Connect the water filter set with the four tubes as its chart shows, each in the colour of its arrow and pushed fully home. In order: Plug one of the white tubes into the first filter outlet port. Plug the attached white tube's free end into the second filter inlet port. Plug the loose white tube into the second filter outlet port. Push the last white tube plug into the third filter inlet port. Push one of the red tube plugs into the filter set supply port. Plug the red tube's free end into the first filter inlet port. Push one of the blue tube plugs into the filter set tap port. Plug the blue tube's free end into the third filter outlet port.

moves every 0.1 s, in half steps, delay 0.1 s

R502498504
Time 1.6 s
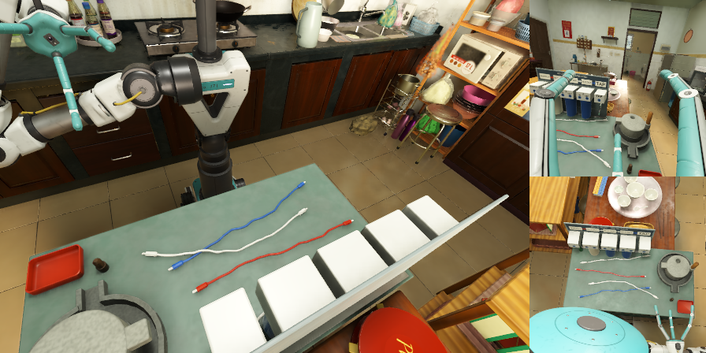C548 R418551345552507415420540454175t500404700i583548700m417548700e338612368

Re508512491
Re514508478
Re520506465
Re522502462
Re524502459
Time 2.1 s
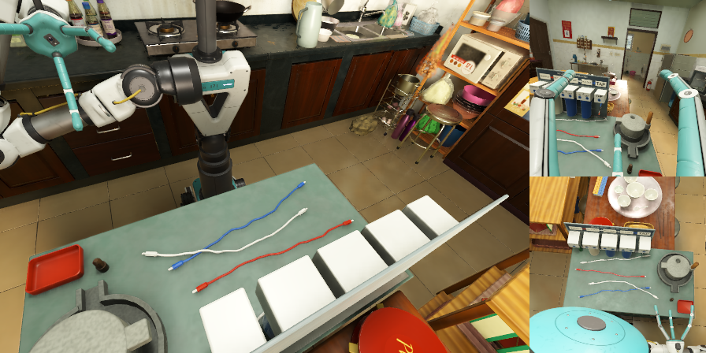C548 R418551345552507415420540454175t500404700i583548700m417548700e339612366

Re524502459
Re527498458
Re527496458
Re528494456
Re531494456
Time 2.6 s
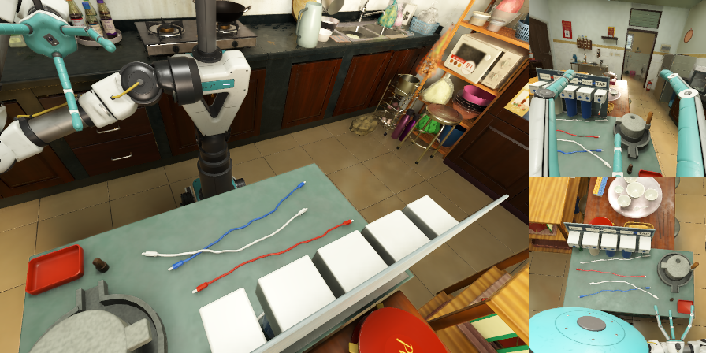C548 R418551345552507415420540454175t500404700i583548700m417548700e343609359

R505496503t500504500i496498500m504498500e534488451
R515494503t500510500i492495500m508495500e542476439
R521494501t500512500i490494500m510494500e546466439
R519492503t500511500i490495500m510495500e535474453
R511494505t500511500i490495500m510495500
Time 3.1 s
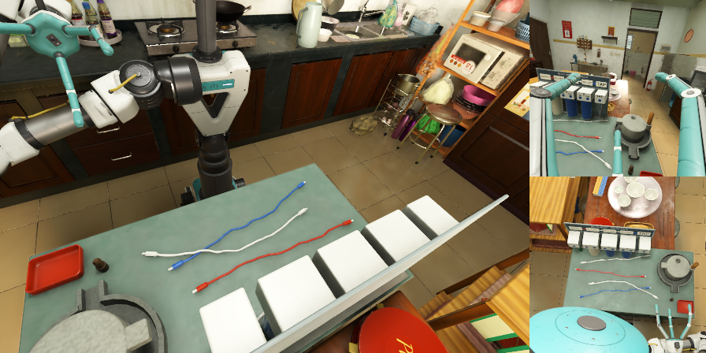C548 R420551345552507415420540454156t500416700i573542700m427542700e348604350

Rt500511500i491495500m509495500
Rt500511500i491494500m509494500
Rt500511500i491494500m509494500
Rt500511500i491494500m509494500
R502496504t500511500i490495500m510495500
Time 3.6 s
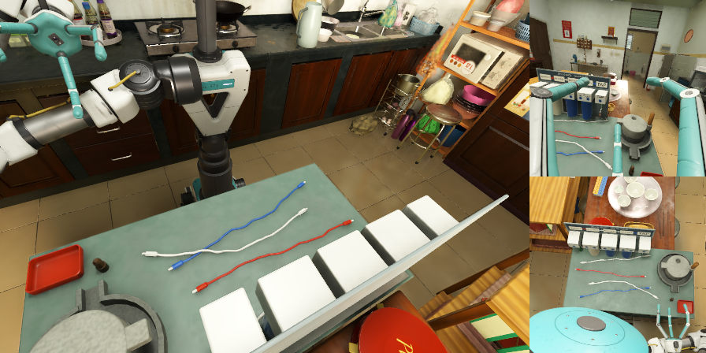C548 R421551345552507415420540454120t500434700i558533700m442533700e350601347

Rt500511500i490495500m510495500
Rt500511500i490495500m510495500
Rt500511500i490494500m510494500
Rt500512500i490494500m510494500
Rt500512500i490494500m510494500
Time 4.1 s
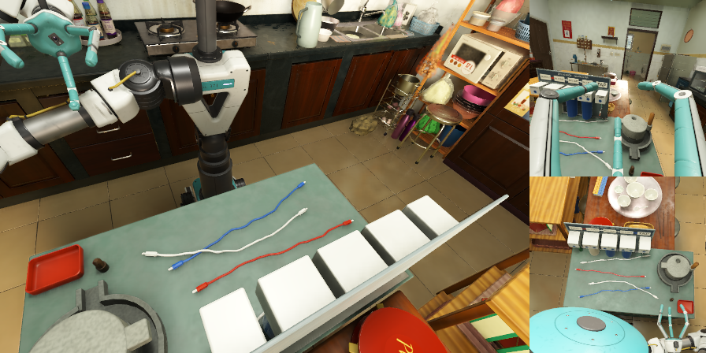C548 R421551345552507415420540454084t500453700i542525700m458525700e350601347

Rt500512500i490494500m510494500
Rt500512500i490494500m510494500
Rt500513500i489494500m511494500
Rt500513500i489494500m511494500
Rt500513500i489493500m511493500
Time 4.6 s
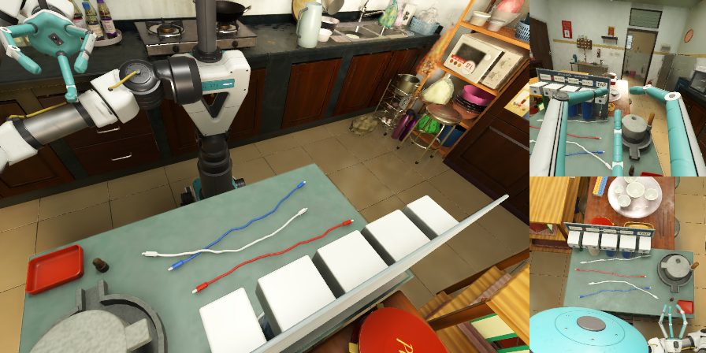C548 R421551345552507415420540454045t500474700i526515700m474515700e350601347

Rt500506500i490494500m510494500 B498503500
Rt500504500i495497500m505497500 B491512500
Rt500503499i497499499m503499499 B482523500
Rt500507498i493496497m507496497 B474534500
R513492513499500502500t500500499i499499500m501499500 B468543500
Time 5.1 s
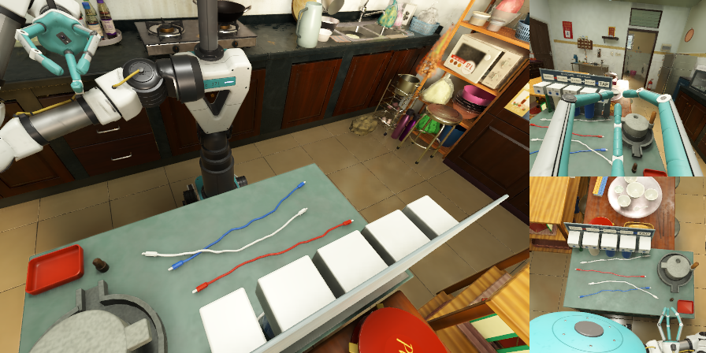C548 R424551354553507415421540454017t500486699i513508699m487508699e354600358

Rt500498501 B464549500
B463550500
B463548500
B466544500
B470538500
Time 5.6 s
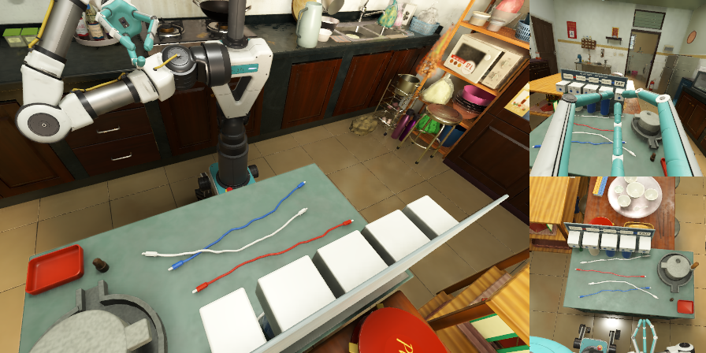C548 R441551380552508415420539454019t500484700i514508700m486508700e367600380

B478529500
B486518500
hold
hold
hold
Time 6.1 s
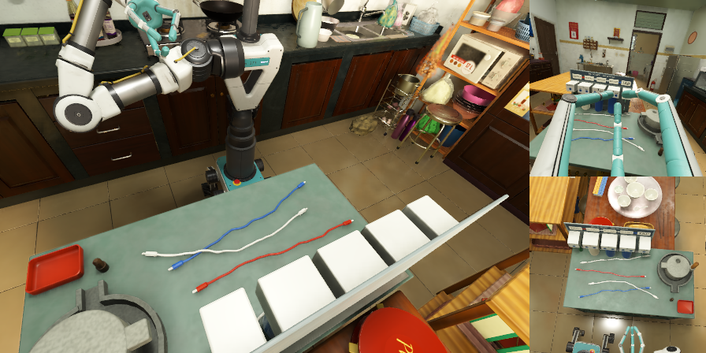C548 R447551391552507415420540454019t500484700i514508700m486508700e377602392

hold
hold
hold
hold
hold
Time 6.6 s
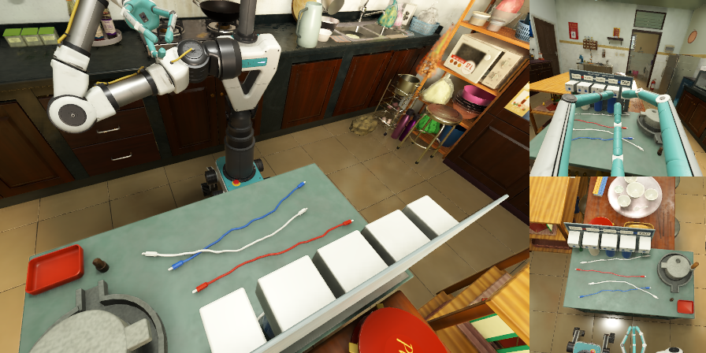C548 R447551391552508415420540454019t500484700i514508700m486508700e376601393

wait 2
R502498504
R505498503502500501500
R509502501503498502500
R513506499508494503500
R520512494514490504500
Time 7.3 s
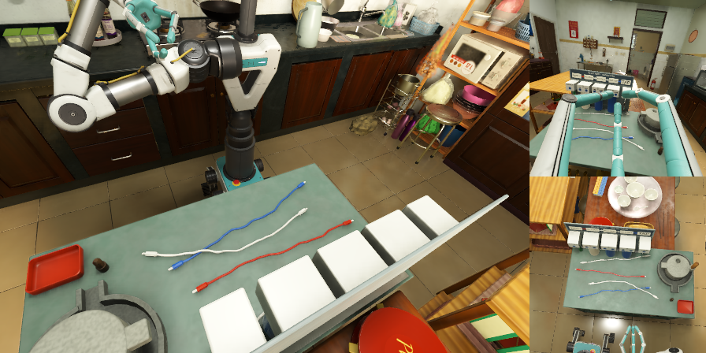C548 R447551391553509416420540454019t500484700i514508700m486508700e376601394

R529518492520486506500
R535524489526482507500
R543530489533478507500e509526497
R552538489541474507500e508530498
R559546493548470507500e507532500
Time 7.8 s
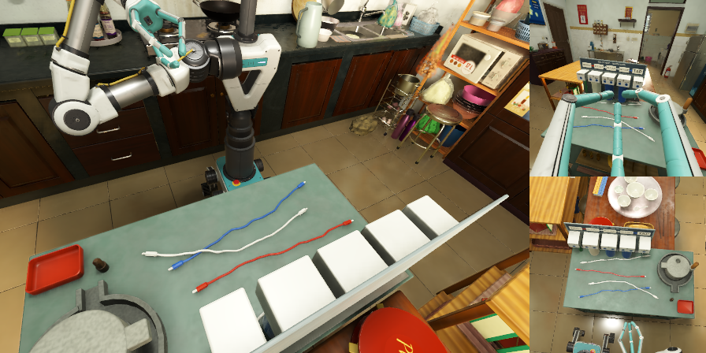C548 R454558389561525425424544452019t500484700i514508700m486508700e377603393

R567556503556466505500e509534501
R576562515567462503500e508536503
R581566537579460499500e507536504
R580560563591458494500e502536508
R574544588601460491500e498534511
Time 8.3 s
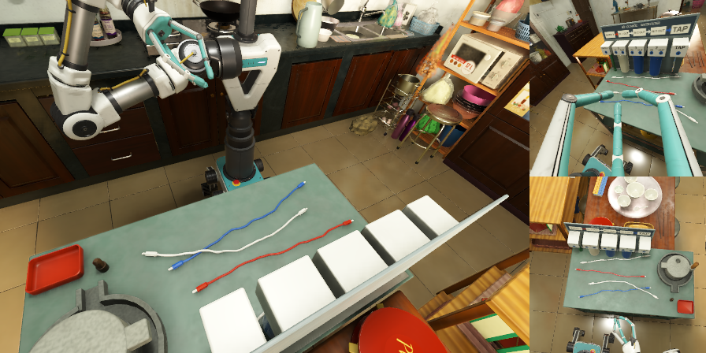C548 R471573395576555466435566461019t500484700i514508700m486508700e376608395

R565522606609462489500e496530514
R551496616616468489500e496526514
R539470617622472491500e496524514
R527444610631478496500e492522516
R519418593638480500500e492520516
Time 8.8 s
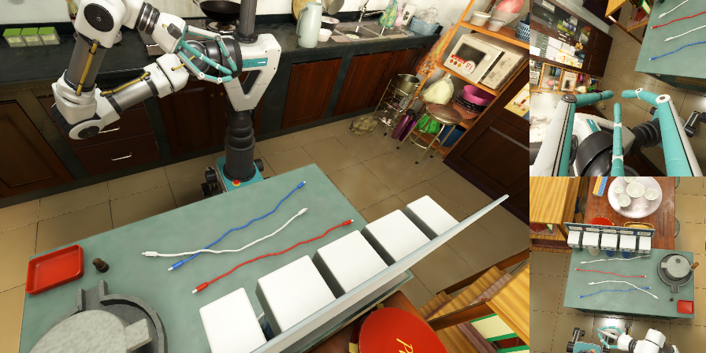C548 R481575419581553524444583505019t500484700i514508700m486508700e374610398

R513396568648484507500e495518516
R512378534655484514500e492518516
R514370490662486521500e491516518
R519370441668486527500e491514518
R527382391675486534500e490514520
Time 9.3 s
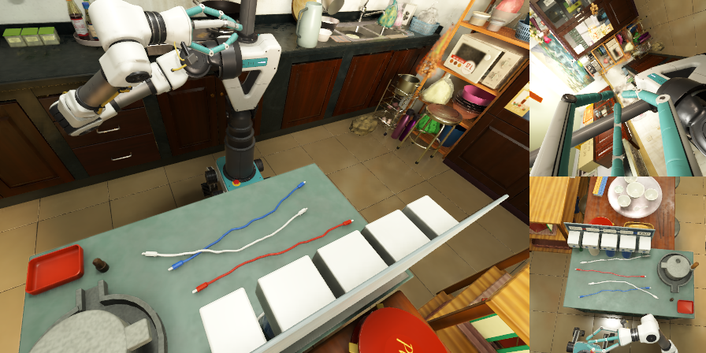C548 R483550431573506568435535567019t500484700i514508700m486508700e371610401

R537406343682486538500e488514523
R549446301687484542500e487510525
R558496269691482544500e487506525
R566558245692480545500e484504525
R570624239695478544500e485500524
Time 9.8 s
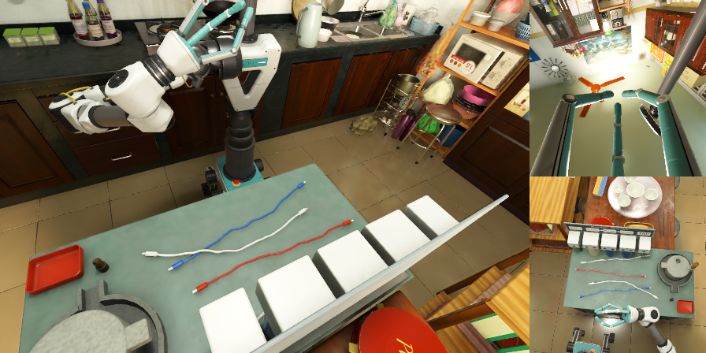C548 R491533394574449543434434536019t500484700i514508700m486508700e369610405

R569692247698480544500e484496525
R565756273700480543500e481494526
R558818316703484542500e485496524
R555860374698486544500e489502517
R557854444677488547500e500514507
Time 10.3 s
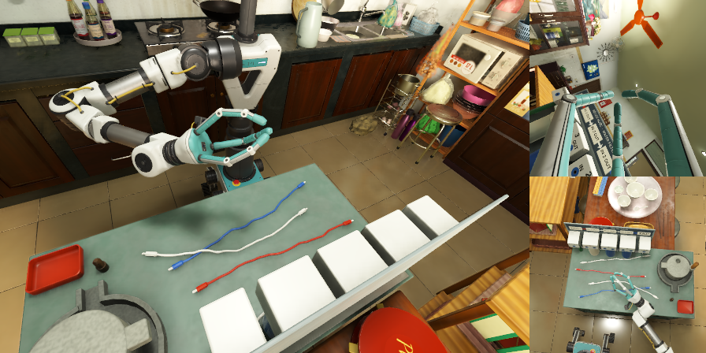C548 R505578342589458481459447426019t500484700i514508700m486508700e366611409

R567798507640488549500e509528497
R577716550595484549500e526542481
R591634570555478547500e540550467
R597572574523474546500e554550454
R599528568499472542500e563544443
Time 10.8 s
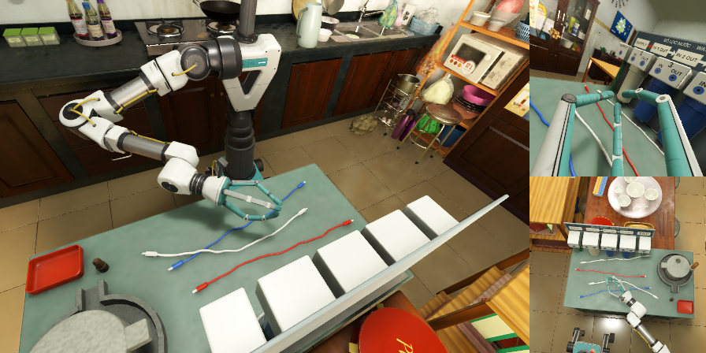C548 R520633343597509476475509404019t500484700i514508700m486508700e370618408

R594504565486470541500
R586492558478472538500
R575486553475474539500
R565482547472476537500
R554480542473478535500
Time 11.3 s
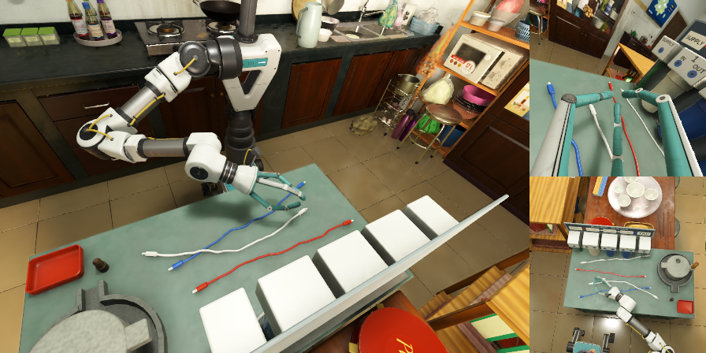C548 R538636357593536493495492400019t500484700i514508700m486508700e387628393

R546480536472480532500e569500444
R539480532473484530500e566498449
R533478526473486528500e562494454
R528478523477488525500e556488457
R521478518478490524500e551486461
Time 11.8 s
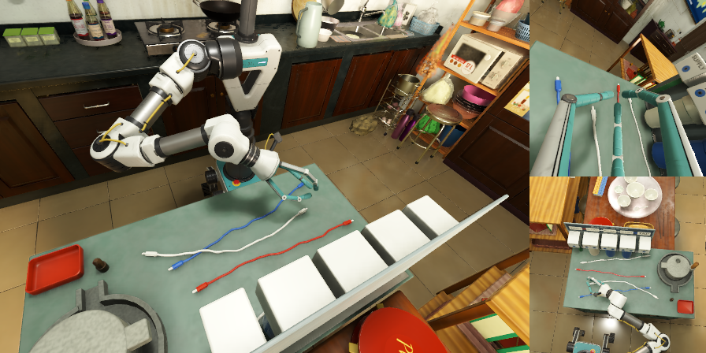C548 R546633363584553495510474404019t500484700i514508700m486508700e401627383

R518480516480490520500e545486467
R513482513481492519500
R510484511483494515500
R508486510487496513500
R505490508490498508500
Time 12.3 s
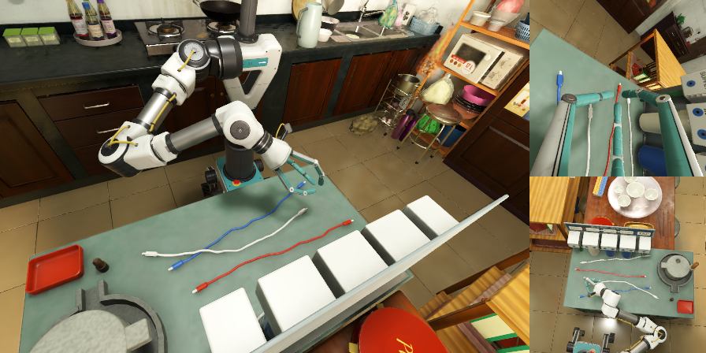C548 R548631365577563492519464409019t500484700i514508700m486508700e409624377

R504490505494498506500
hold
hold
hold
hold
hold
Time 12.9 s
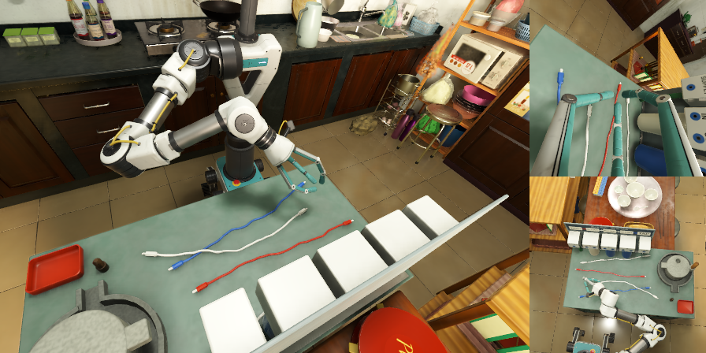C548 R548630365576564491521462410019t500484700i514508700m486508700e411623376

hold
R504496505
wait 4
R508500488500496500500
R513504473500494500500
R522508450499488502500
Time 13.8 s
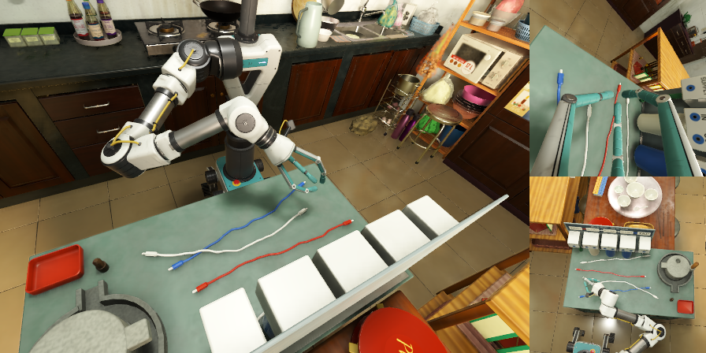C548 R548630365576564491521462410019t500484700i514508700m486508700e412623375

R532514432499486502500
R541520414499482502500
R548526403498478499500
R552536396498478499500
R556546398498478499500
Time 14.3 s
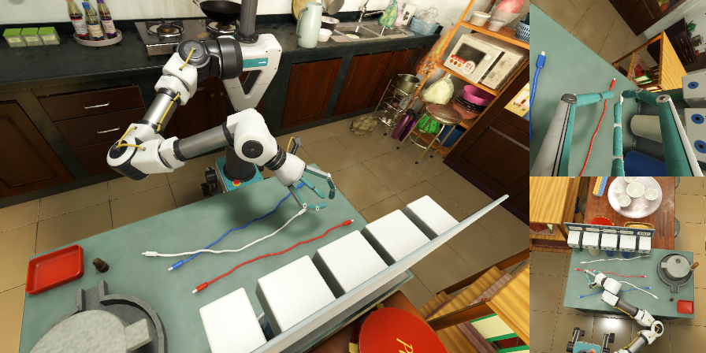C548 R555633352576565499531462413019t500484700i514508700m486508700e418622373

R559558407498480499500
R558568421498480499500
R552570441498484499500
R545566460497488501500
R535554479497492501500
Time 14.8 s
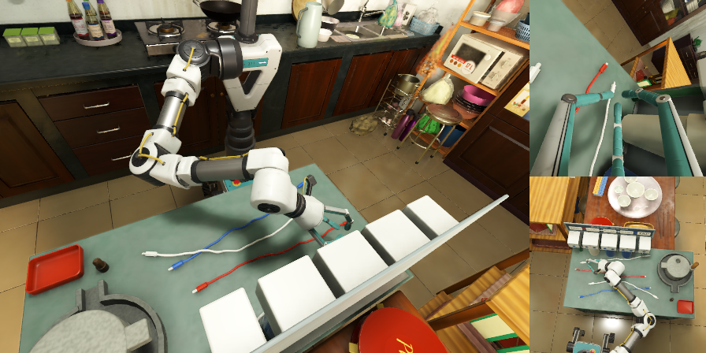C548 R566645334576564511544462419019t500484700i514508700m486508700e434623369

R524542492
R514524497500498500500
hold
R503502502
hold
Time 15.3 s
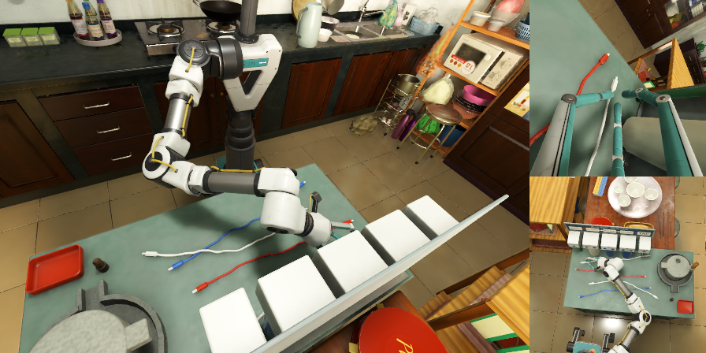C548 R571654331575564513547462420019t500484700i514508700m486508700e440626370

hold
R501498503
R504500505
R512502508
R520510510
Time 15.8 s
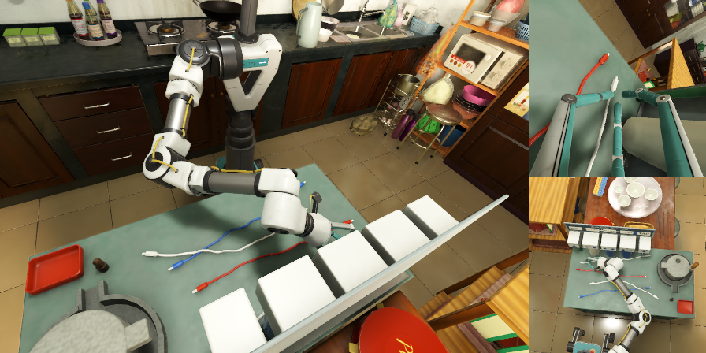C548 R571654331575564513547462420019t500484700i514508700m486508700e440626370

R521518511500498500500
R516526508
R508528505
R505526503
R502520504
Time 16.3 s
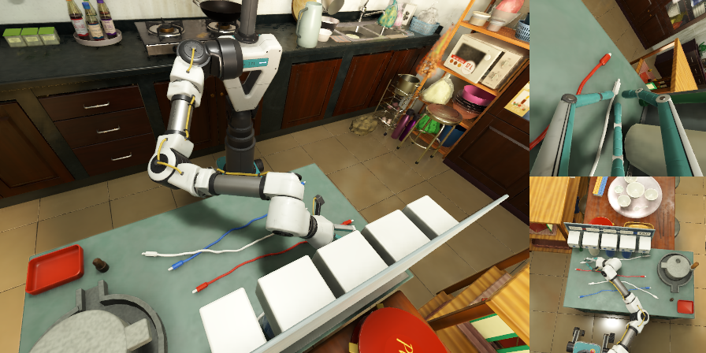C548 R574659333575564514548462421019t500484700i514508700m486508700e443628370

R502512501
R501508503t500499500
hold
hold
Rt500497501
Rt500496501
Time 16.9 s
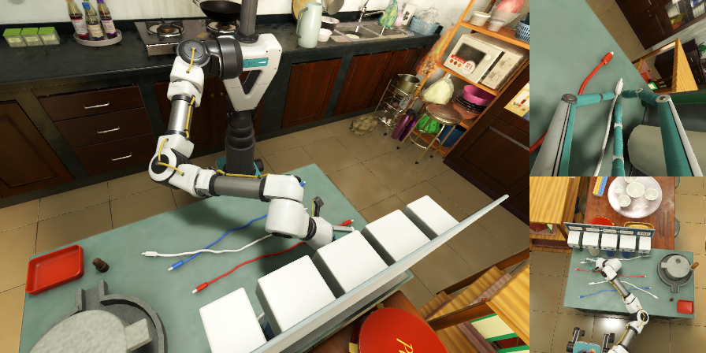C548 R574660333576564514547461421017t500486699i514508700m487509699e443629371

Rt500500501i497499500m501498500
Rt500503501i495498500m504497500
R500508500i495497500
Rt500503501i496497500m503497500
R502508501t500504501i496497500m504497500
Rt500504500i495497500
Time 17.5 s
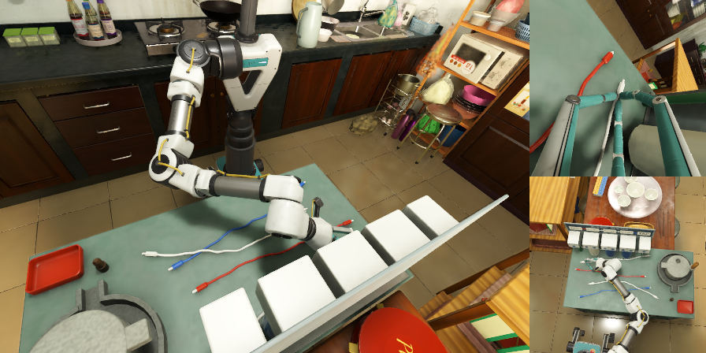C548 R574660333576564514547462421006t500491699i508505700m491507700e443629371

R501510503t500505500i495497500m504496500
Rt500505500i495497500m500498500
Rt500501499i494497499
R502500501t500500499i493496499m500497499
R502488501t500508497i491494495m508492496
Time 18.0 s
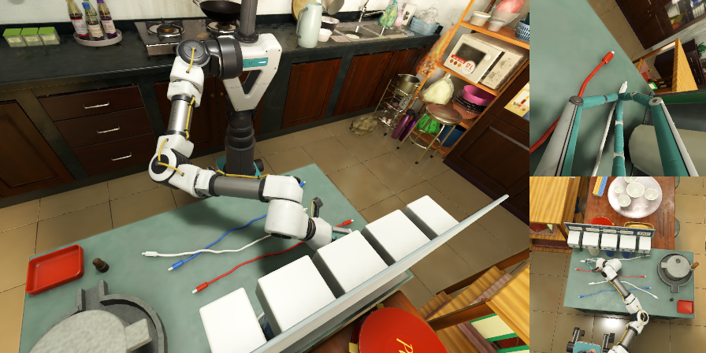C548 R574661333576564514547461421003t500494700i505503701m491508700e443629371

R501470503t500514495i483490491m516488493
R501454503t500520492i477487487m523485489
R501456503t500514495i484490492m516489493
Rt500509497i490493495m510492496
R500490504
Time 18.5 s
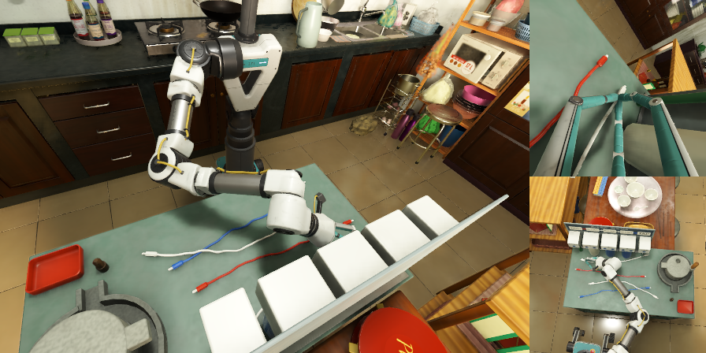C548 R574655332575564514547462421000t500495699i503503700m493506700e443627370

hold
hold
hold
R500480504499506502500
R497460508498512503500e488482492
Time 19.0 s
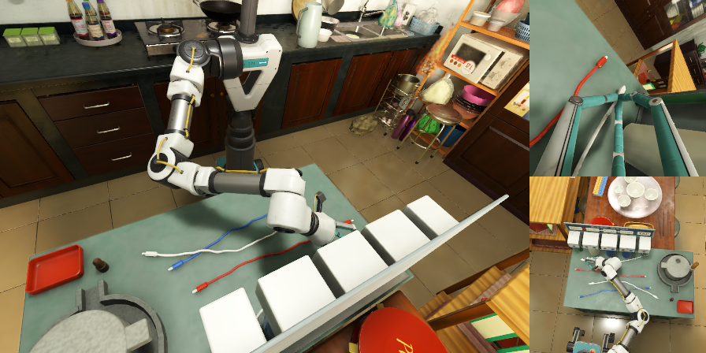C548 R574654333575564514547462421000t500495699i503503700m493506700e443627370

R493430515497520505500e478472490
R486412522497528505500e472468489
R481396530497536505500
R473390538495544504500
R470390543494546501500
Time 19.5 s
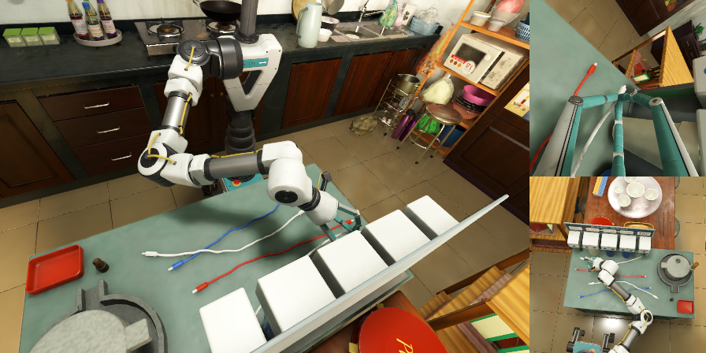C548 R571638335574567497532461414000t500495699i503503700m493506700e437621368

R466396545494548501500
R465408544494550498500
R465420544495550497500
R464436541493550496500
R465444537493550496500
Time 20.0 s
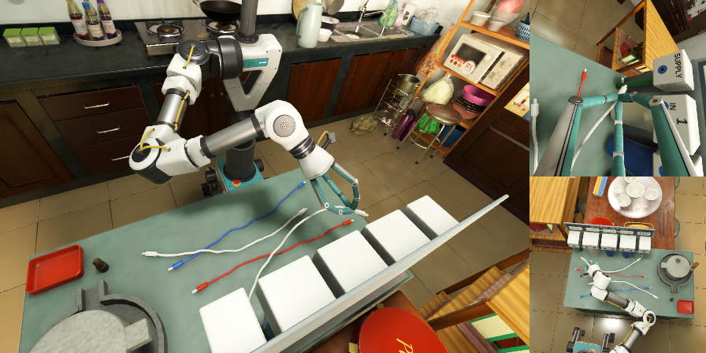C548 R563620342569566469501457410000t500495699i503503700m493506700e435617367

R466454531494550494500
R469460523494548494500t500510497i489492495m511492495
R474468514495548492500m510492496e532494494
R478472505495548492500e539492494
R483476496494550491500i490493495e545494496
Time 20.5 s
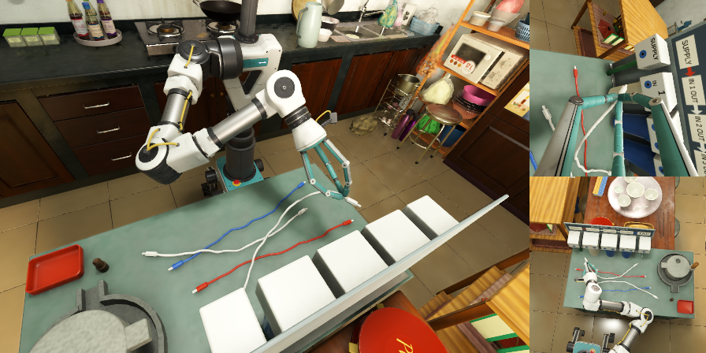C548 R556612344557562445469455417000t500495700i503503700m493506700e441616366

R487478487492548490500e549496498
R493482477493548488500e550500499
R500486467491546487500e548502502
R508490462493540486500e544504502
R513492461490534486500e536504504
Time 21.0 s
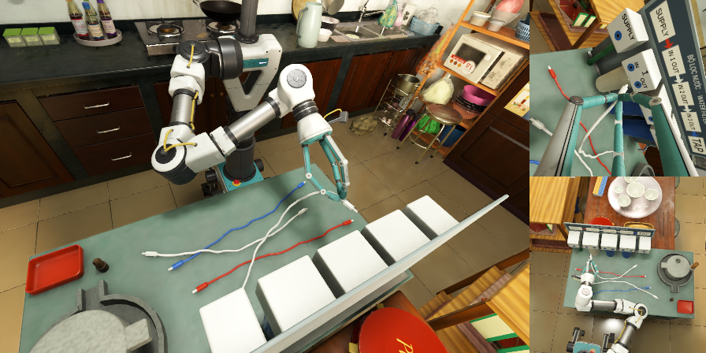C548 R554609338542555428443455432000t500495700i503503700m493506700e449616366

R515496462491526487500
R514498466492520490500
R510500480494512494500
hold
hold
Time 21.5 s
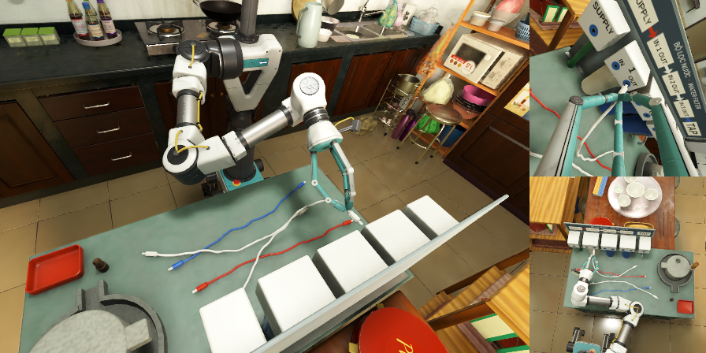C548 R556608331533549419429456444000t500495700i503503700m493506700e456616366

R502498501
hold
hold
hold
R503496499505500503500
R504494498510502506500
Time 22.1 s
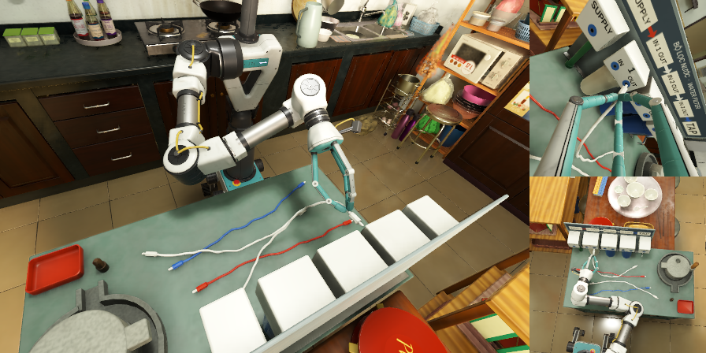C548 R556608330533549419429456445000t500495700i503503700m493506700e456616367

R506492494515502507500
R506490494515502507500
R505492496515502507500
R506494499510502506500
R505496496
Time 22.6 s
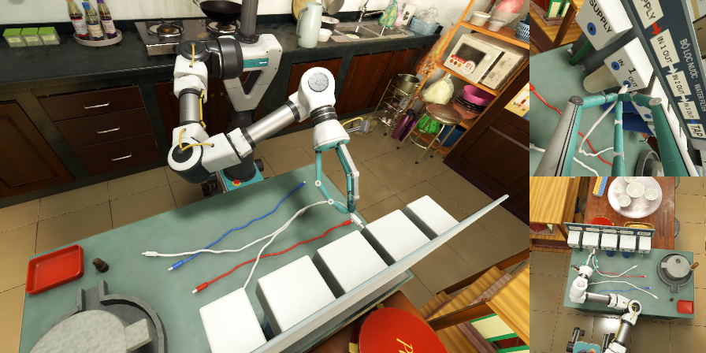C548 R556608329530557424430458442000t500495700i503503700m493506700e460614366

R506496494503500502500
R507496493
R507496493
R507498493
R508498491e495494497
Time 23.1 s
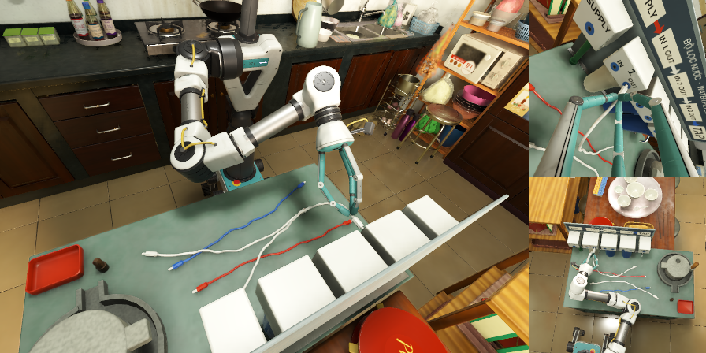C548 R557608327529560425431459441000t500495700i503503700m493506700e462613366

R508498488
R509498487t500511496i488491494m512491494
Rt500513495i486491493m515490493
Rt500515494i484489492m517489492
Rt500516493i482488491m519489491
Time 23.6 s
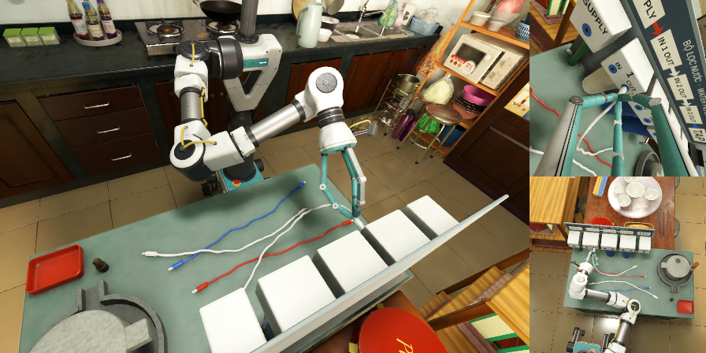C548 R558607326529560425431459441000t500495700i503503699m492505700e462611366

R503500495t500518493i480487490m521487490
Rm522487490
Ri479487490
R503500495t500526488i471482483m531482484
R503502492t500528486i468480480m534480481
R505502489t500529486i468480480
R507502485t500528487
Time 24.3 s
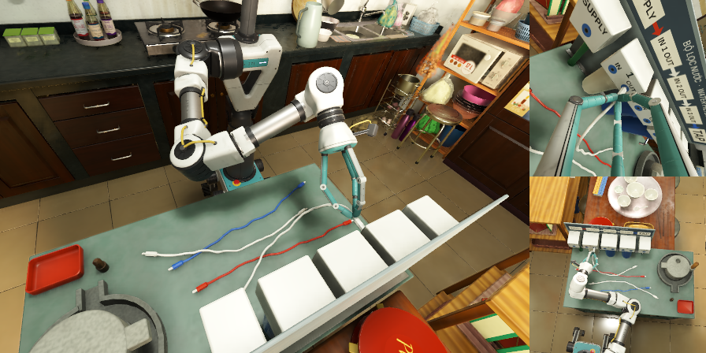C548 R558607325529560425431459441000t500495699i501502699m492504699e462611366

R509500482
R509500482
R507500481
hold
hold
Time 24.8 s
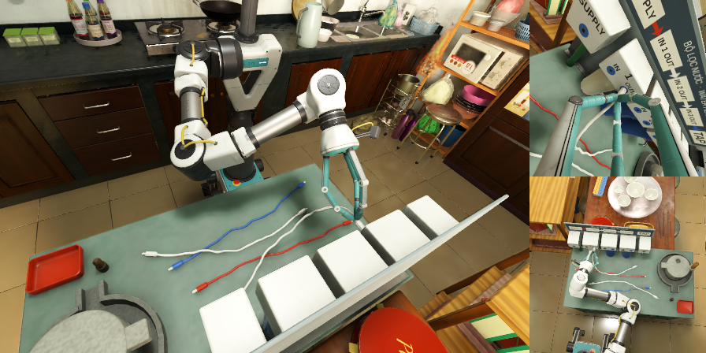C548 R559607324529560425431459441000t500495699i501502698m492503699e462611366

hold
R503502495
R500502500
R497502505
R497500508
R498500506
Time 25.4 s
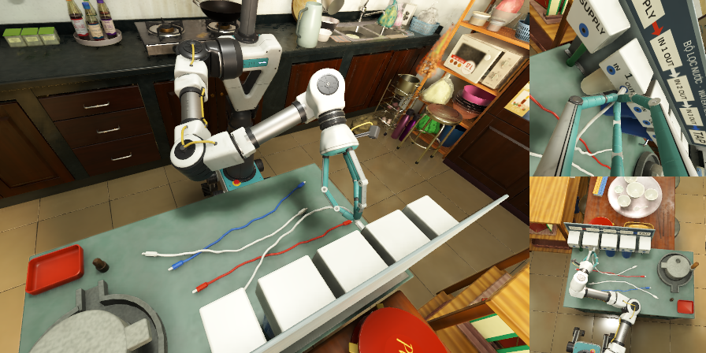C548 R559607324529560425431459441000t500495699i501502698m491503699e462612366

hold
hold
Rt500521491i477485487m527486487
Rt500516494i483489492m521490492
Rt500513495i486490493m518491493
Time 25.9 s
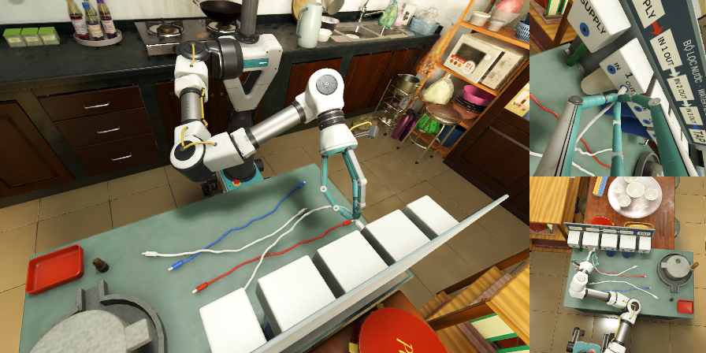C548 R559608325529559425431459441000t500495699i500502698m491503699e462612366

Rt500503497i498497497m508497496
R502498501t500492499i510503500m498503499
R501496503t500490500i514505501m495505500
R500488504498498503500t500489502m495505501
R498478506497494508500t500494501
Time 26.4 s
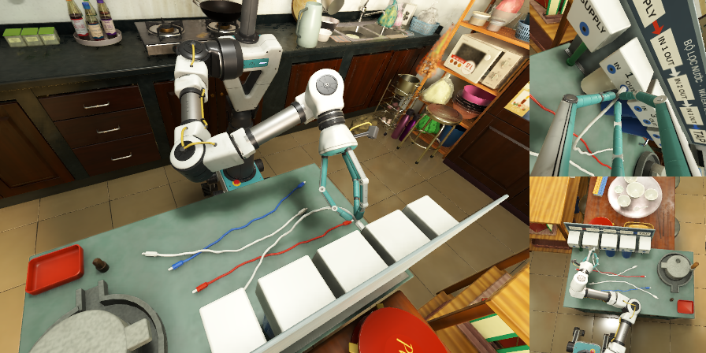C548 R558607324529559425431458441017t500485699i512507699m487507699e462612366

R494472506497488515500t500499500m499501500
R489470502498482522500t500501500e485462490
R484472499499476528500e476458489
R480478494498472532500e469458489
R479484491497468534500e464462489
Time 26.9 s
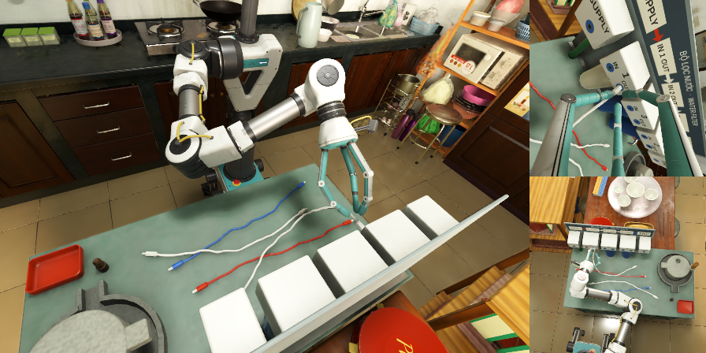C548 R556603325529562427443449435019t500484700i514508699m486508699e460607365

R478490490498466537500
R476494489498464537500
R476496489499464535500
R477498488497462534500
R477500488497462534500
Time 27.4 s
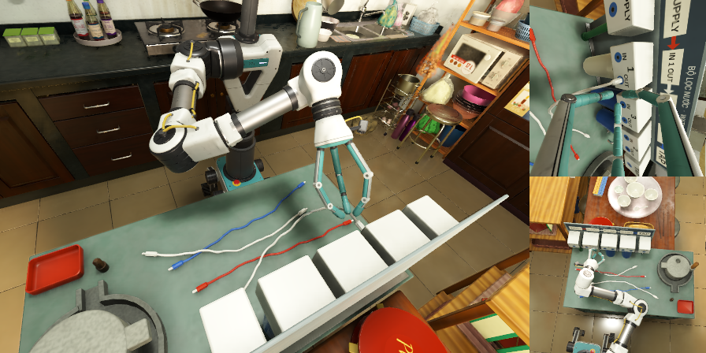C548 R552602322529568433475438426019t500484700i514508699m486508699e453599363

R475502487497462534500
R475504487498462532500
R474508485498462532500
R474508485498460532500
R473510487498460532500
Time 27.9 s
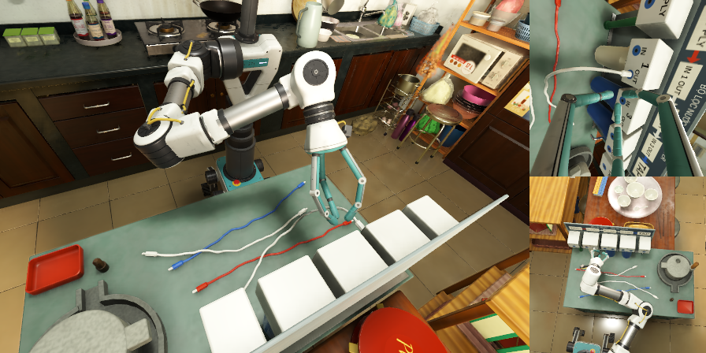C548 R547604319530574440510435425019t500484700i514508699m486508699e446595362

R473512487498460532500
R473514487498460532500
R471516486498460532500e468482501
R471518486498460532500e470482502
R468520487498462532500
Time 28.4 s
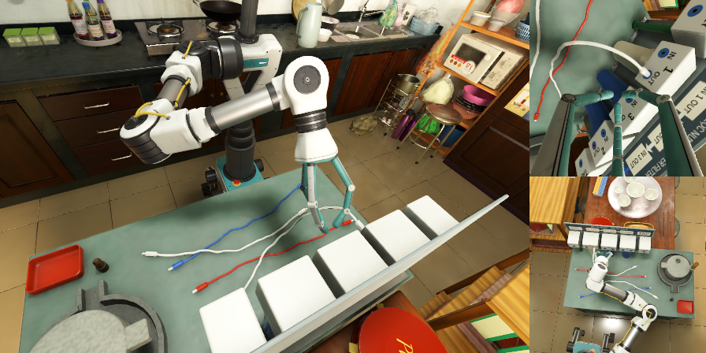C548 R541608317528580447545440433019t500484700i514508699m486508699e440592362

R470522488498462532500
R467524488498462532500
R467528488498462532500
R466530490499462535500
R466532490499462535500
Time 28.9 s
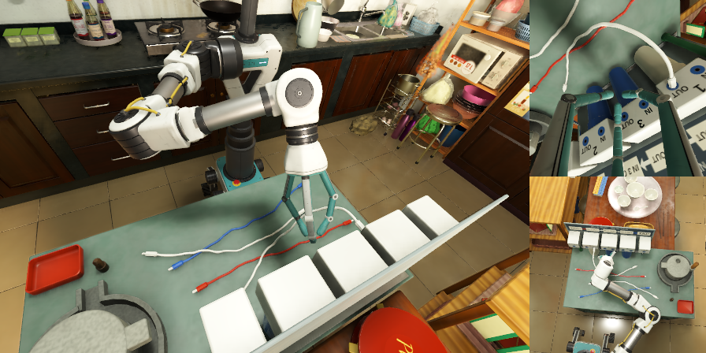C548 R534613314523585454573453450019t500484700i514508699m486508699e435589362

R463534491498464537500
R463538491498466537500
R462538492498466537500
R464542493498468539500
R464542493497468538500
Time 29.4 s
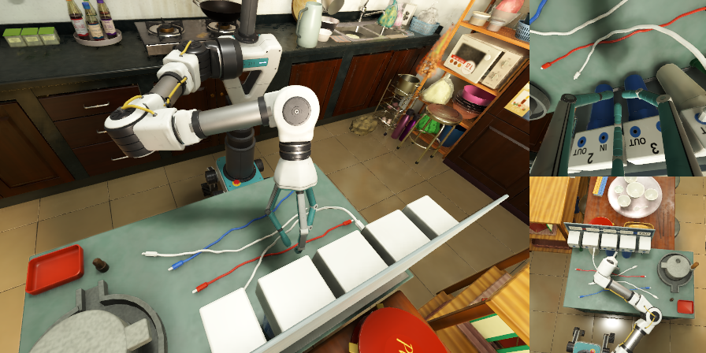C548 R525621312512589457592474472019t500484700i514508699m486508699e433588363

R464544493496468540500
R466542495496468540500
R466542495496468540500
R468540494496470540500e503498499
R470540495494470539500e503498499
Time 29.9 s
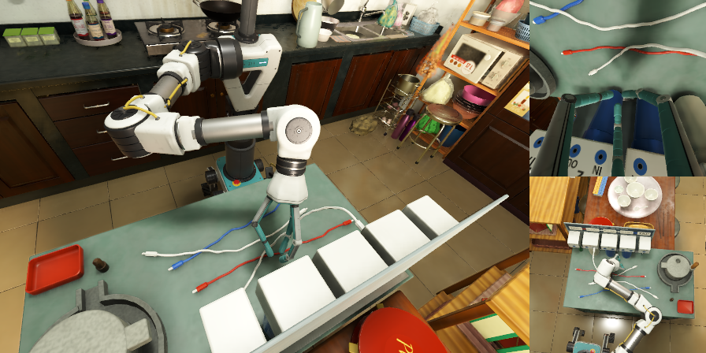C548 R516632310496589455600503496019t500484700i514508699m486508699e433588363

R473538494493470541500e503498499
R476536497493468541500
R477534495494468539500
R479532496494468539500
R479530496494468539500
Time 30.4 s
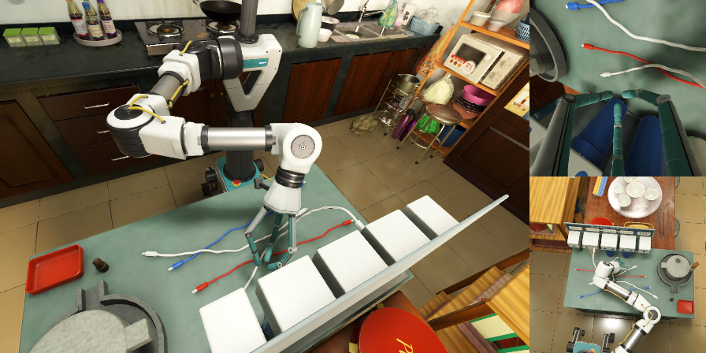C548 R510639308482584449594530517019t500484700i514508699m486508699e433588363

R482530495494468539500
R483528494496468540500
R486520496497474531500
hold
R496502502499494509500
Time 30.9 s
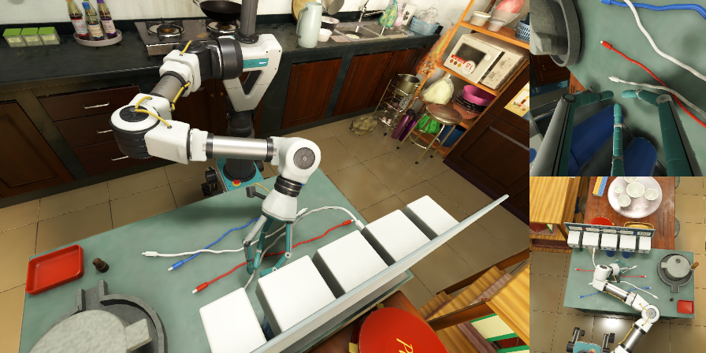C548 R506644306474577443579551533019t500484700i514508699m486508699e435588362

hold
hold
R502498501
R500500500499498502500
R496508500499490513500
R492516497498480525500
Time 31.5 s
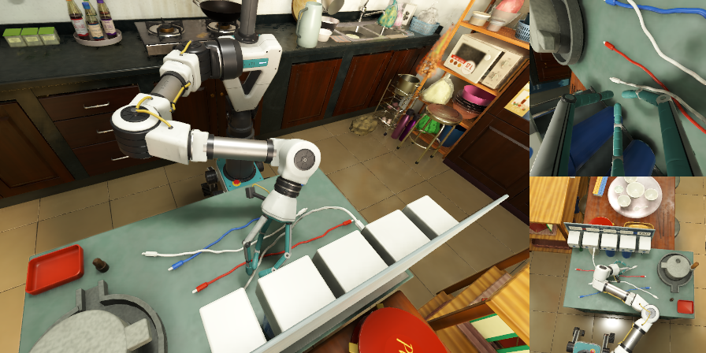C548 R506644306473576442577554534019t500484700i514508699m486508699e435588362

R489522495499472535500
R487526494500470540500
R488526492502470542500
R490526494503472540500e517496499
R493524493505474537500e517494499
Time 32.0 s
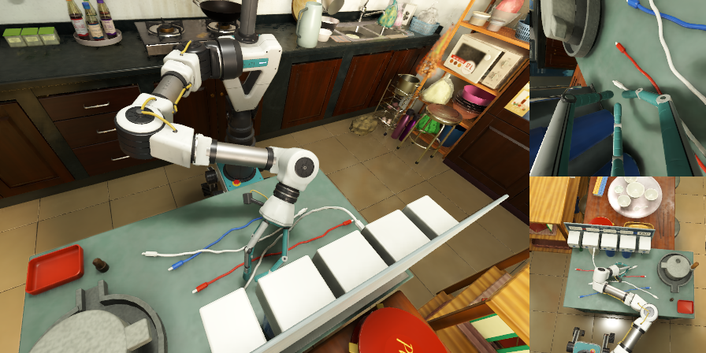C548 R503649304467570437557568545019t500484700i514508699m486508699e437589362

R492522495506478532500
R494518494505484525500
R498512496505488518500
R498506499
hold
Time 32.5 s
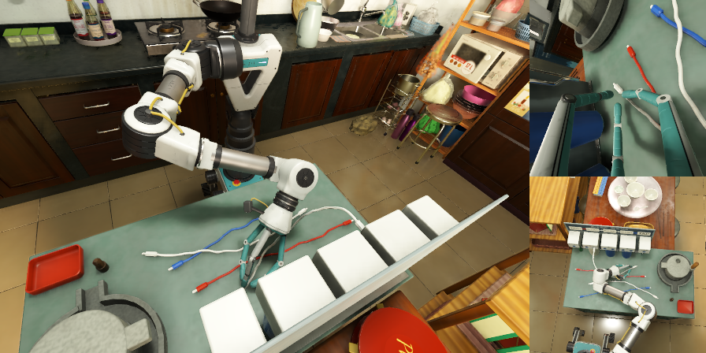C548 R501653302462565434534576555019t500484700i514508699m486508699e440588362

hold
hold
hold
R496500495
R491506487
R489516484
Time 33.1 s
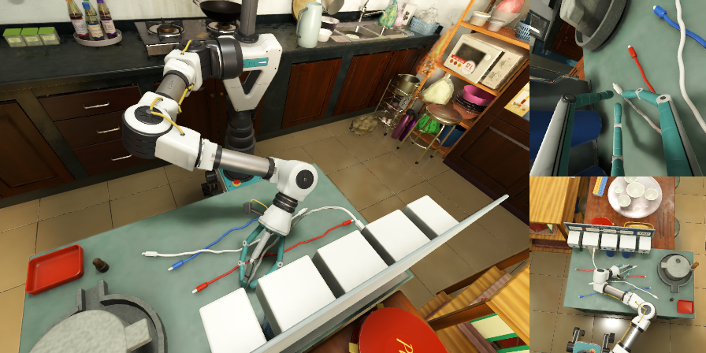C548 R500654301462564434532576556019t500484700i514508699m486508699e440588362

R490526486
R494530491
R497528498
R500524500
R501518503t500503500i498499500m502499500
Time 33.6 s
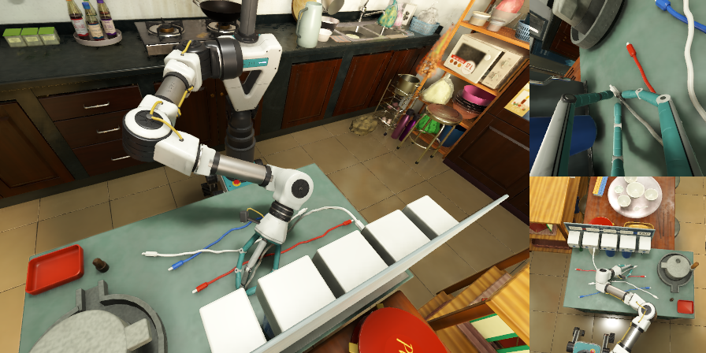C548 R499660299462564434532576556019t500484700i514508699m486508699e439591362

Rt500505500i496498500m504498500
R501510503t500505500
Rt500505500i496500501m504500501
R501506503t500505500i497501501m503501501
R499508502t500501500i496501501m504501501
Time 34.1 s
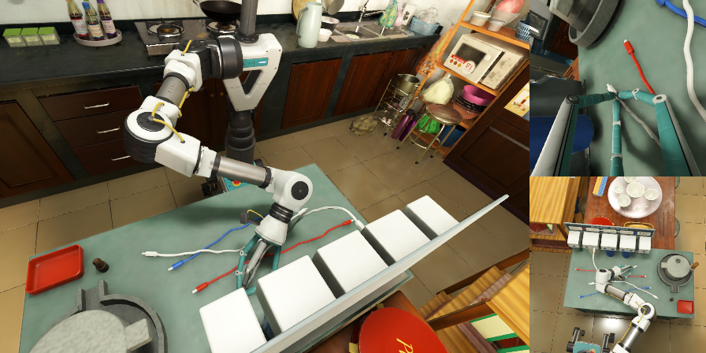C548 R499661299462564434532577555007t500489700i509503699m491503699e439591362

Ri495500500m504500500
Rt500501499i495500500m505500500
Ri494500500m505500500
R498498499i494500500m506500500
R497486501t500504499i495502499m504502499
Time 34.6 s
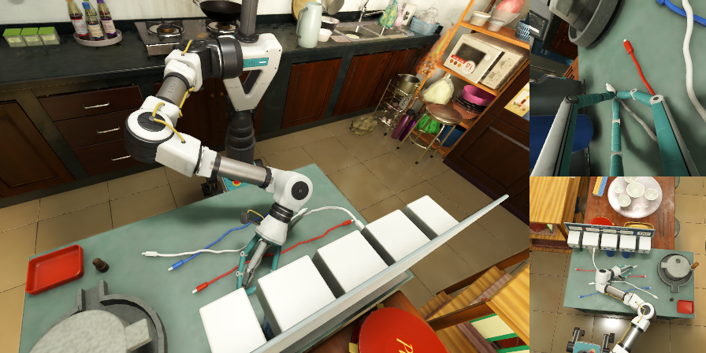C548 R499661299462564433532577555006t500487700i508500700m492500700e439592362

R497468501t500510497i489498496m511498496
R499452502t500509497i487496495m513496495
R501456503t500508497i485495494m514494494
R502472504t500508497i484494493m516494493
R501488503499502502500t500509497i483493493m517493493
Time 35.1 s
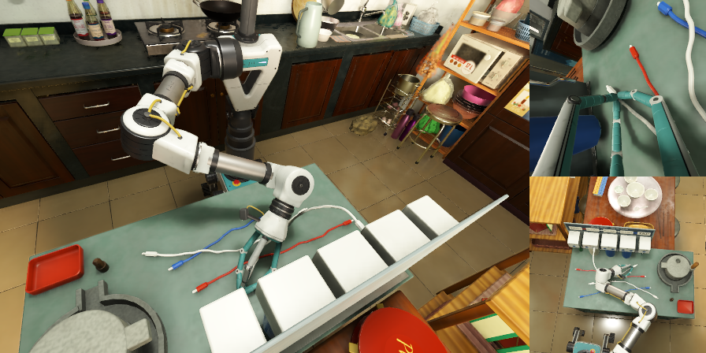C548 R499655299462565434532576556001t500494698i507501700m493502700e438589362

Ri482492492m518492492
Rt500510496i480492491m520491491
Rt500511496i479491491m521491491
R502492504500498500500t500512495i478490490m522490490
R501478506501496498500t500513495i477489489m523489489e490484501
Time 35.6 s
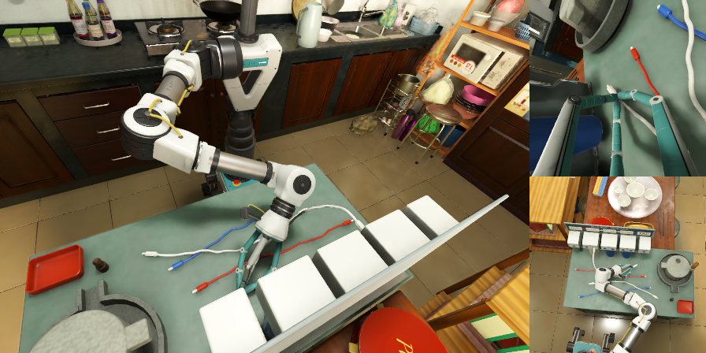C548 R499655299461564434532577555000t500495698i507501700m493502700e439589362

R502456508503490499500
R500432514504484498500
R499412523506478499500
R502396534507472497500
R502384544506464499500
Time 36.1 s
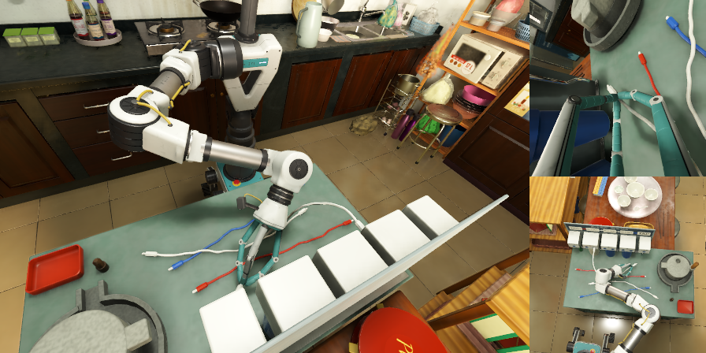C548 R499642301470566432526575561000t500495698i507501700m493502700e431581363

R505380555506458499500e424442522
R504386560504456498500e422450526
R505398558504454498500e422458529
R509412553501454498500e424470530
R511426543499454497500e428478530
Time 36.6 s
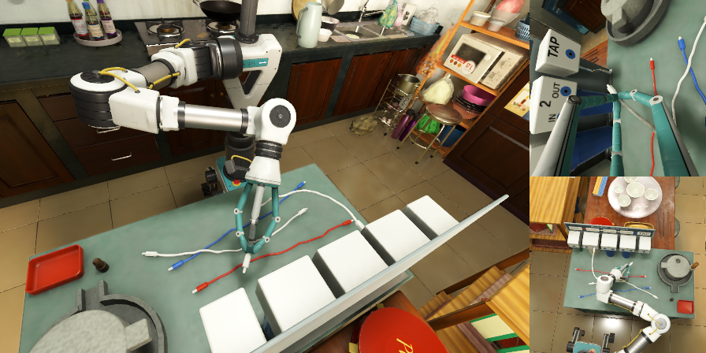C548 R501622311490569428510573568000t500495697i507502700m493502700e419573367

R514438533498454499500
R518450521496454500500
R521458509494454498500
R521466497491454499500
R523472486489456498500
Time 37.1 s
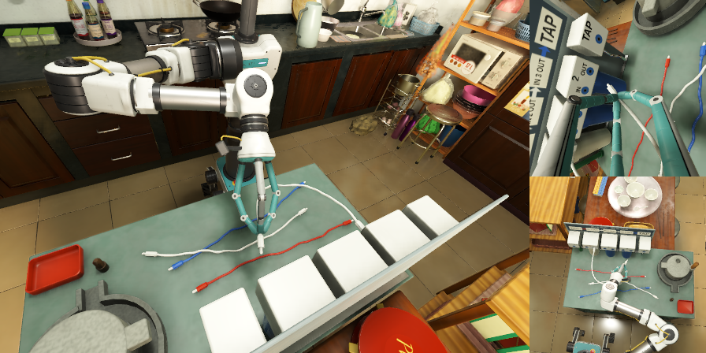C548 R507611315517567427486575565000t500495697i507502700m493502700e404570373

R525482476489462498500
R527490470489468498500
R524496466491476499500
R519498470493484500500
R513498480496490500500
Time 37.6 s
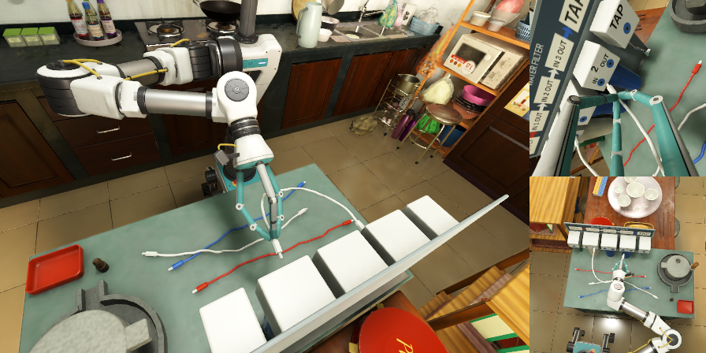C548 R512609310532562429474578557000t500495697i507502700m493502700e399573375

hold
hold
hold
R500496500500496500500
R500496496502490501500
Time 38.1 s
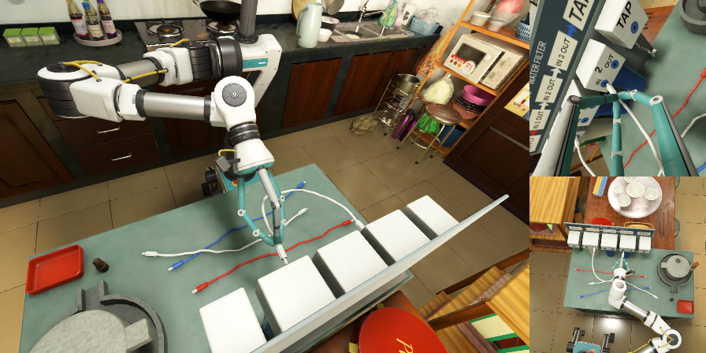C548 R513609308534561429473579555000t500495697i507502700m493502700e399574375

R500496493502486501500
R502496494503484502500
R502496497502486501500
R502496497502490501500
R502496494502494501500
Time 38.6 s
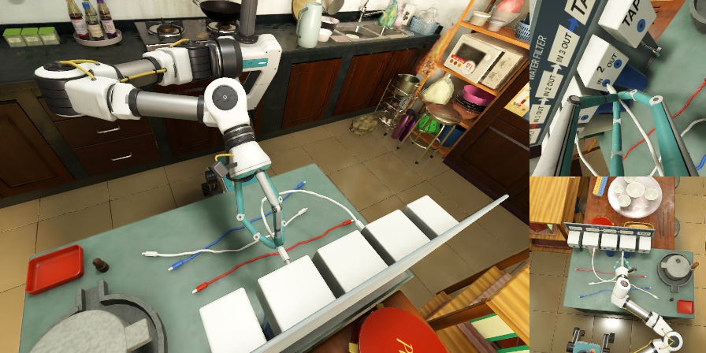C548 R514609306540563433467578553000t500495697i507502700m493502700e397574376

R504498493
R507498493
R507498493
R507496493
R506496490
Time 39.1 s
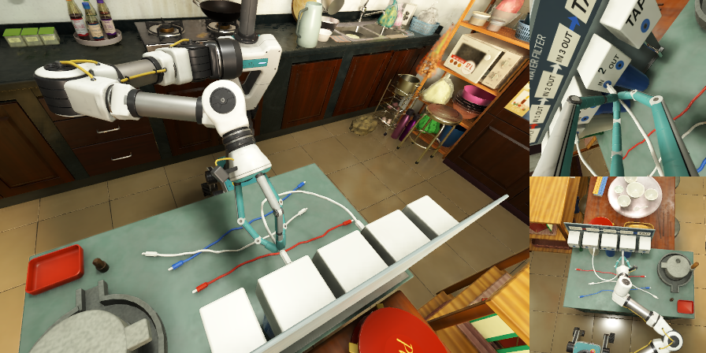C548 R515609305541563435466577553000t500495697i507502700m493502700e397574376

R509496489
R510498488
hold
R506498494i477488489
hold
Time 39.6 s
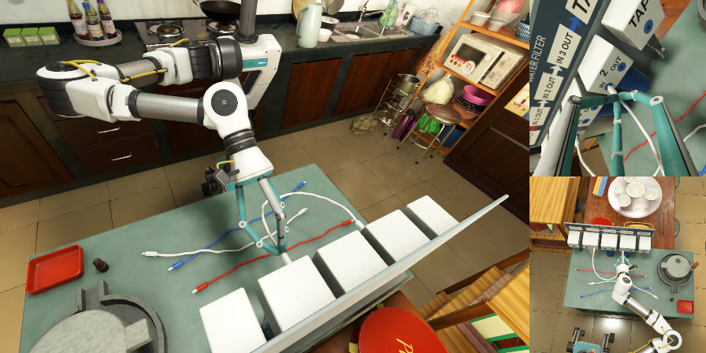C548 R515609303541564435466577553000t500497697i507503700m493503700e399574375

hold
R506496494t500513494i473486486m527485487e499494502
R508496491t500519491i466481481m534481481
R510494488498500499500t500520490i465481479m535480480
R510496485
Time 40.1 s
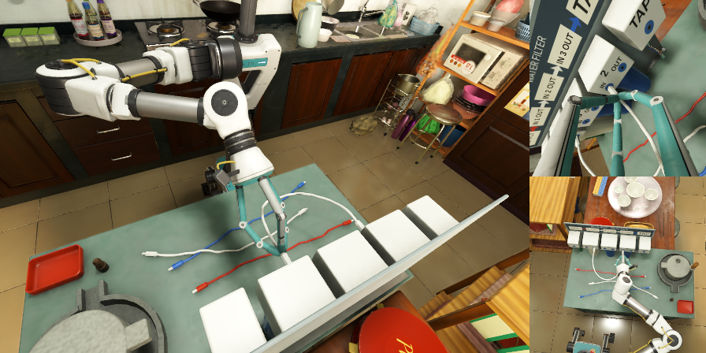C548 R516608303541564435465577553000t500498696i506503700m494504700e399573376

R511496483
R511498483t500518492
R509498487
R508498488m535479480
hold
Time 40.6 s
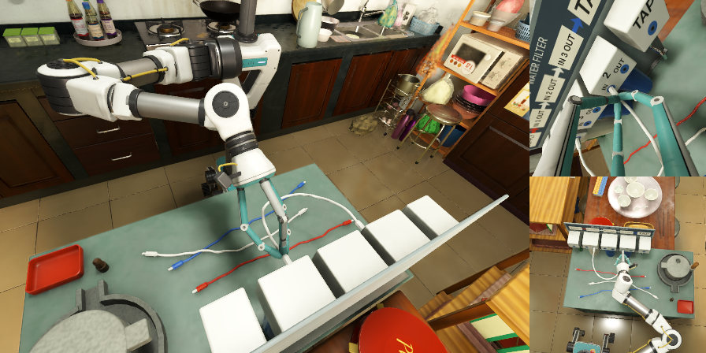C548 R516608301541564435466577553000t500500695i507504700m494505699e400572375

hold
R505500496
R501498503
R498498506
R497498508
Ri464480480
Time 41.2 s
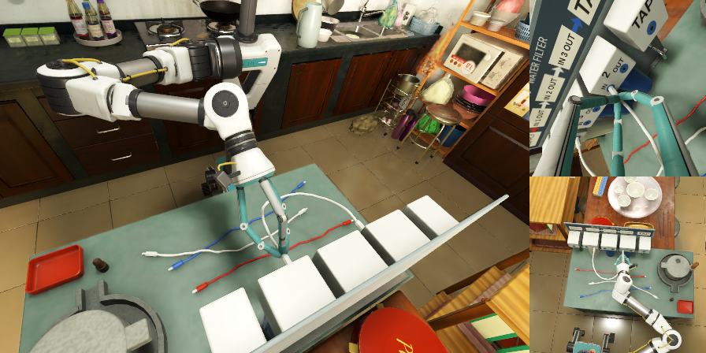C548 R516608302541563435466577553000t500499695i507503700m494504699e400573375

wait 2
Rt500518492i465480480m535480480
Rt500511495i474486486m526485486
Rt500496501i492496495m507496495
Rt500487504i506504500m494504500
Rt500485504i508506500m492505500
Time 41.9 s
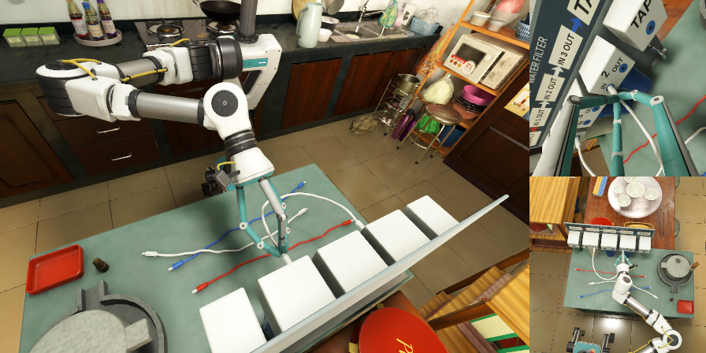C548 R516608302541563434466578553000t500497696i507503699m493503699e399573375

Rt500487504i508507501m492506501
Rt500496500i504503500m496503500
Rt500501500i500501500m500501500
Ri499499500m501499500
Rt500501500m501499500
R500492504
R497478508502502501500
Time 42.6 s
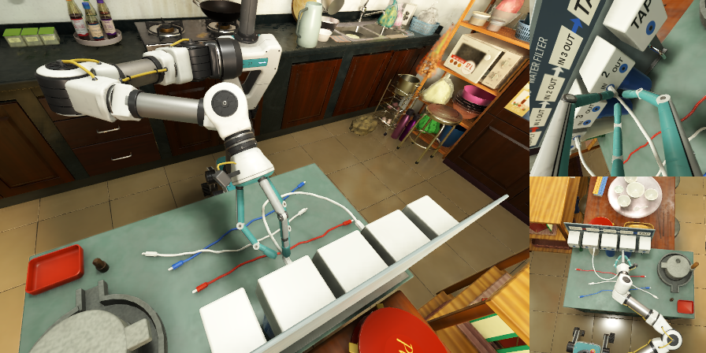C548 R516608302541563434466578553019t500484700i514508700m486508699e399573376

R493460515504506500500
R482440524506514502500
R468428532511522502500
R451426540512532503500
R436436544514538504500
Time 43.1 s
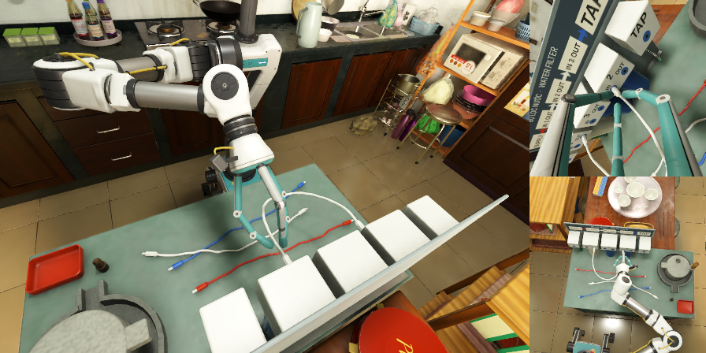C548 R512599305536566434470575559019t500484699i514508700m486508699e399567377

R429456545516544505500
R423476543516546505500e494470513
R420500539514548504500e490480512
R420522536511548505500e486492510
R418544531509548504500e483506508
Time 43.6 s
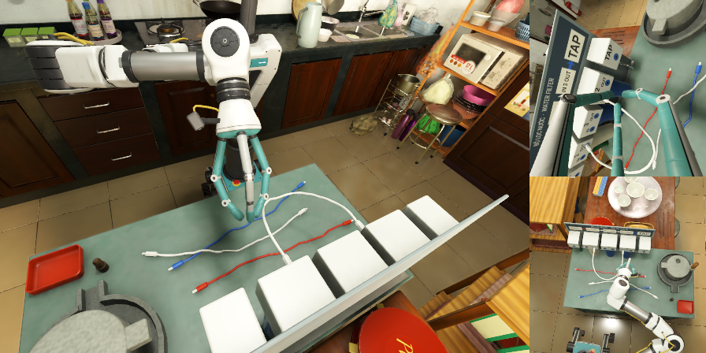C548 R497593312516573433486569571019t500484699i514508700m486508699e398562379

R421560528509548504500
R420574525507548504500
R420586525506548506500
R422596521501548506500
R422602521501548506500
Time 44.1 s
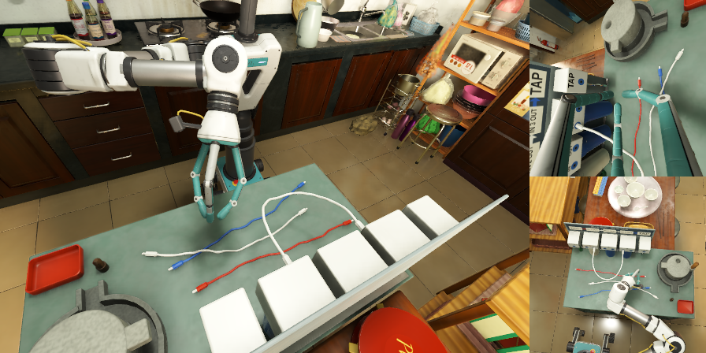C548 R477608318490577437512564576019t500484699i514508700m486508699e395566380

R424606518498548506500e491540496
R425608516496548507500e491540496
R426610515493548507500
R426610515491548506500
R430608512488546507500
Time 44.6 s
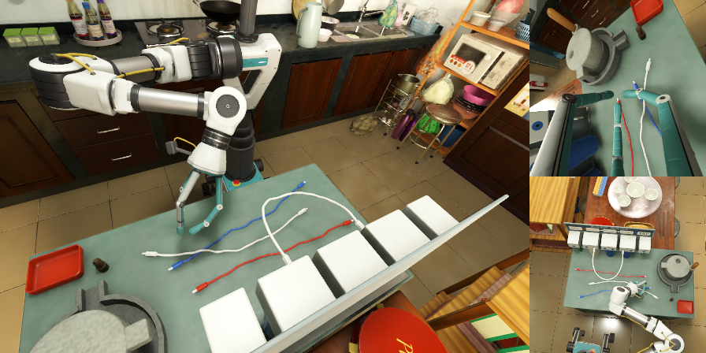C548 R461628321469575442532566568019t500484699i514508700m486508699e394572379

R437604509486544507500
R446594506485538509500
R458580502486532507500e522536484
R472560499487526506500
R482542498491518503500
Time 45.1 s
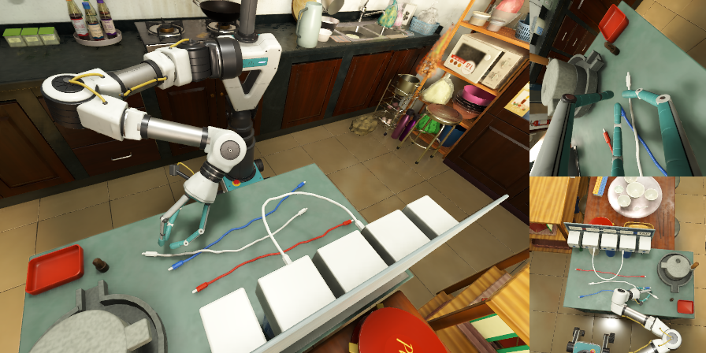C548 R447650323447567448546574548019t500484699i514508700m486508699e397583375

R491522499493510503500
hold
hold
hold
hold
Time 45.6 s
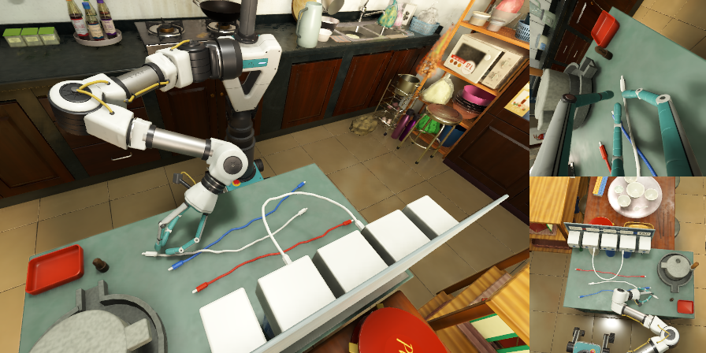C548 R445654322443564449548577543019t500484699i514508700m486508699e399584374

R493502496t500497500i502501500m498501500
R487506491500502500500
R483516489t500498500
R485524490
R492528495
R496528500
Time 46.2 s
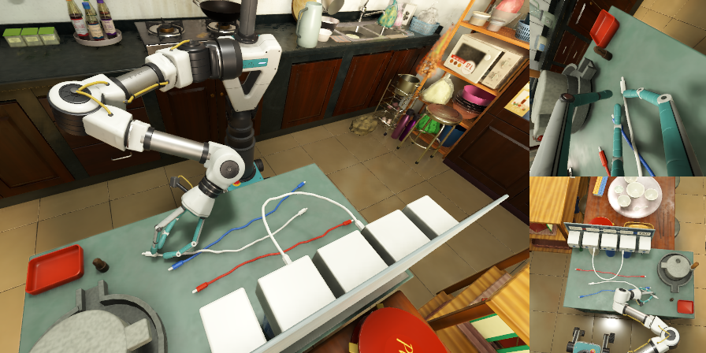C548 R442657320443564449548577542024t500481700i516509700m484509699e397586375

R499522502
R502516501t500503500i497498500m502499500
R502512501t500505500i495498500m504498500
Rt500505500
R501508503t500505500i495500501m504501501
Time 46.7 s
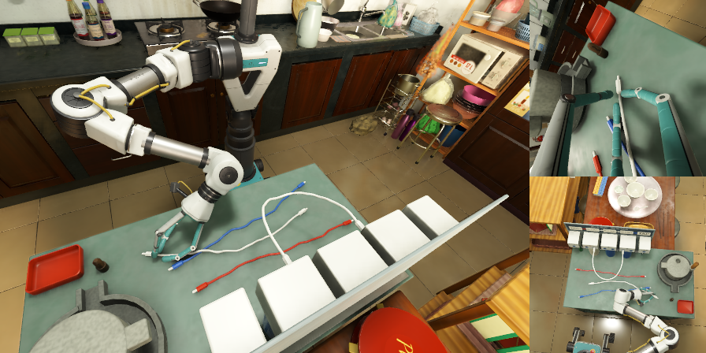C548 R442661320442564449548577542014t500485700i512504699m487504698e398587375

R501506503t500505500i496501501m504501501
R501508503t500505500i495501501
Rt500505500i494501500m505502501
R498508503t500505500i494501500m505502501
R498506503t500506500i493501500m505502501
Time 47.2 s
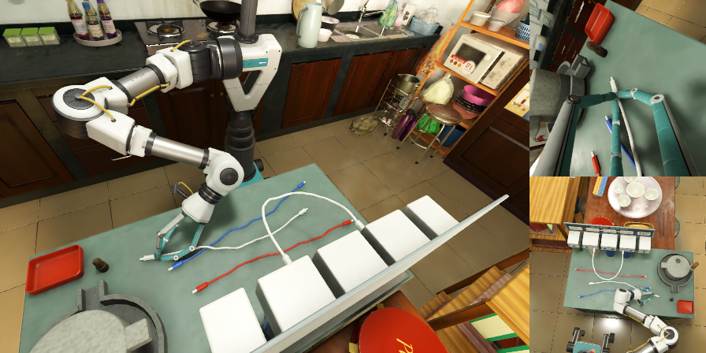C548 R442661320442564449548577542006t500491700i509500700m490501699e398588375

R496498502t500507499i492501499m506501500
R496486502t500509499i496503499m503503500
R497468501t500510498
R499454502t500505498i493499498m505500499
R501458503t500508496i485492495m513493495e491480506
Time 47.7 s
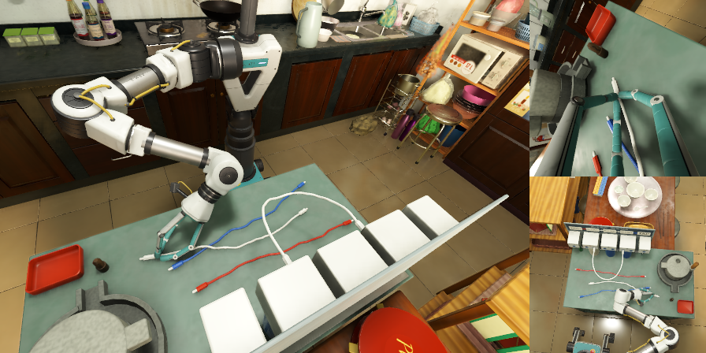C548 R442659320442564449548577542003t500497701i509505701m491505701e397587375

Rt500510495i482490493m516491494
Rt500509496i485492494m513493495
R502496504
hold
hold
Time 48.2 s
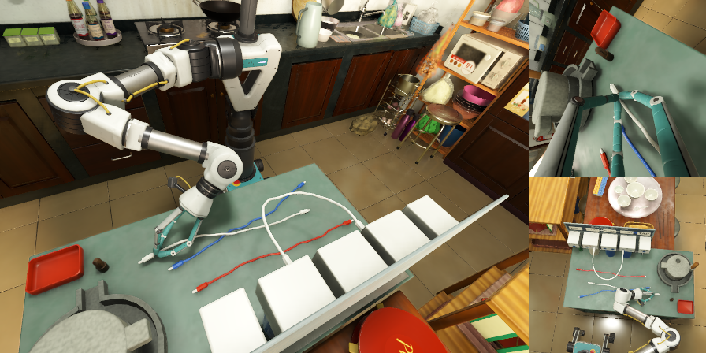C548 R442655320443564449548577542000t500497700i507504701m493504700e397585375

hold
R501496503
R502488501501498498500
R503472502504494498500
R509448501505486496500
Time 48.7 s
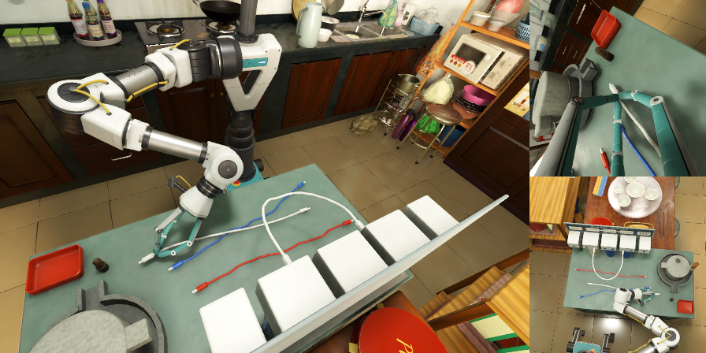C548 R442655320443564449548577543000t500497700i507504701m493504700e397584376

R517426499506478494500
R528408497507470493500
R537396495509464494500
R545390496507458493500e471460527
R553390496506454494500
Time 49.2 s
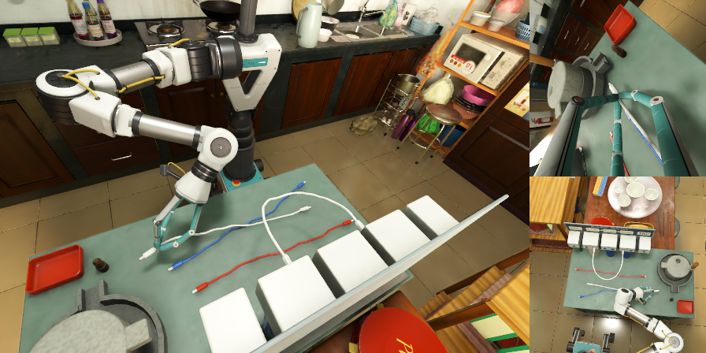C548 R446641319454569444544572553000t500497700i507504701m493504700e391580379

R559398497504454493500
R563408498503452495500
R566422497500452496500
R569432497499452494500
R570444498496454495500
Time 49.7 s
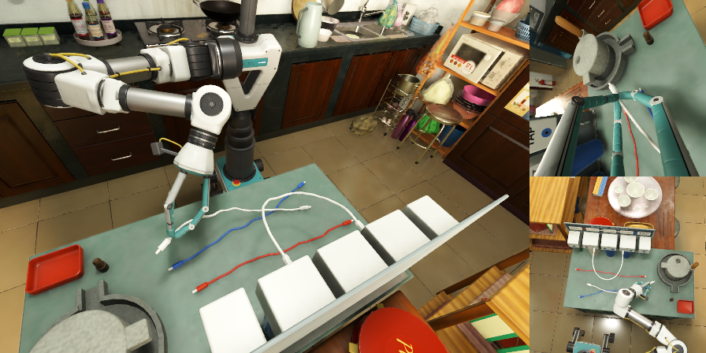C548 R461621317479573435525569568000t500497700i507504701m493504700e387572384

R571452496496454495500
R571462496495452497500
R571468493492452497500
R569474489491452496500e485500512
R566476485489454498500e485504512
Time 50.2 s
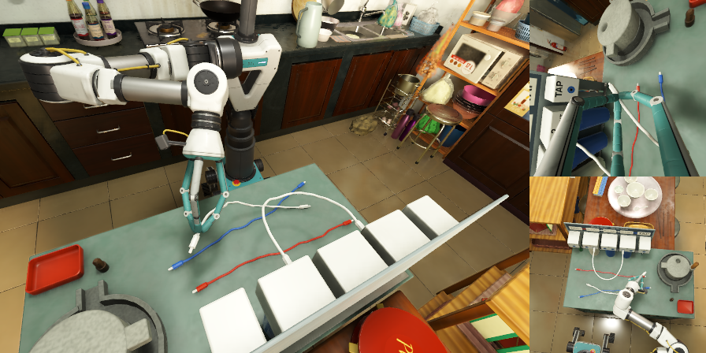C548 R476612315503571429503570571000t500497699i507504701m493504700e386572385

R565480484488454497500
R562482481485454497500
R561484475483456496500
R559486471481456497500
R554490468481460497500
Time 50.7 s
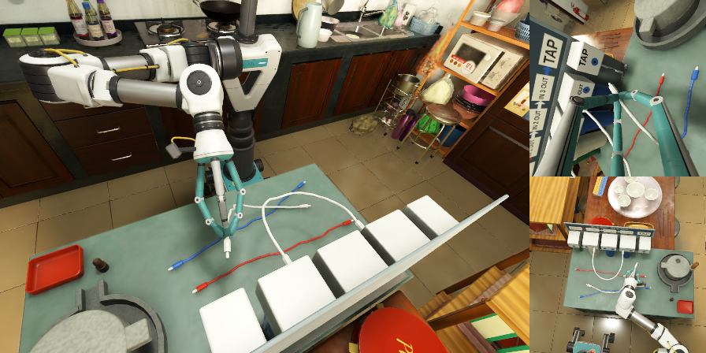C548 R491609310527564428483577562000t500497699i507504701m493504700e384574386

R548496466481466497500
R538498467482472498500
R531500470487480499500
R521500478491486499500
hold
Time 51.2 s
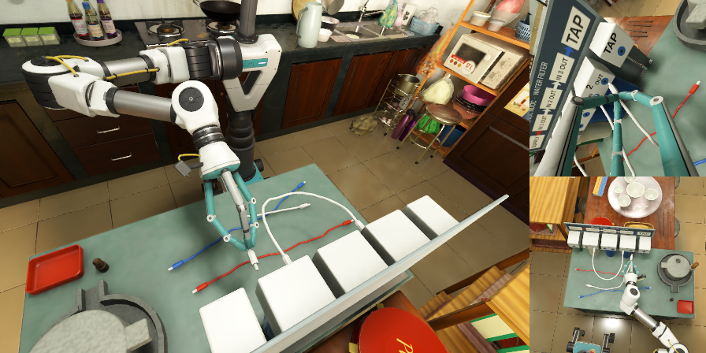C548 R500608304542556428473583549000t500497699i507504701m493504700e384576386

R505498496
hold
hold
hold
R503496499503498502500
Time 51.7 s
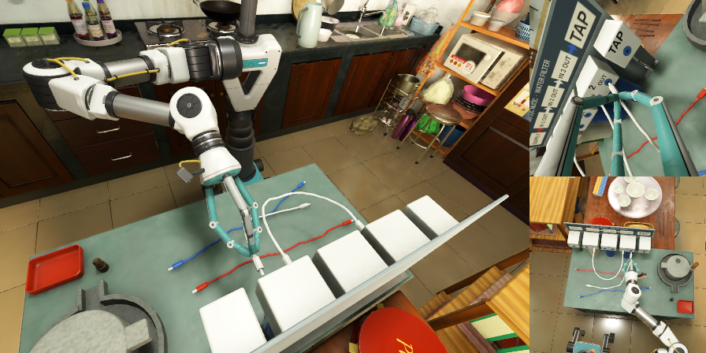C548 R501608302545554429472584546000t500497699i507504701m493504700e384577385

R503492495508494505500
R504490491513492509500
R504488491516490508500
R504490493515492507500
R505490496511494505500
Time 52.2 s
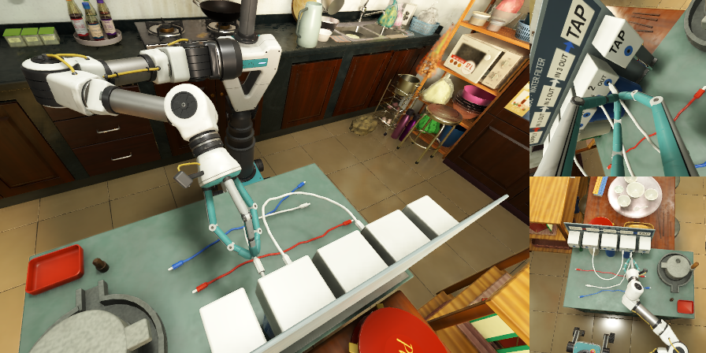C548 R502608301545561435466579551000t500497699i507504701m493504700e385574384

R505492496
R506494494
R505496492e508492495
R505496492
R508496491
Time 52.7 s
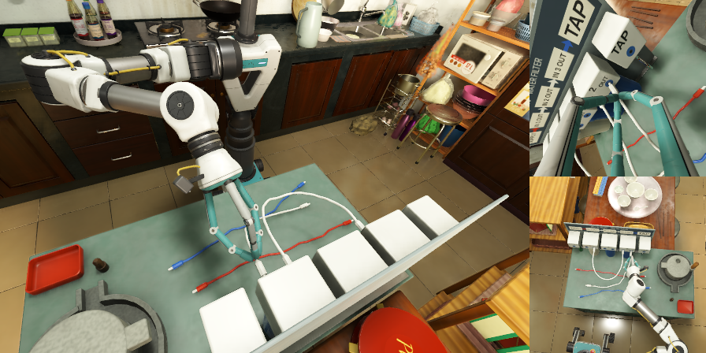C548 R503607299546564438464577553000t500497699i507504701m493504700e388571383

R508498491
R508498488t500509497i485491494m513492495
R509498487t500510496i483490492m515491493
Rt500512495i481489491m517490492
Rt500513494i479487490m519488491
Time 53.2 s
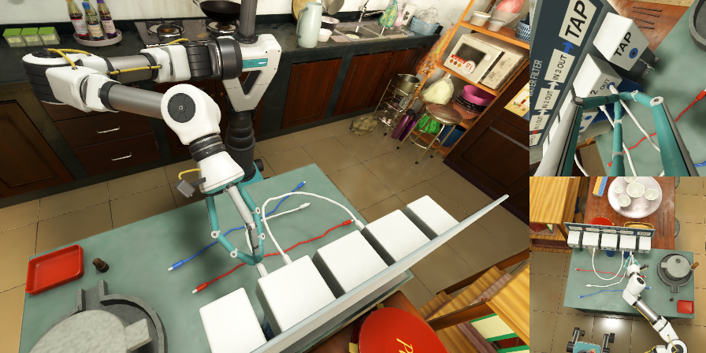C548 R504607297545564438464576553000t500498699i507505701m493505700e389571382

Rt500514494i477485489m521487490
Rt500515494i475484488m523485489
hold
hold
R506500494t500517492i472481485m527484486
R507498493t500523489i465477480m534479481
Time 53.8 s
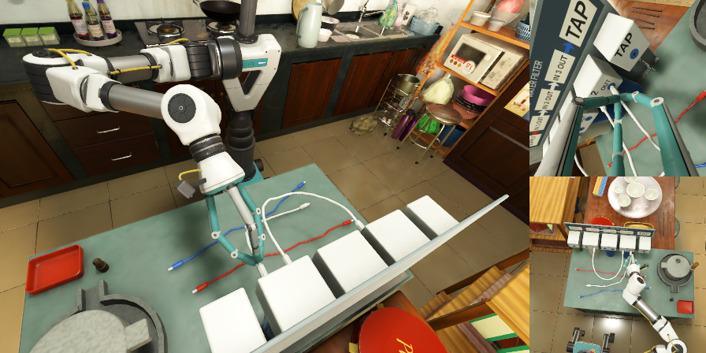C548 R504607297545564438464576553000t500500698i506506701m493505700e390571382

R509498489t500524488i464476478m535479480
R511498486
R511498483
R511498483m536478480
R510498485
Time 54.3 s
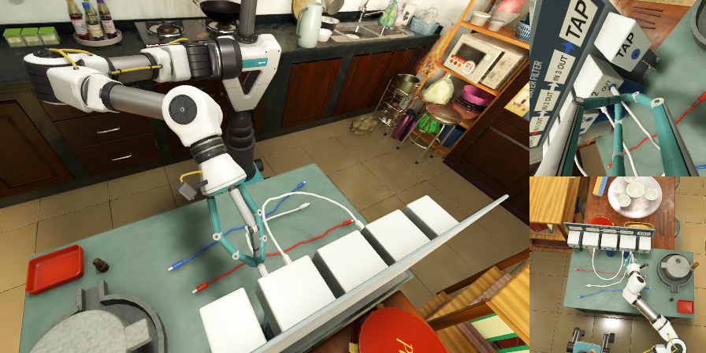C548 R505607296545565439464576554001t500503697i505508700m493506700e391570381

Ri464475478
hold
hold
hold
hold
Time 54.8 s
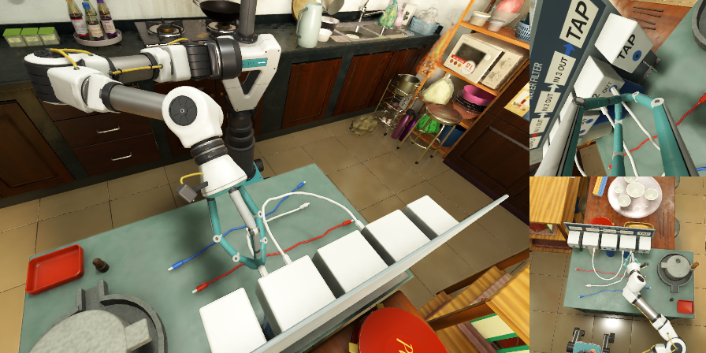C548 R505607295545565439464576554001t500503697i505508700m493506700e391570381

R505500496
R502500501
R501500506
R500500507
hold
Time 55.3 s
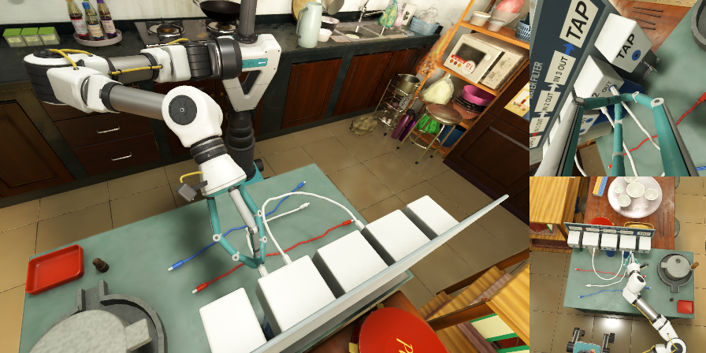C548 R504607296545565438464576553000t500502697i505507700m493505700e391570381

hold
hold
Rt500522490i464476479m535479480
Rt500513493i474481485m526484486
Rt500496499i493492494m508494495
Rt500484502i507500498m495502499
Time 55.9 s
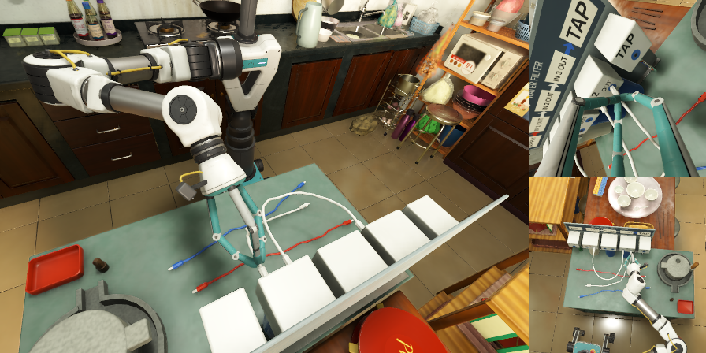C548 R504607296545564438464577553000t500501697i505506700m493504700e390571381

Rt500483503i509503499m493505500
Rt500488503i509504501m492506501
Rt500496501i504502501m496503501
Rm499500500
Rt500501500i499500500
R501496503
R500492504
R500484507502502497500
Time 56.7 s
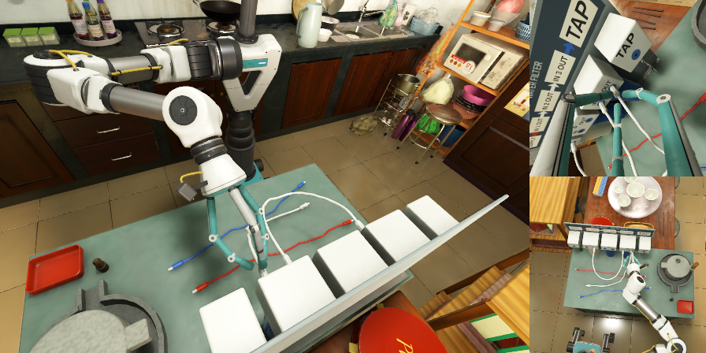C548 R505607296545564438464577553020t500484700i514508699m486508699e390571382

R498478511507506493500
R499474513511514486500
R499476516516518482500
R500480519520524477500
R500484522523528475500
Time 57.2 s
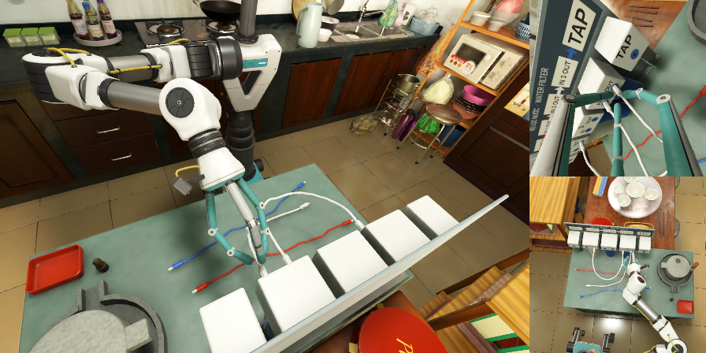C548 R504604297546564439472576559019t500484700i514508699m486508699e390570382

R499490523524532473500
R499494523526532471500
R499498523524532470500e491502506
R499500523524532470500
R499502523524532473500
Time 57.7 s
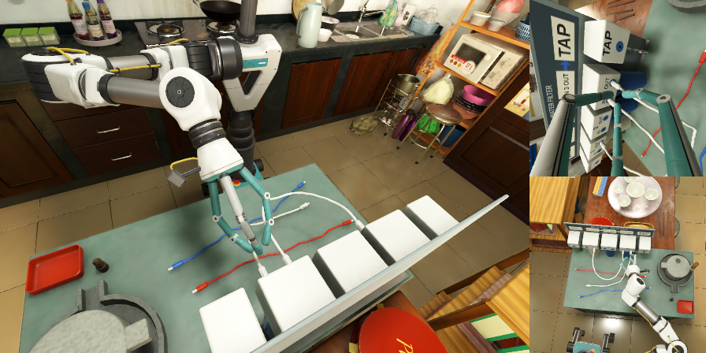C548 R504602301546566440500567574019t500484700i514508699m486508699e389570383

R498504525524532473500
R499508523524532473500
R499508523526534471500
R498508525526534471500
R498508525526534474500
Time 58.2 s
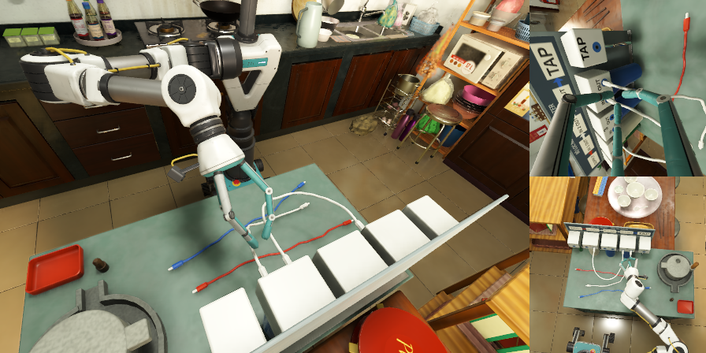C548 R503604305545567441530551581019t500484700i514508699m486508699e387571383

R498510525526532474500
R498510525526532474500
R497512524526532474500
R494512525526534474500
R493514526526534474500
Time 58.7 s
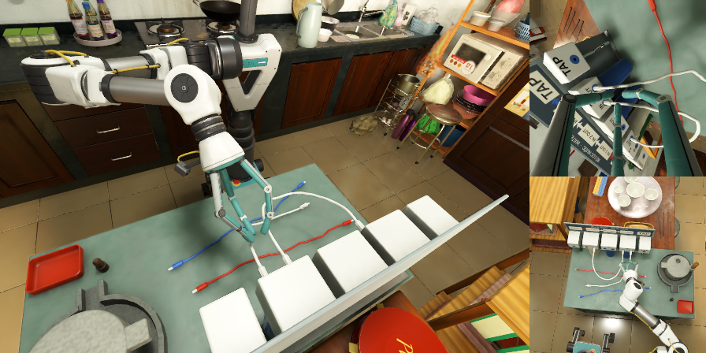C548 R502606310545569443556527578019t500484700i514508699m486508699e386573384

R494514527526534474500
R493516529526532474500e485504512
R492518528528532475500e485506512
R489520531530532476500e485508512
R488520530530532476500e485510512
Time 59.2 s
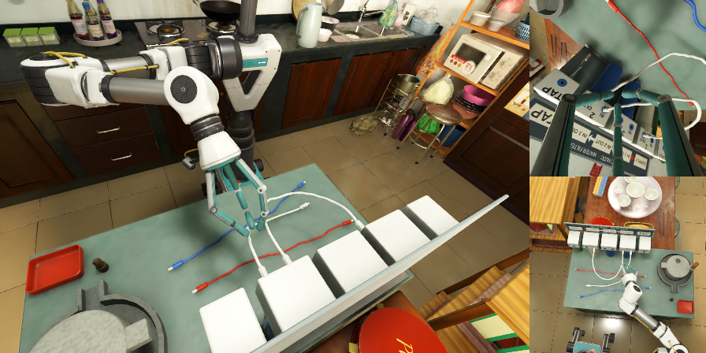C548 R501610315544571446576502565019t500484700i514508699m486508699e384574386

R487522532530532479500
R486524534530532479500
R485524535532532480500
R486528536535530479500
R489530540535528479500
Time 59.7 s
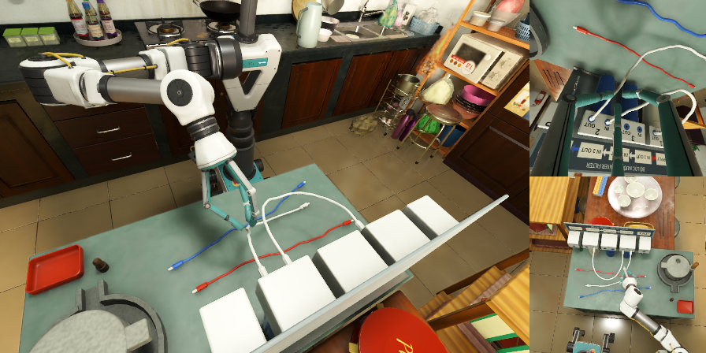C548 R497616322544576452588475541019t500484700i514508699m486508699e380576389

R490532541536528480500
R492534542536528480500
R498536544539526480500
R507538545539524480500
R513538546539524480500
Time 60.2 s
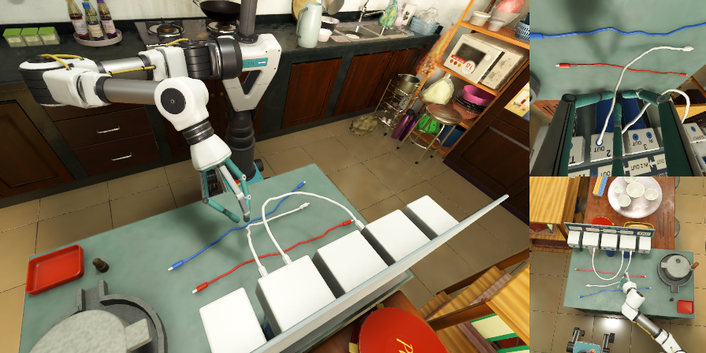C548 R496623330547580462588457517019t500484700i514508699m486508699e378578391

R524538548539524480500
R531540548539522480500
R540540549539522480500
R548540547538522477500e507508493
R555538547538522477500
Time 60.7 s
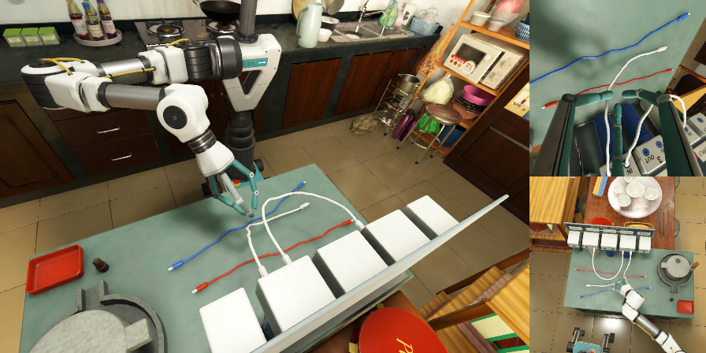C548 R500631340553581476582443489019t500484700i514508699m486508699e377581391

R560538548538522477500
R564540548540522478500
R564536545537520479500
R548526533528514487500
R526512519514508493500
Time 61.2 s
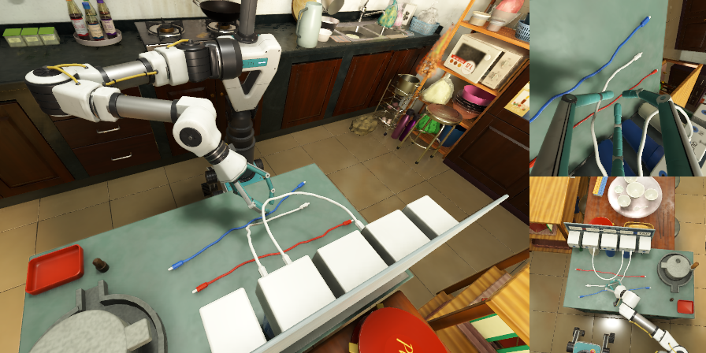C548 R514640351563577490567439459019t500484700i514508699m486508699e382584387

hold
hold
hold
hold
R524510515513508494500
R547524527525514487500
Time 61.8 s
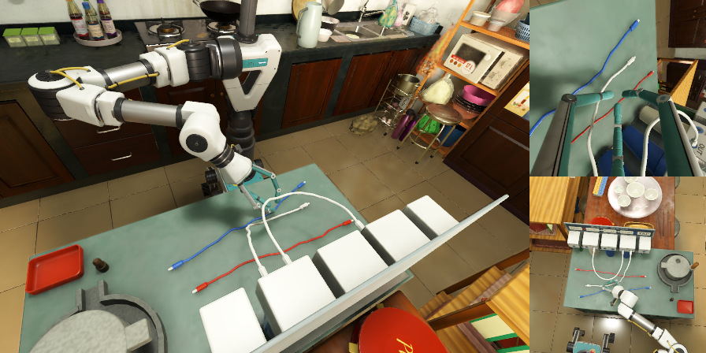C548 R516641352565576492565439454019t500484700i514508699m486508699e382584386

R564536537537520483500e528516475
R569538537540520483500
R566538538541522484500
R564536534540520485500
R554534527536520488500
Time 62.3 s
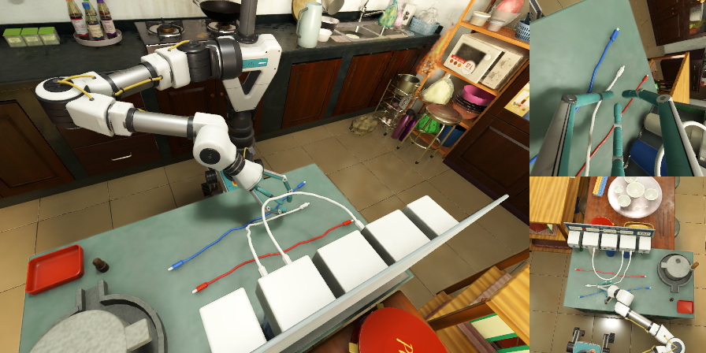C548 R528647359571570500553446434019t500484700i514508699m486508699e388587382

R544530521533518490500
R529522514526514493500
R518516509519510496500
R508508505511506498500
hold
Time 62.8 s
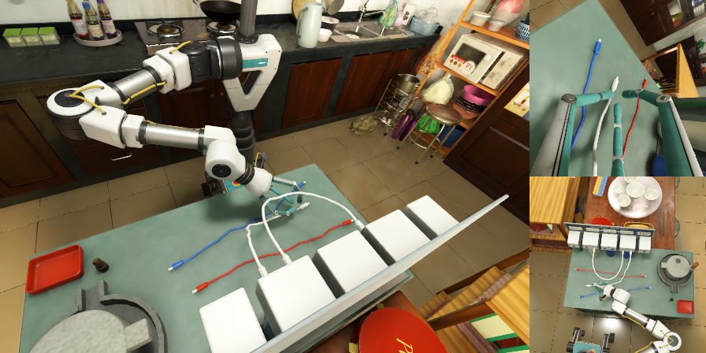C548 R536653363576565506541460418019t500484700i514508699m486508699e393592378

hold
hold
R511502505
R520508506500502500500
R526518507
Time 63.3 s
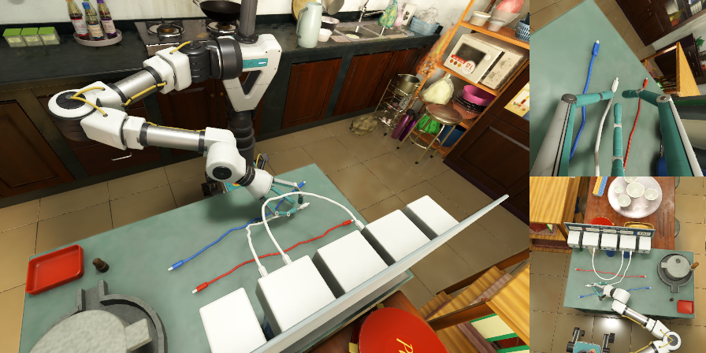C548 R537654363576564507540461417019t500484700i514508699m486508699e393592378

R523524508500502500500
R516528505500502500500
R507530504
R503524502e503506499
R502520504t500503500i498499500m502499500
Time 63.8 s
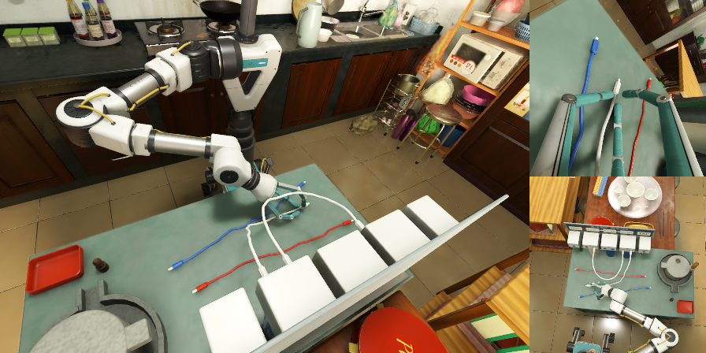C548 R540659363576564506539462416019t500484700i514508699m486508699e396595376

R502512504t500505500i496498500m504498500
R501512503t500504500i496498500
Rt500504500i496498500m503497500
R501510503t500503501i496498500m502497501
Rt500503501i496498500m502497501
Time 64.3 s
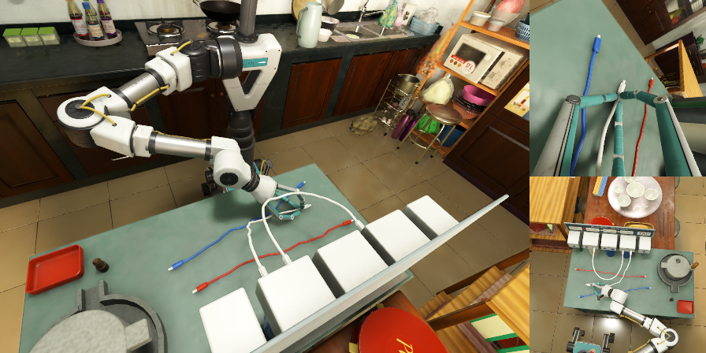C548 R540661364577564506539461416007t500493699i509506700m491508699e396596376

R502510501t500503501i500499500m503496501
R502512501t500501499i498499499m501496499
Rt500507497i490494496m509491496
R502502501t500513495i483490493m517487492
R501488503t500517493i479487490m521485490
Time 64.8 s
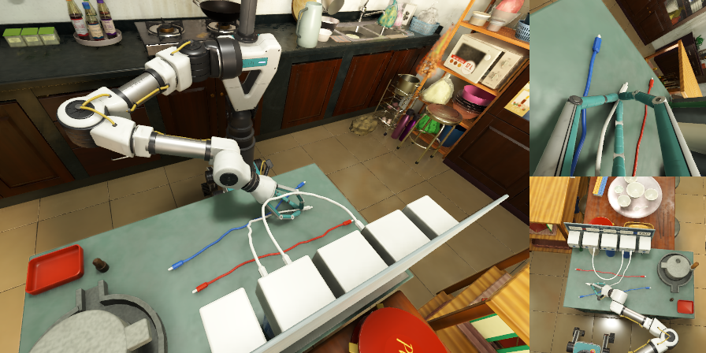C548 R540661364577563506539461416003t500495699i506504699m492508699e397596376

R502470501
R501454503
R500458504t500512496i486492494m515488494
R500474504t500508498i493495497m509491497
hold
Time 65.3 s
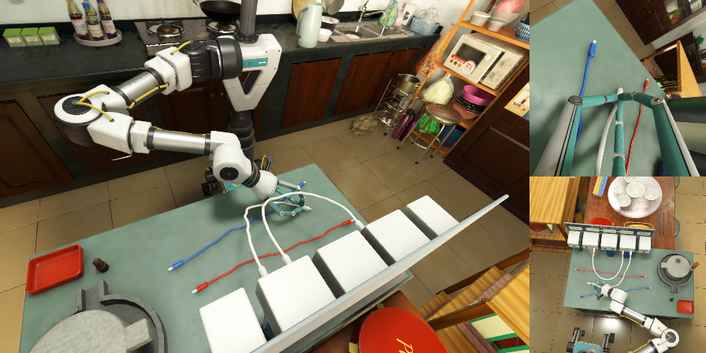C548 R540655364577564506539462416001t500494699i505503699m493508699e396593376

hold
hold
hold
R507480504501504503500
R514462504500510504500
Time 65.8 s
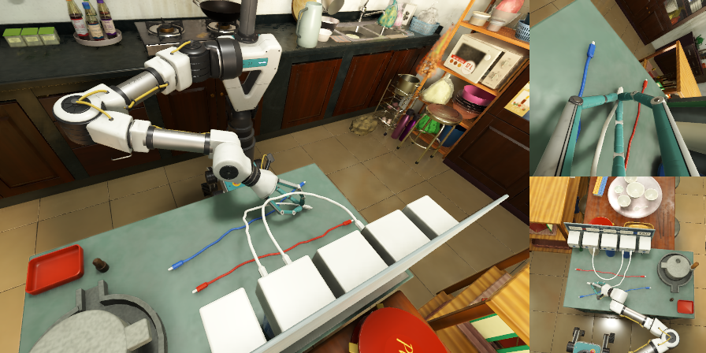C548 R540654364576564506538462416002t500494700i505503699m493507700e396593376

R527434506498518506500
R540414509498524506500e531474482
R552394507498530506500e546464473
R560380503497536505500e564456467
R560372496495542504500e569452466
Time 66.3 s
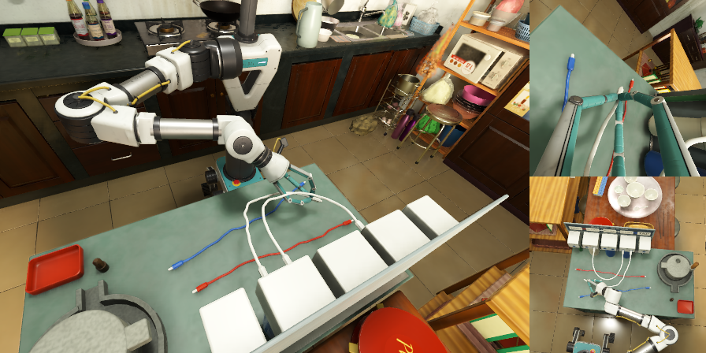C548 R547640364574567495528463411002t500494700i505503699m493507700e401589373

R555372485494548501500e577448469
R540378475494550498500e567448477
R525388464491550496500e556452483
R509402453490550494500e537460490
R494416446488548490500
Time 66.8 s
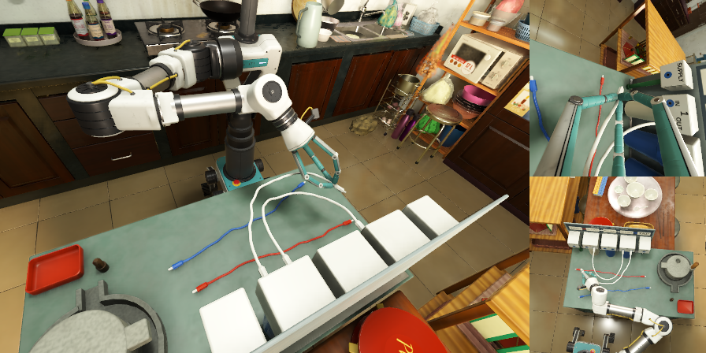C548 R555614356567566466495458409002t500494700i505503699m493507700e417577367

R481434440487548487500
R471448438485546486500
R463462439484546485500
R460476441485544483500
R459492445483544482500e497528498
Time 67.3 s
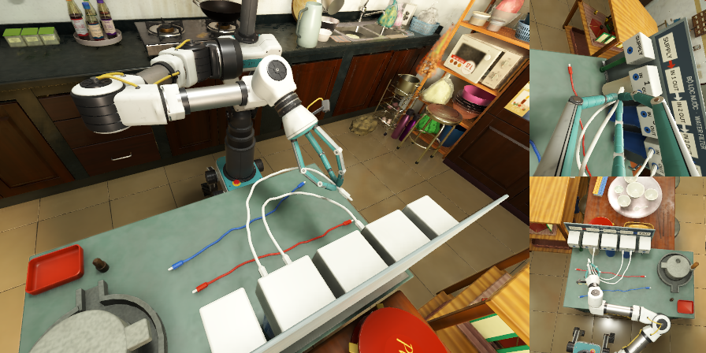C548 R549603341557556440463452420002t500494700i505503699m493507700e419577366

R460506448481544481500e500536496
R462518452480542480500i492496497e506544494
R468526453479540477500
R477530454481534478500
R488528456482530479500
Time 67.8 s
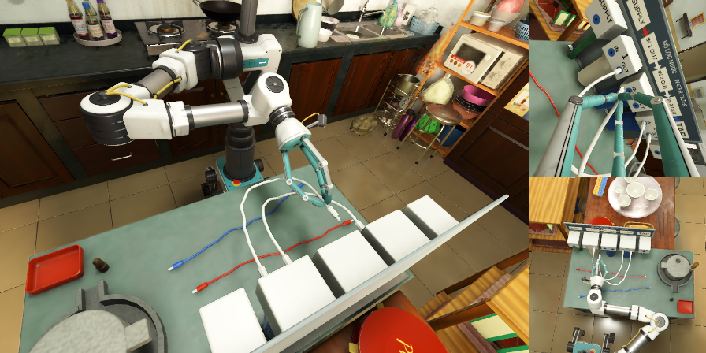C548 R541605330545541421438451439002t500494700i505503699m493507700e421583365

R502522461485522483500
R509514468489516488500
R509508479e513530499
hold
R501500498498502499500
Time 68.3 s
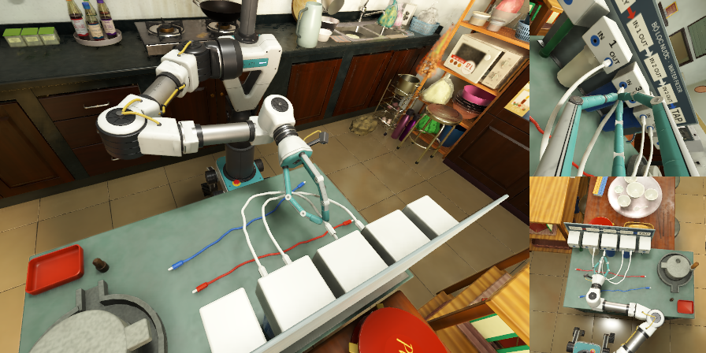C548 R540609322538530413426453452002t500494700i505503699m493507700e425592364

hold
hold
hold
hold
R503494499502494501500
R504492493505490503500
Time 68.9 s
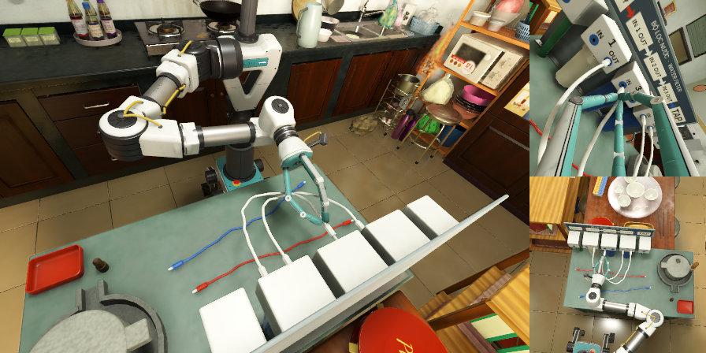C548 R540609322537530412426453452002t500494700i505503699m493507700e426593364

R504492491
R505494492
R507498493
R508498491
R508496491
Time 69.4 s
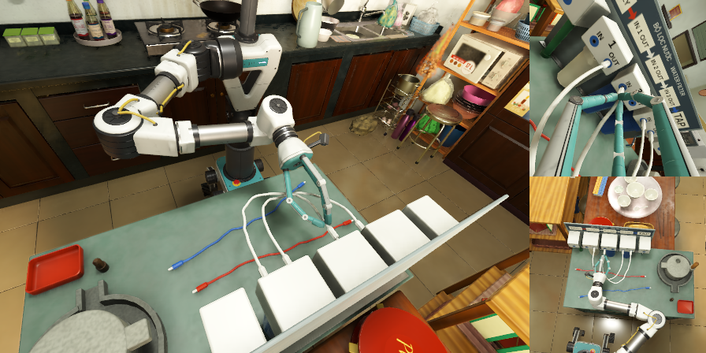C548 R541608320541532415428453448002t500494700i505503699m493507700e424592365

R508498491
R509498489t500509496i491495496m510491495
R509498487t500511496i489494495m513490494
Rt500513495i487493494m515488493
Rt500514494i485492493m517487492
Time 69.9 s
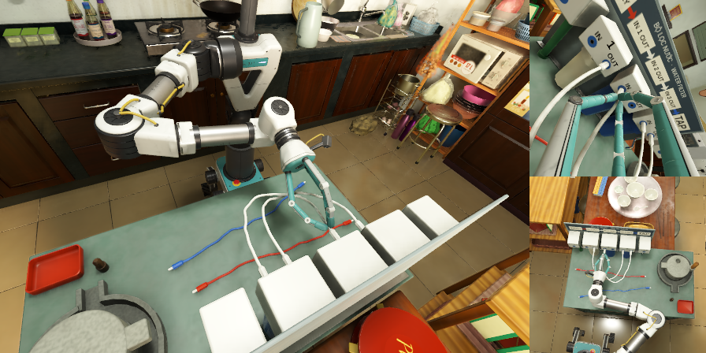C548 R542608318541532415428453448001t500494699i505503699m493507699e424592364

Rt500516494i483490492m519486491
Rt500518493i481489491m521485490
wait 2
R506502494t500525489i473484485m529480484
R508502491t500527488i470482483m532478482
R509502487t500528487i469482482m533478481
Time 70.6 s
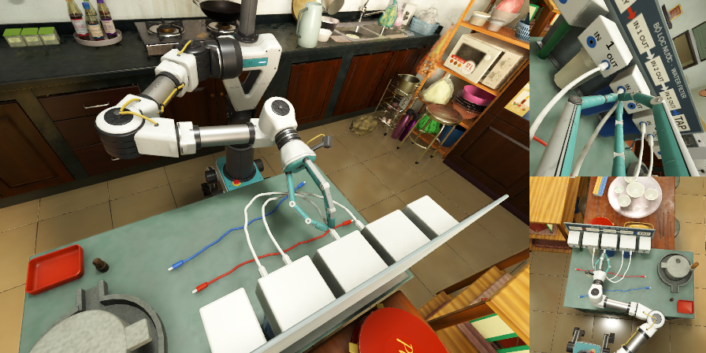C548 R543608318541532415428453448001t500495699i504503698m493507699e425592364

R511500483e498496499
R510500480
R510500480
hold
R509500487
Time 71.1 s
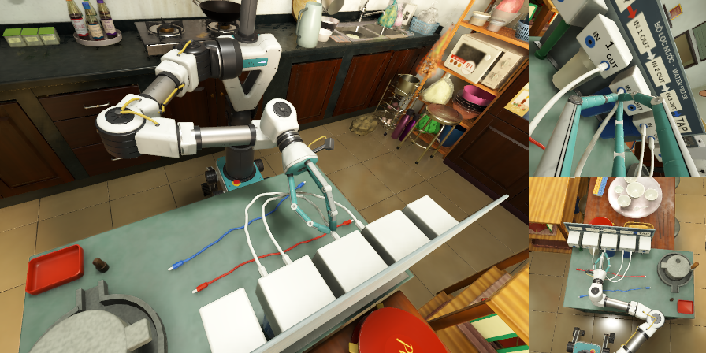C548 R543608316541532415428453448000t500495698i504503698m494507699e425592364

hold
Rt500522490i475485487m526481486
Rt500517493i482489491m520485490
Rt500512496i488492495m513489494
R505500492t500507498i494496498m507492497
R502500497
R499500502t500508498i493496498m509492497
R497500508t500509497i492495497m510491497
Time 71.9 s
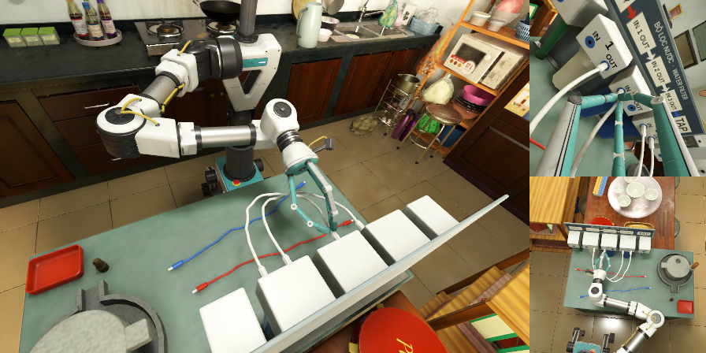C548 R543608316541532415428453448001t500495699i504502698m493507698e425592364

R497500508t500510497i490494496m512490496
Rt500512496i489493495m513490495
Rt500513495i487493494m514489494
Rt500514494i486492493m516488493
Rt500515494i485491493m517487492
Rt500513495i487492494m515488494
hold
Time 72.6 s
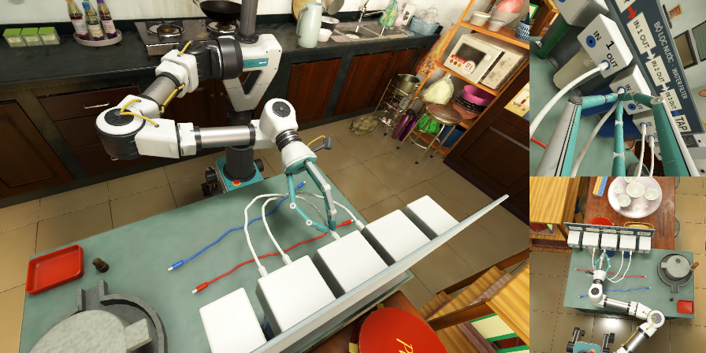C548 R543609317541532415428453448000t500495699i504502698m493507699e425592364

Rt500507497i492495496m510491496
R502498501t500497499i502501499m500497499
Rt500490500i509505501m494501500
Rt500490501i510506502m493502501
R502498504t500492501m493502501
Rt500498500i502502500m497501500
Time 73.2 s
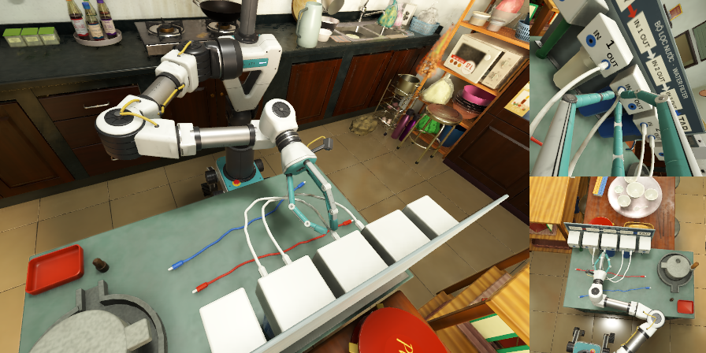C548 R543609317541532415428453448017t500485700i513507699m487508699e425592364

R501496503
R501492506m501499500
R501478510502498501500
R500460519502496504500e492472502
R506442535505492508500e494454501
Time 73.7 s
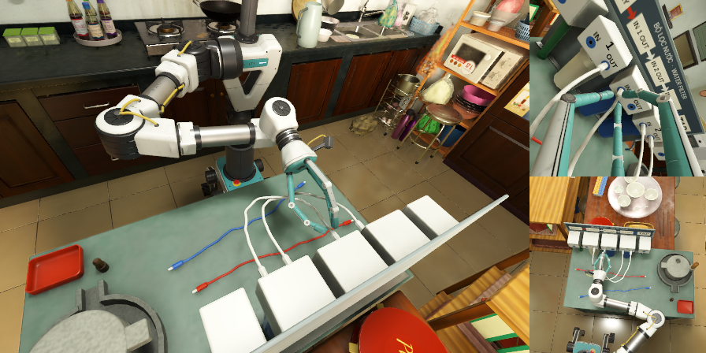C548 R543608317541533415429453448019t500484699i514508699m486508699e425592364

R515430555509486513500e500440500
R529432578514480516500e510434499
R540440597516474520500e517434499
R547462604519468522500e523442501
R550488603518464524500e521456501
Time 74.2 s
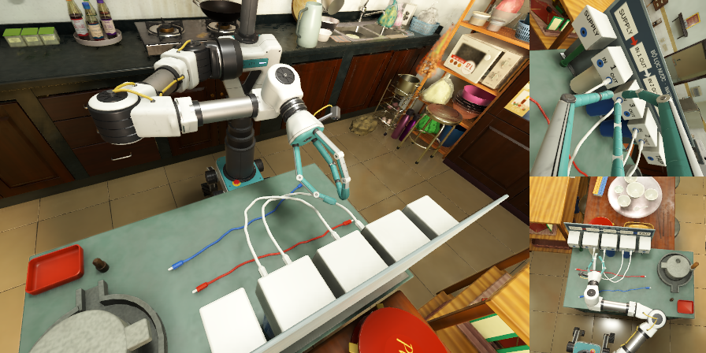C548 R548596330547543423440452436019t500484699i514508699m486508699e426580364

R552522593518460524500e514478500
R548548581518458521500e507498500
R546572565517458518500e497520498
R542588553516456515500e489536498
R539604539515456514500e481550497
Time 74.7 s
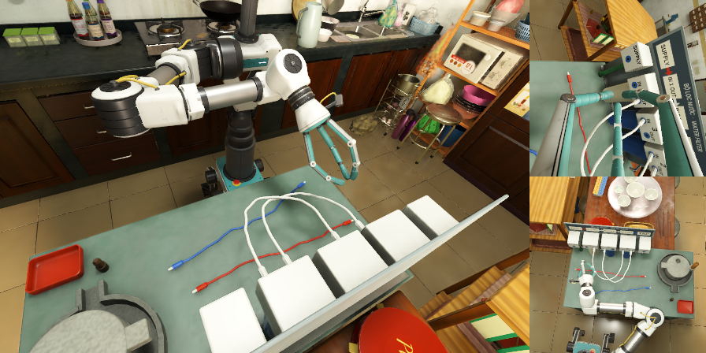C548 R558604349558559444468453418019t500484699i514508699m486508699e430575364

R535616527512454510500e477560499
R530624512510452506500e472568503
R528626501509452504500e463570505
R524628489507452500500e464568508
R521628482505454496500e471560508
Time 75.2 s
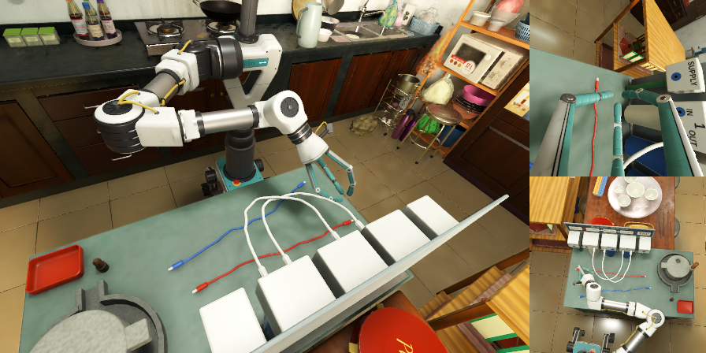C548 R566632354569567473503460408019t500484699i514508699m486508699e426589364

R518618479503458495500
R516600479502464494500
R514576485502472494500
R511554490502480494500
R508530495502488497500
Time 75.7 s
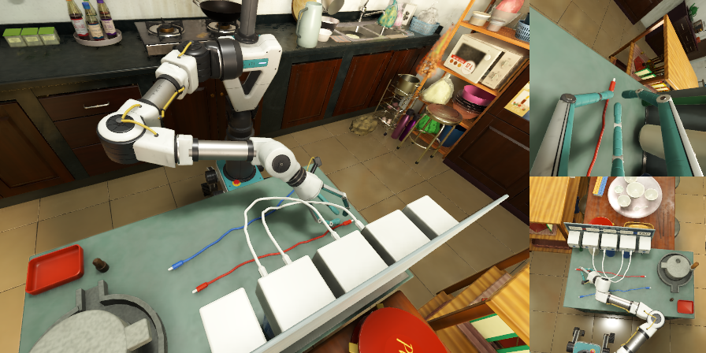C548 R570651351576565492523461411019t500484699i514508699m486508699e424597365

R506514499
hold
hold
hold
R511502502
R519508500499498502500
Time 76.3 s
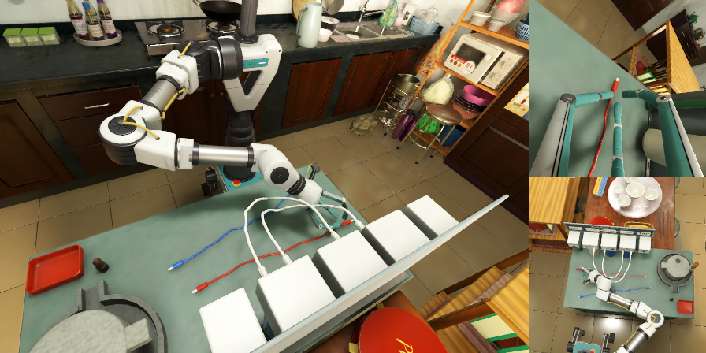C548 R570653351576564494525462411019t500484699i514508699m486508699e424597365

R526518500
R523526501
R515530503
R509530501
R503524502
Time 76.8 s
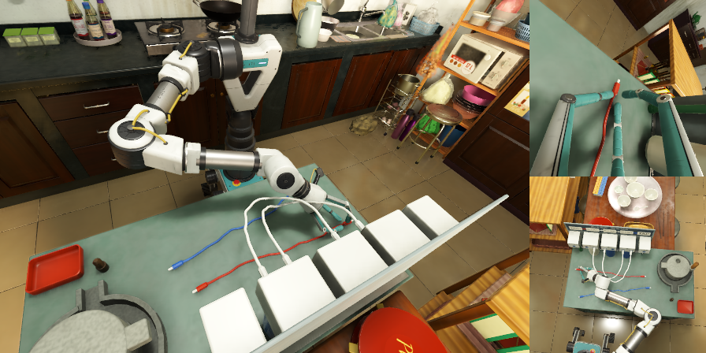C548 R574658351576565495526462411019t500484699i514508699m486508699e428599364

R501518503t500502500i499499500m502499500
R501512503t500504500i497498500m504498500
R500512500t500503501m504497500
Rt500503501i497498500m504497500
R500510500t500502501i497498500m503497500
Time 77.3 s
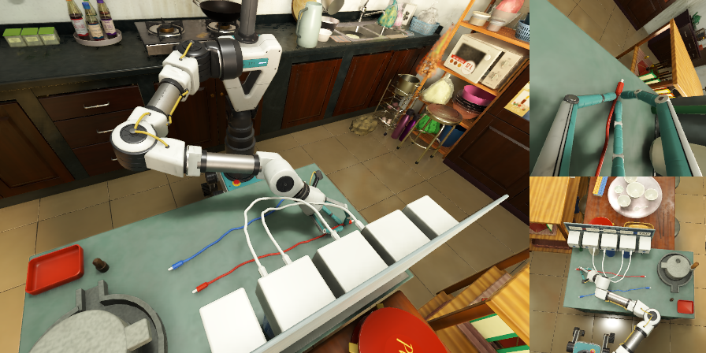C548 R574660351576564495526462411009t500491699i511506699m491506699e429602364

Rt500503501i497498501m504497500
R500512500t500503501i497498501m504496500
Rt500504500i496498500m500498499
Rt500505500i495497500
R501502498t500501500i495497500
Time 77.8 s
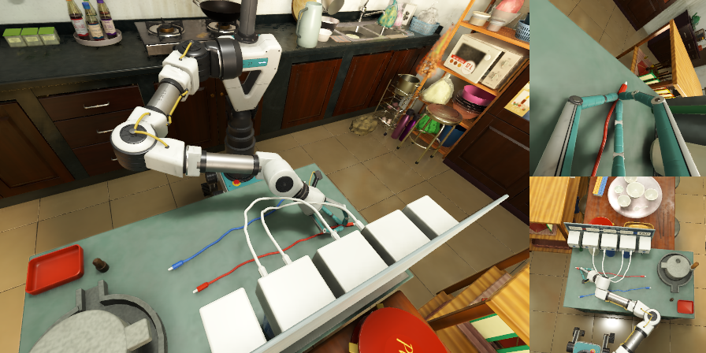C548 R574661351577564495526461412004t500495700i507504700m492509700e429602364

R500490500m500496500e498484499
R502472501i494496499e499474497
R501458503t500501499i493496499m500497500e497466498
R502458504t500504498i496498498m503497498
Rt500510496i489494495m511493495
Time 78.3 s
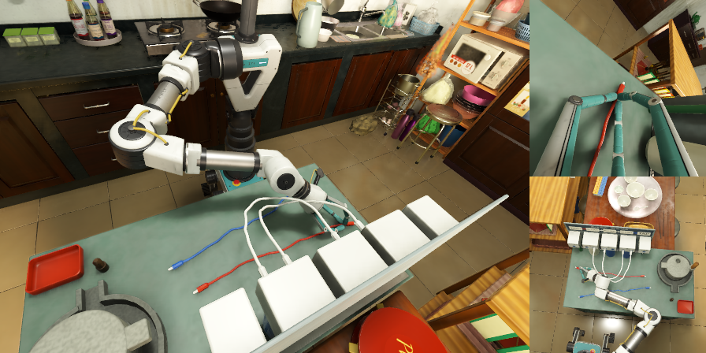C548 R574656350576565495526462411003t500492700i504502701m490507700e429598364

R501488503t500516494i482490491m518488492
Rt500519492i478487488m522486489
Rt500518493m521487490
hold
R501494503
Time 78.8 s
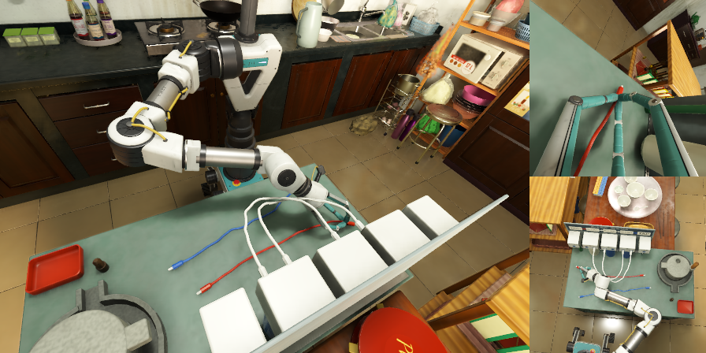C548 R574655350576565495526462411000t500495699i503503700m493505699e428597364

R501480506500504500500
R502460508497510501500
R506436513497520501500
R507416519494528501500
R510398525494536498500e520484494
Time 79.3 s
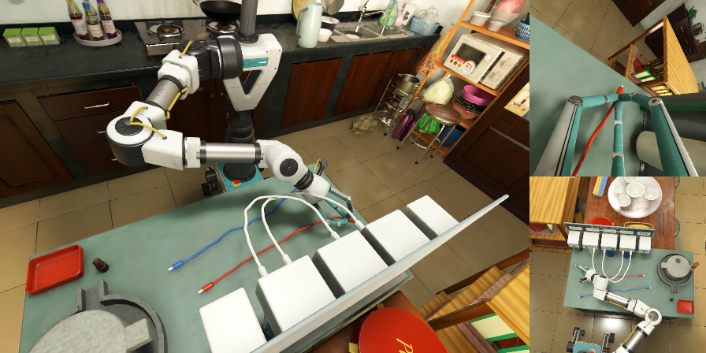C548 R575647351575565487519461410000t500495699i503503700m493505699e429597364

R511392531492542497500e531480492
R512394534492544495500e546478491
R511398535490546494500e556480491
R511412535491546492500e566480493
R509420534489548491500
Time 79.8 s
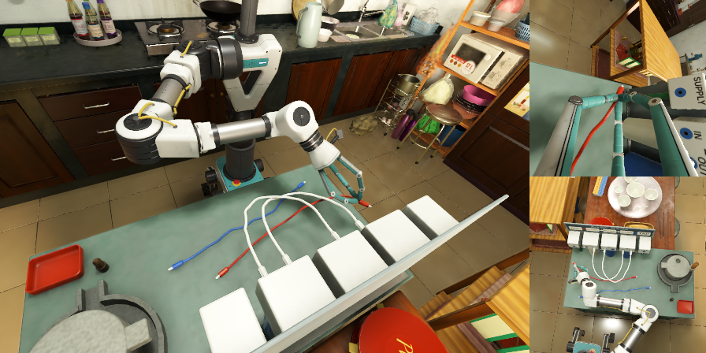C548 R576626355569561462490455411000t500495699i503503700m493505699e438592362

R510434533491548492500
R510444528489548491500
R513452520490546489500e592482504
R516458515490546489500
R519464503490546489500
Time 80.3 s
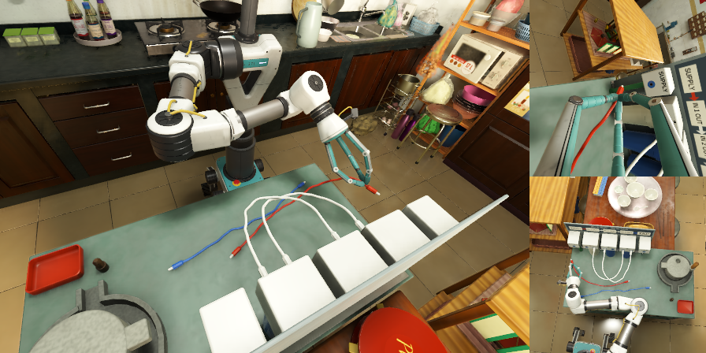C548 R577615358558554439462452421000t500495699i503503700m493505699e453589362

R525470495491546487500
R529474481490546486500
R533478471488544485500e584498521
R534484462488538485500e570498521
R534490458488530485500e555502518
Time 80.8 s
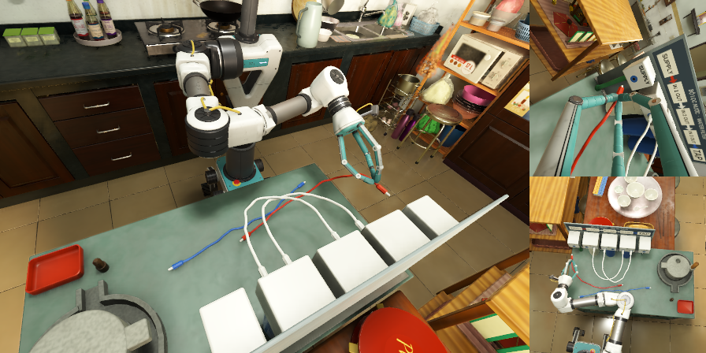C548 R581609354540545421436452440000t500495699i503503700m493506699e473588366

R530496460489522488500e539506513
R524500466492516490500e527508510
R514500478
R508498491497504498500
R503498499
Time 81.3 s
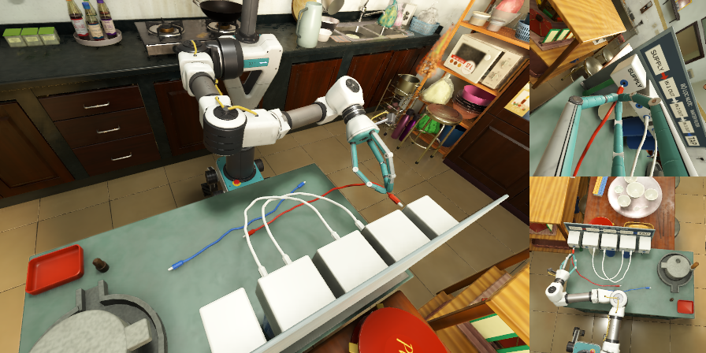C548 R586608346532538413425454452000t500495699i503503700m493506699e482588369

hold
hold
hold
R504496498502502501500
R507492493503502502500
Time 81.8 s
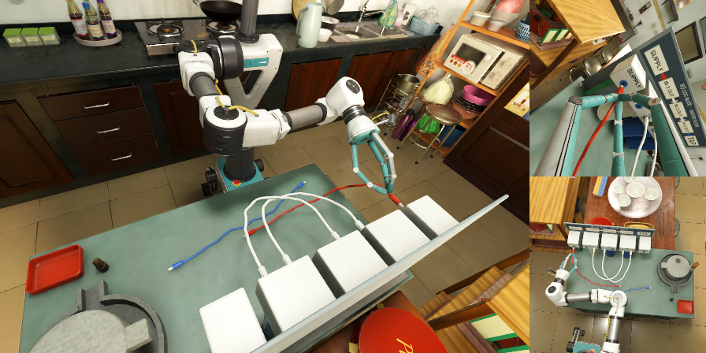C548 R586608346532538413425454453000t500495699i503503700m493506699e482588369

R508492491
R508494491
R507498493
R508498491
R506498490
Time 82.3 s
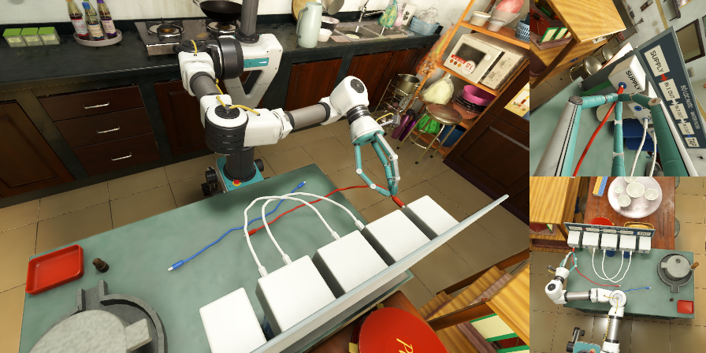C548 R587608343531539413425454453000t500495699i503503700m493506699e483587369

R506498490
R508498488
R509498487
hold
hold
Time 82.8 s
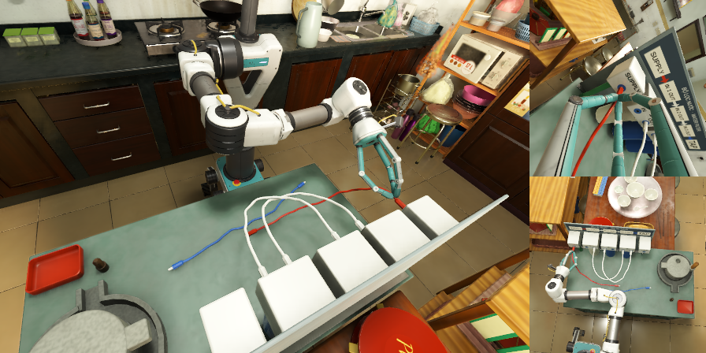C548 R588608342531539413425454453000t500495699i502503700m493505699e483588369

hold
hold
R505500492
R505500489t500524489i471482483m529483485
R507500485t500527487i468480480m532481482
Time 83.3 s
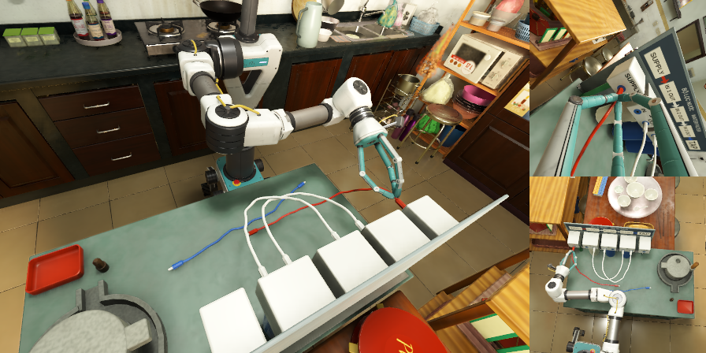C548 R589608341531539413425454453000t500495699i502502699m493505699e483588369

R509500482m533481482
R509500479i468480480e498494499
R509500479
R507498485
Rm532481483
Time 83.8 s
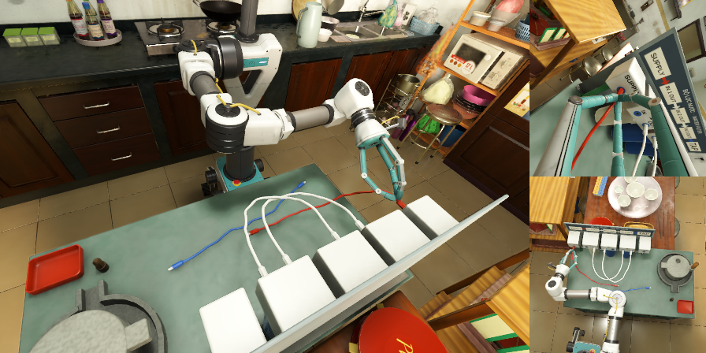C548 R589608340531540413425454453000t500496699i501502699m492504698e483587369

Rt500521491i475484486m526485488
Rt500516494i481488490m520489492
Rt500511496i488491494m513493495
Rt500507498i493494497m509495498
hold
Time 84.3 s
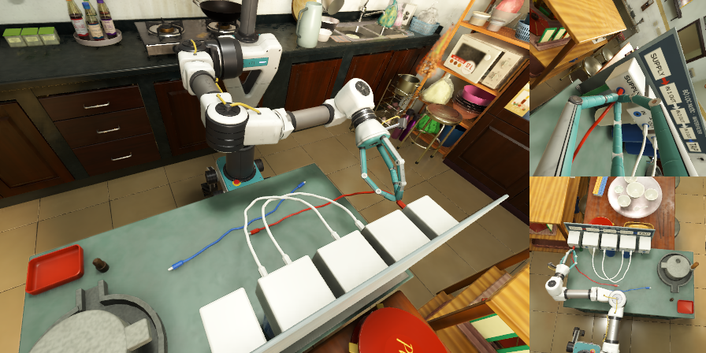C548 R590608340531540413425454452000t500495699i500503699m491504698e483587369

R502500494
R498500503
R497502508m511496497
R496500509t500509497i491492495m512495496
R497500508t500510496i490491494m514494495
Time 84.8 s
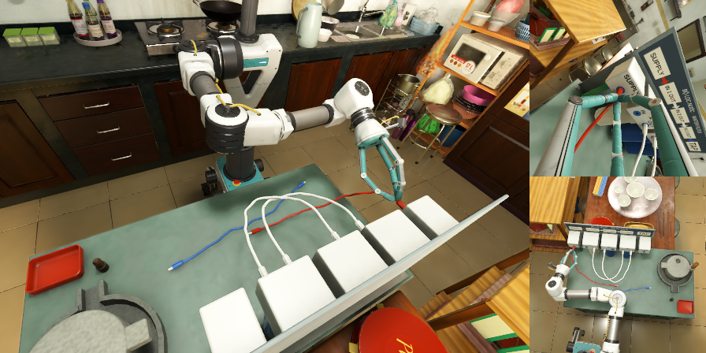C548 R589608340531539413425454453000t500495699i501504699m491504699e483587369

Rt500511496i488490494m515493495
Rt500512495i487489493m516492494
Rt500513495i486489493m517492494
Rt500515495i485488492m519491493
Rt500516494i485487491m520490492
Rt500513495i487489493m518492493
R502498501t500504497i498495497m509497496
Rt500493499i510502500m499502499
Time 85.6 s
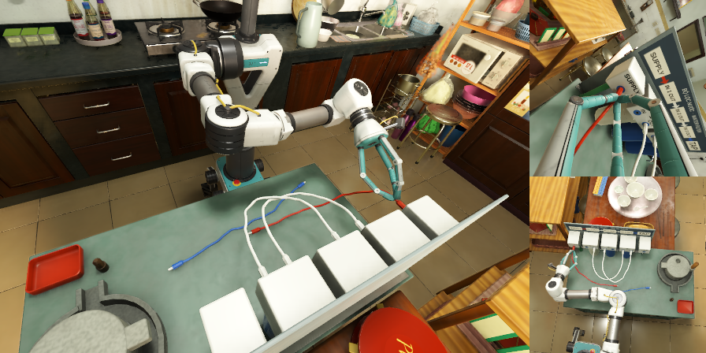C548 R589608340531539413425454453000t500495700i499503699m491504699e483587369

R501496503t500489500i514505500m495504500
R500490507501500503500t500489501i512504501m495505501
R499480509499498509500i506503501m495503501
R494472510499496516500t500499501m499501501
R491470511498492525500t500501500e496462500
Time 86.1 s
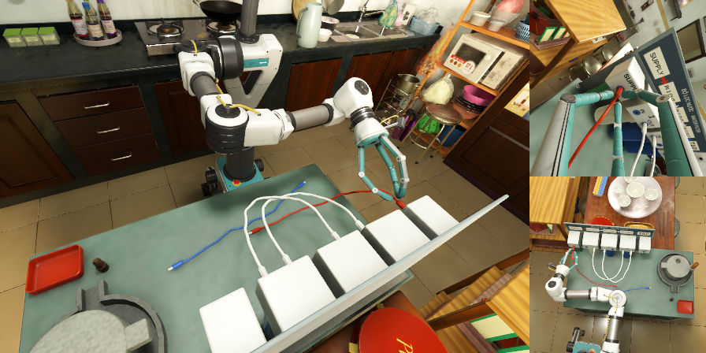C548 R589607341530540413426453453019t500483699i513508699m486508699e483587369

R485472512498488532500e491454499
R482474513498486539500
R480480513498484544500
R477484514500482545500
R475488513501480546500
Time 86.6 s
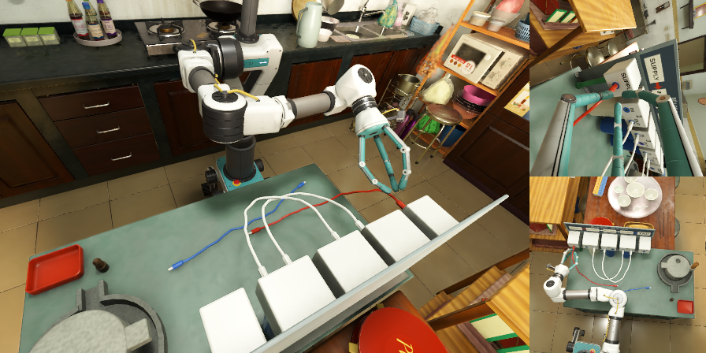C548 R585602343528545415442437448019t500484699i513508699m486508700e482578369

R475492513501480546500e479458499
R475494513501478546500
R475498513501478546500
R474500512502478544500
R474502512502478544500
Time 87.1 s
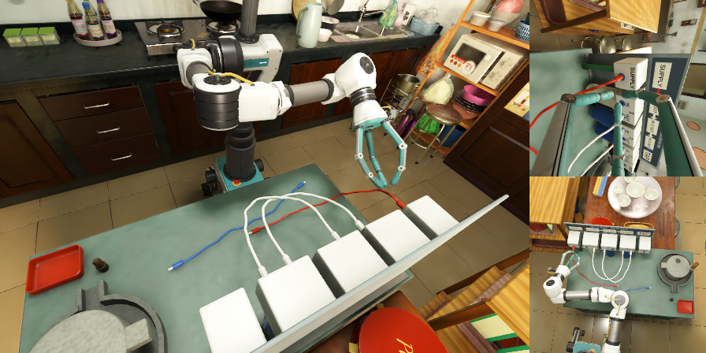C548 R579602345523554419476423441019t500484699i513508699m486508700e478569369

R474504512502478544500
R472506513502476544500
R472506513504476543500e485472502
R472508513505474544500
R471510512506474542500
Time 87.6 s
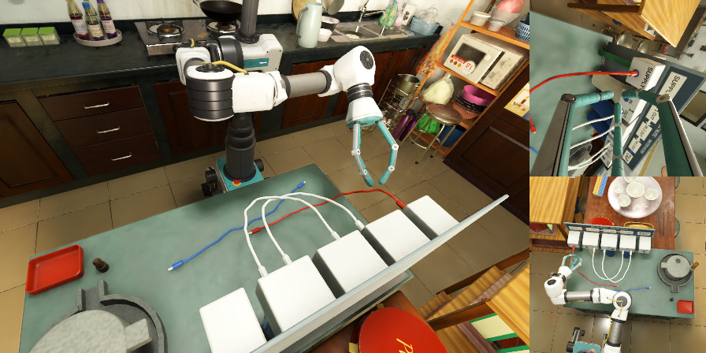C548 R574603347519561423507421439019t500484699i513508699m486508700e476564369

R470512514506474542500
R469516516506474542500
R469518516506474542500e480464506
R467520514506474542500e477454509
R464524515506474542500e480460509
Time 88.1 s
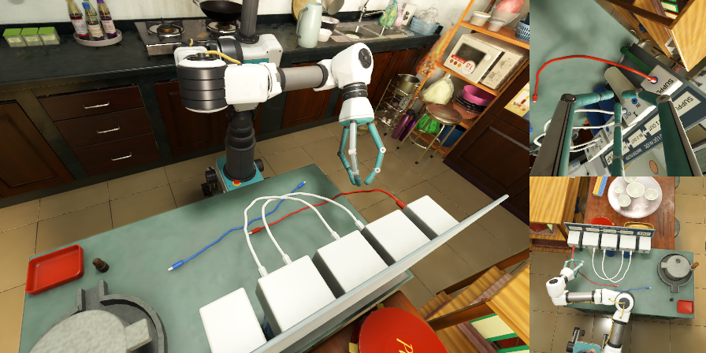C548 R567607350513569429540431440019t500484699i513508699m486508700e472560370

R461528516507472540500e482480503
R460532517507472540500e486490500
R459534516509472541500
R456536517509472541500
R454540516506474542500
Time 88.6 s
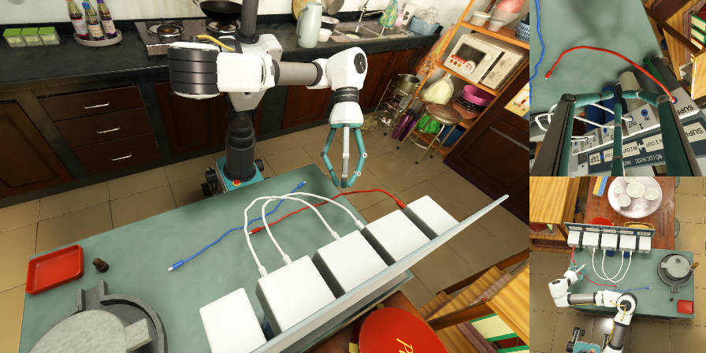C548 R558614353505576435571452449019t500484699i513508699m486508700e468554371

R454544516506474542500
R455546514506472542500e490492501
R455544511506472542500e490474508
R453544510505472541500e490476508
R454544509505472541500e495488504
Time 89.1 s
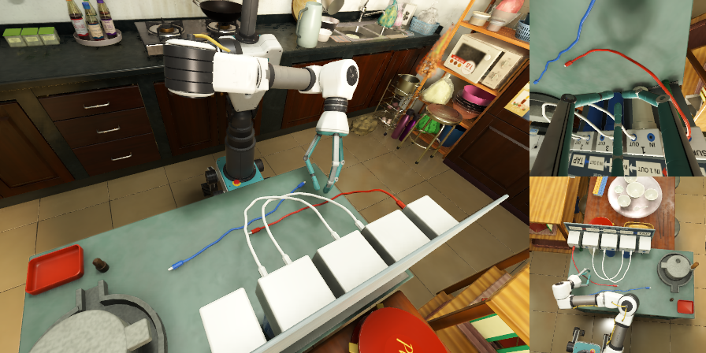C548 R548624355495578438590477464019t500484699i513508699m486508700e466551371

R458542506505472541500e498502499
R457542504505472541500e499506497
R458538502506472539500
R460536500506472539500
R462532500506472539500
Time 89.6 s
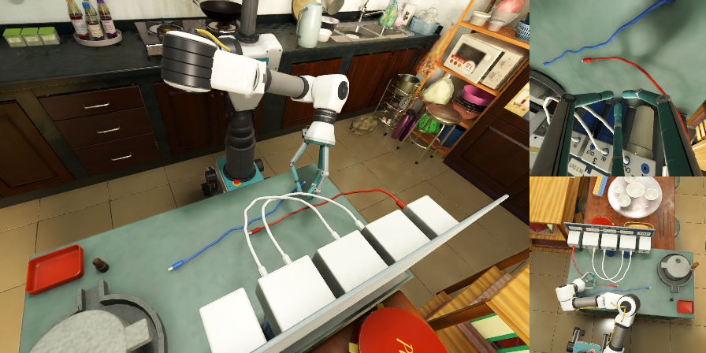C548 R539632356486577438598502481019t500484699i513508699m486508700e466551371

R463532498505470541500
R464530496506470542500
R464528496507470540500
R466528495507472540500
R467528493507472540500
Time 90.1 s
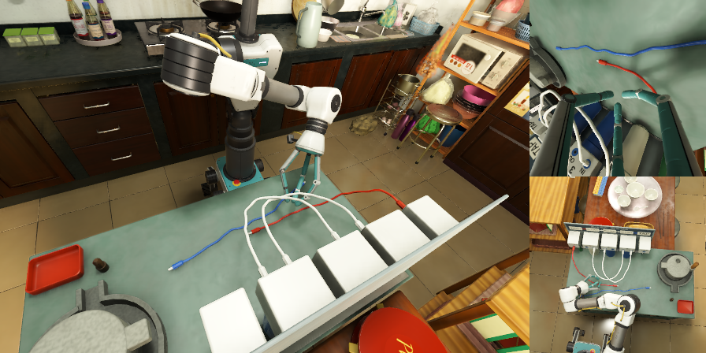C548 R530639355477575438594533504019t500484699i513508699m486508700e466552371

R473522494506476532500
R482512498503484521500
hold
hold
hold
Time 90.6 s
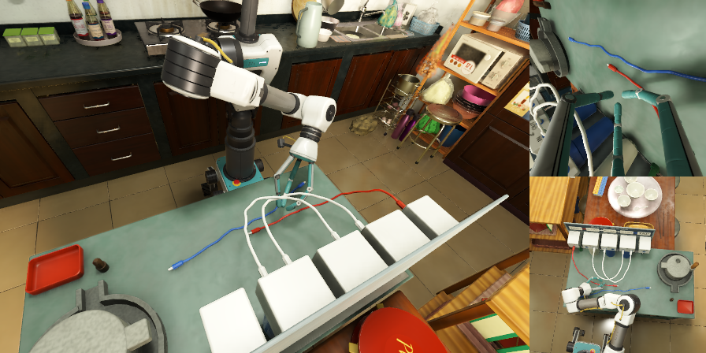C548 R525642353472572437586549517019t500484699i513508699m486508700e467553370

hold
R491506499504492512500
R482516495505484525500
R474524493508476536500
R472526492510474540500e507502500
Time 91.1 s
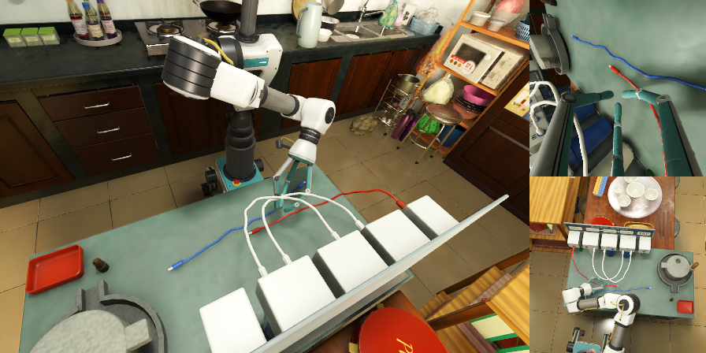C548 R523644353469571436581555522019t500484699i513508699m486508700e467553370

R473526490512472541500
R473524490513472539500
R476524489513474539500
R478524490514474537500
R482524491513478535500
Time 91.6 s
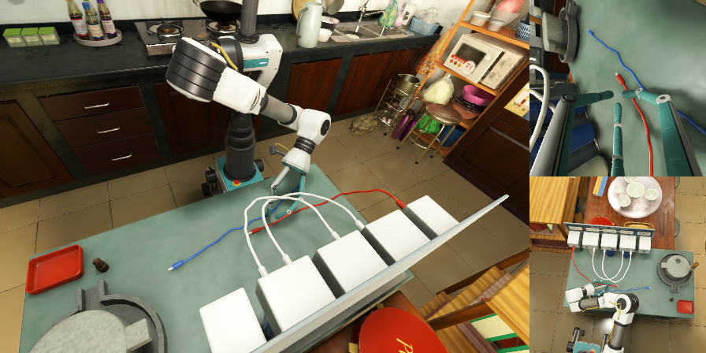C548 R517650350462566436554572543019t500484699i513508699m486508700e470555371

R484522492513480532500
R489516495511484524500
R493512496508488517500
R498506499505494510500
hold
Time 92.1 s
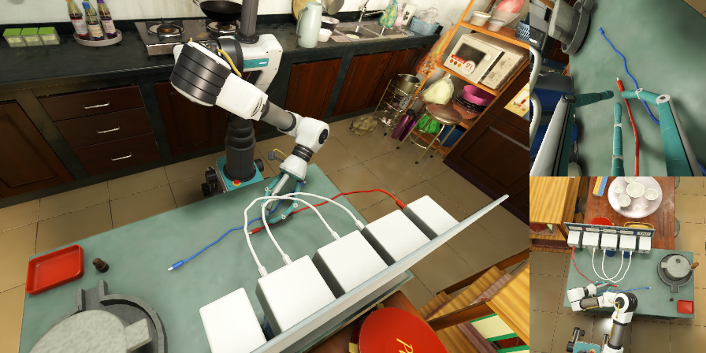C548 R514653348458564436537576553019t500484699i513508699m486508700e471556370

hold
R501498503
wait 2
R493502496500498500500
R489506488
R485516483500496500500
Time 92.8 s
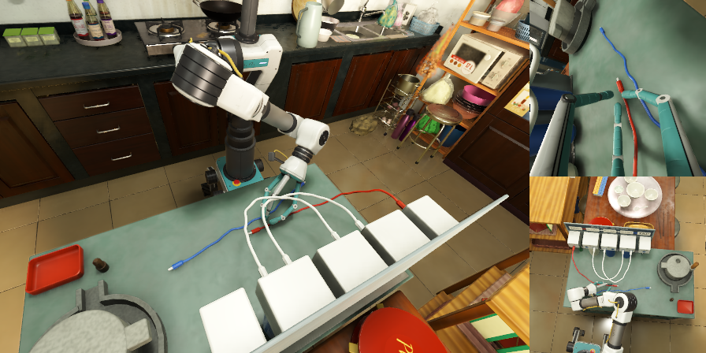C548 R514654348458564436536577554019t500484699i513508699m486508700e471557370

R486524484500496500500
R490528489
R496528495
R498524499
R501520503500498500500t500502500i498499500m503498499
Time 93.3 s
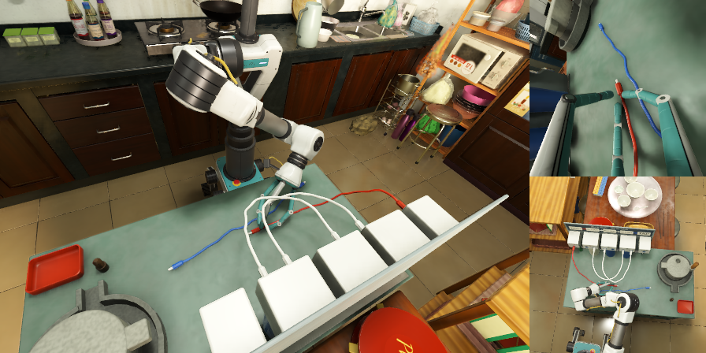C548 R511658345459564436535576554019t500484699i513508699m486508700e469559369

R501512503t500505500i496498500m505498500
R501510503m505499500
Rt500505500i496501501m504500501
R499506502t500505500i496501501m504501501
R499506502t500501500i495502501m505501501
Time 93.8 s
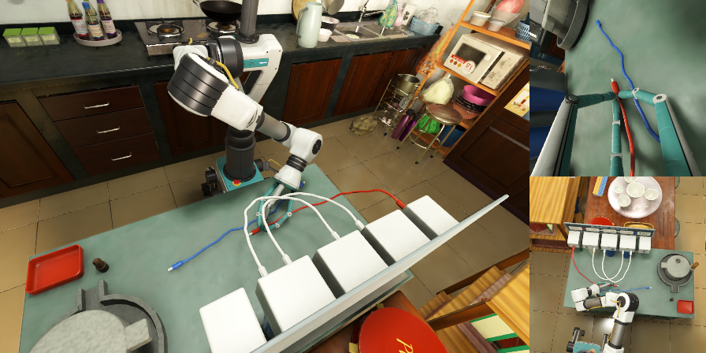C548 R512661345459564435534577555007t500490700i511501699m491502699e470561368

R499508502t500500499i494501500m506500500
R497510501t500500499i493501500m506500500
R498508499i492502500m507500500
R497496501t500499500i496505500m507501500
R497484501t500504499i490502497m508501498e493486503
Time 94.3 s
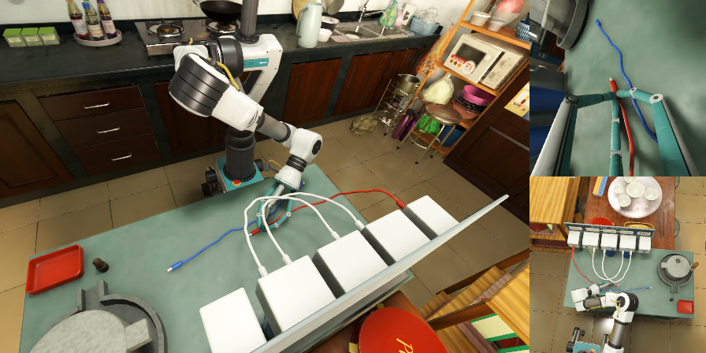C548 R512661345460564435534577554006t500489699i510498700m493498700e470561368

R497466501t500510497i482498494m515496494
R499452502t500516494i475492489m522491489
R502456504t500514494i474490488m523489488
hold
Rt500508498i481494492m517492493
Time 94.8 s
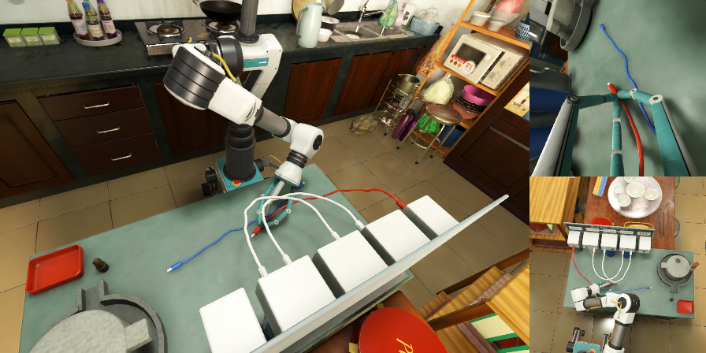C548 R511655345460565435534576555000t500494697i509500700m495501700e468557369

Rt500503500i486497495m512495496
hold
Rm512495495
R501494503t500504499
R503480507500496500500
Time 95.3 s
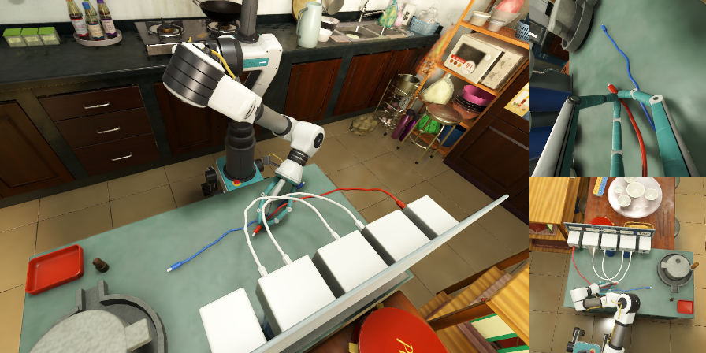C548 R511655345460565435534576555001t500494698i509501701m495501700e468556370

R506464513500492500500
R513444528501486498500
R521430542504480498500
R533416557504472498500
R543408566504466498500e487438527
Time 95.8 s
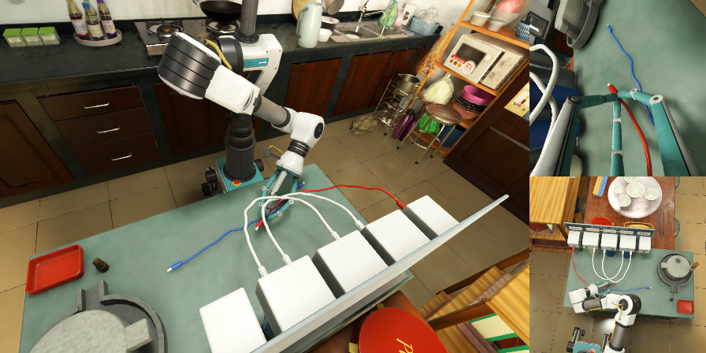C548 R514646349466566433530575558001t500494698i509501701m495501700e465549372

R558404568503460499500
R569406563503458499500
R576414551503456499500
R582422536501454498500
R586430517500454500500
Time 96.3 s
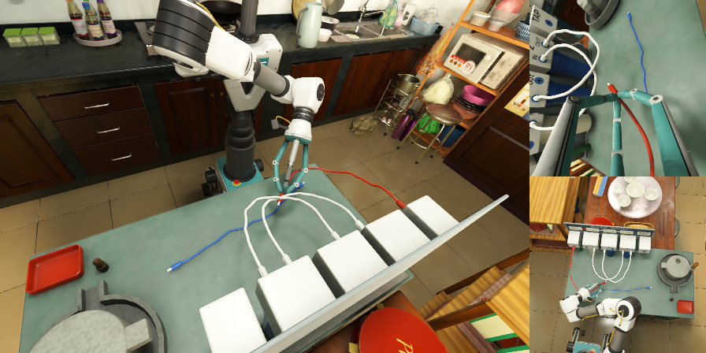C548 R528628360486568428513574566001t500494698i509501701m495501700e464538377

R587438501498454499500
R587446482496454500500e477492499
R586452470494452498500e472498496
R582456453492452497500
R578460441489454495500
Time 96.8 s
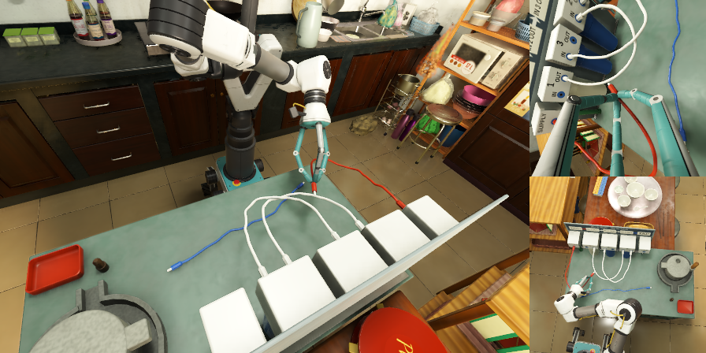C548 R547617358511567426492575566001t500494698i509501701m495501700e460536378

R574464429487456494500
R570470421484458495500
R561476420486462496500
R549484427486468496500e470532481
R538492441488476497500
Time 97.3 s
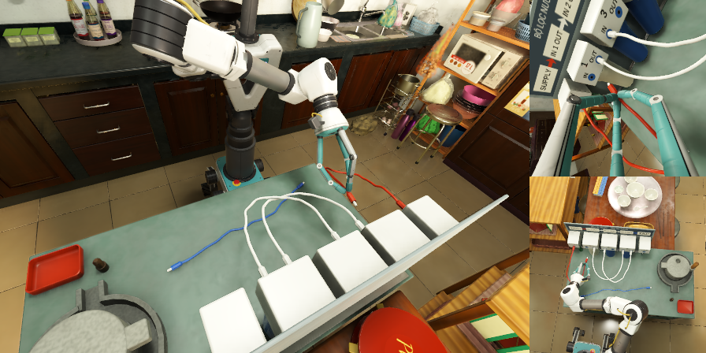C548 R563610343534560427476580555001t500494698i509501701m495501700e453541374

R527496458491484496500
R515498476
R508500491
hold
hold
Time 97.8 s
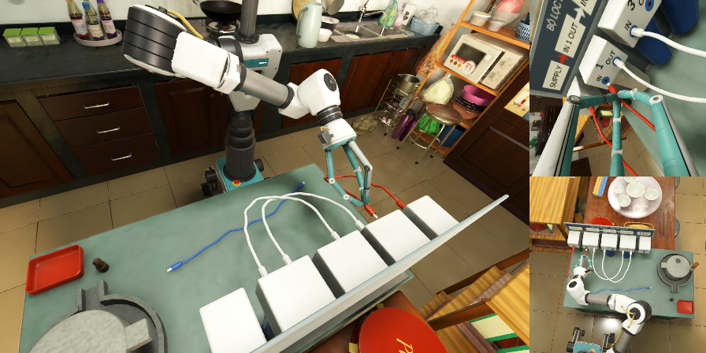C548 R567610336541556428472583549001t500494698i509501701m495501700e451544373

hold
hold
R501494498502498501500
R500490496505496503500
R500488493507494504500
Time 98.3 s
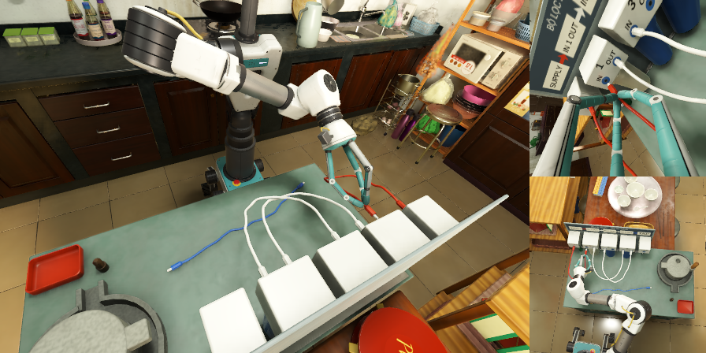C548 R568610336542556428472583549001t500494698i509501701m495501700e451544373

R500488493508492505500
R502490494507494504500
R502492494505496503500
R503494495503498502500
R504496493
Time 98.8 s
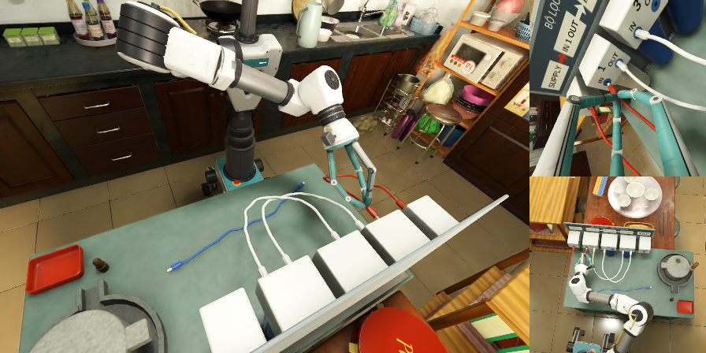C548 R568608334543561433468579552001t500494698i509501701m495501700e448542373

R506498494
R507498493
R508498491
R508498491
R508498488
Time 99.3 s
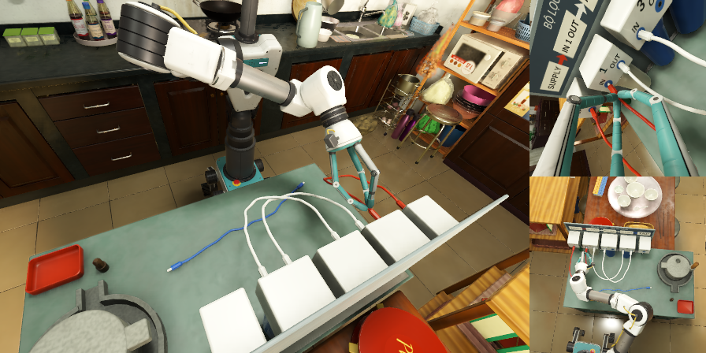C548 R569608332543561433467579552001t500494698i509501701m495502700e449543373

R508498488t500505498i483494493m515493494
R508498488t500506497i481492492m517491492
Rt500508497i479491491m519490491
Rt500509497i477489490m521488490
Rt500510496i475488488m523487489
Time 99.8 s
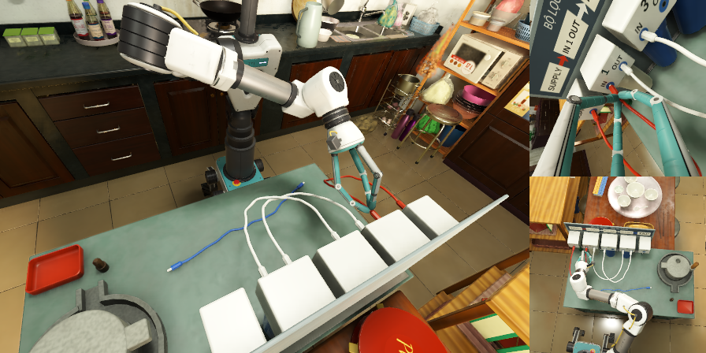C548 R569608331543562434467579552000t500497697i508503701m495503700e450543373

Rt500510496i474487488m524486489
hold
Rt500517492i466482481m532481482
R503496492t500520491i463481479m535479480
R503496488i462480478m536479479
R505496484
R507496481
R510498480t500516493i466482482m532481483
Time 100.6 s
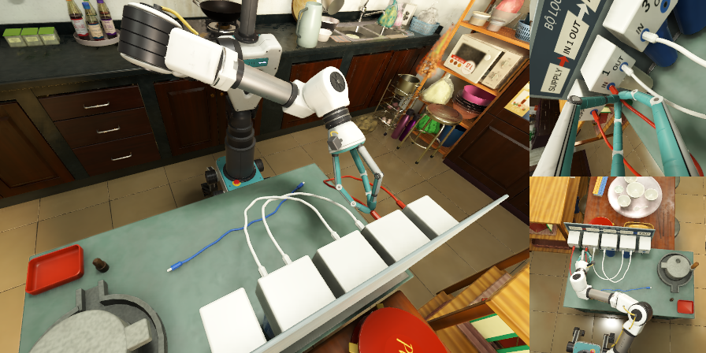C548 R570608330543562434467579552000t500498696i508503700m495504700e450543373

R509500482t500511495i471485485m527484486
Rt500509496i474486487m524485488
R506498487t500503499i480490491m518489492
Rt500498502i487493495m512492496
Ri487493495
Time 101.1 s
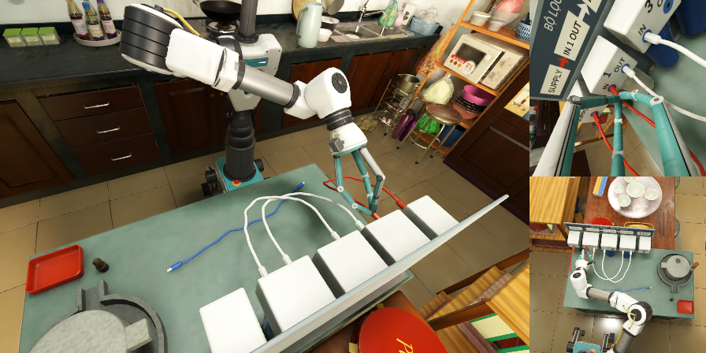C548 R570608329543562434467579552000t500499696i508504701m495505700e450543373

Rt500498501
R505500489
R503500495
R500500500
R497498505t500499501m512491495
R496498507t500501500i485492494m514491494
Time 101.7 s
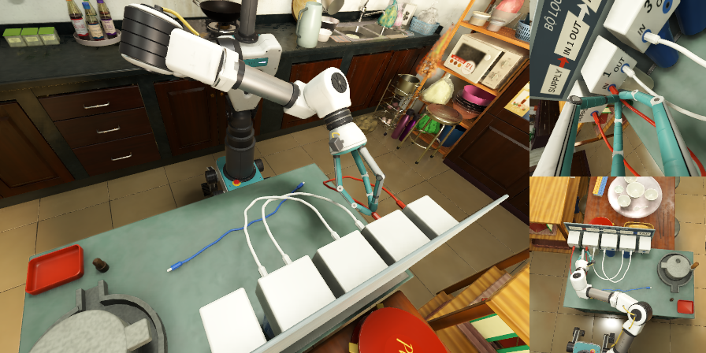C548 R570608329543562434467579552000t500497697i508504701m495504700e450543373

Rt500503499i483492493m515490494
Rt500505498i482491492m517490493
Rt500506498i481491492m518490492
Rt500507497i479491491m519489491
Rt500508497i478490490m521488491
Rt500509496i477489489m522488489
Rt500507497i479491490m520489491
Rt500500499i490497494m509496495
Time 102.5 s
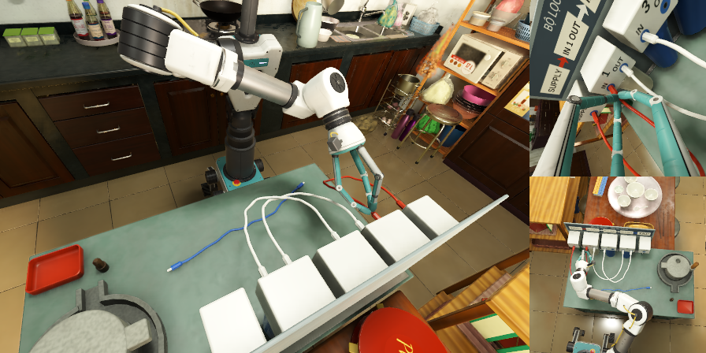C548 R569608330543561434467579552000t500496697i508502701m495503700e449543373

Rt500491502i502504498m496503499
Rt500488503i506506499m492505500
Rt500489503i506506500m492506500
Rt500495501m494504500
Rt500499500i501501500m498501500
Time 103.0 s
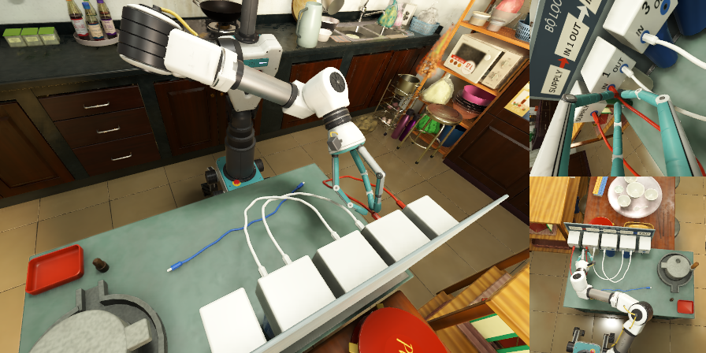C548 R569608330543561433468579552019t500484700i514508699m487508699e449543373

hold
Rm501499500
R502496504
R498486506
R492470509502502501500e490484508
R476454511503506499500e479472515
R458440514504510498500e461464520
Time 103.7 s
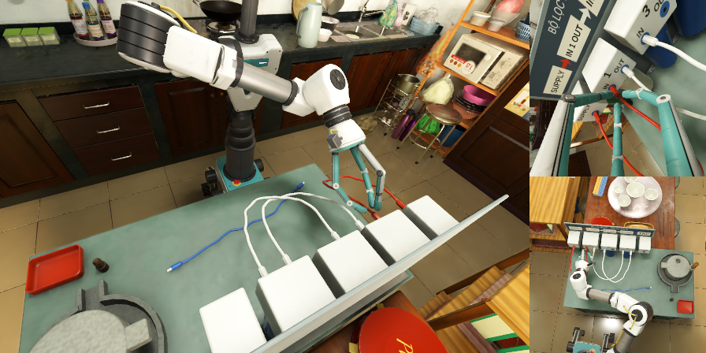C548 R569606330542562434468579552020t500484699i514508699m486508699e449542373

R434434515504512498500
R408434510504516498500
R390440505506518499500
R376450501506520499500
R370464495506520499500e397494527
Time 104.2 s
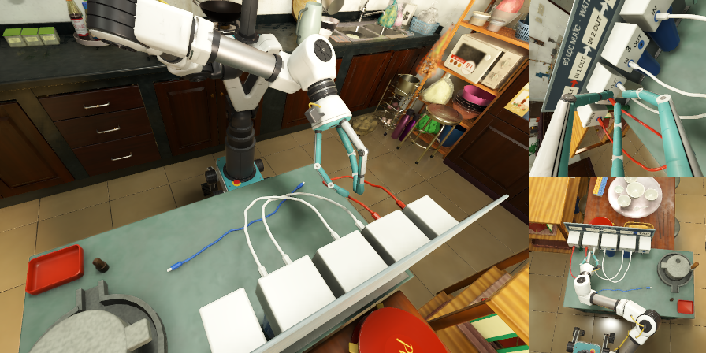C548 R552593331537563431474578558020t500484699i514508699m486508699e437536378

R367478489507522500500
R369492482507522500500
R370504476509522501500
R374518471508522503500e410532518
R374528467509524504500e420534518
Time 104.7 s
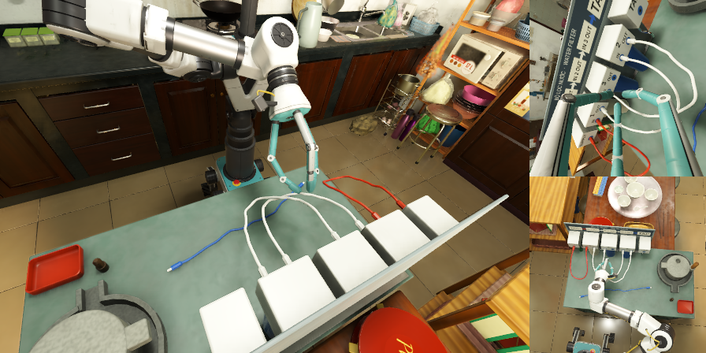C548 R525591328527566430484575564020t500484699i514508699m486508699e415537382

R380540466508526505500e429536514
R382548465508526505500e436542511
R388558467508528505500e442556501
R390566468508528505500e446570496
R395576471507530507500
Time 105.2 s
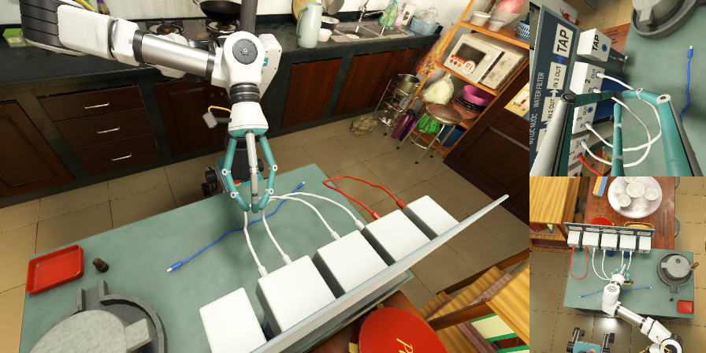C548 R499601320513571431494570571020t500484699i514508699m486508699e401544385

R400582474506532506500
R406590483503536507500
R414596490501538506500e481566485
R421606501498540506500
R430612510496542507500
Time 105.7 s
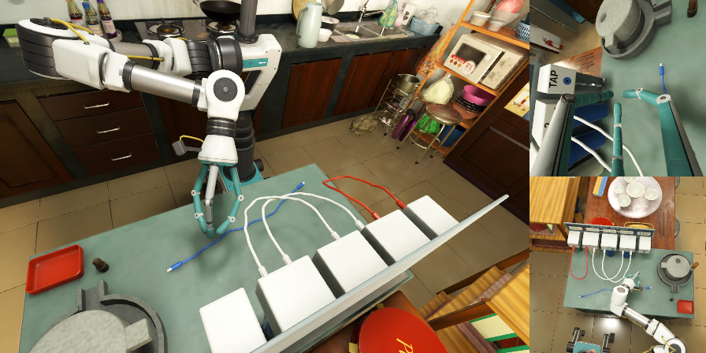C548 R478619315494573432508568573020t500484699i514508699m486508699e394556384

R438616519491542506500e514564471
R447618523488542507500e523574465
R455614526487540506500e530566465
R466604523487536506500e537558464
R476582518488530504500
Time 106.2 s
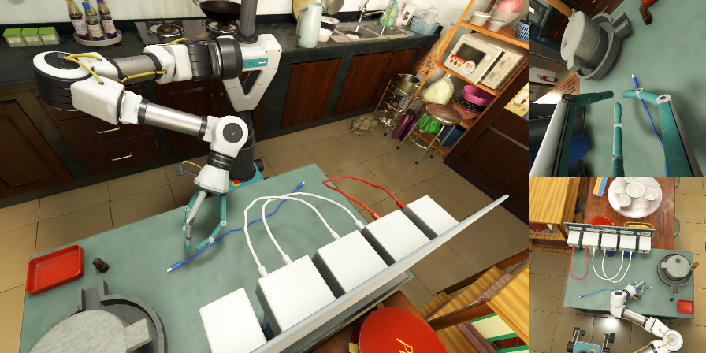C548 R464645319470568433527573562020t500484699i514508699m486508699e398572376

R486562510491524503500
R492540505492516502500
R496520502
hold
hold
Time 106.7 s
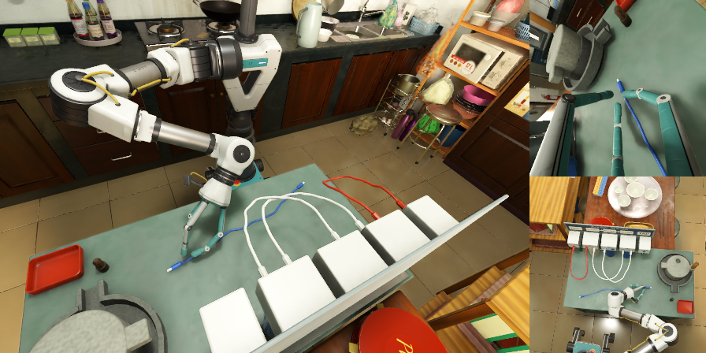C548 R461653320461564433532577555020t500484699i514508699m486508699e403576373

hold
R497502493
R493508486503500499500
R489518481
R489524484
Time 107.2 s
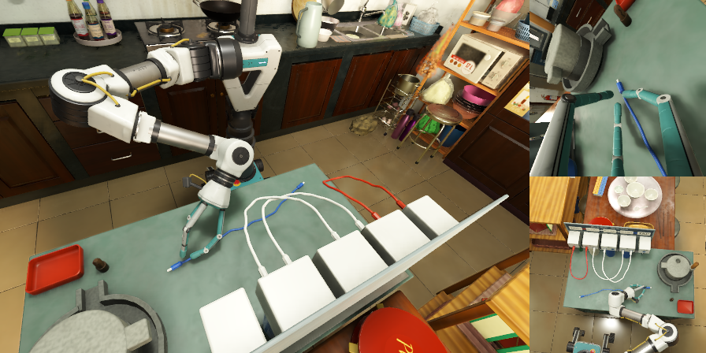C548 R460654319461564434532577555020t500484699i514508699m486508699e403577373

R494528491
R498528496
R500524500
R502518501t500503500i498499500m502499500
R501512503t500505500i496498500m504498500
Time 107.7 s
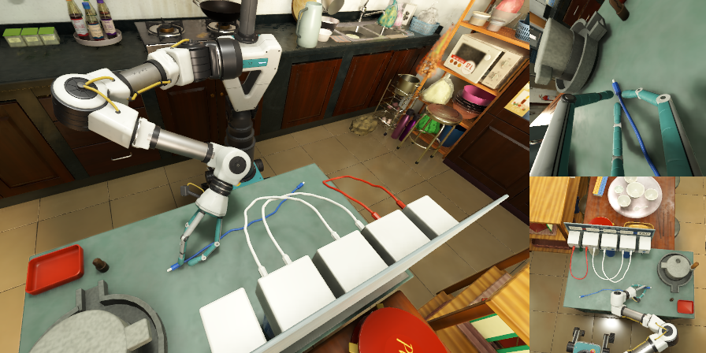C548 R459660317461565434533576556018t500484699i514507699m487507699e402579373

hold
R499508502t500505500i496501501m504500501
Rt500505500i496501501m504501501
R499506502t500500501m504501501
R499508502t500500499i495501500m505500500
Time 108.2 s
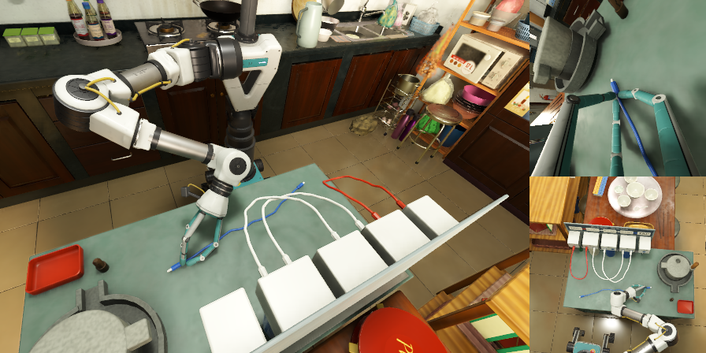C548 R459661317461564434532577556007t500489700i510502699m491502699e403580372

Rt500500499i494501500m505500500
Rm506501500
R499498502t500503499i495503499m504502499
R499484502t500509497i488500496m510499496
R499466502t500511497i485498495m513497495e491482506
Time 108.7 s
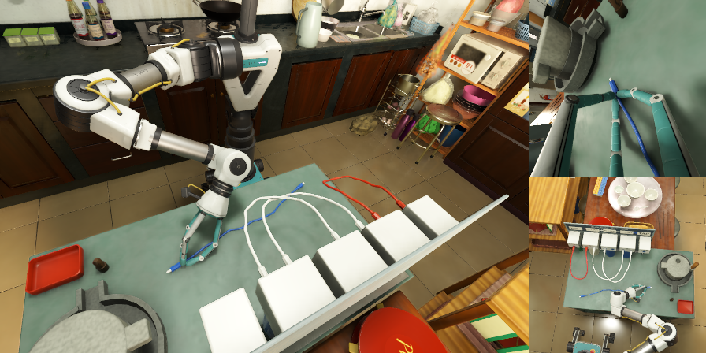C548 R459661317461565434532576556004t500491699i510500700m493501699e403580372

R499452502t500509497i484496494m514495495e490476508
R501456503t500508497i483494493m514493494
Rt500504499i488497496m509496497
hold
hold
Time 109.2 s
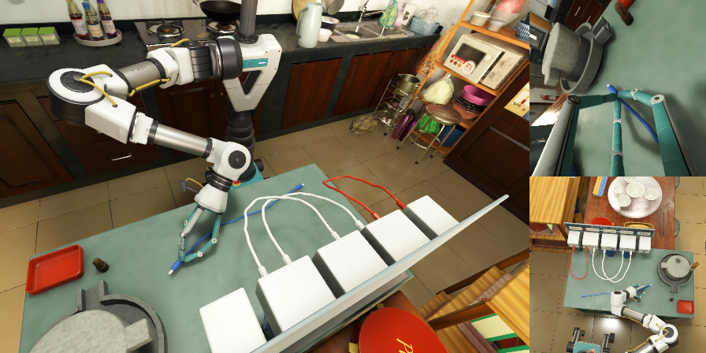C548 R459655317461565434533576556001t500494698i509501700m494502699e401577373

Rm510495496
Ri487496495
R501488503500498500500t500504498
R502472501502496501500
R504448500503490499500
R507424497506482499500
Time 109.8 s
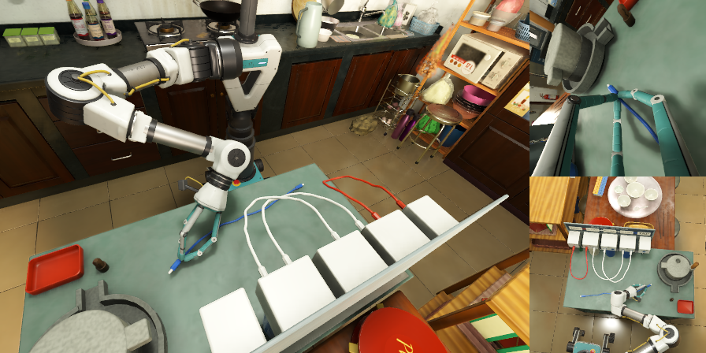C548 R459652316463565434531576557001t500494698i509502700m494502699e400576374

R510402495507474497500
R514384493508466498500e439464547
R518378490508460498500
R523378491508454498500
R523390491506454499500
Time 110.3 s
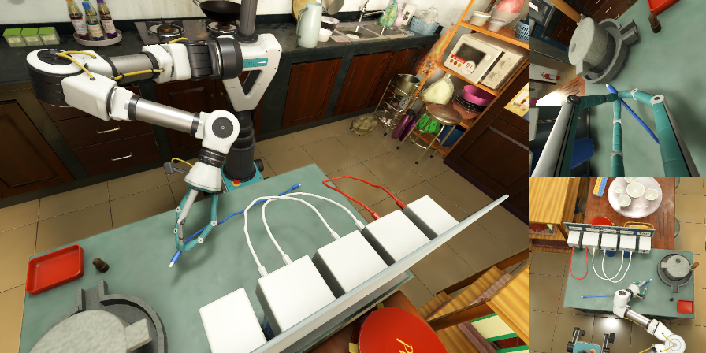C548 R462633314477569432520572566001t500494698i509502700m494502699e392570381

R524402489504452498500
R526416486499452497500
R527426480498452496500
R532440473495452497500e467502533
R533450464495452497500e471508527
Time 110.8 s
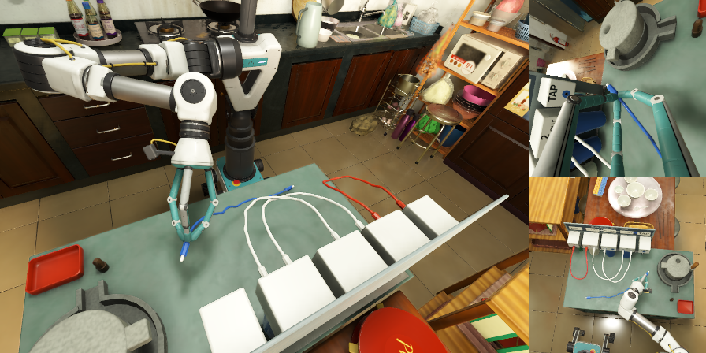C548 R469615311502571429498571571001t500494698i509502700m494502699e382568389

R536460454492454497500e479510518
R539468447491454496500e486514510
R539478439488458497500
R538486437488462497500
R533492441489470498500
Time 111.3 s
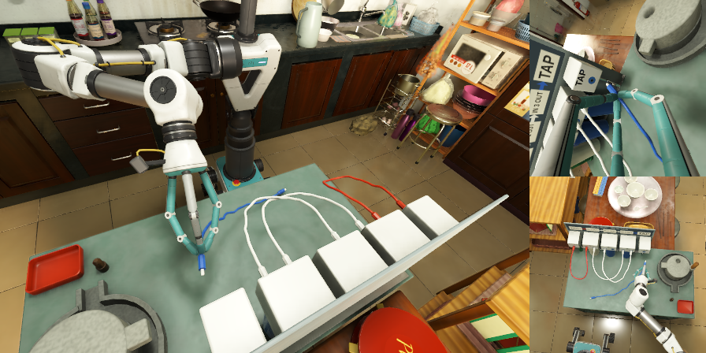C548 R478609300526567430478574563001t500494698i509502700m494502699e378569392

R530498450492478497500
R522498466494486498500
R514498483
hold
hold
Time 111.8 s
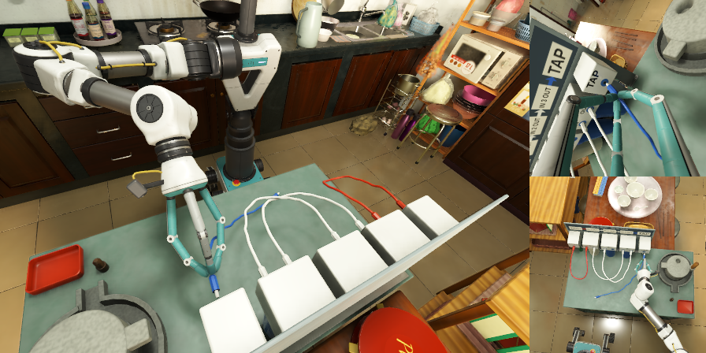C548 R483608292535563431471577557001t500494698i509502700m494502699e380570390

R501496503498500499500
hold
hold
hold
R503496499503496502500
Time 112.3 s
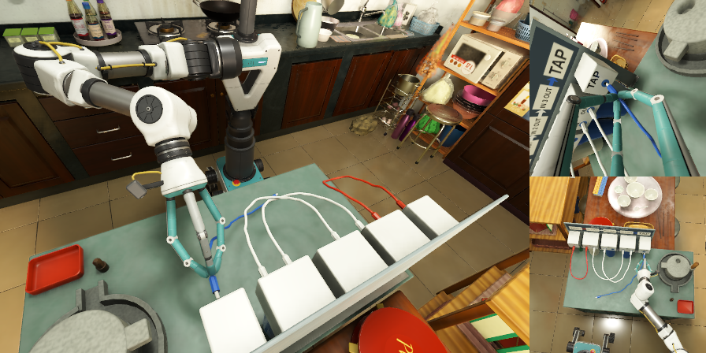C548 R483608292536563431472578556001t500494698i509502700m494502699e380570390

R502494497508494505500
R502492494511490505500
R502492494513490506500
R502494497511490505500
R504494498508492505500
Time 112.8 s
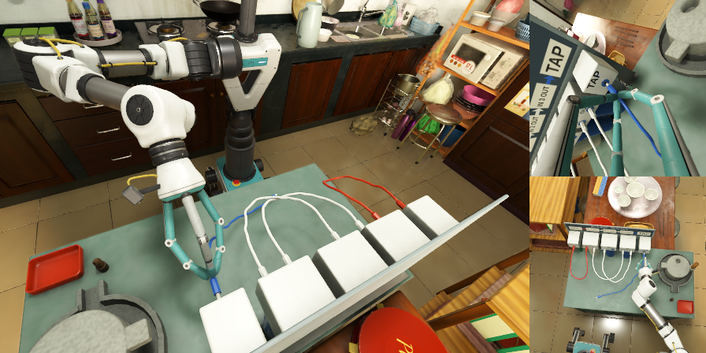C548 R484608291537568437467574559001t500494698i509502700m494502699e381568389

R505494496
R504494493
R505496492e510488495
R507498493e508492495
R508498491
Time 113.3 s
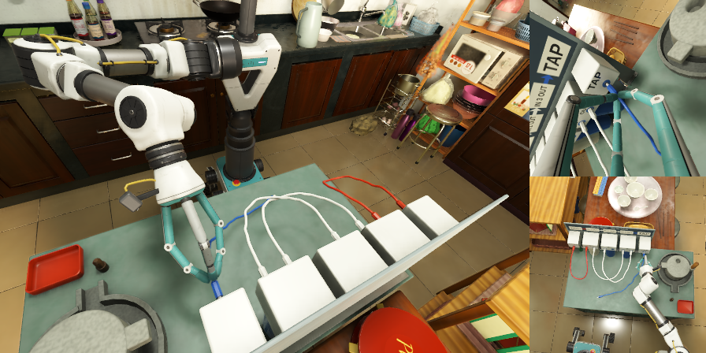C548 R484608289538570440463571560001t500494698i509502700m494502699e384566388

R508498491
R508498488
R508496488t500506498i485494494m512493495
R508496491t500507498i484493493m514492494
Rt500508497i482491492m516490493
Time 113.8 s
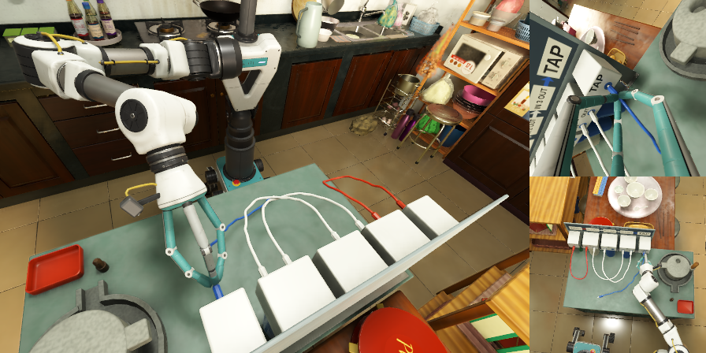C548 R485608287537571440463571560001t500496697i508503700m494504699e385564387

Rt500509497i480490491m518488492
Rt500510496i478488489m520487490
Rt500510496i477488489m521487490
hold
Rt500512495i474486487m524485488
R505496496t500519491i466481481m532480482
R507496493i465481480m533479481
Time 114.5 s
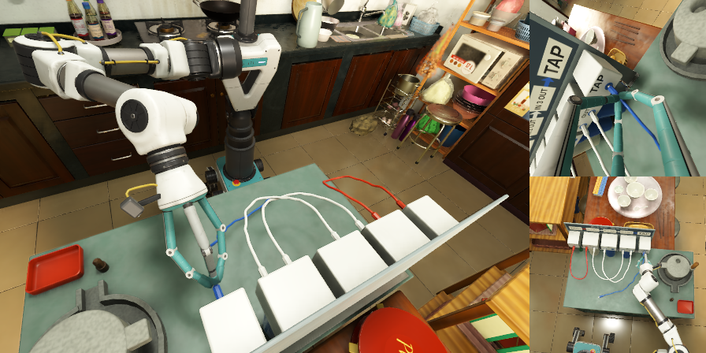C548 R486608287537571440463571560000t500498696i508504700m495505699e386564387

R509496489t500519491
R511496486m533479481
R512496484i465480480
R512496484
R511496486t500512495i470482484m528481485
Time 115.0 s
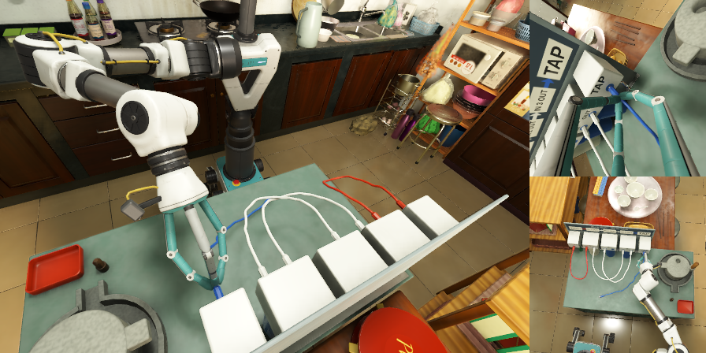C548 R486608286537571440463571560000t500500695i508504700m495505699e387564386

Rt500497502i490494496m507493497
R508498491
hold
Rt500498501i489492495m509491496
Rt500498501i487491495m511490496
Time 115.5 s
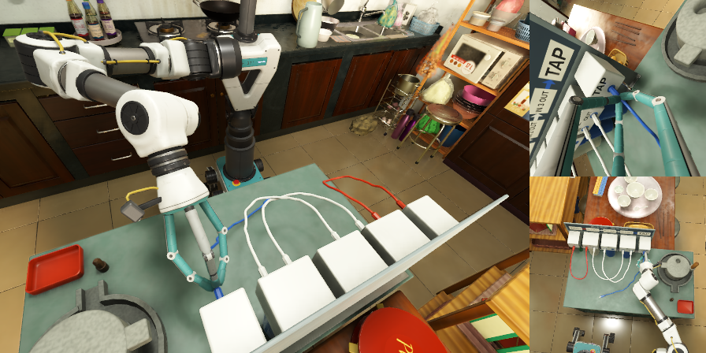C548 R487607285537571440463571561000t500501695i508506700m494507699e388563385

R508500495t500499501i486490494m512490495
R504500500t500501500i484489493m513489494
R502500504i483489493m515488494
R500500507t500503499i482488492m516487493
R499498509t500505498i480488491m517487492
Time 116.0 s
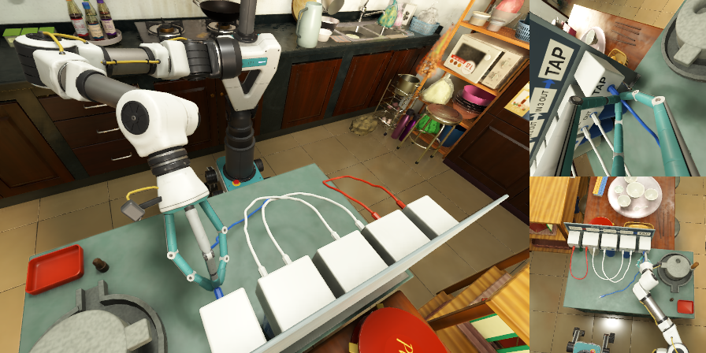C548 R486608286537571440463571560000t500500696i508505700m494506699e388564385

Rt500506497i479488490m519487491
Rt500508497i478488489m520487490
Rt500509497i476487489m521487490
Rt500511496i475487488m523486489
Ri474486487m524485488
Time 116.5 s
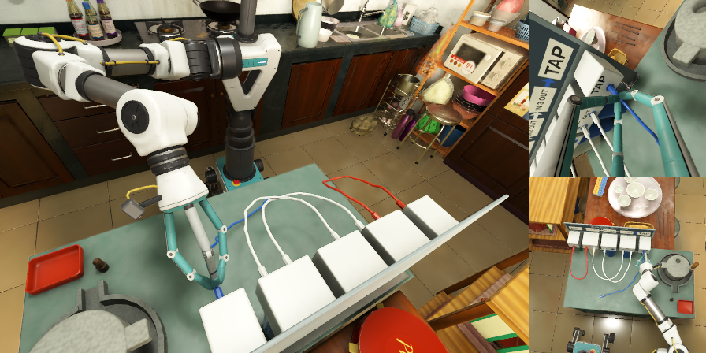C548 R486608286537570440463571560000t500498696i507503700m494504699e387564386

Rt500512495i473486486
Rt500507497i480489490m518489491
Rt500496501i494498496m505497497
Rt500487503i505504499m494503500
Rt500486504i506505500m492504501
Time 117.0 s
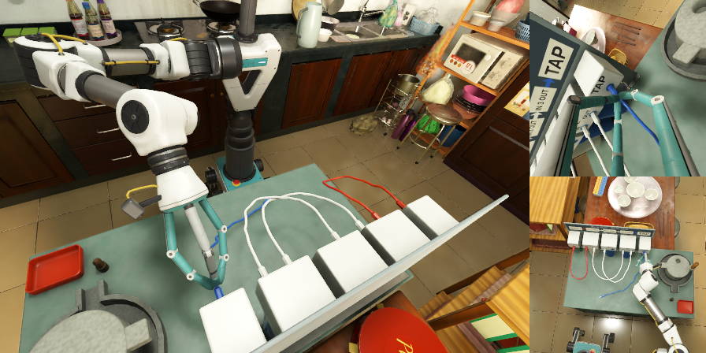C548 R486608286538570440463571560001t500497696i508503699m493504699e386564386

Rt500489503i506506500m492505501
Rt500497501i503503501m496502501
Ri501500500
R500494504m501500500
R499486509502504497500
R500478512507508493500
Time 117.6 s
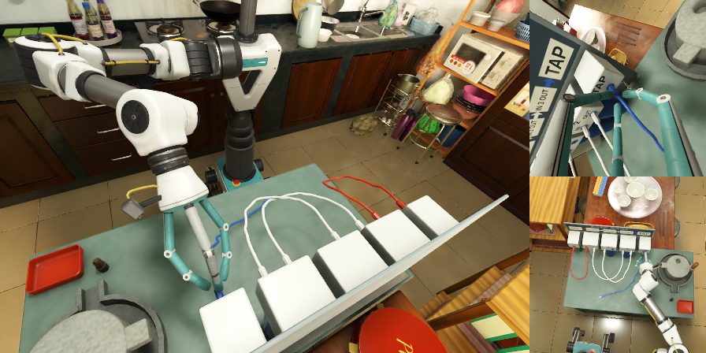C548 R486608286538570440463571560020t500484700i514508699m486508700e386564386

R499474516510514488500
R497476519515518484500
R497480524518524479500
R497486527522530476500
R498492529523532475500e493498507
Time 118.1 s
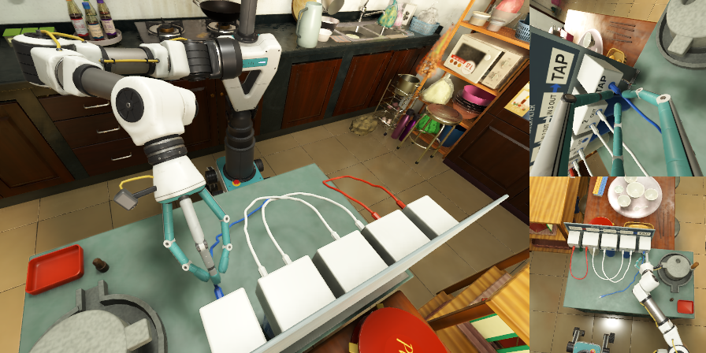C548 R486604289538572441476569568020t500484700i514508699m486509700e386564387

R498496529523534475500e493498507
R497500531523534475500e493498507
R497502531525536476500
R498506532525536476500
R499506531525536476500
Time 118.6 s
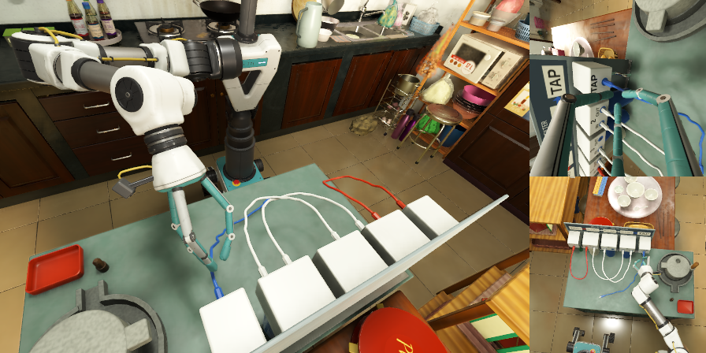C548 R485604295537575445508556582020t500484700i514508699m486509700e384563389

R499510531524534477500
R498510532524534477500
R498512532524536477500
R498512532524536477500
R498514532524536477500
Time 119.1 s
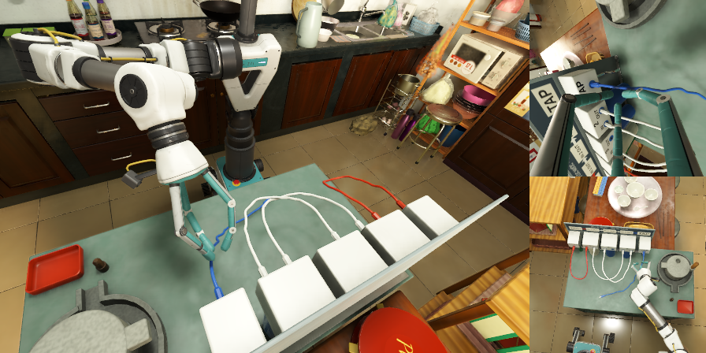C548 R484606301537577448534540585020t500484700i514508699m486509700e383564390

R500516533524536477500
R499516535526536478500
R501518536526536478500
R501518536526536481500e495504504
R501520536526536481500e494502506
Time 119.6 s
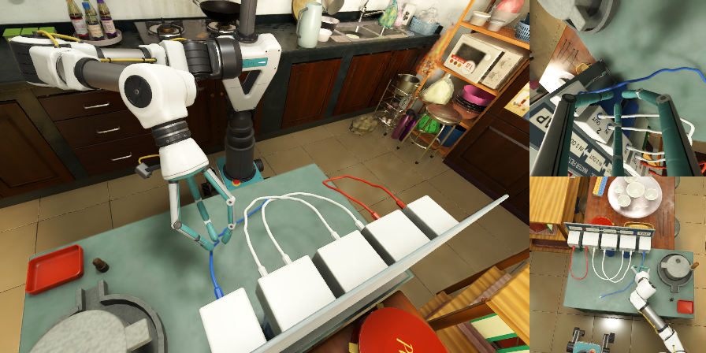C548 R484610307536580453560518578020t500484700i514508699m486509700e381566391

R501520536528536482500e494500506
R501522539529536481500
R501522539529536481500
R502526542531534482500
R504528543530534483500
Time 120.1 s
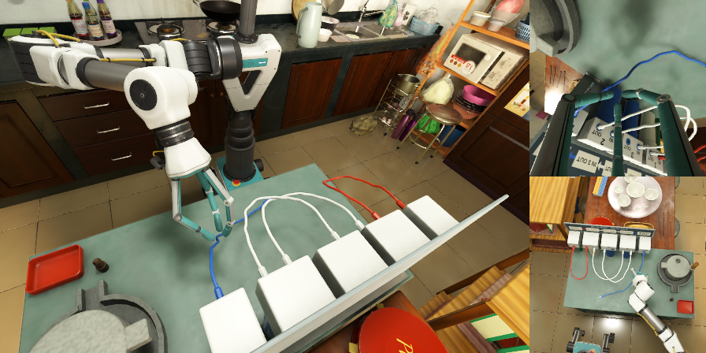C548 R484615315536584459579495561020t500484700i514508699m486509700e380566392

R504530545531532484500
R506530546532532483500
R506532549534530484500
R508534550535530482500
R511536552537528483500
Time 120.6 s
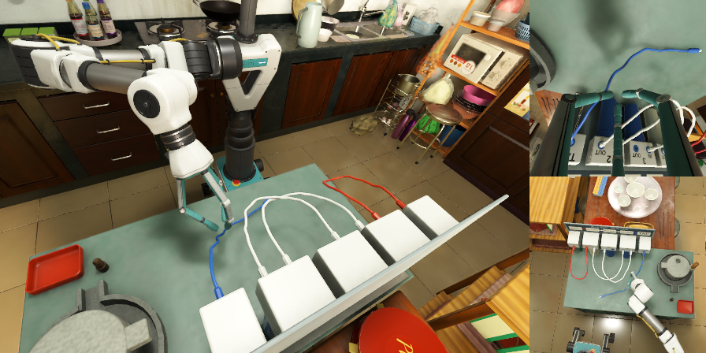C548 R484623325538588471589472535020t500484700i514508699m486509700e378569393

R514538552538528482500
R518538554538528482500
R520538553536528480500e490514508
R520538553536526480500e490514508
R523536553536526480500
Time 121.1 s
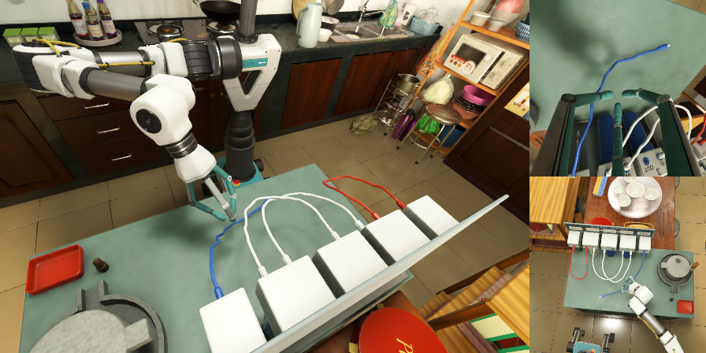C548 R487630335545588484589457510020t500484700i514508699m486509700e376571394

R524536551536526480500
R527536551536526480500
R527536551536526480500
R527536551536526480500
R528534549538526482500
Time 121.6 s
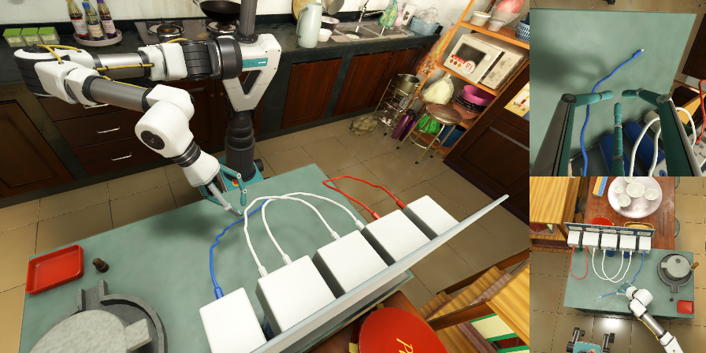C548 R493638347556583498581445479020t500484700i514508699m486509700e374575396

R529534547538526482500
R529532544537524483500
R522524533528518487500
hold
R506502509
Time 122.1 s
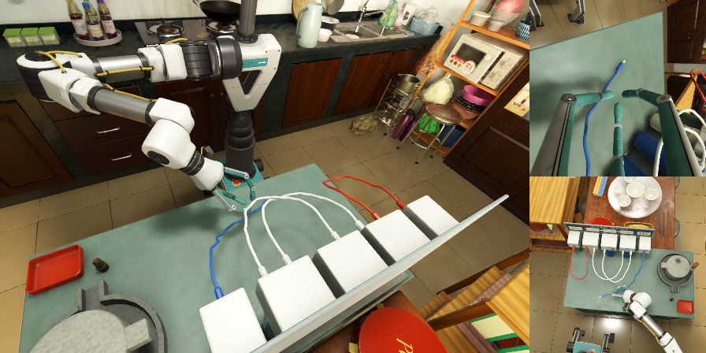C548 R499645356565575508569445453020t500484700i514508699m486509700e373579396

hold
hold
hold
R509510515512508496500
R519520526524514492500
R525532535536520488500
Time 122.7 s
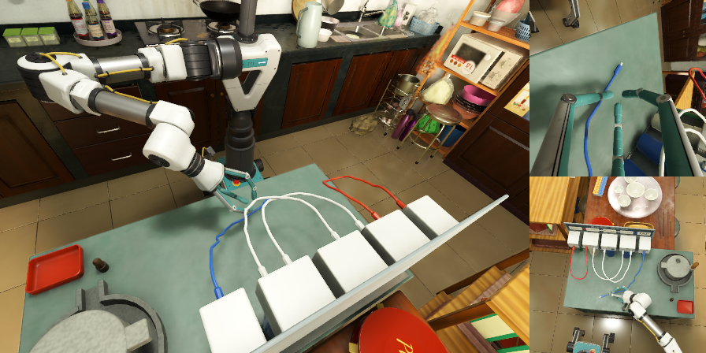C548 R500645357566574508568445450020t500484700i514508699m486509700e373579396

R526532533538522489500e508506491
R525532528537522490500
R520526520530518493500
R515522514525514495500
R511516509518510497500
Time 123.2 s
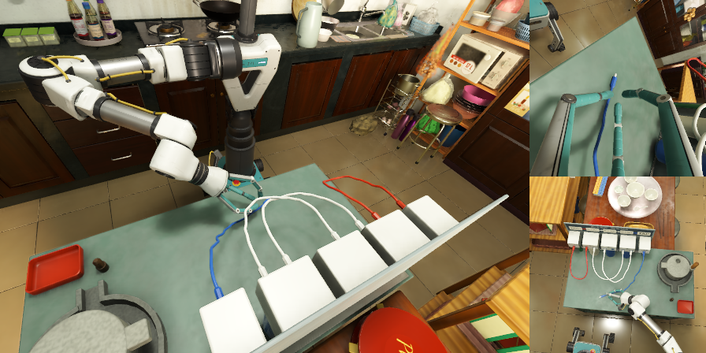C548 R505651363573567516556456429020t500484700i514508699m486509700e374580395

R507508507513506499500
R504502505
hold
hold
hold
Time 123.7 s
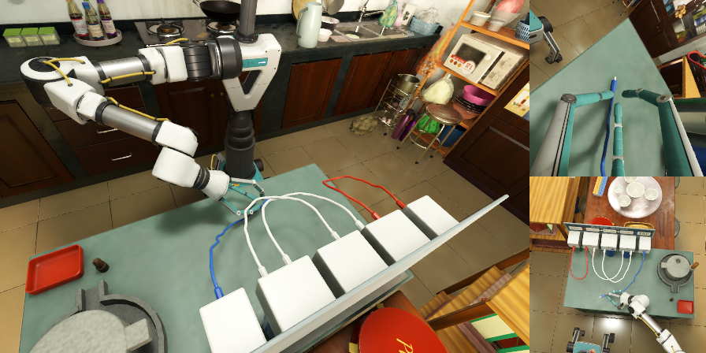C548 R506653364575564519552462423020t500484700i514508699m486509700e375581393

R511502505
R519508507
R525516509
R523524508497502501500
R516528505
R509530504
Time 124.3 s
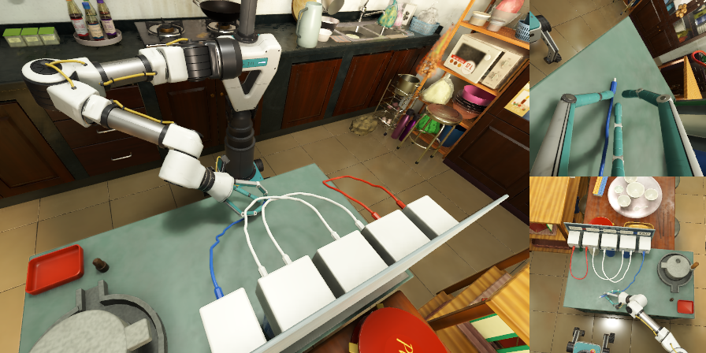C548 R510656365575564518552462423020t500484700i514508699m486509700e377580391

R502526504
R501520503t500503500i498499500m502498500
R501512503t500505500i496498500m504497500
Ri496498500m504497500
R502510501t500503501i496498500m503497500
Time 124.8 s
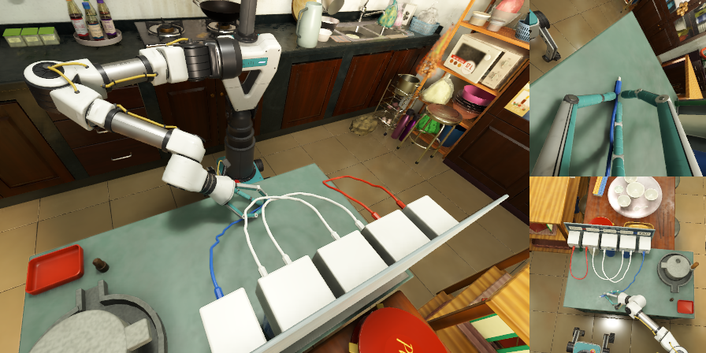C548 R510660365575564517551461423011t500490699i512507699m490507699e379582390

Rt500502501i496498500m503496500
R502510501t500503501i496498500m503496500
Rt500503501i496498500m503495500
R503512502t500499500i496497500m500497499
R503510502i495497500m500497499
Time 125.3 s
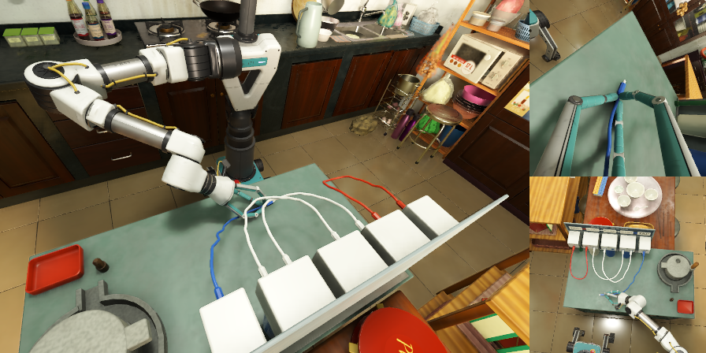C548 R510660365575564517551461423005t500494700i508505700m492508700e379582390

R503502502
R502490504i495497500e499494502
R502472504e497490505
R501456506i494497499e495486508
R502458504i493497499
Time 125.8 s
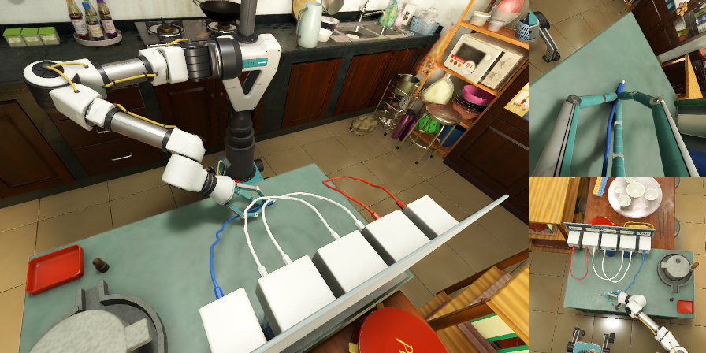C548 R510659365575564517551461423005t500491699i506503701m490507700e379581390

Ri496499499
Rt500507498i490495496m509494497
R501494503t500513495i483491491m517490493
Rt500517493i478487488m522487490
Ri477487488
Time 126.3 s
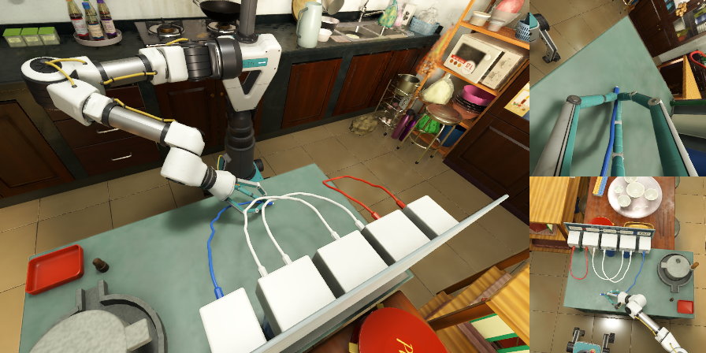C548 R510655365575564517551461423001t500493699i504502700m492505699e378579391

hold
R501496503
R499480502499502502500
R497460501499506502500
R492434497497512501500
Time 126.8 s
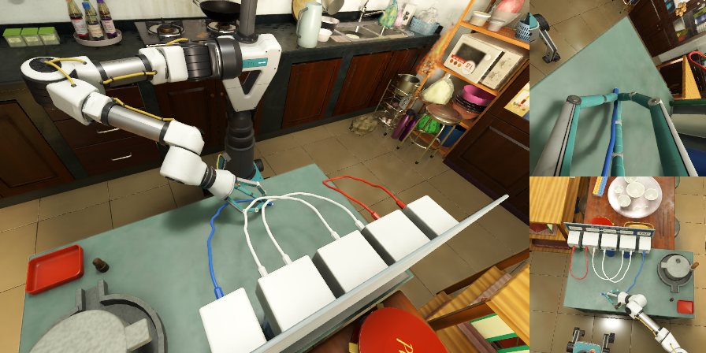C548 R510652364575565516551461423000t500493698i503502700m492504699e377579392

R487412494496516500500
R484390485494518498500
R481376478492520495500
R483368468490524494500
R485368460489526491500e476496534
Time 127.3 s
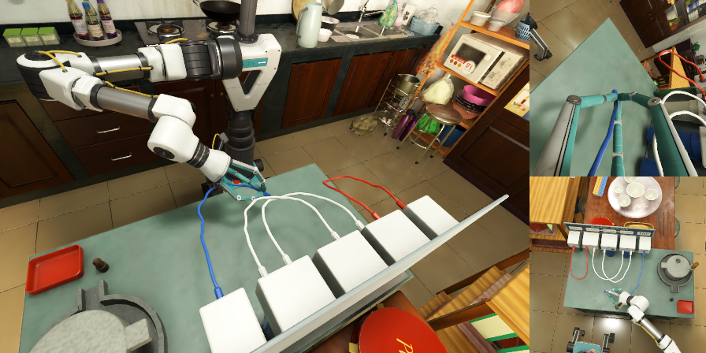C548 R507634361577564506541458419000t500493698i503502700m492504699e371579398

R494372451488528490500e485492526
R503378440487530487500e493486515
R516390427484534485500
R528404416482538484500
R540422412481542481500
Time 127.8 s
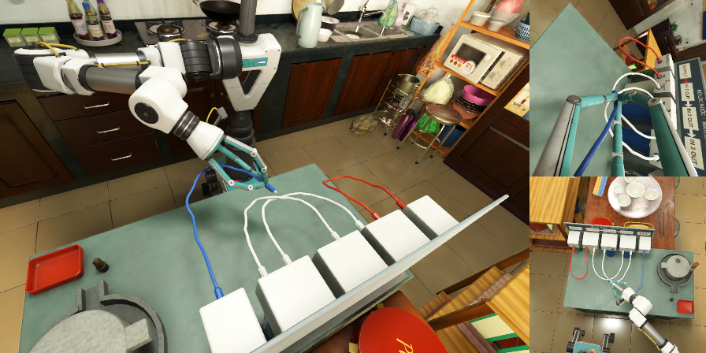C548 R507609347580557483520448417000t500494698i503502700m492504699e368577402

R547440411482542479500
R552458419484544480500
R552472426487544480500
R552486441489546481500
R550494451491546480500
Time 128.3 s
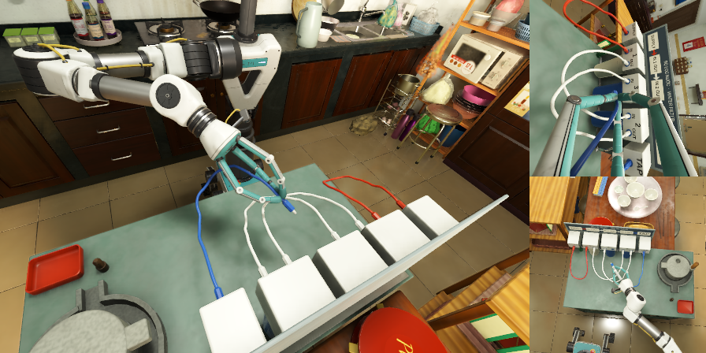C548 R517599326576544451485439422000t500494698i503502700m492504699e377574393

R544502464493546481500e558516442
R538506477496546481500e559516445
R533512490496546481500e563516446
R529516499499548480500
R525522506499548480500
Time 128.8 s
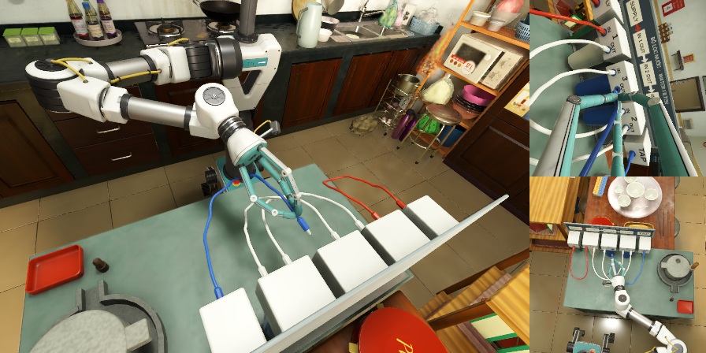C548 R523601319560534428455440434000t500494698i503502700m492504699e390577381

R522524510497546479500
R521526511495544478500
R520526510493542477500
R521524504491538477500e590560456
R520522499490532479500e577574466
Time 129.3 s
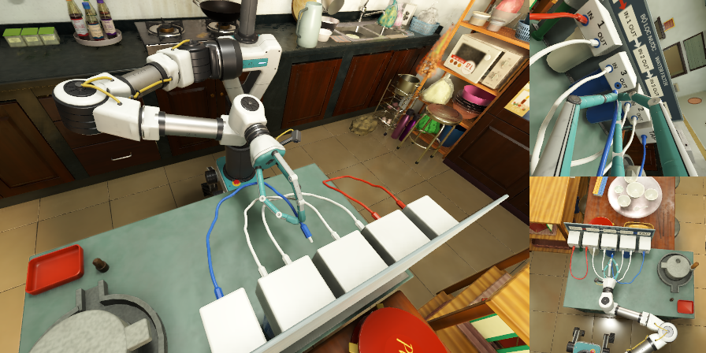C548 R526605319542525413431447451000t500494698i503502700m492504699e404581371

R517518492490524482500e557574477
R515512488493516486500e539560487
R508506491494508491500
hold
R502498501497502498500
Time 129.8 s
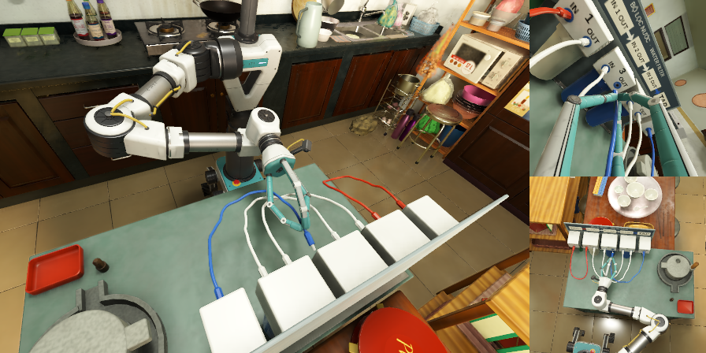C548 R528608316532517407420453464000t500494698i503501700m492504699e417593366

hold
hold
hold
hold
R501502498492496497500e486524507
R502506497485494493500e478548512
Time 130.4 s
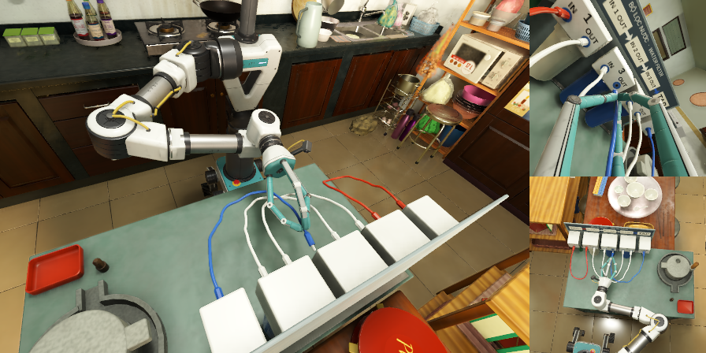C548 R528608316532515406419453465000t500494698i503501700m492504699e418594366

R502510494479492489500e475568517
R502510494477492488500e473572520
R500508496478492490500e475562520
R501506498481494493500e479550518
R502504497
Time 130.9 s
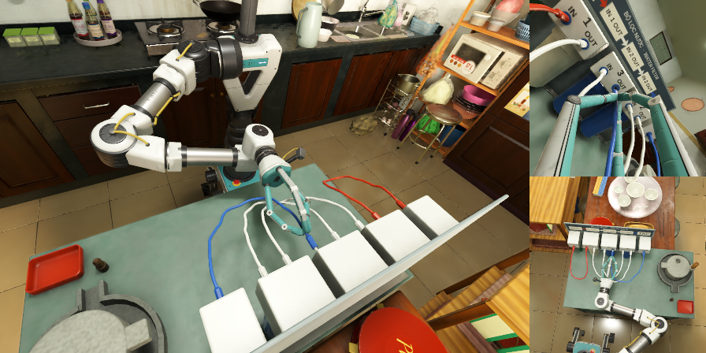C548 R529609315537499407417454467000t500494698i503502700m492504699e413607370

R506500494e495528508
R507498493e496524507
R507498493e498526506
R506498490e500522507
R506498490e501522506
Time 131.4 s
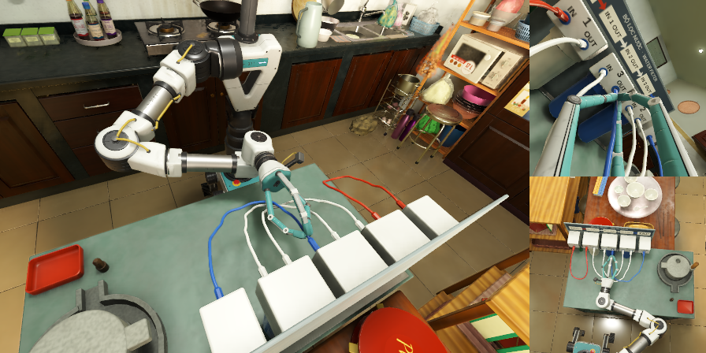C548 R530609313538497408417454468000t500494698i503502700m492504699e413611371

R509498487e501520506
R509498487e502520504
R509498489
hold
hold
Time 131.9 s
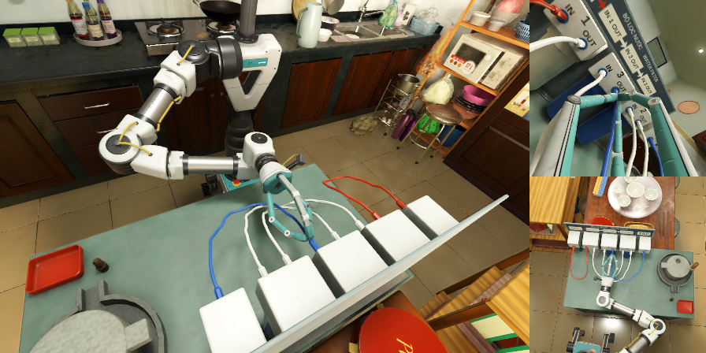C548 R530609312538497408417454468000t500494698i503502700m492504699e414615371

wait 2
R505496492t500522490i470483482m529484485e499506502
R508494488t500525489i466481480m532482483e502512504
R510492485i466481479m533482482e504516505
R511494483e506518506
R512496481e506520506
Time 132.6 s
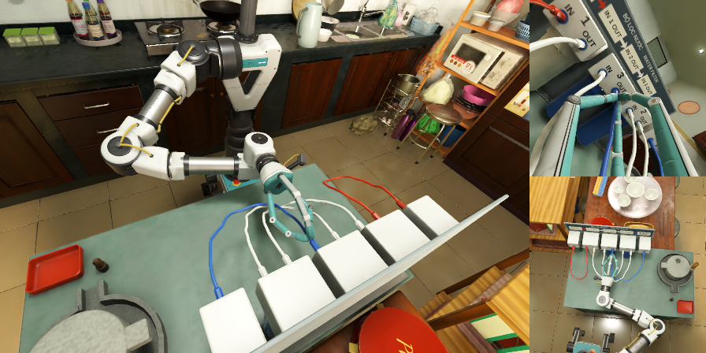C548 R531609311538497408417454468000t500495698i503501700m493504698e415617372

R511498483e504520505
hold
hold
hold
hold
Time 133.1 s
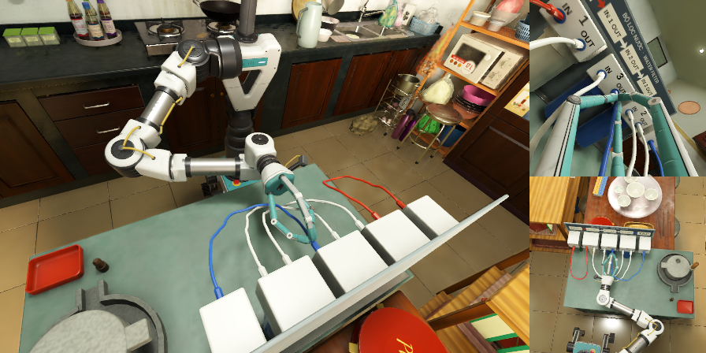C548 R531608310538497408417454468000t500495697i503501699m493504698e416621373

R504500493
R503500499
R500498504
R498498506
hold
hold
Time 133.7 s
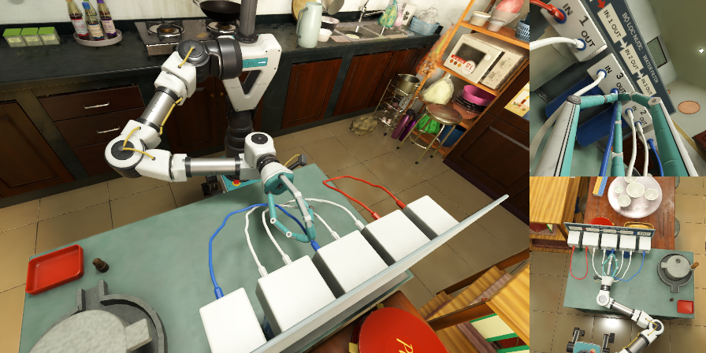C548 R531608311538497407417454468000t500495698i503501699m493504698e415621373

R502498504
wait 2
Rt500521491i470483482m529484485
R502498501t500509496i485492491m516492493
Rt500495501i504503499m500501500
Rt500490502i511507500m494504501
Rt500488502i513506501m493505501
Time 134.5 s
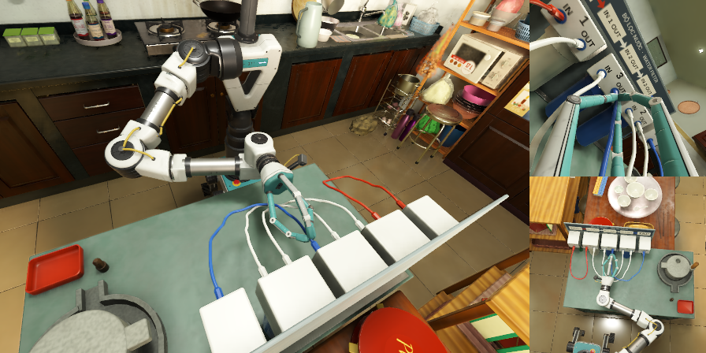C548 R531608311538497407417454468000t500494698i503503699m492504698e415621373

Rt500490502i508504501m494504501
Rm498501501
Ri499500500
R502496504m502499500
R502494504
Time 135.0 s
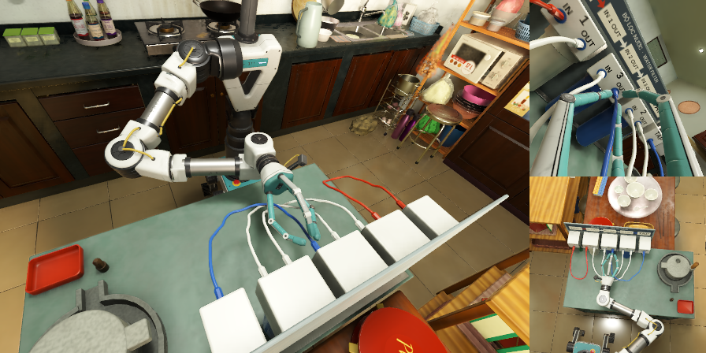C548 R531609311538497408417454468022t500481700i514508699m485508700e415621373

R501486506502500501500t500494500i505503500m495503500
R500472507505500503500t500487499i510506500m490506500
R497456508513498506500t500480499i514508500m486508500e495466490
R495442511520498510500t500480498i513507500m487507500e495448485
R494430513528496516500t500486499e496432481
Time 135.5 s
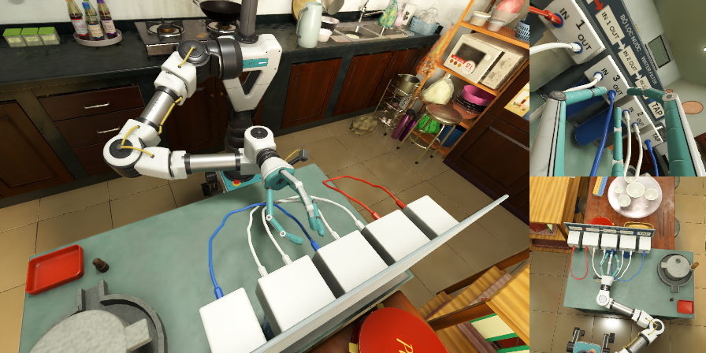C548 R531605311538501408418454465051t500463699i526515700m474515700e415619372

R493422519535496520500t500493499e502418478
R491416521538494522500t500504501e505408477
R489412524540494523500t500509501e510400478
R490412527541492524500e512398481
R489414528541492524500t500504500e517400485
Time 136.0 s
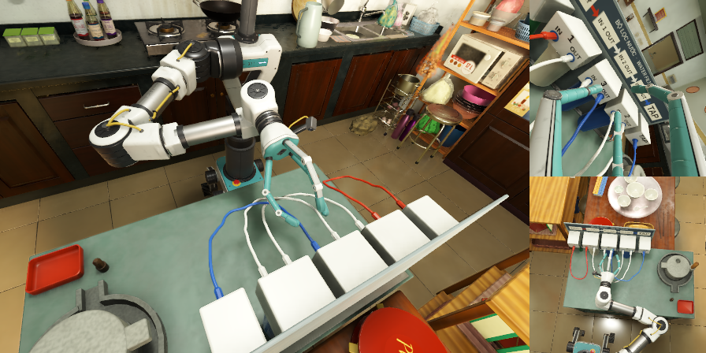C548 R529591314539528412426453452061t500461699i531518700m468518700e416603368

R490420527540492523500e516408489
R491430525536492518500t500501500e519420493
R494440525529492514500
R493450522521494511500
R495462518
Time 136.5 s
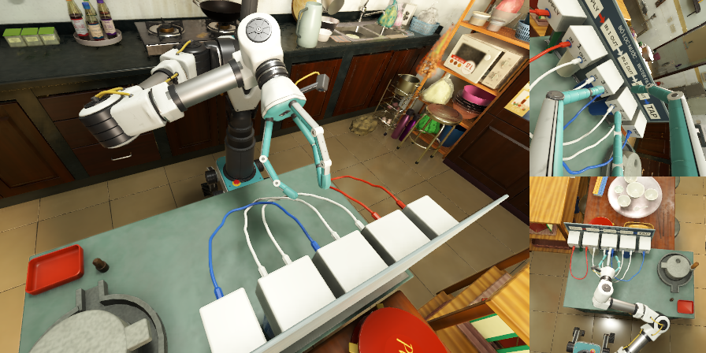C548 R526577320538555426435458436060t500464699i531518700m468518700e421583365

R497476512
hold
hold
hold
hold
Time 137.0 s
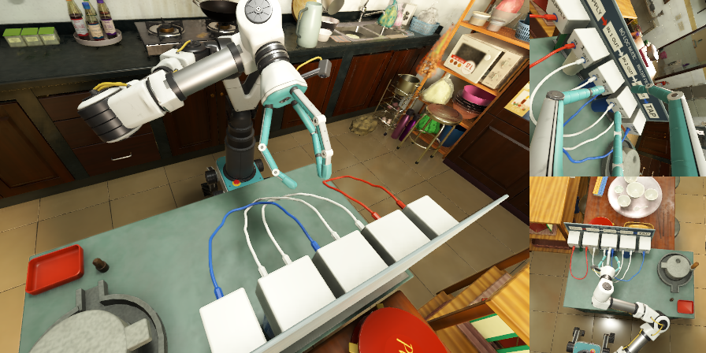C548 R526575321538557427437459435060t500464699i532518700m468518700e422580365

hold
hold
hold
hold
hold
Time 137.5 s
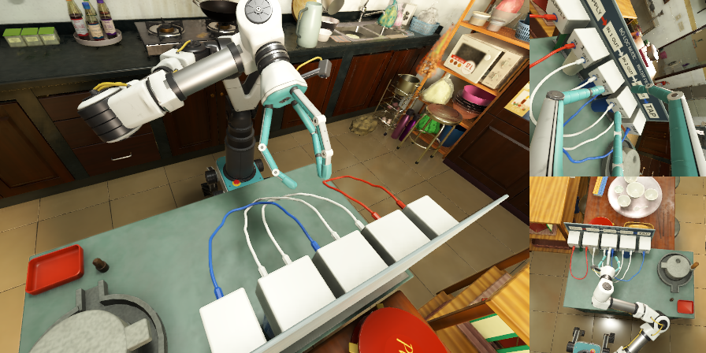C548 R526575321538557427437459435060t500464699i532518700m468518700e422580365

done
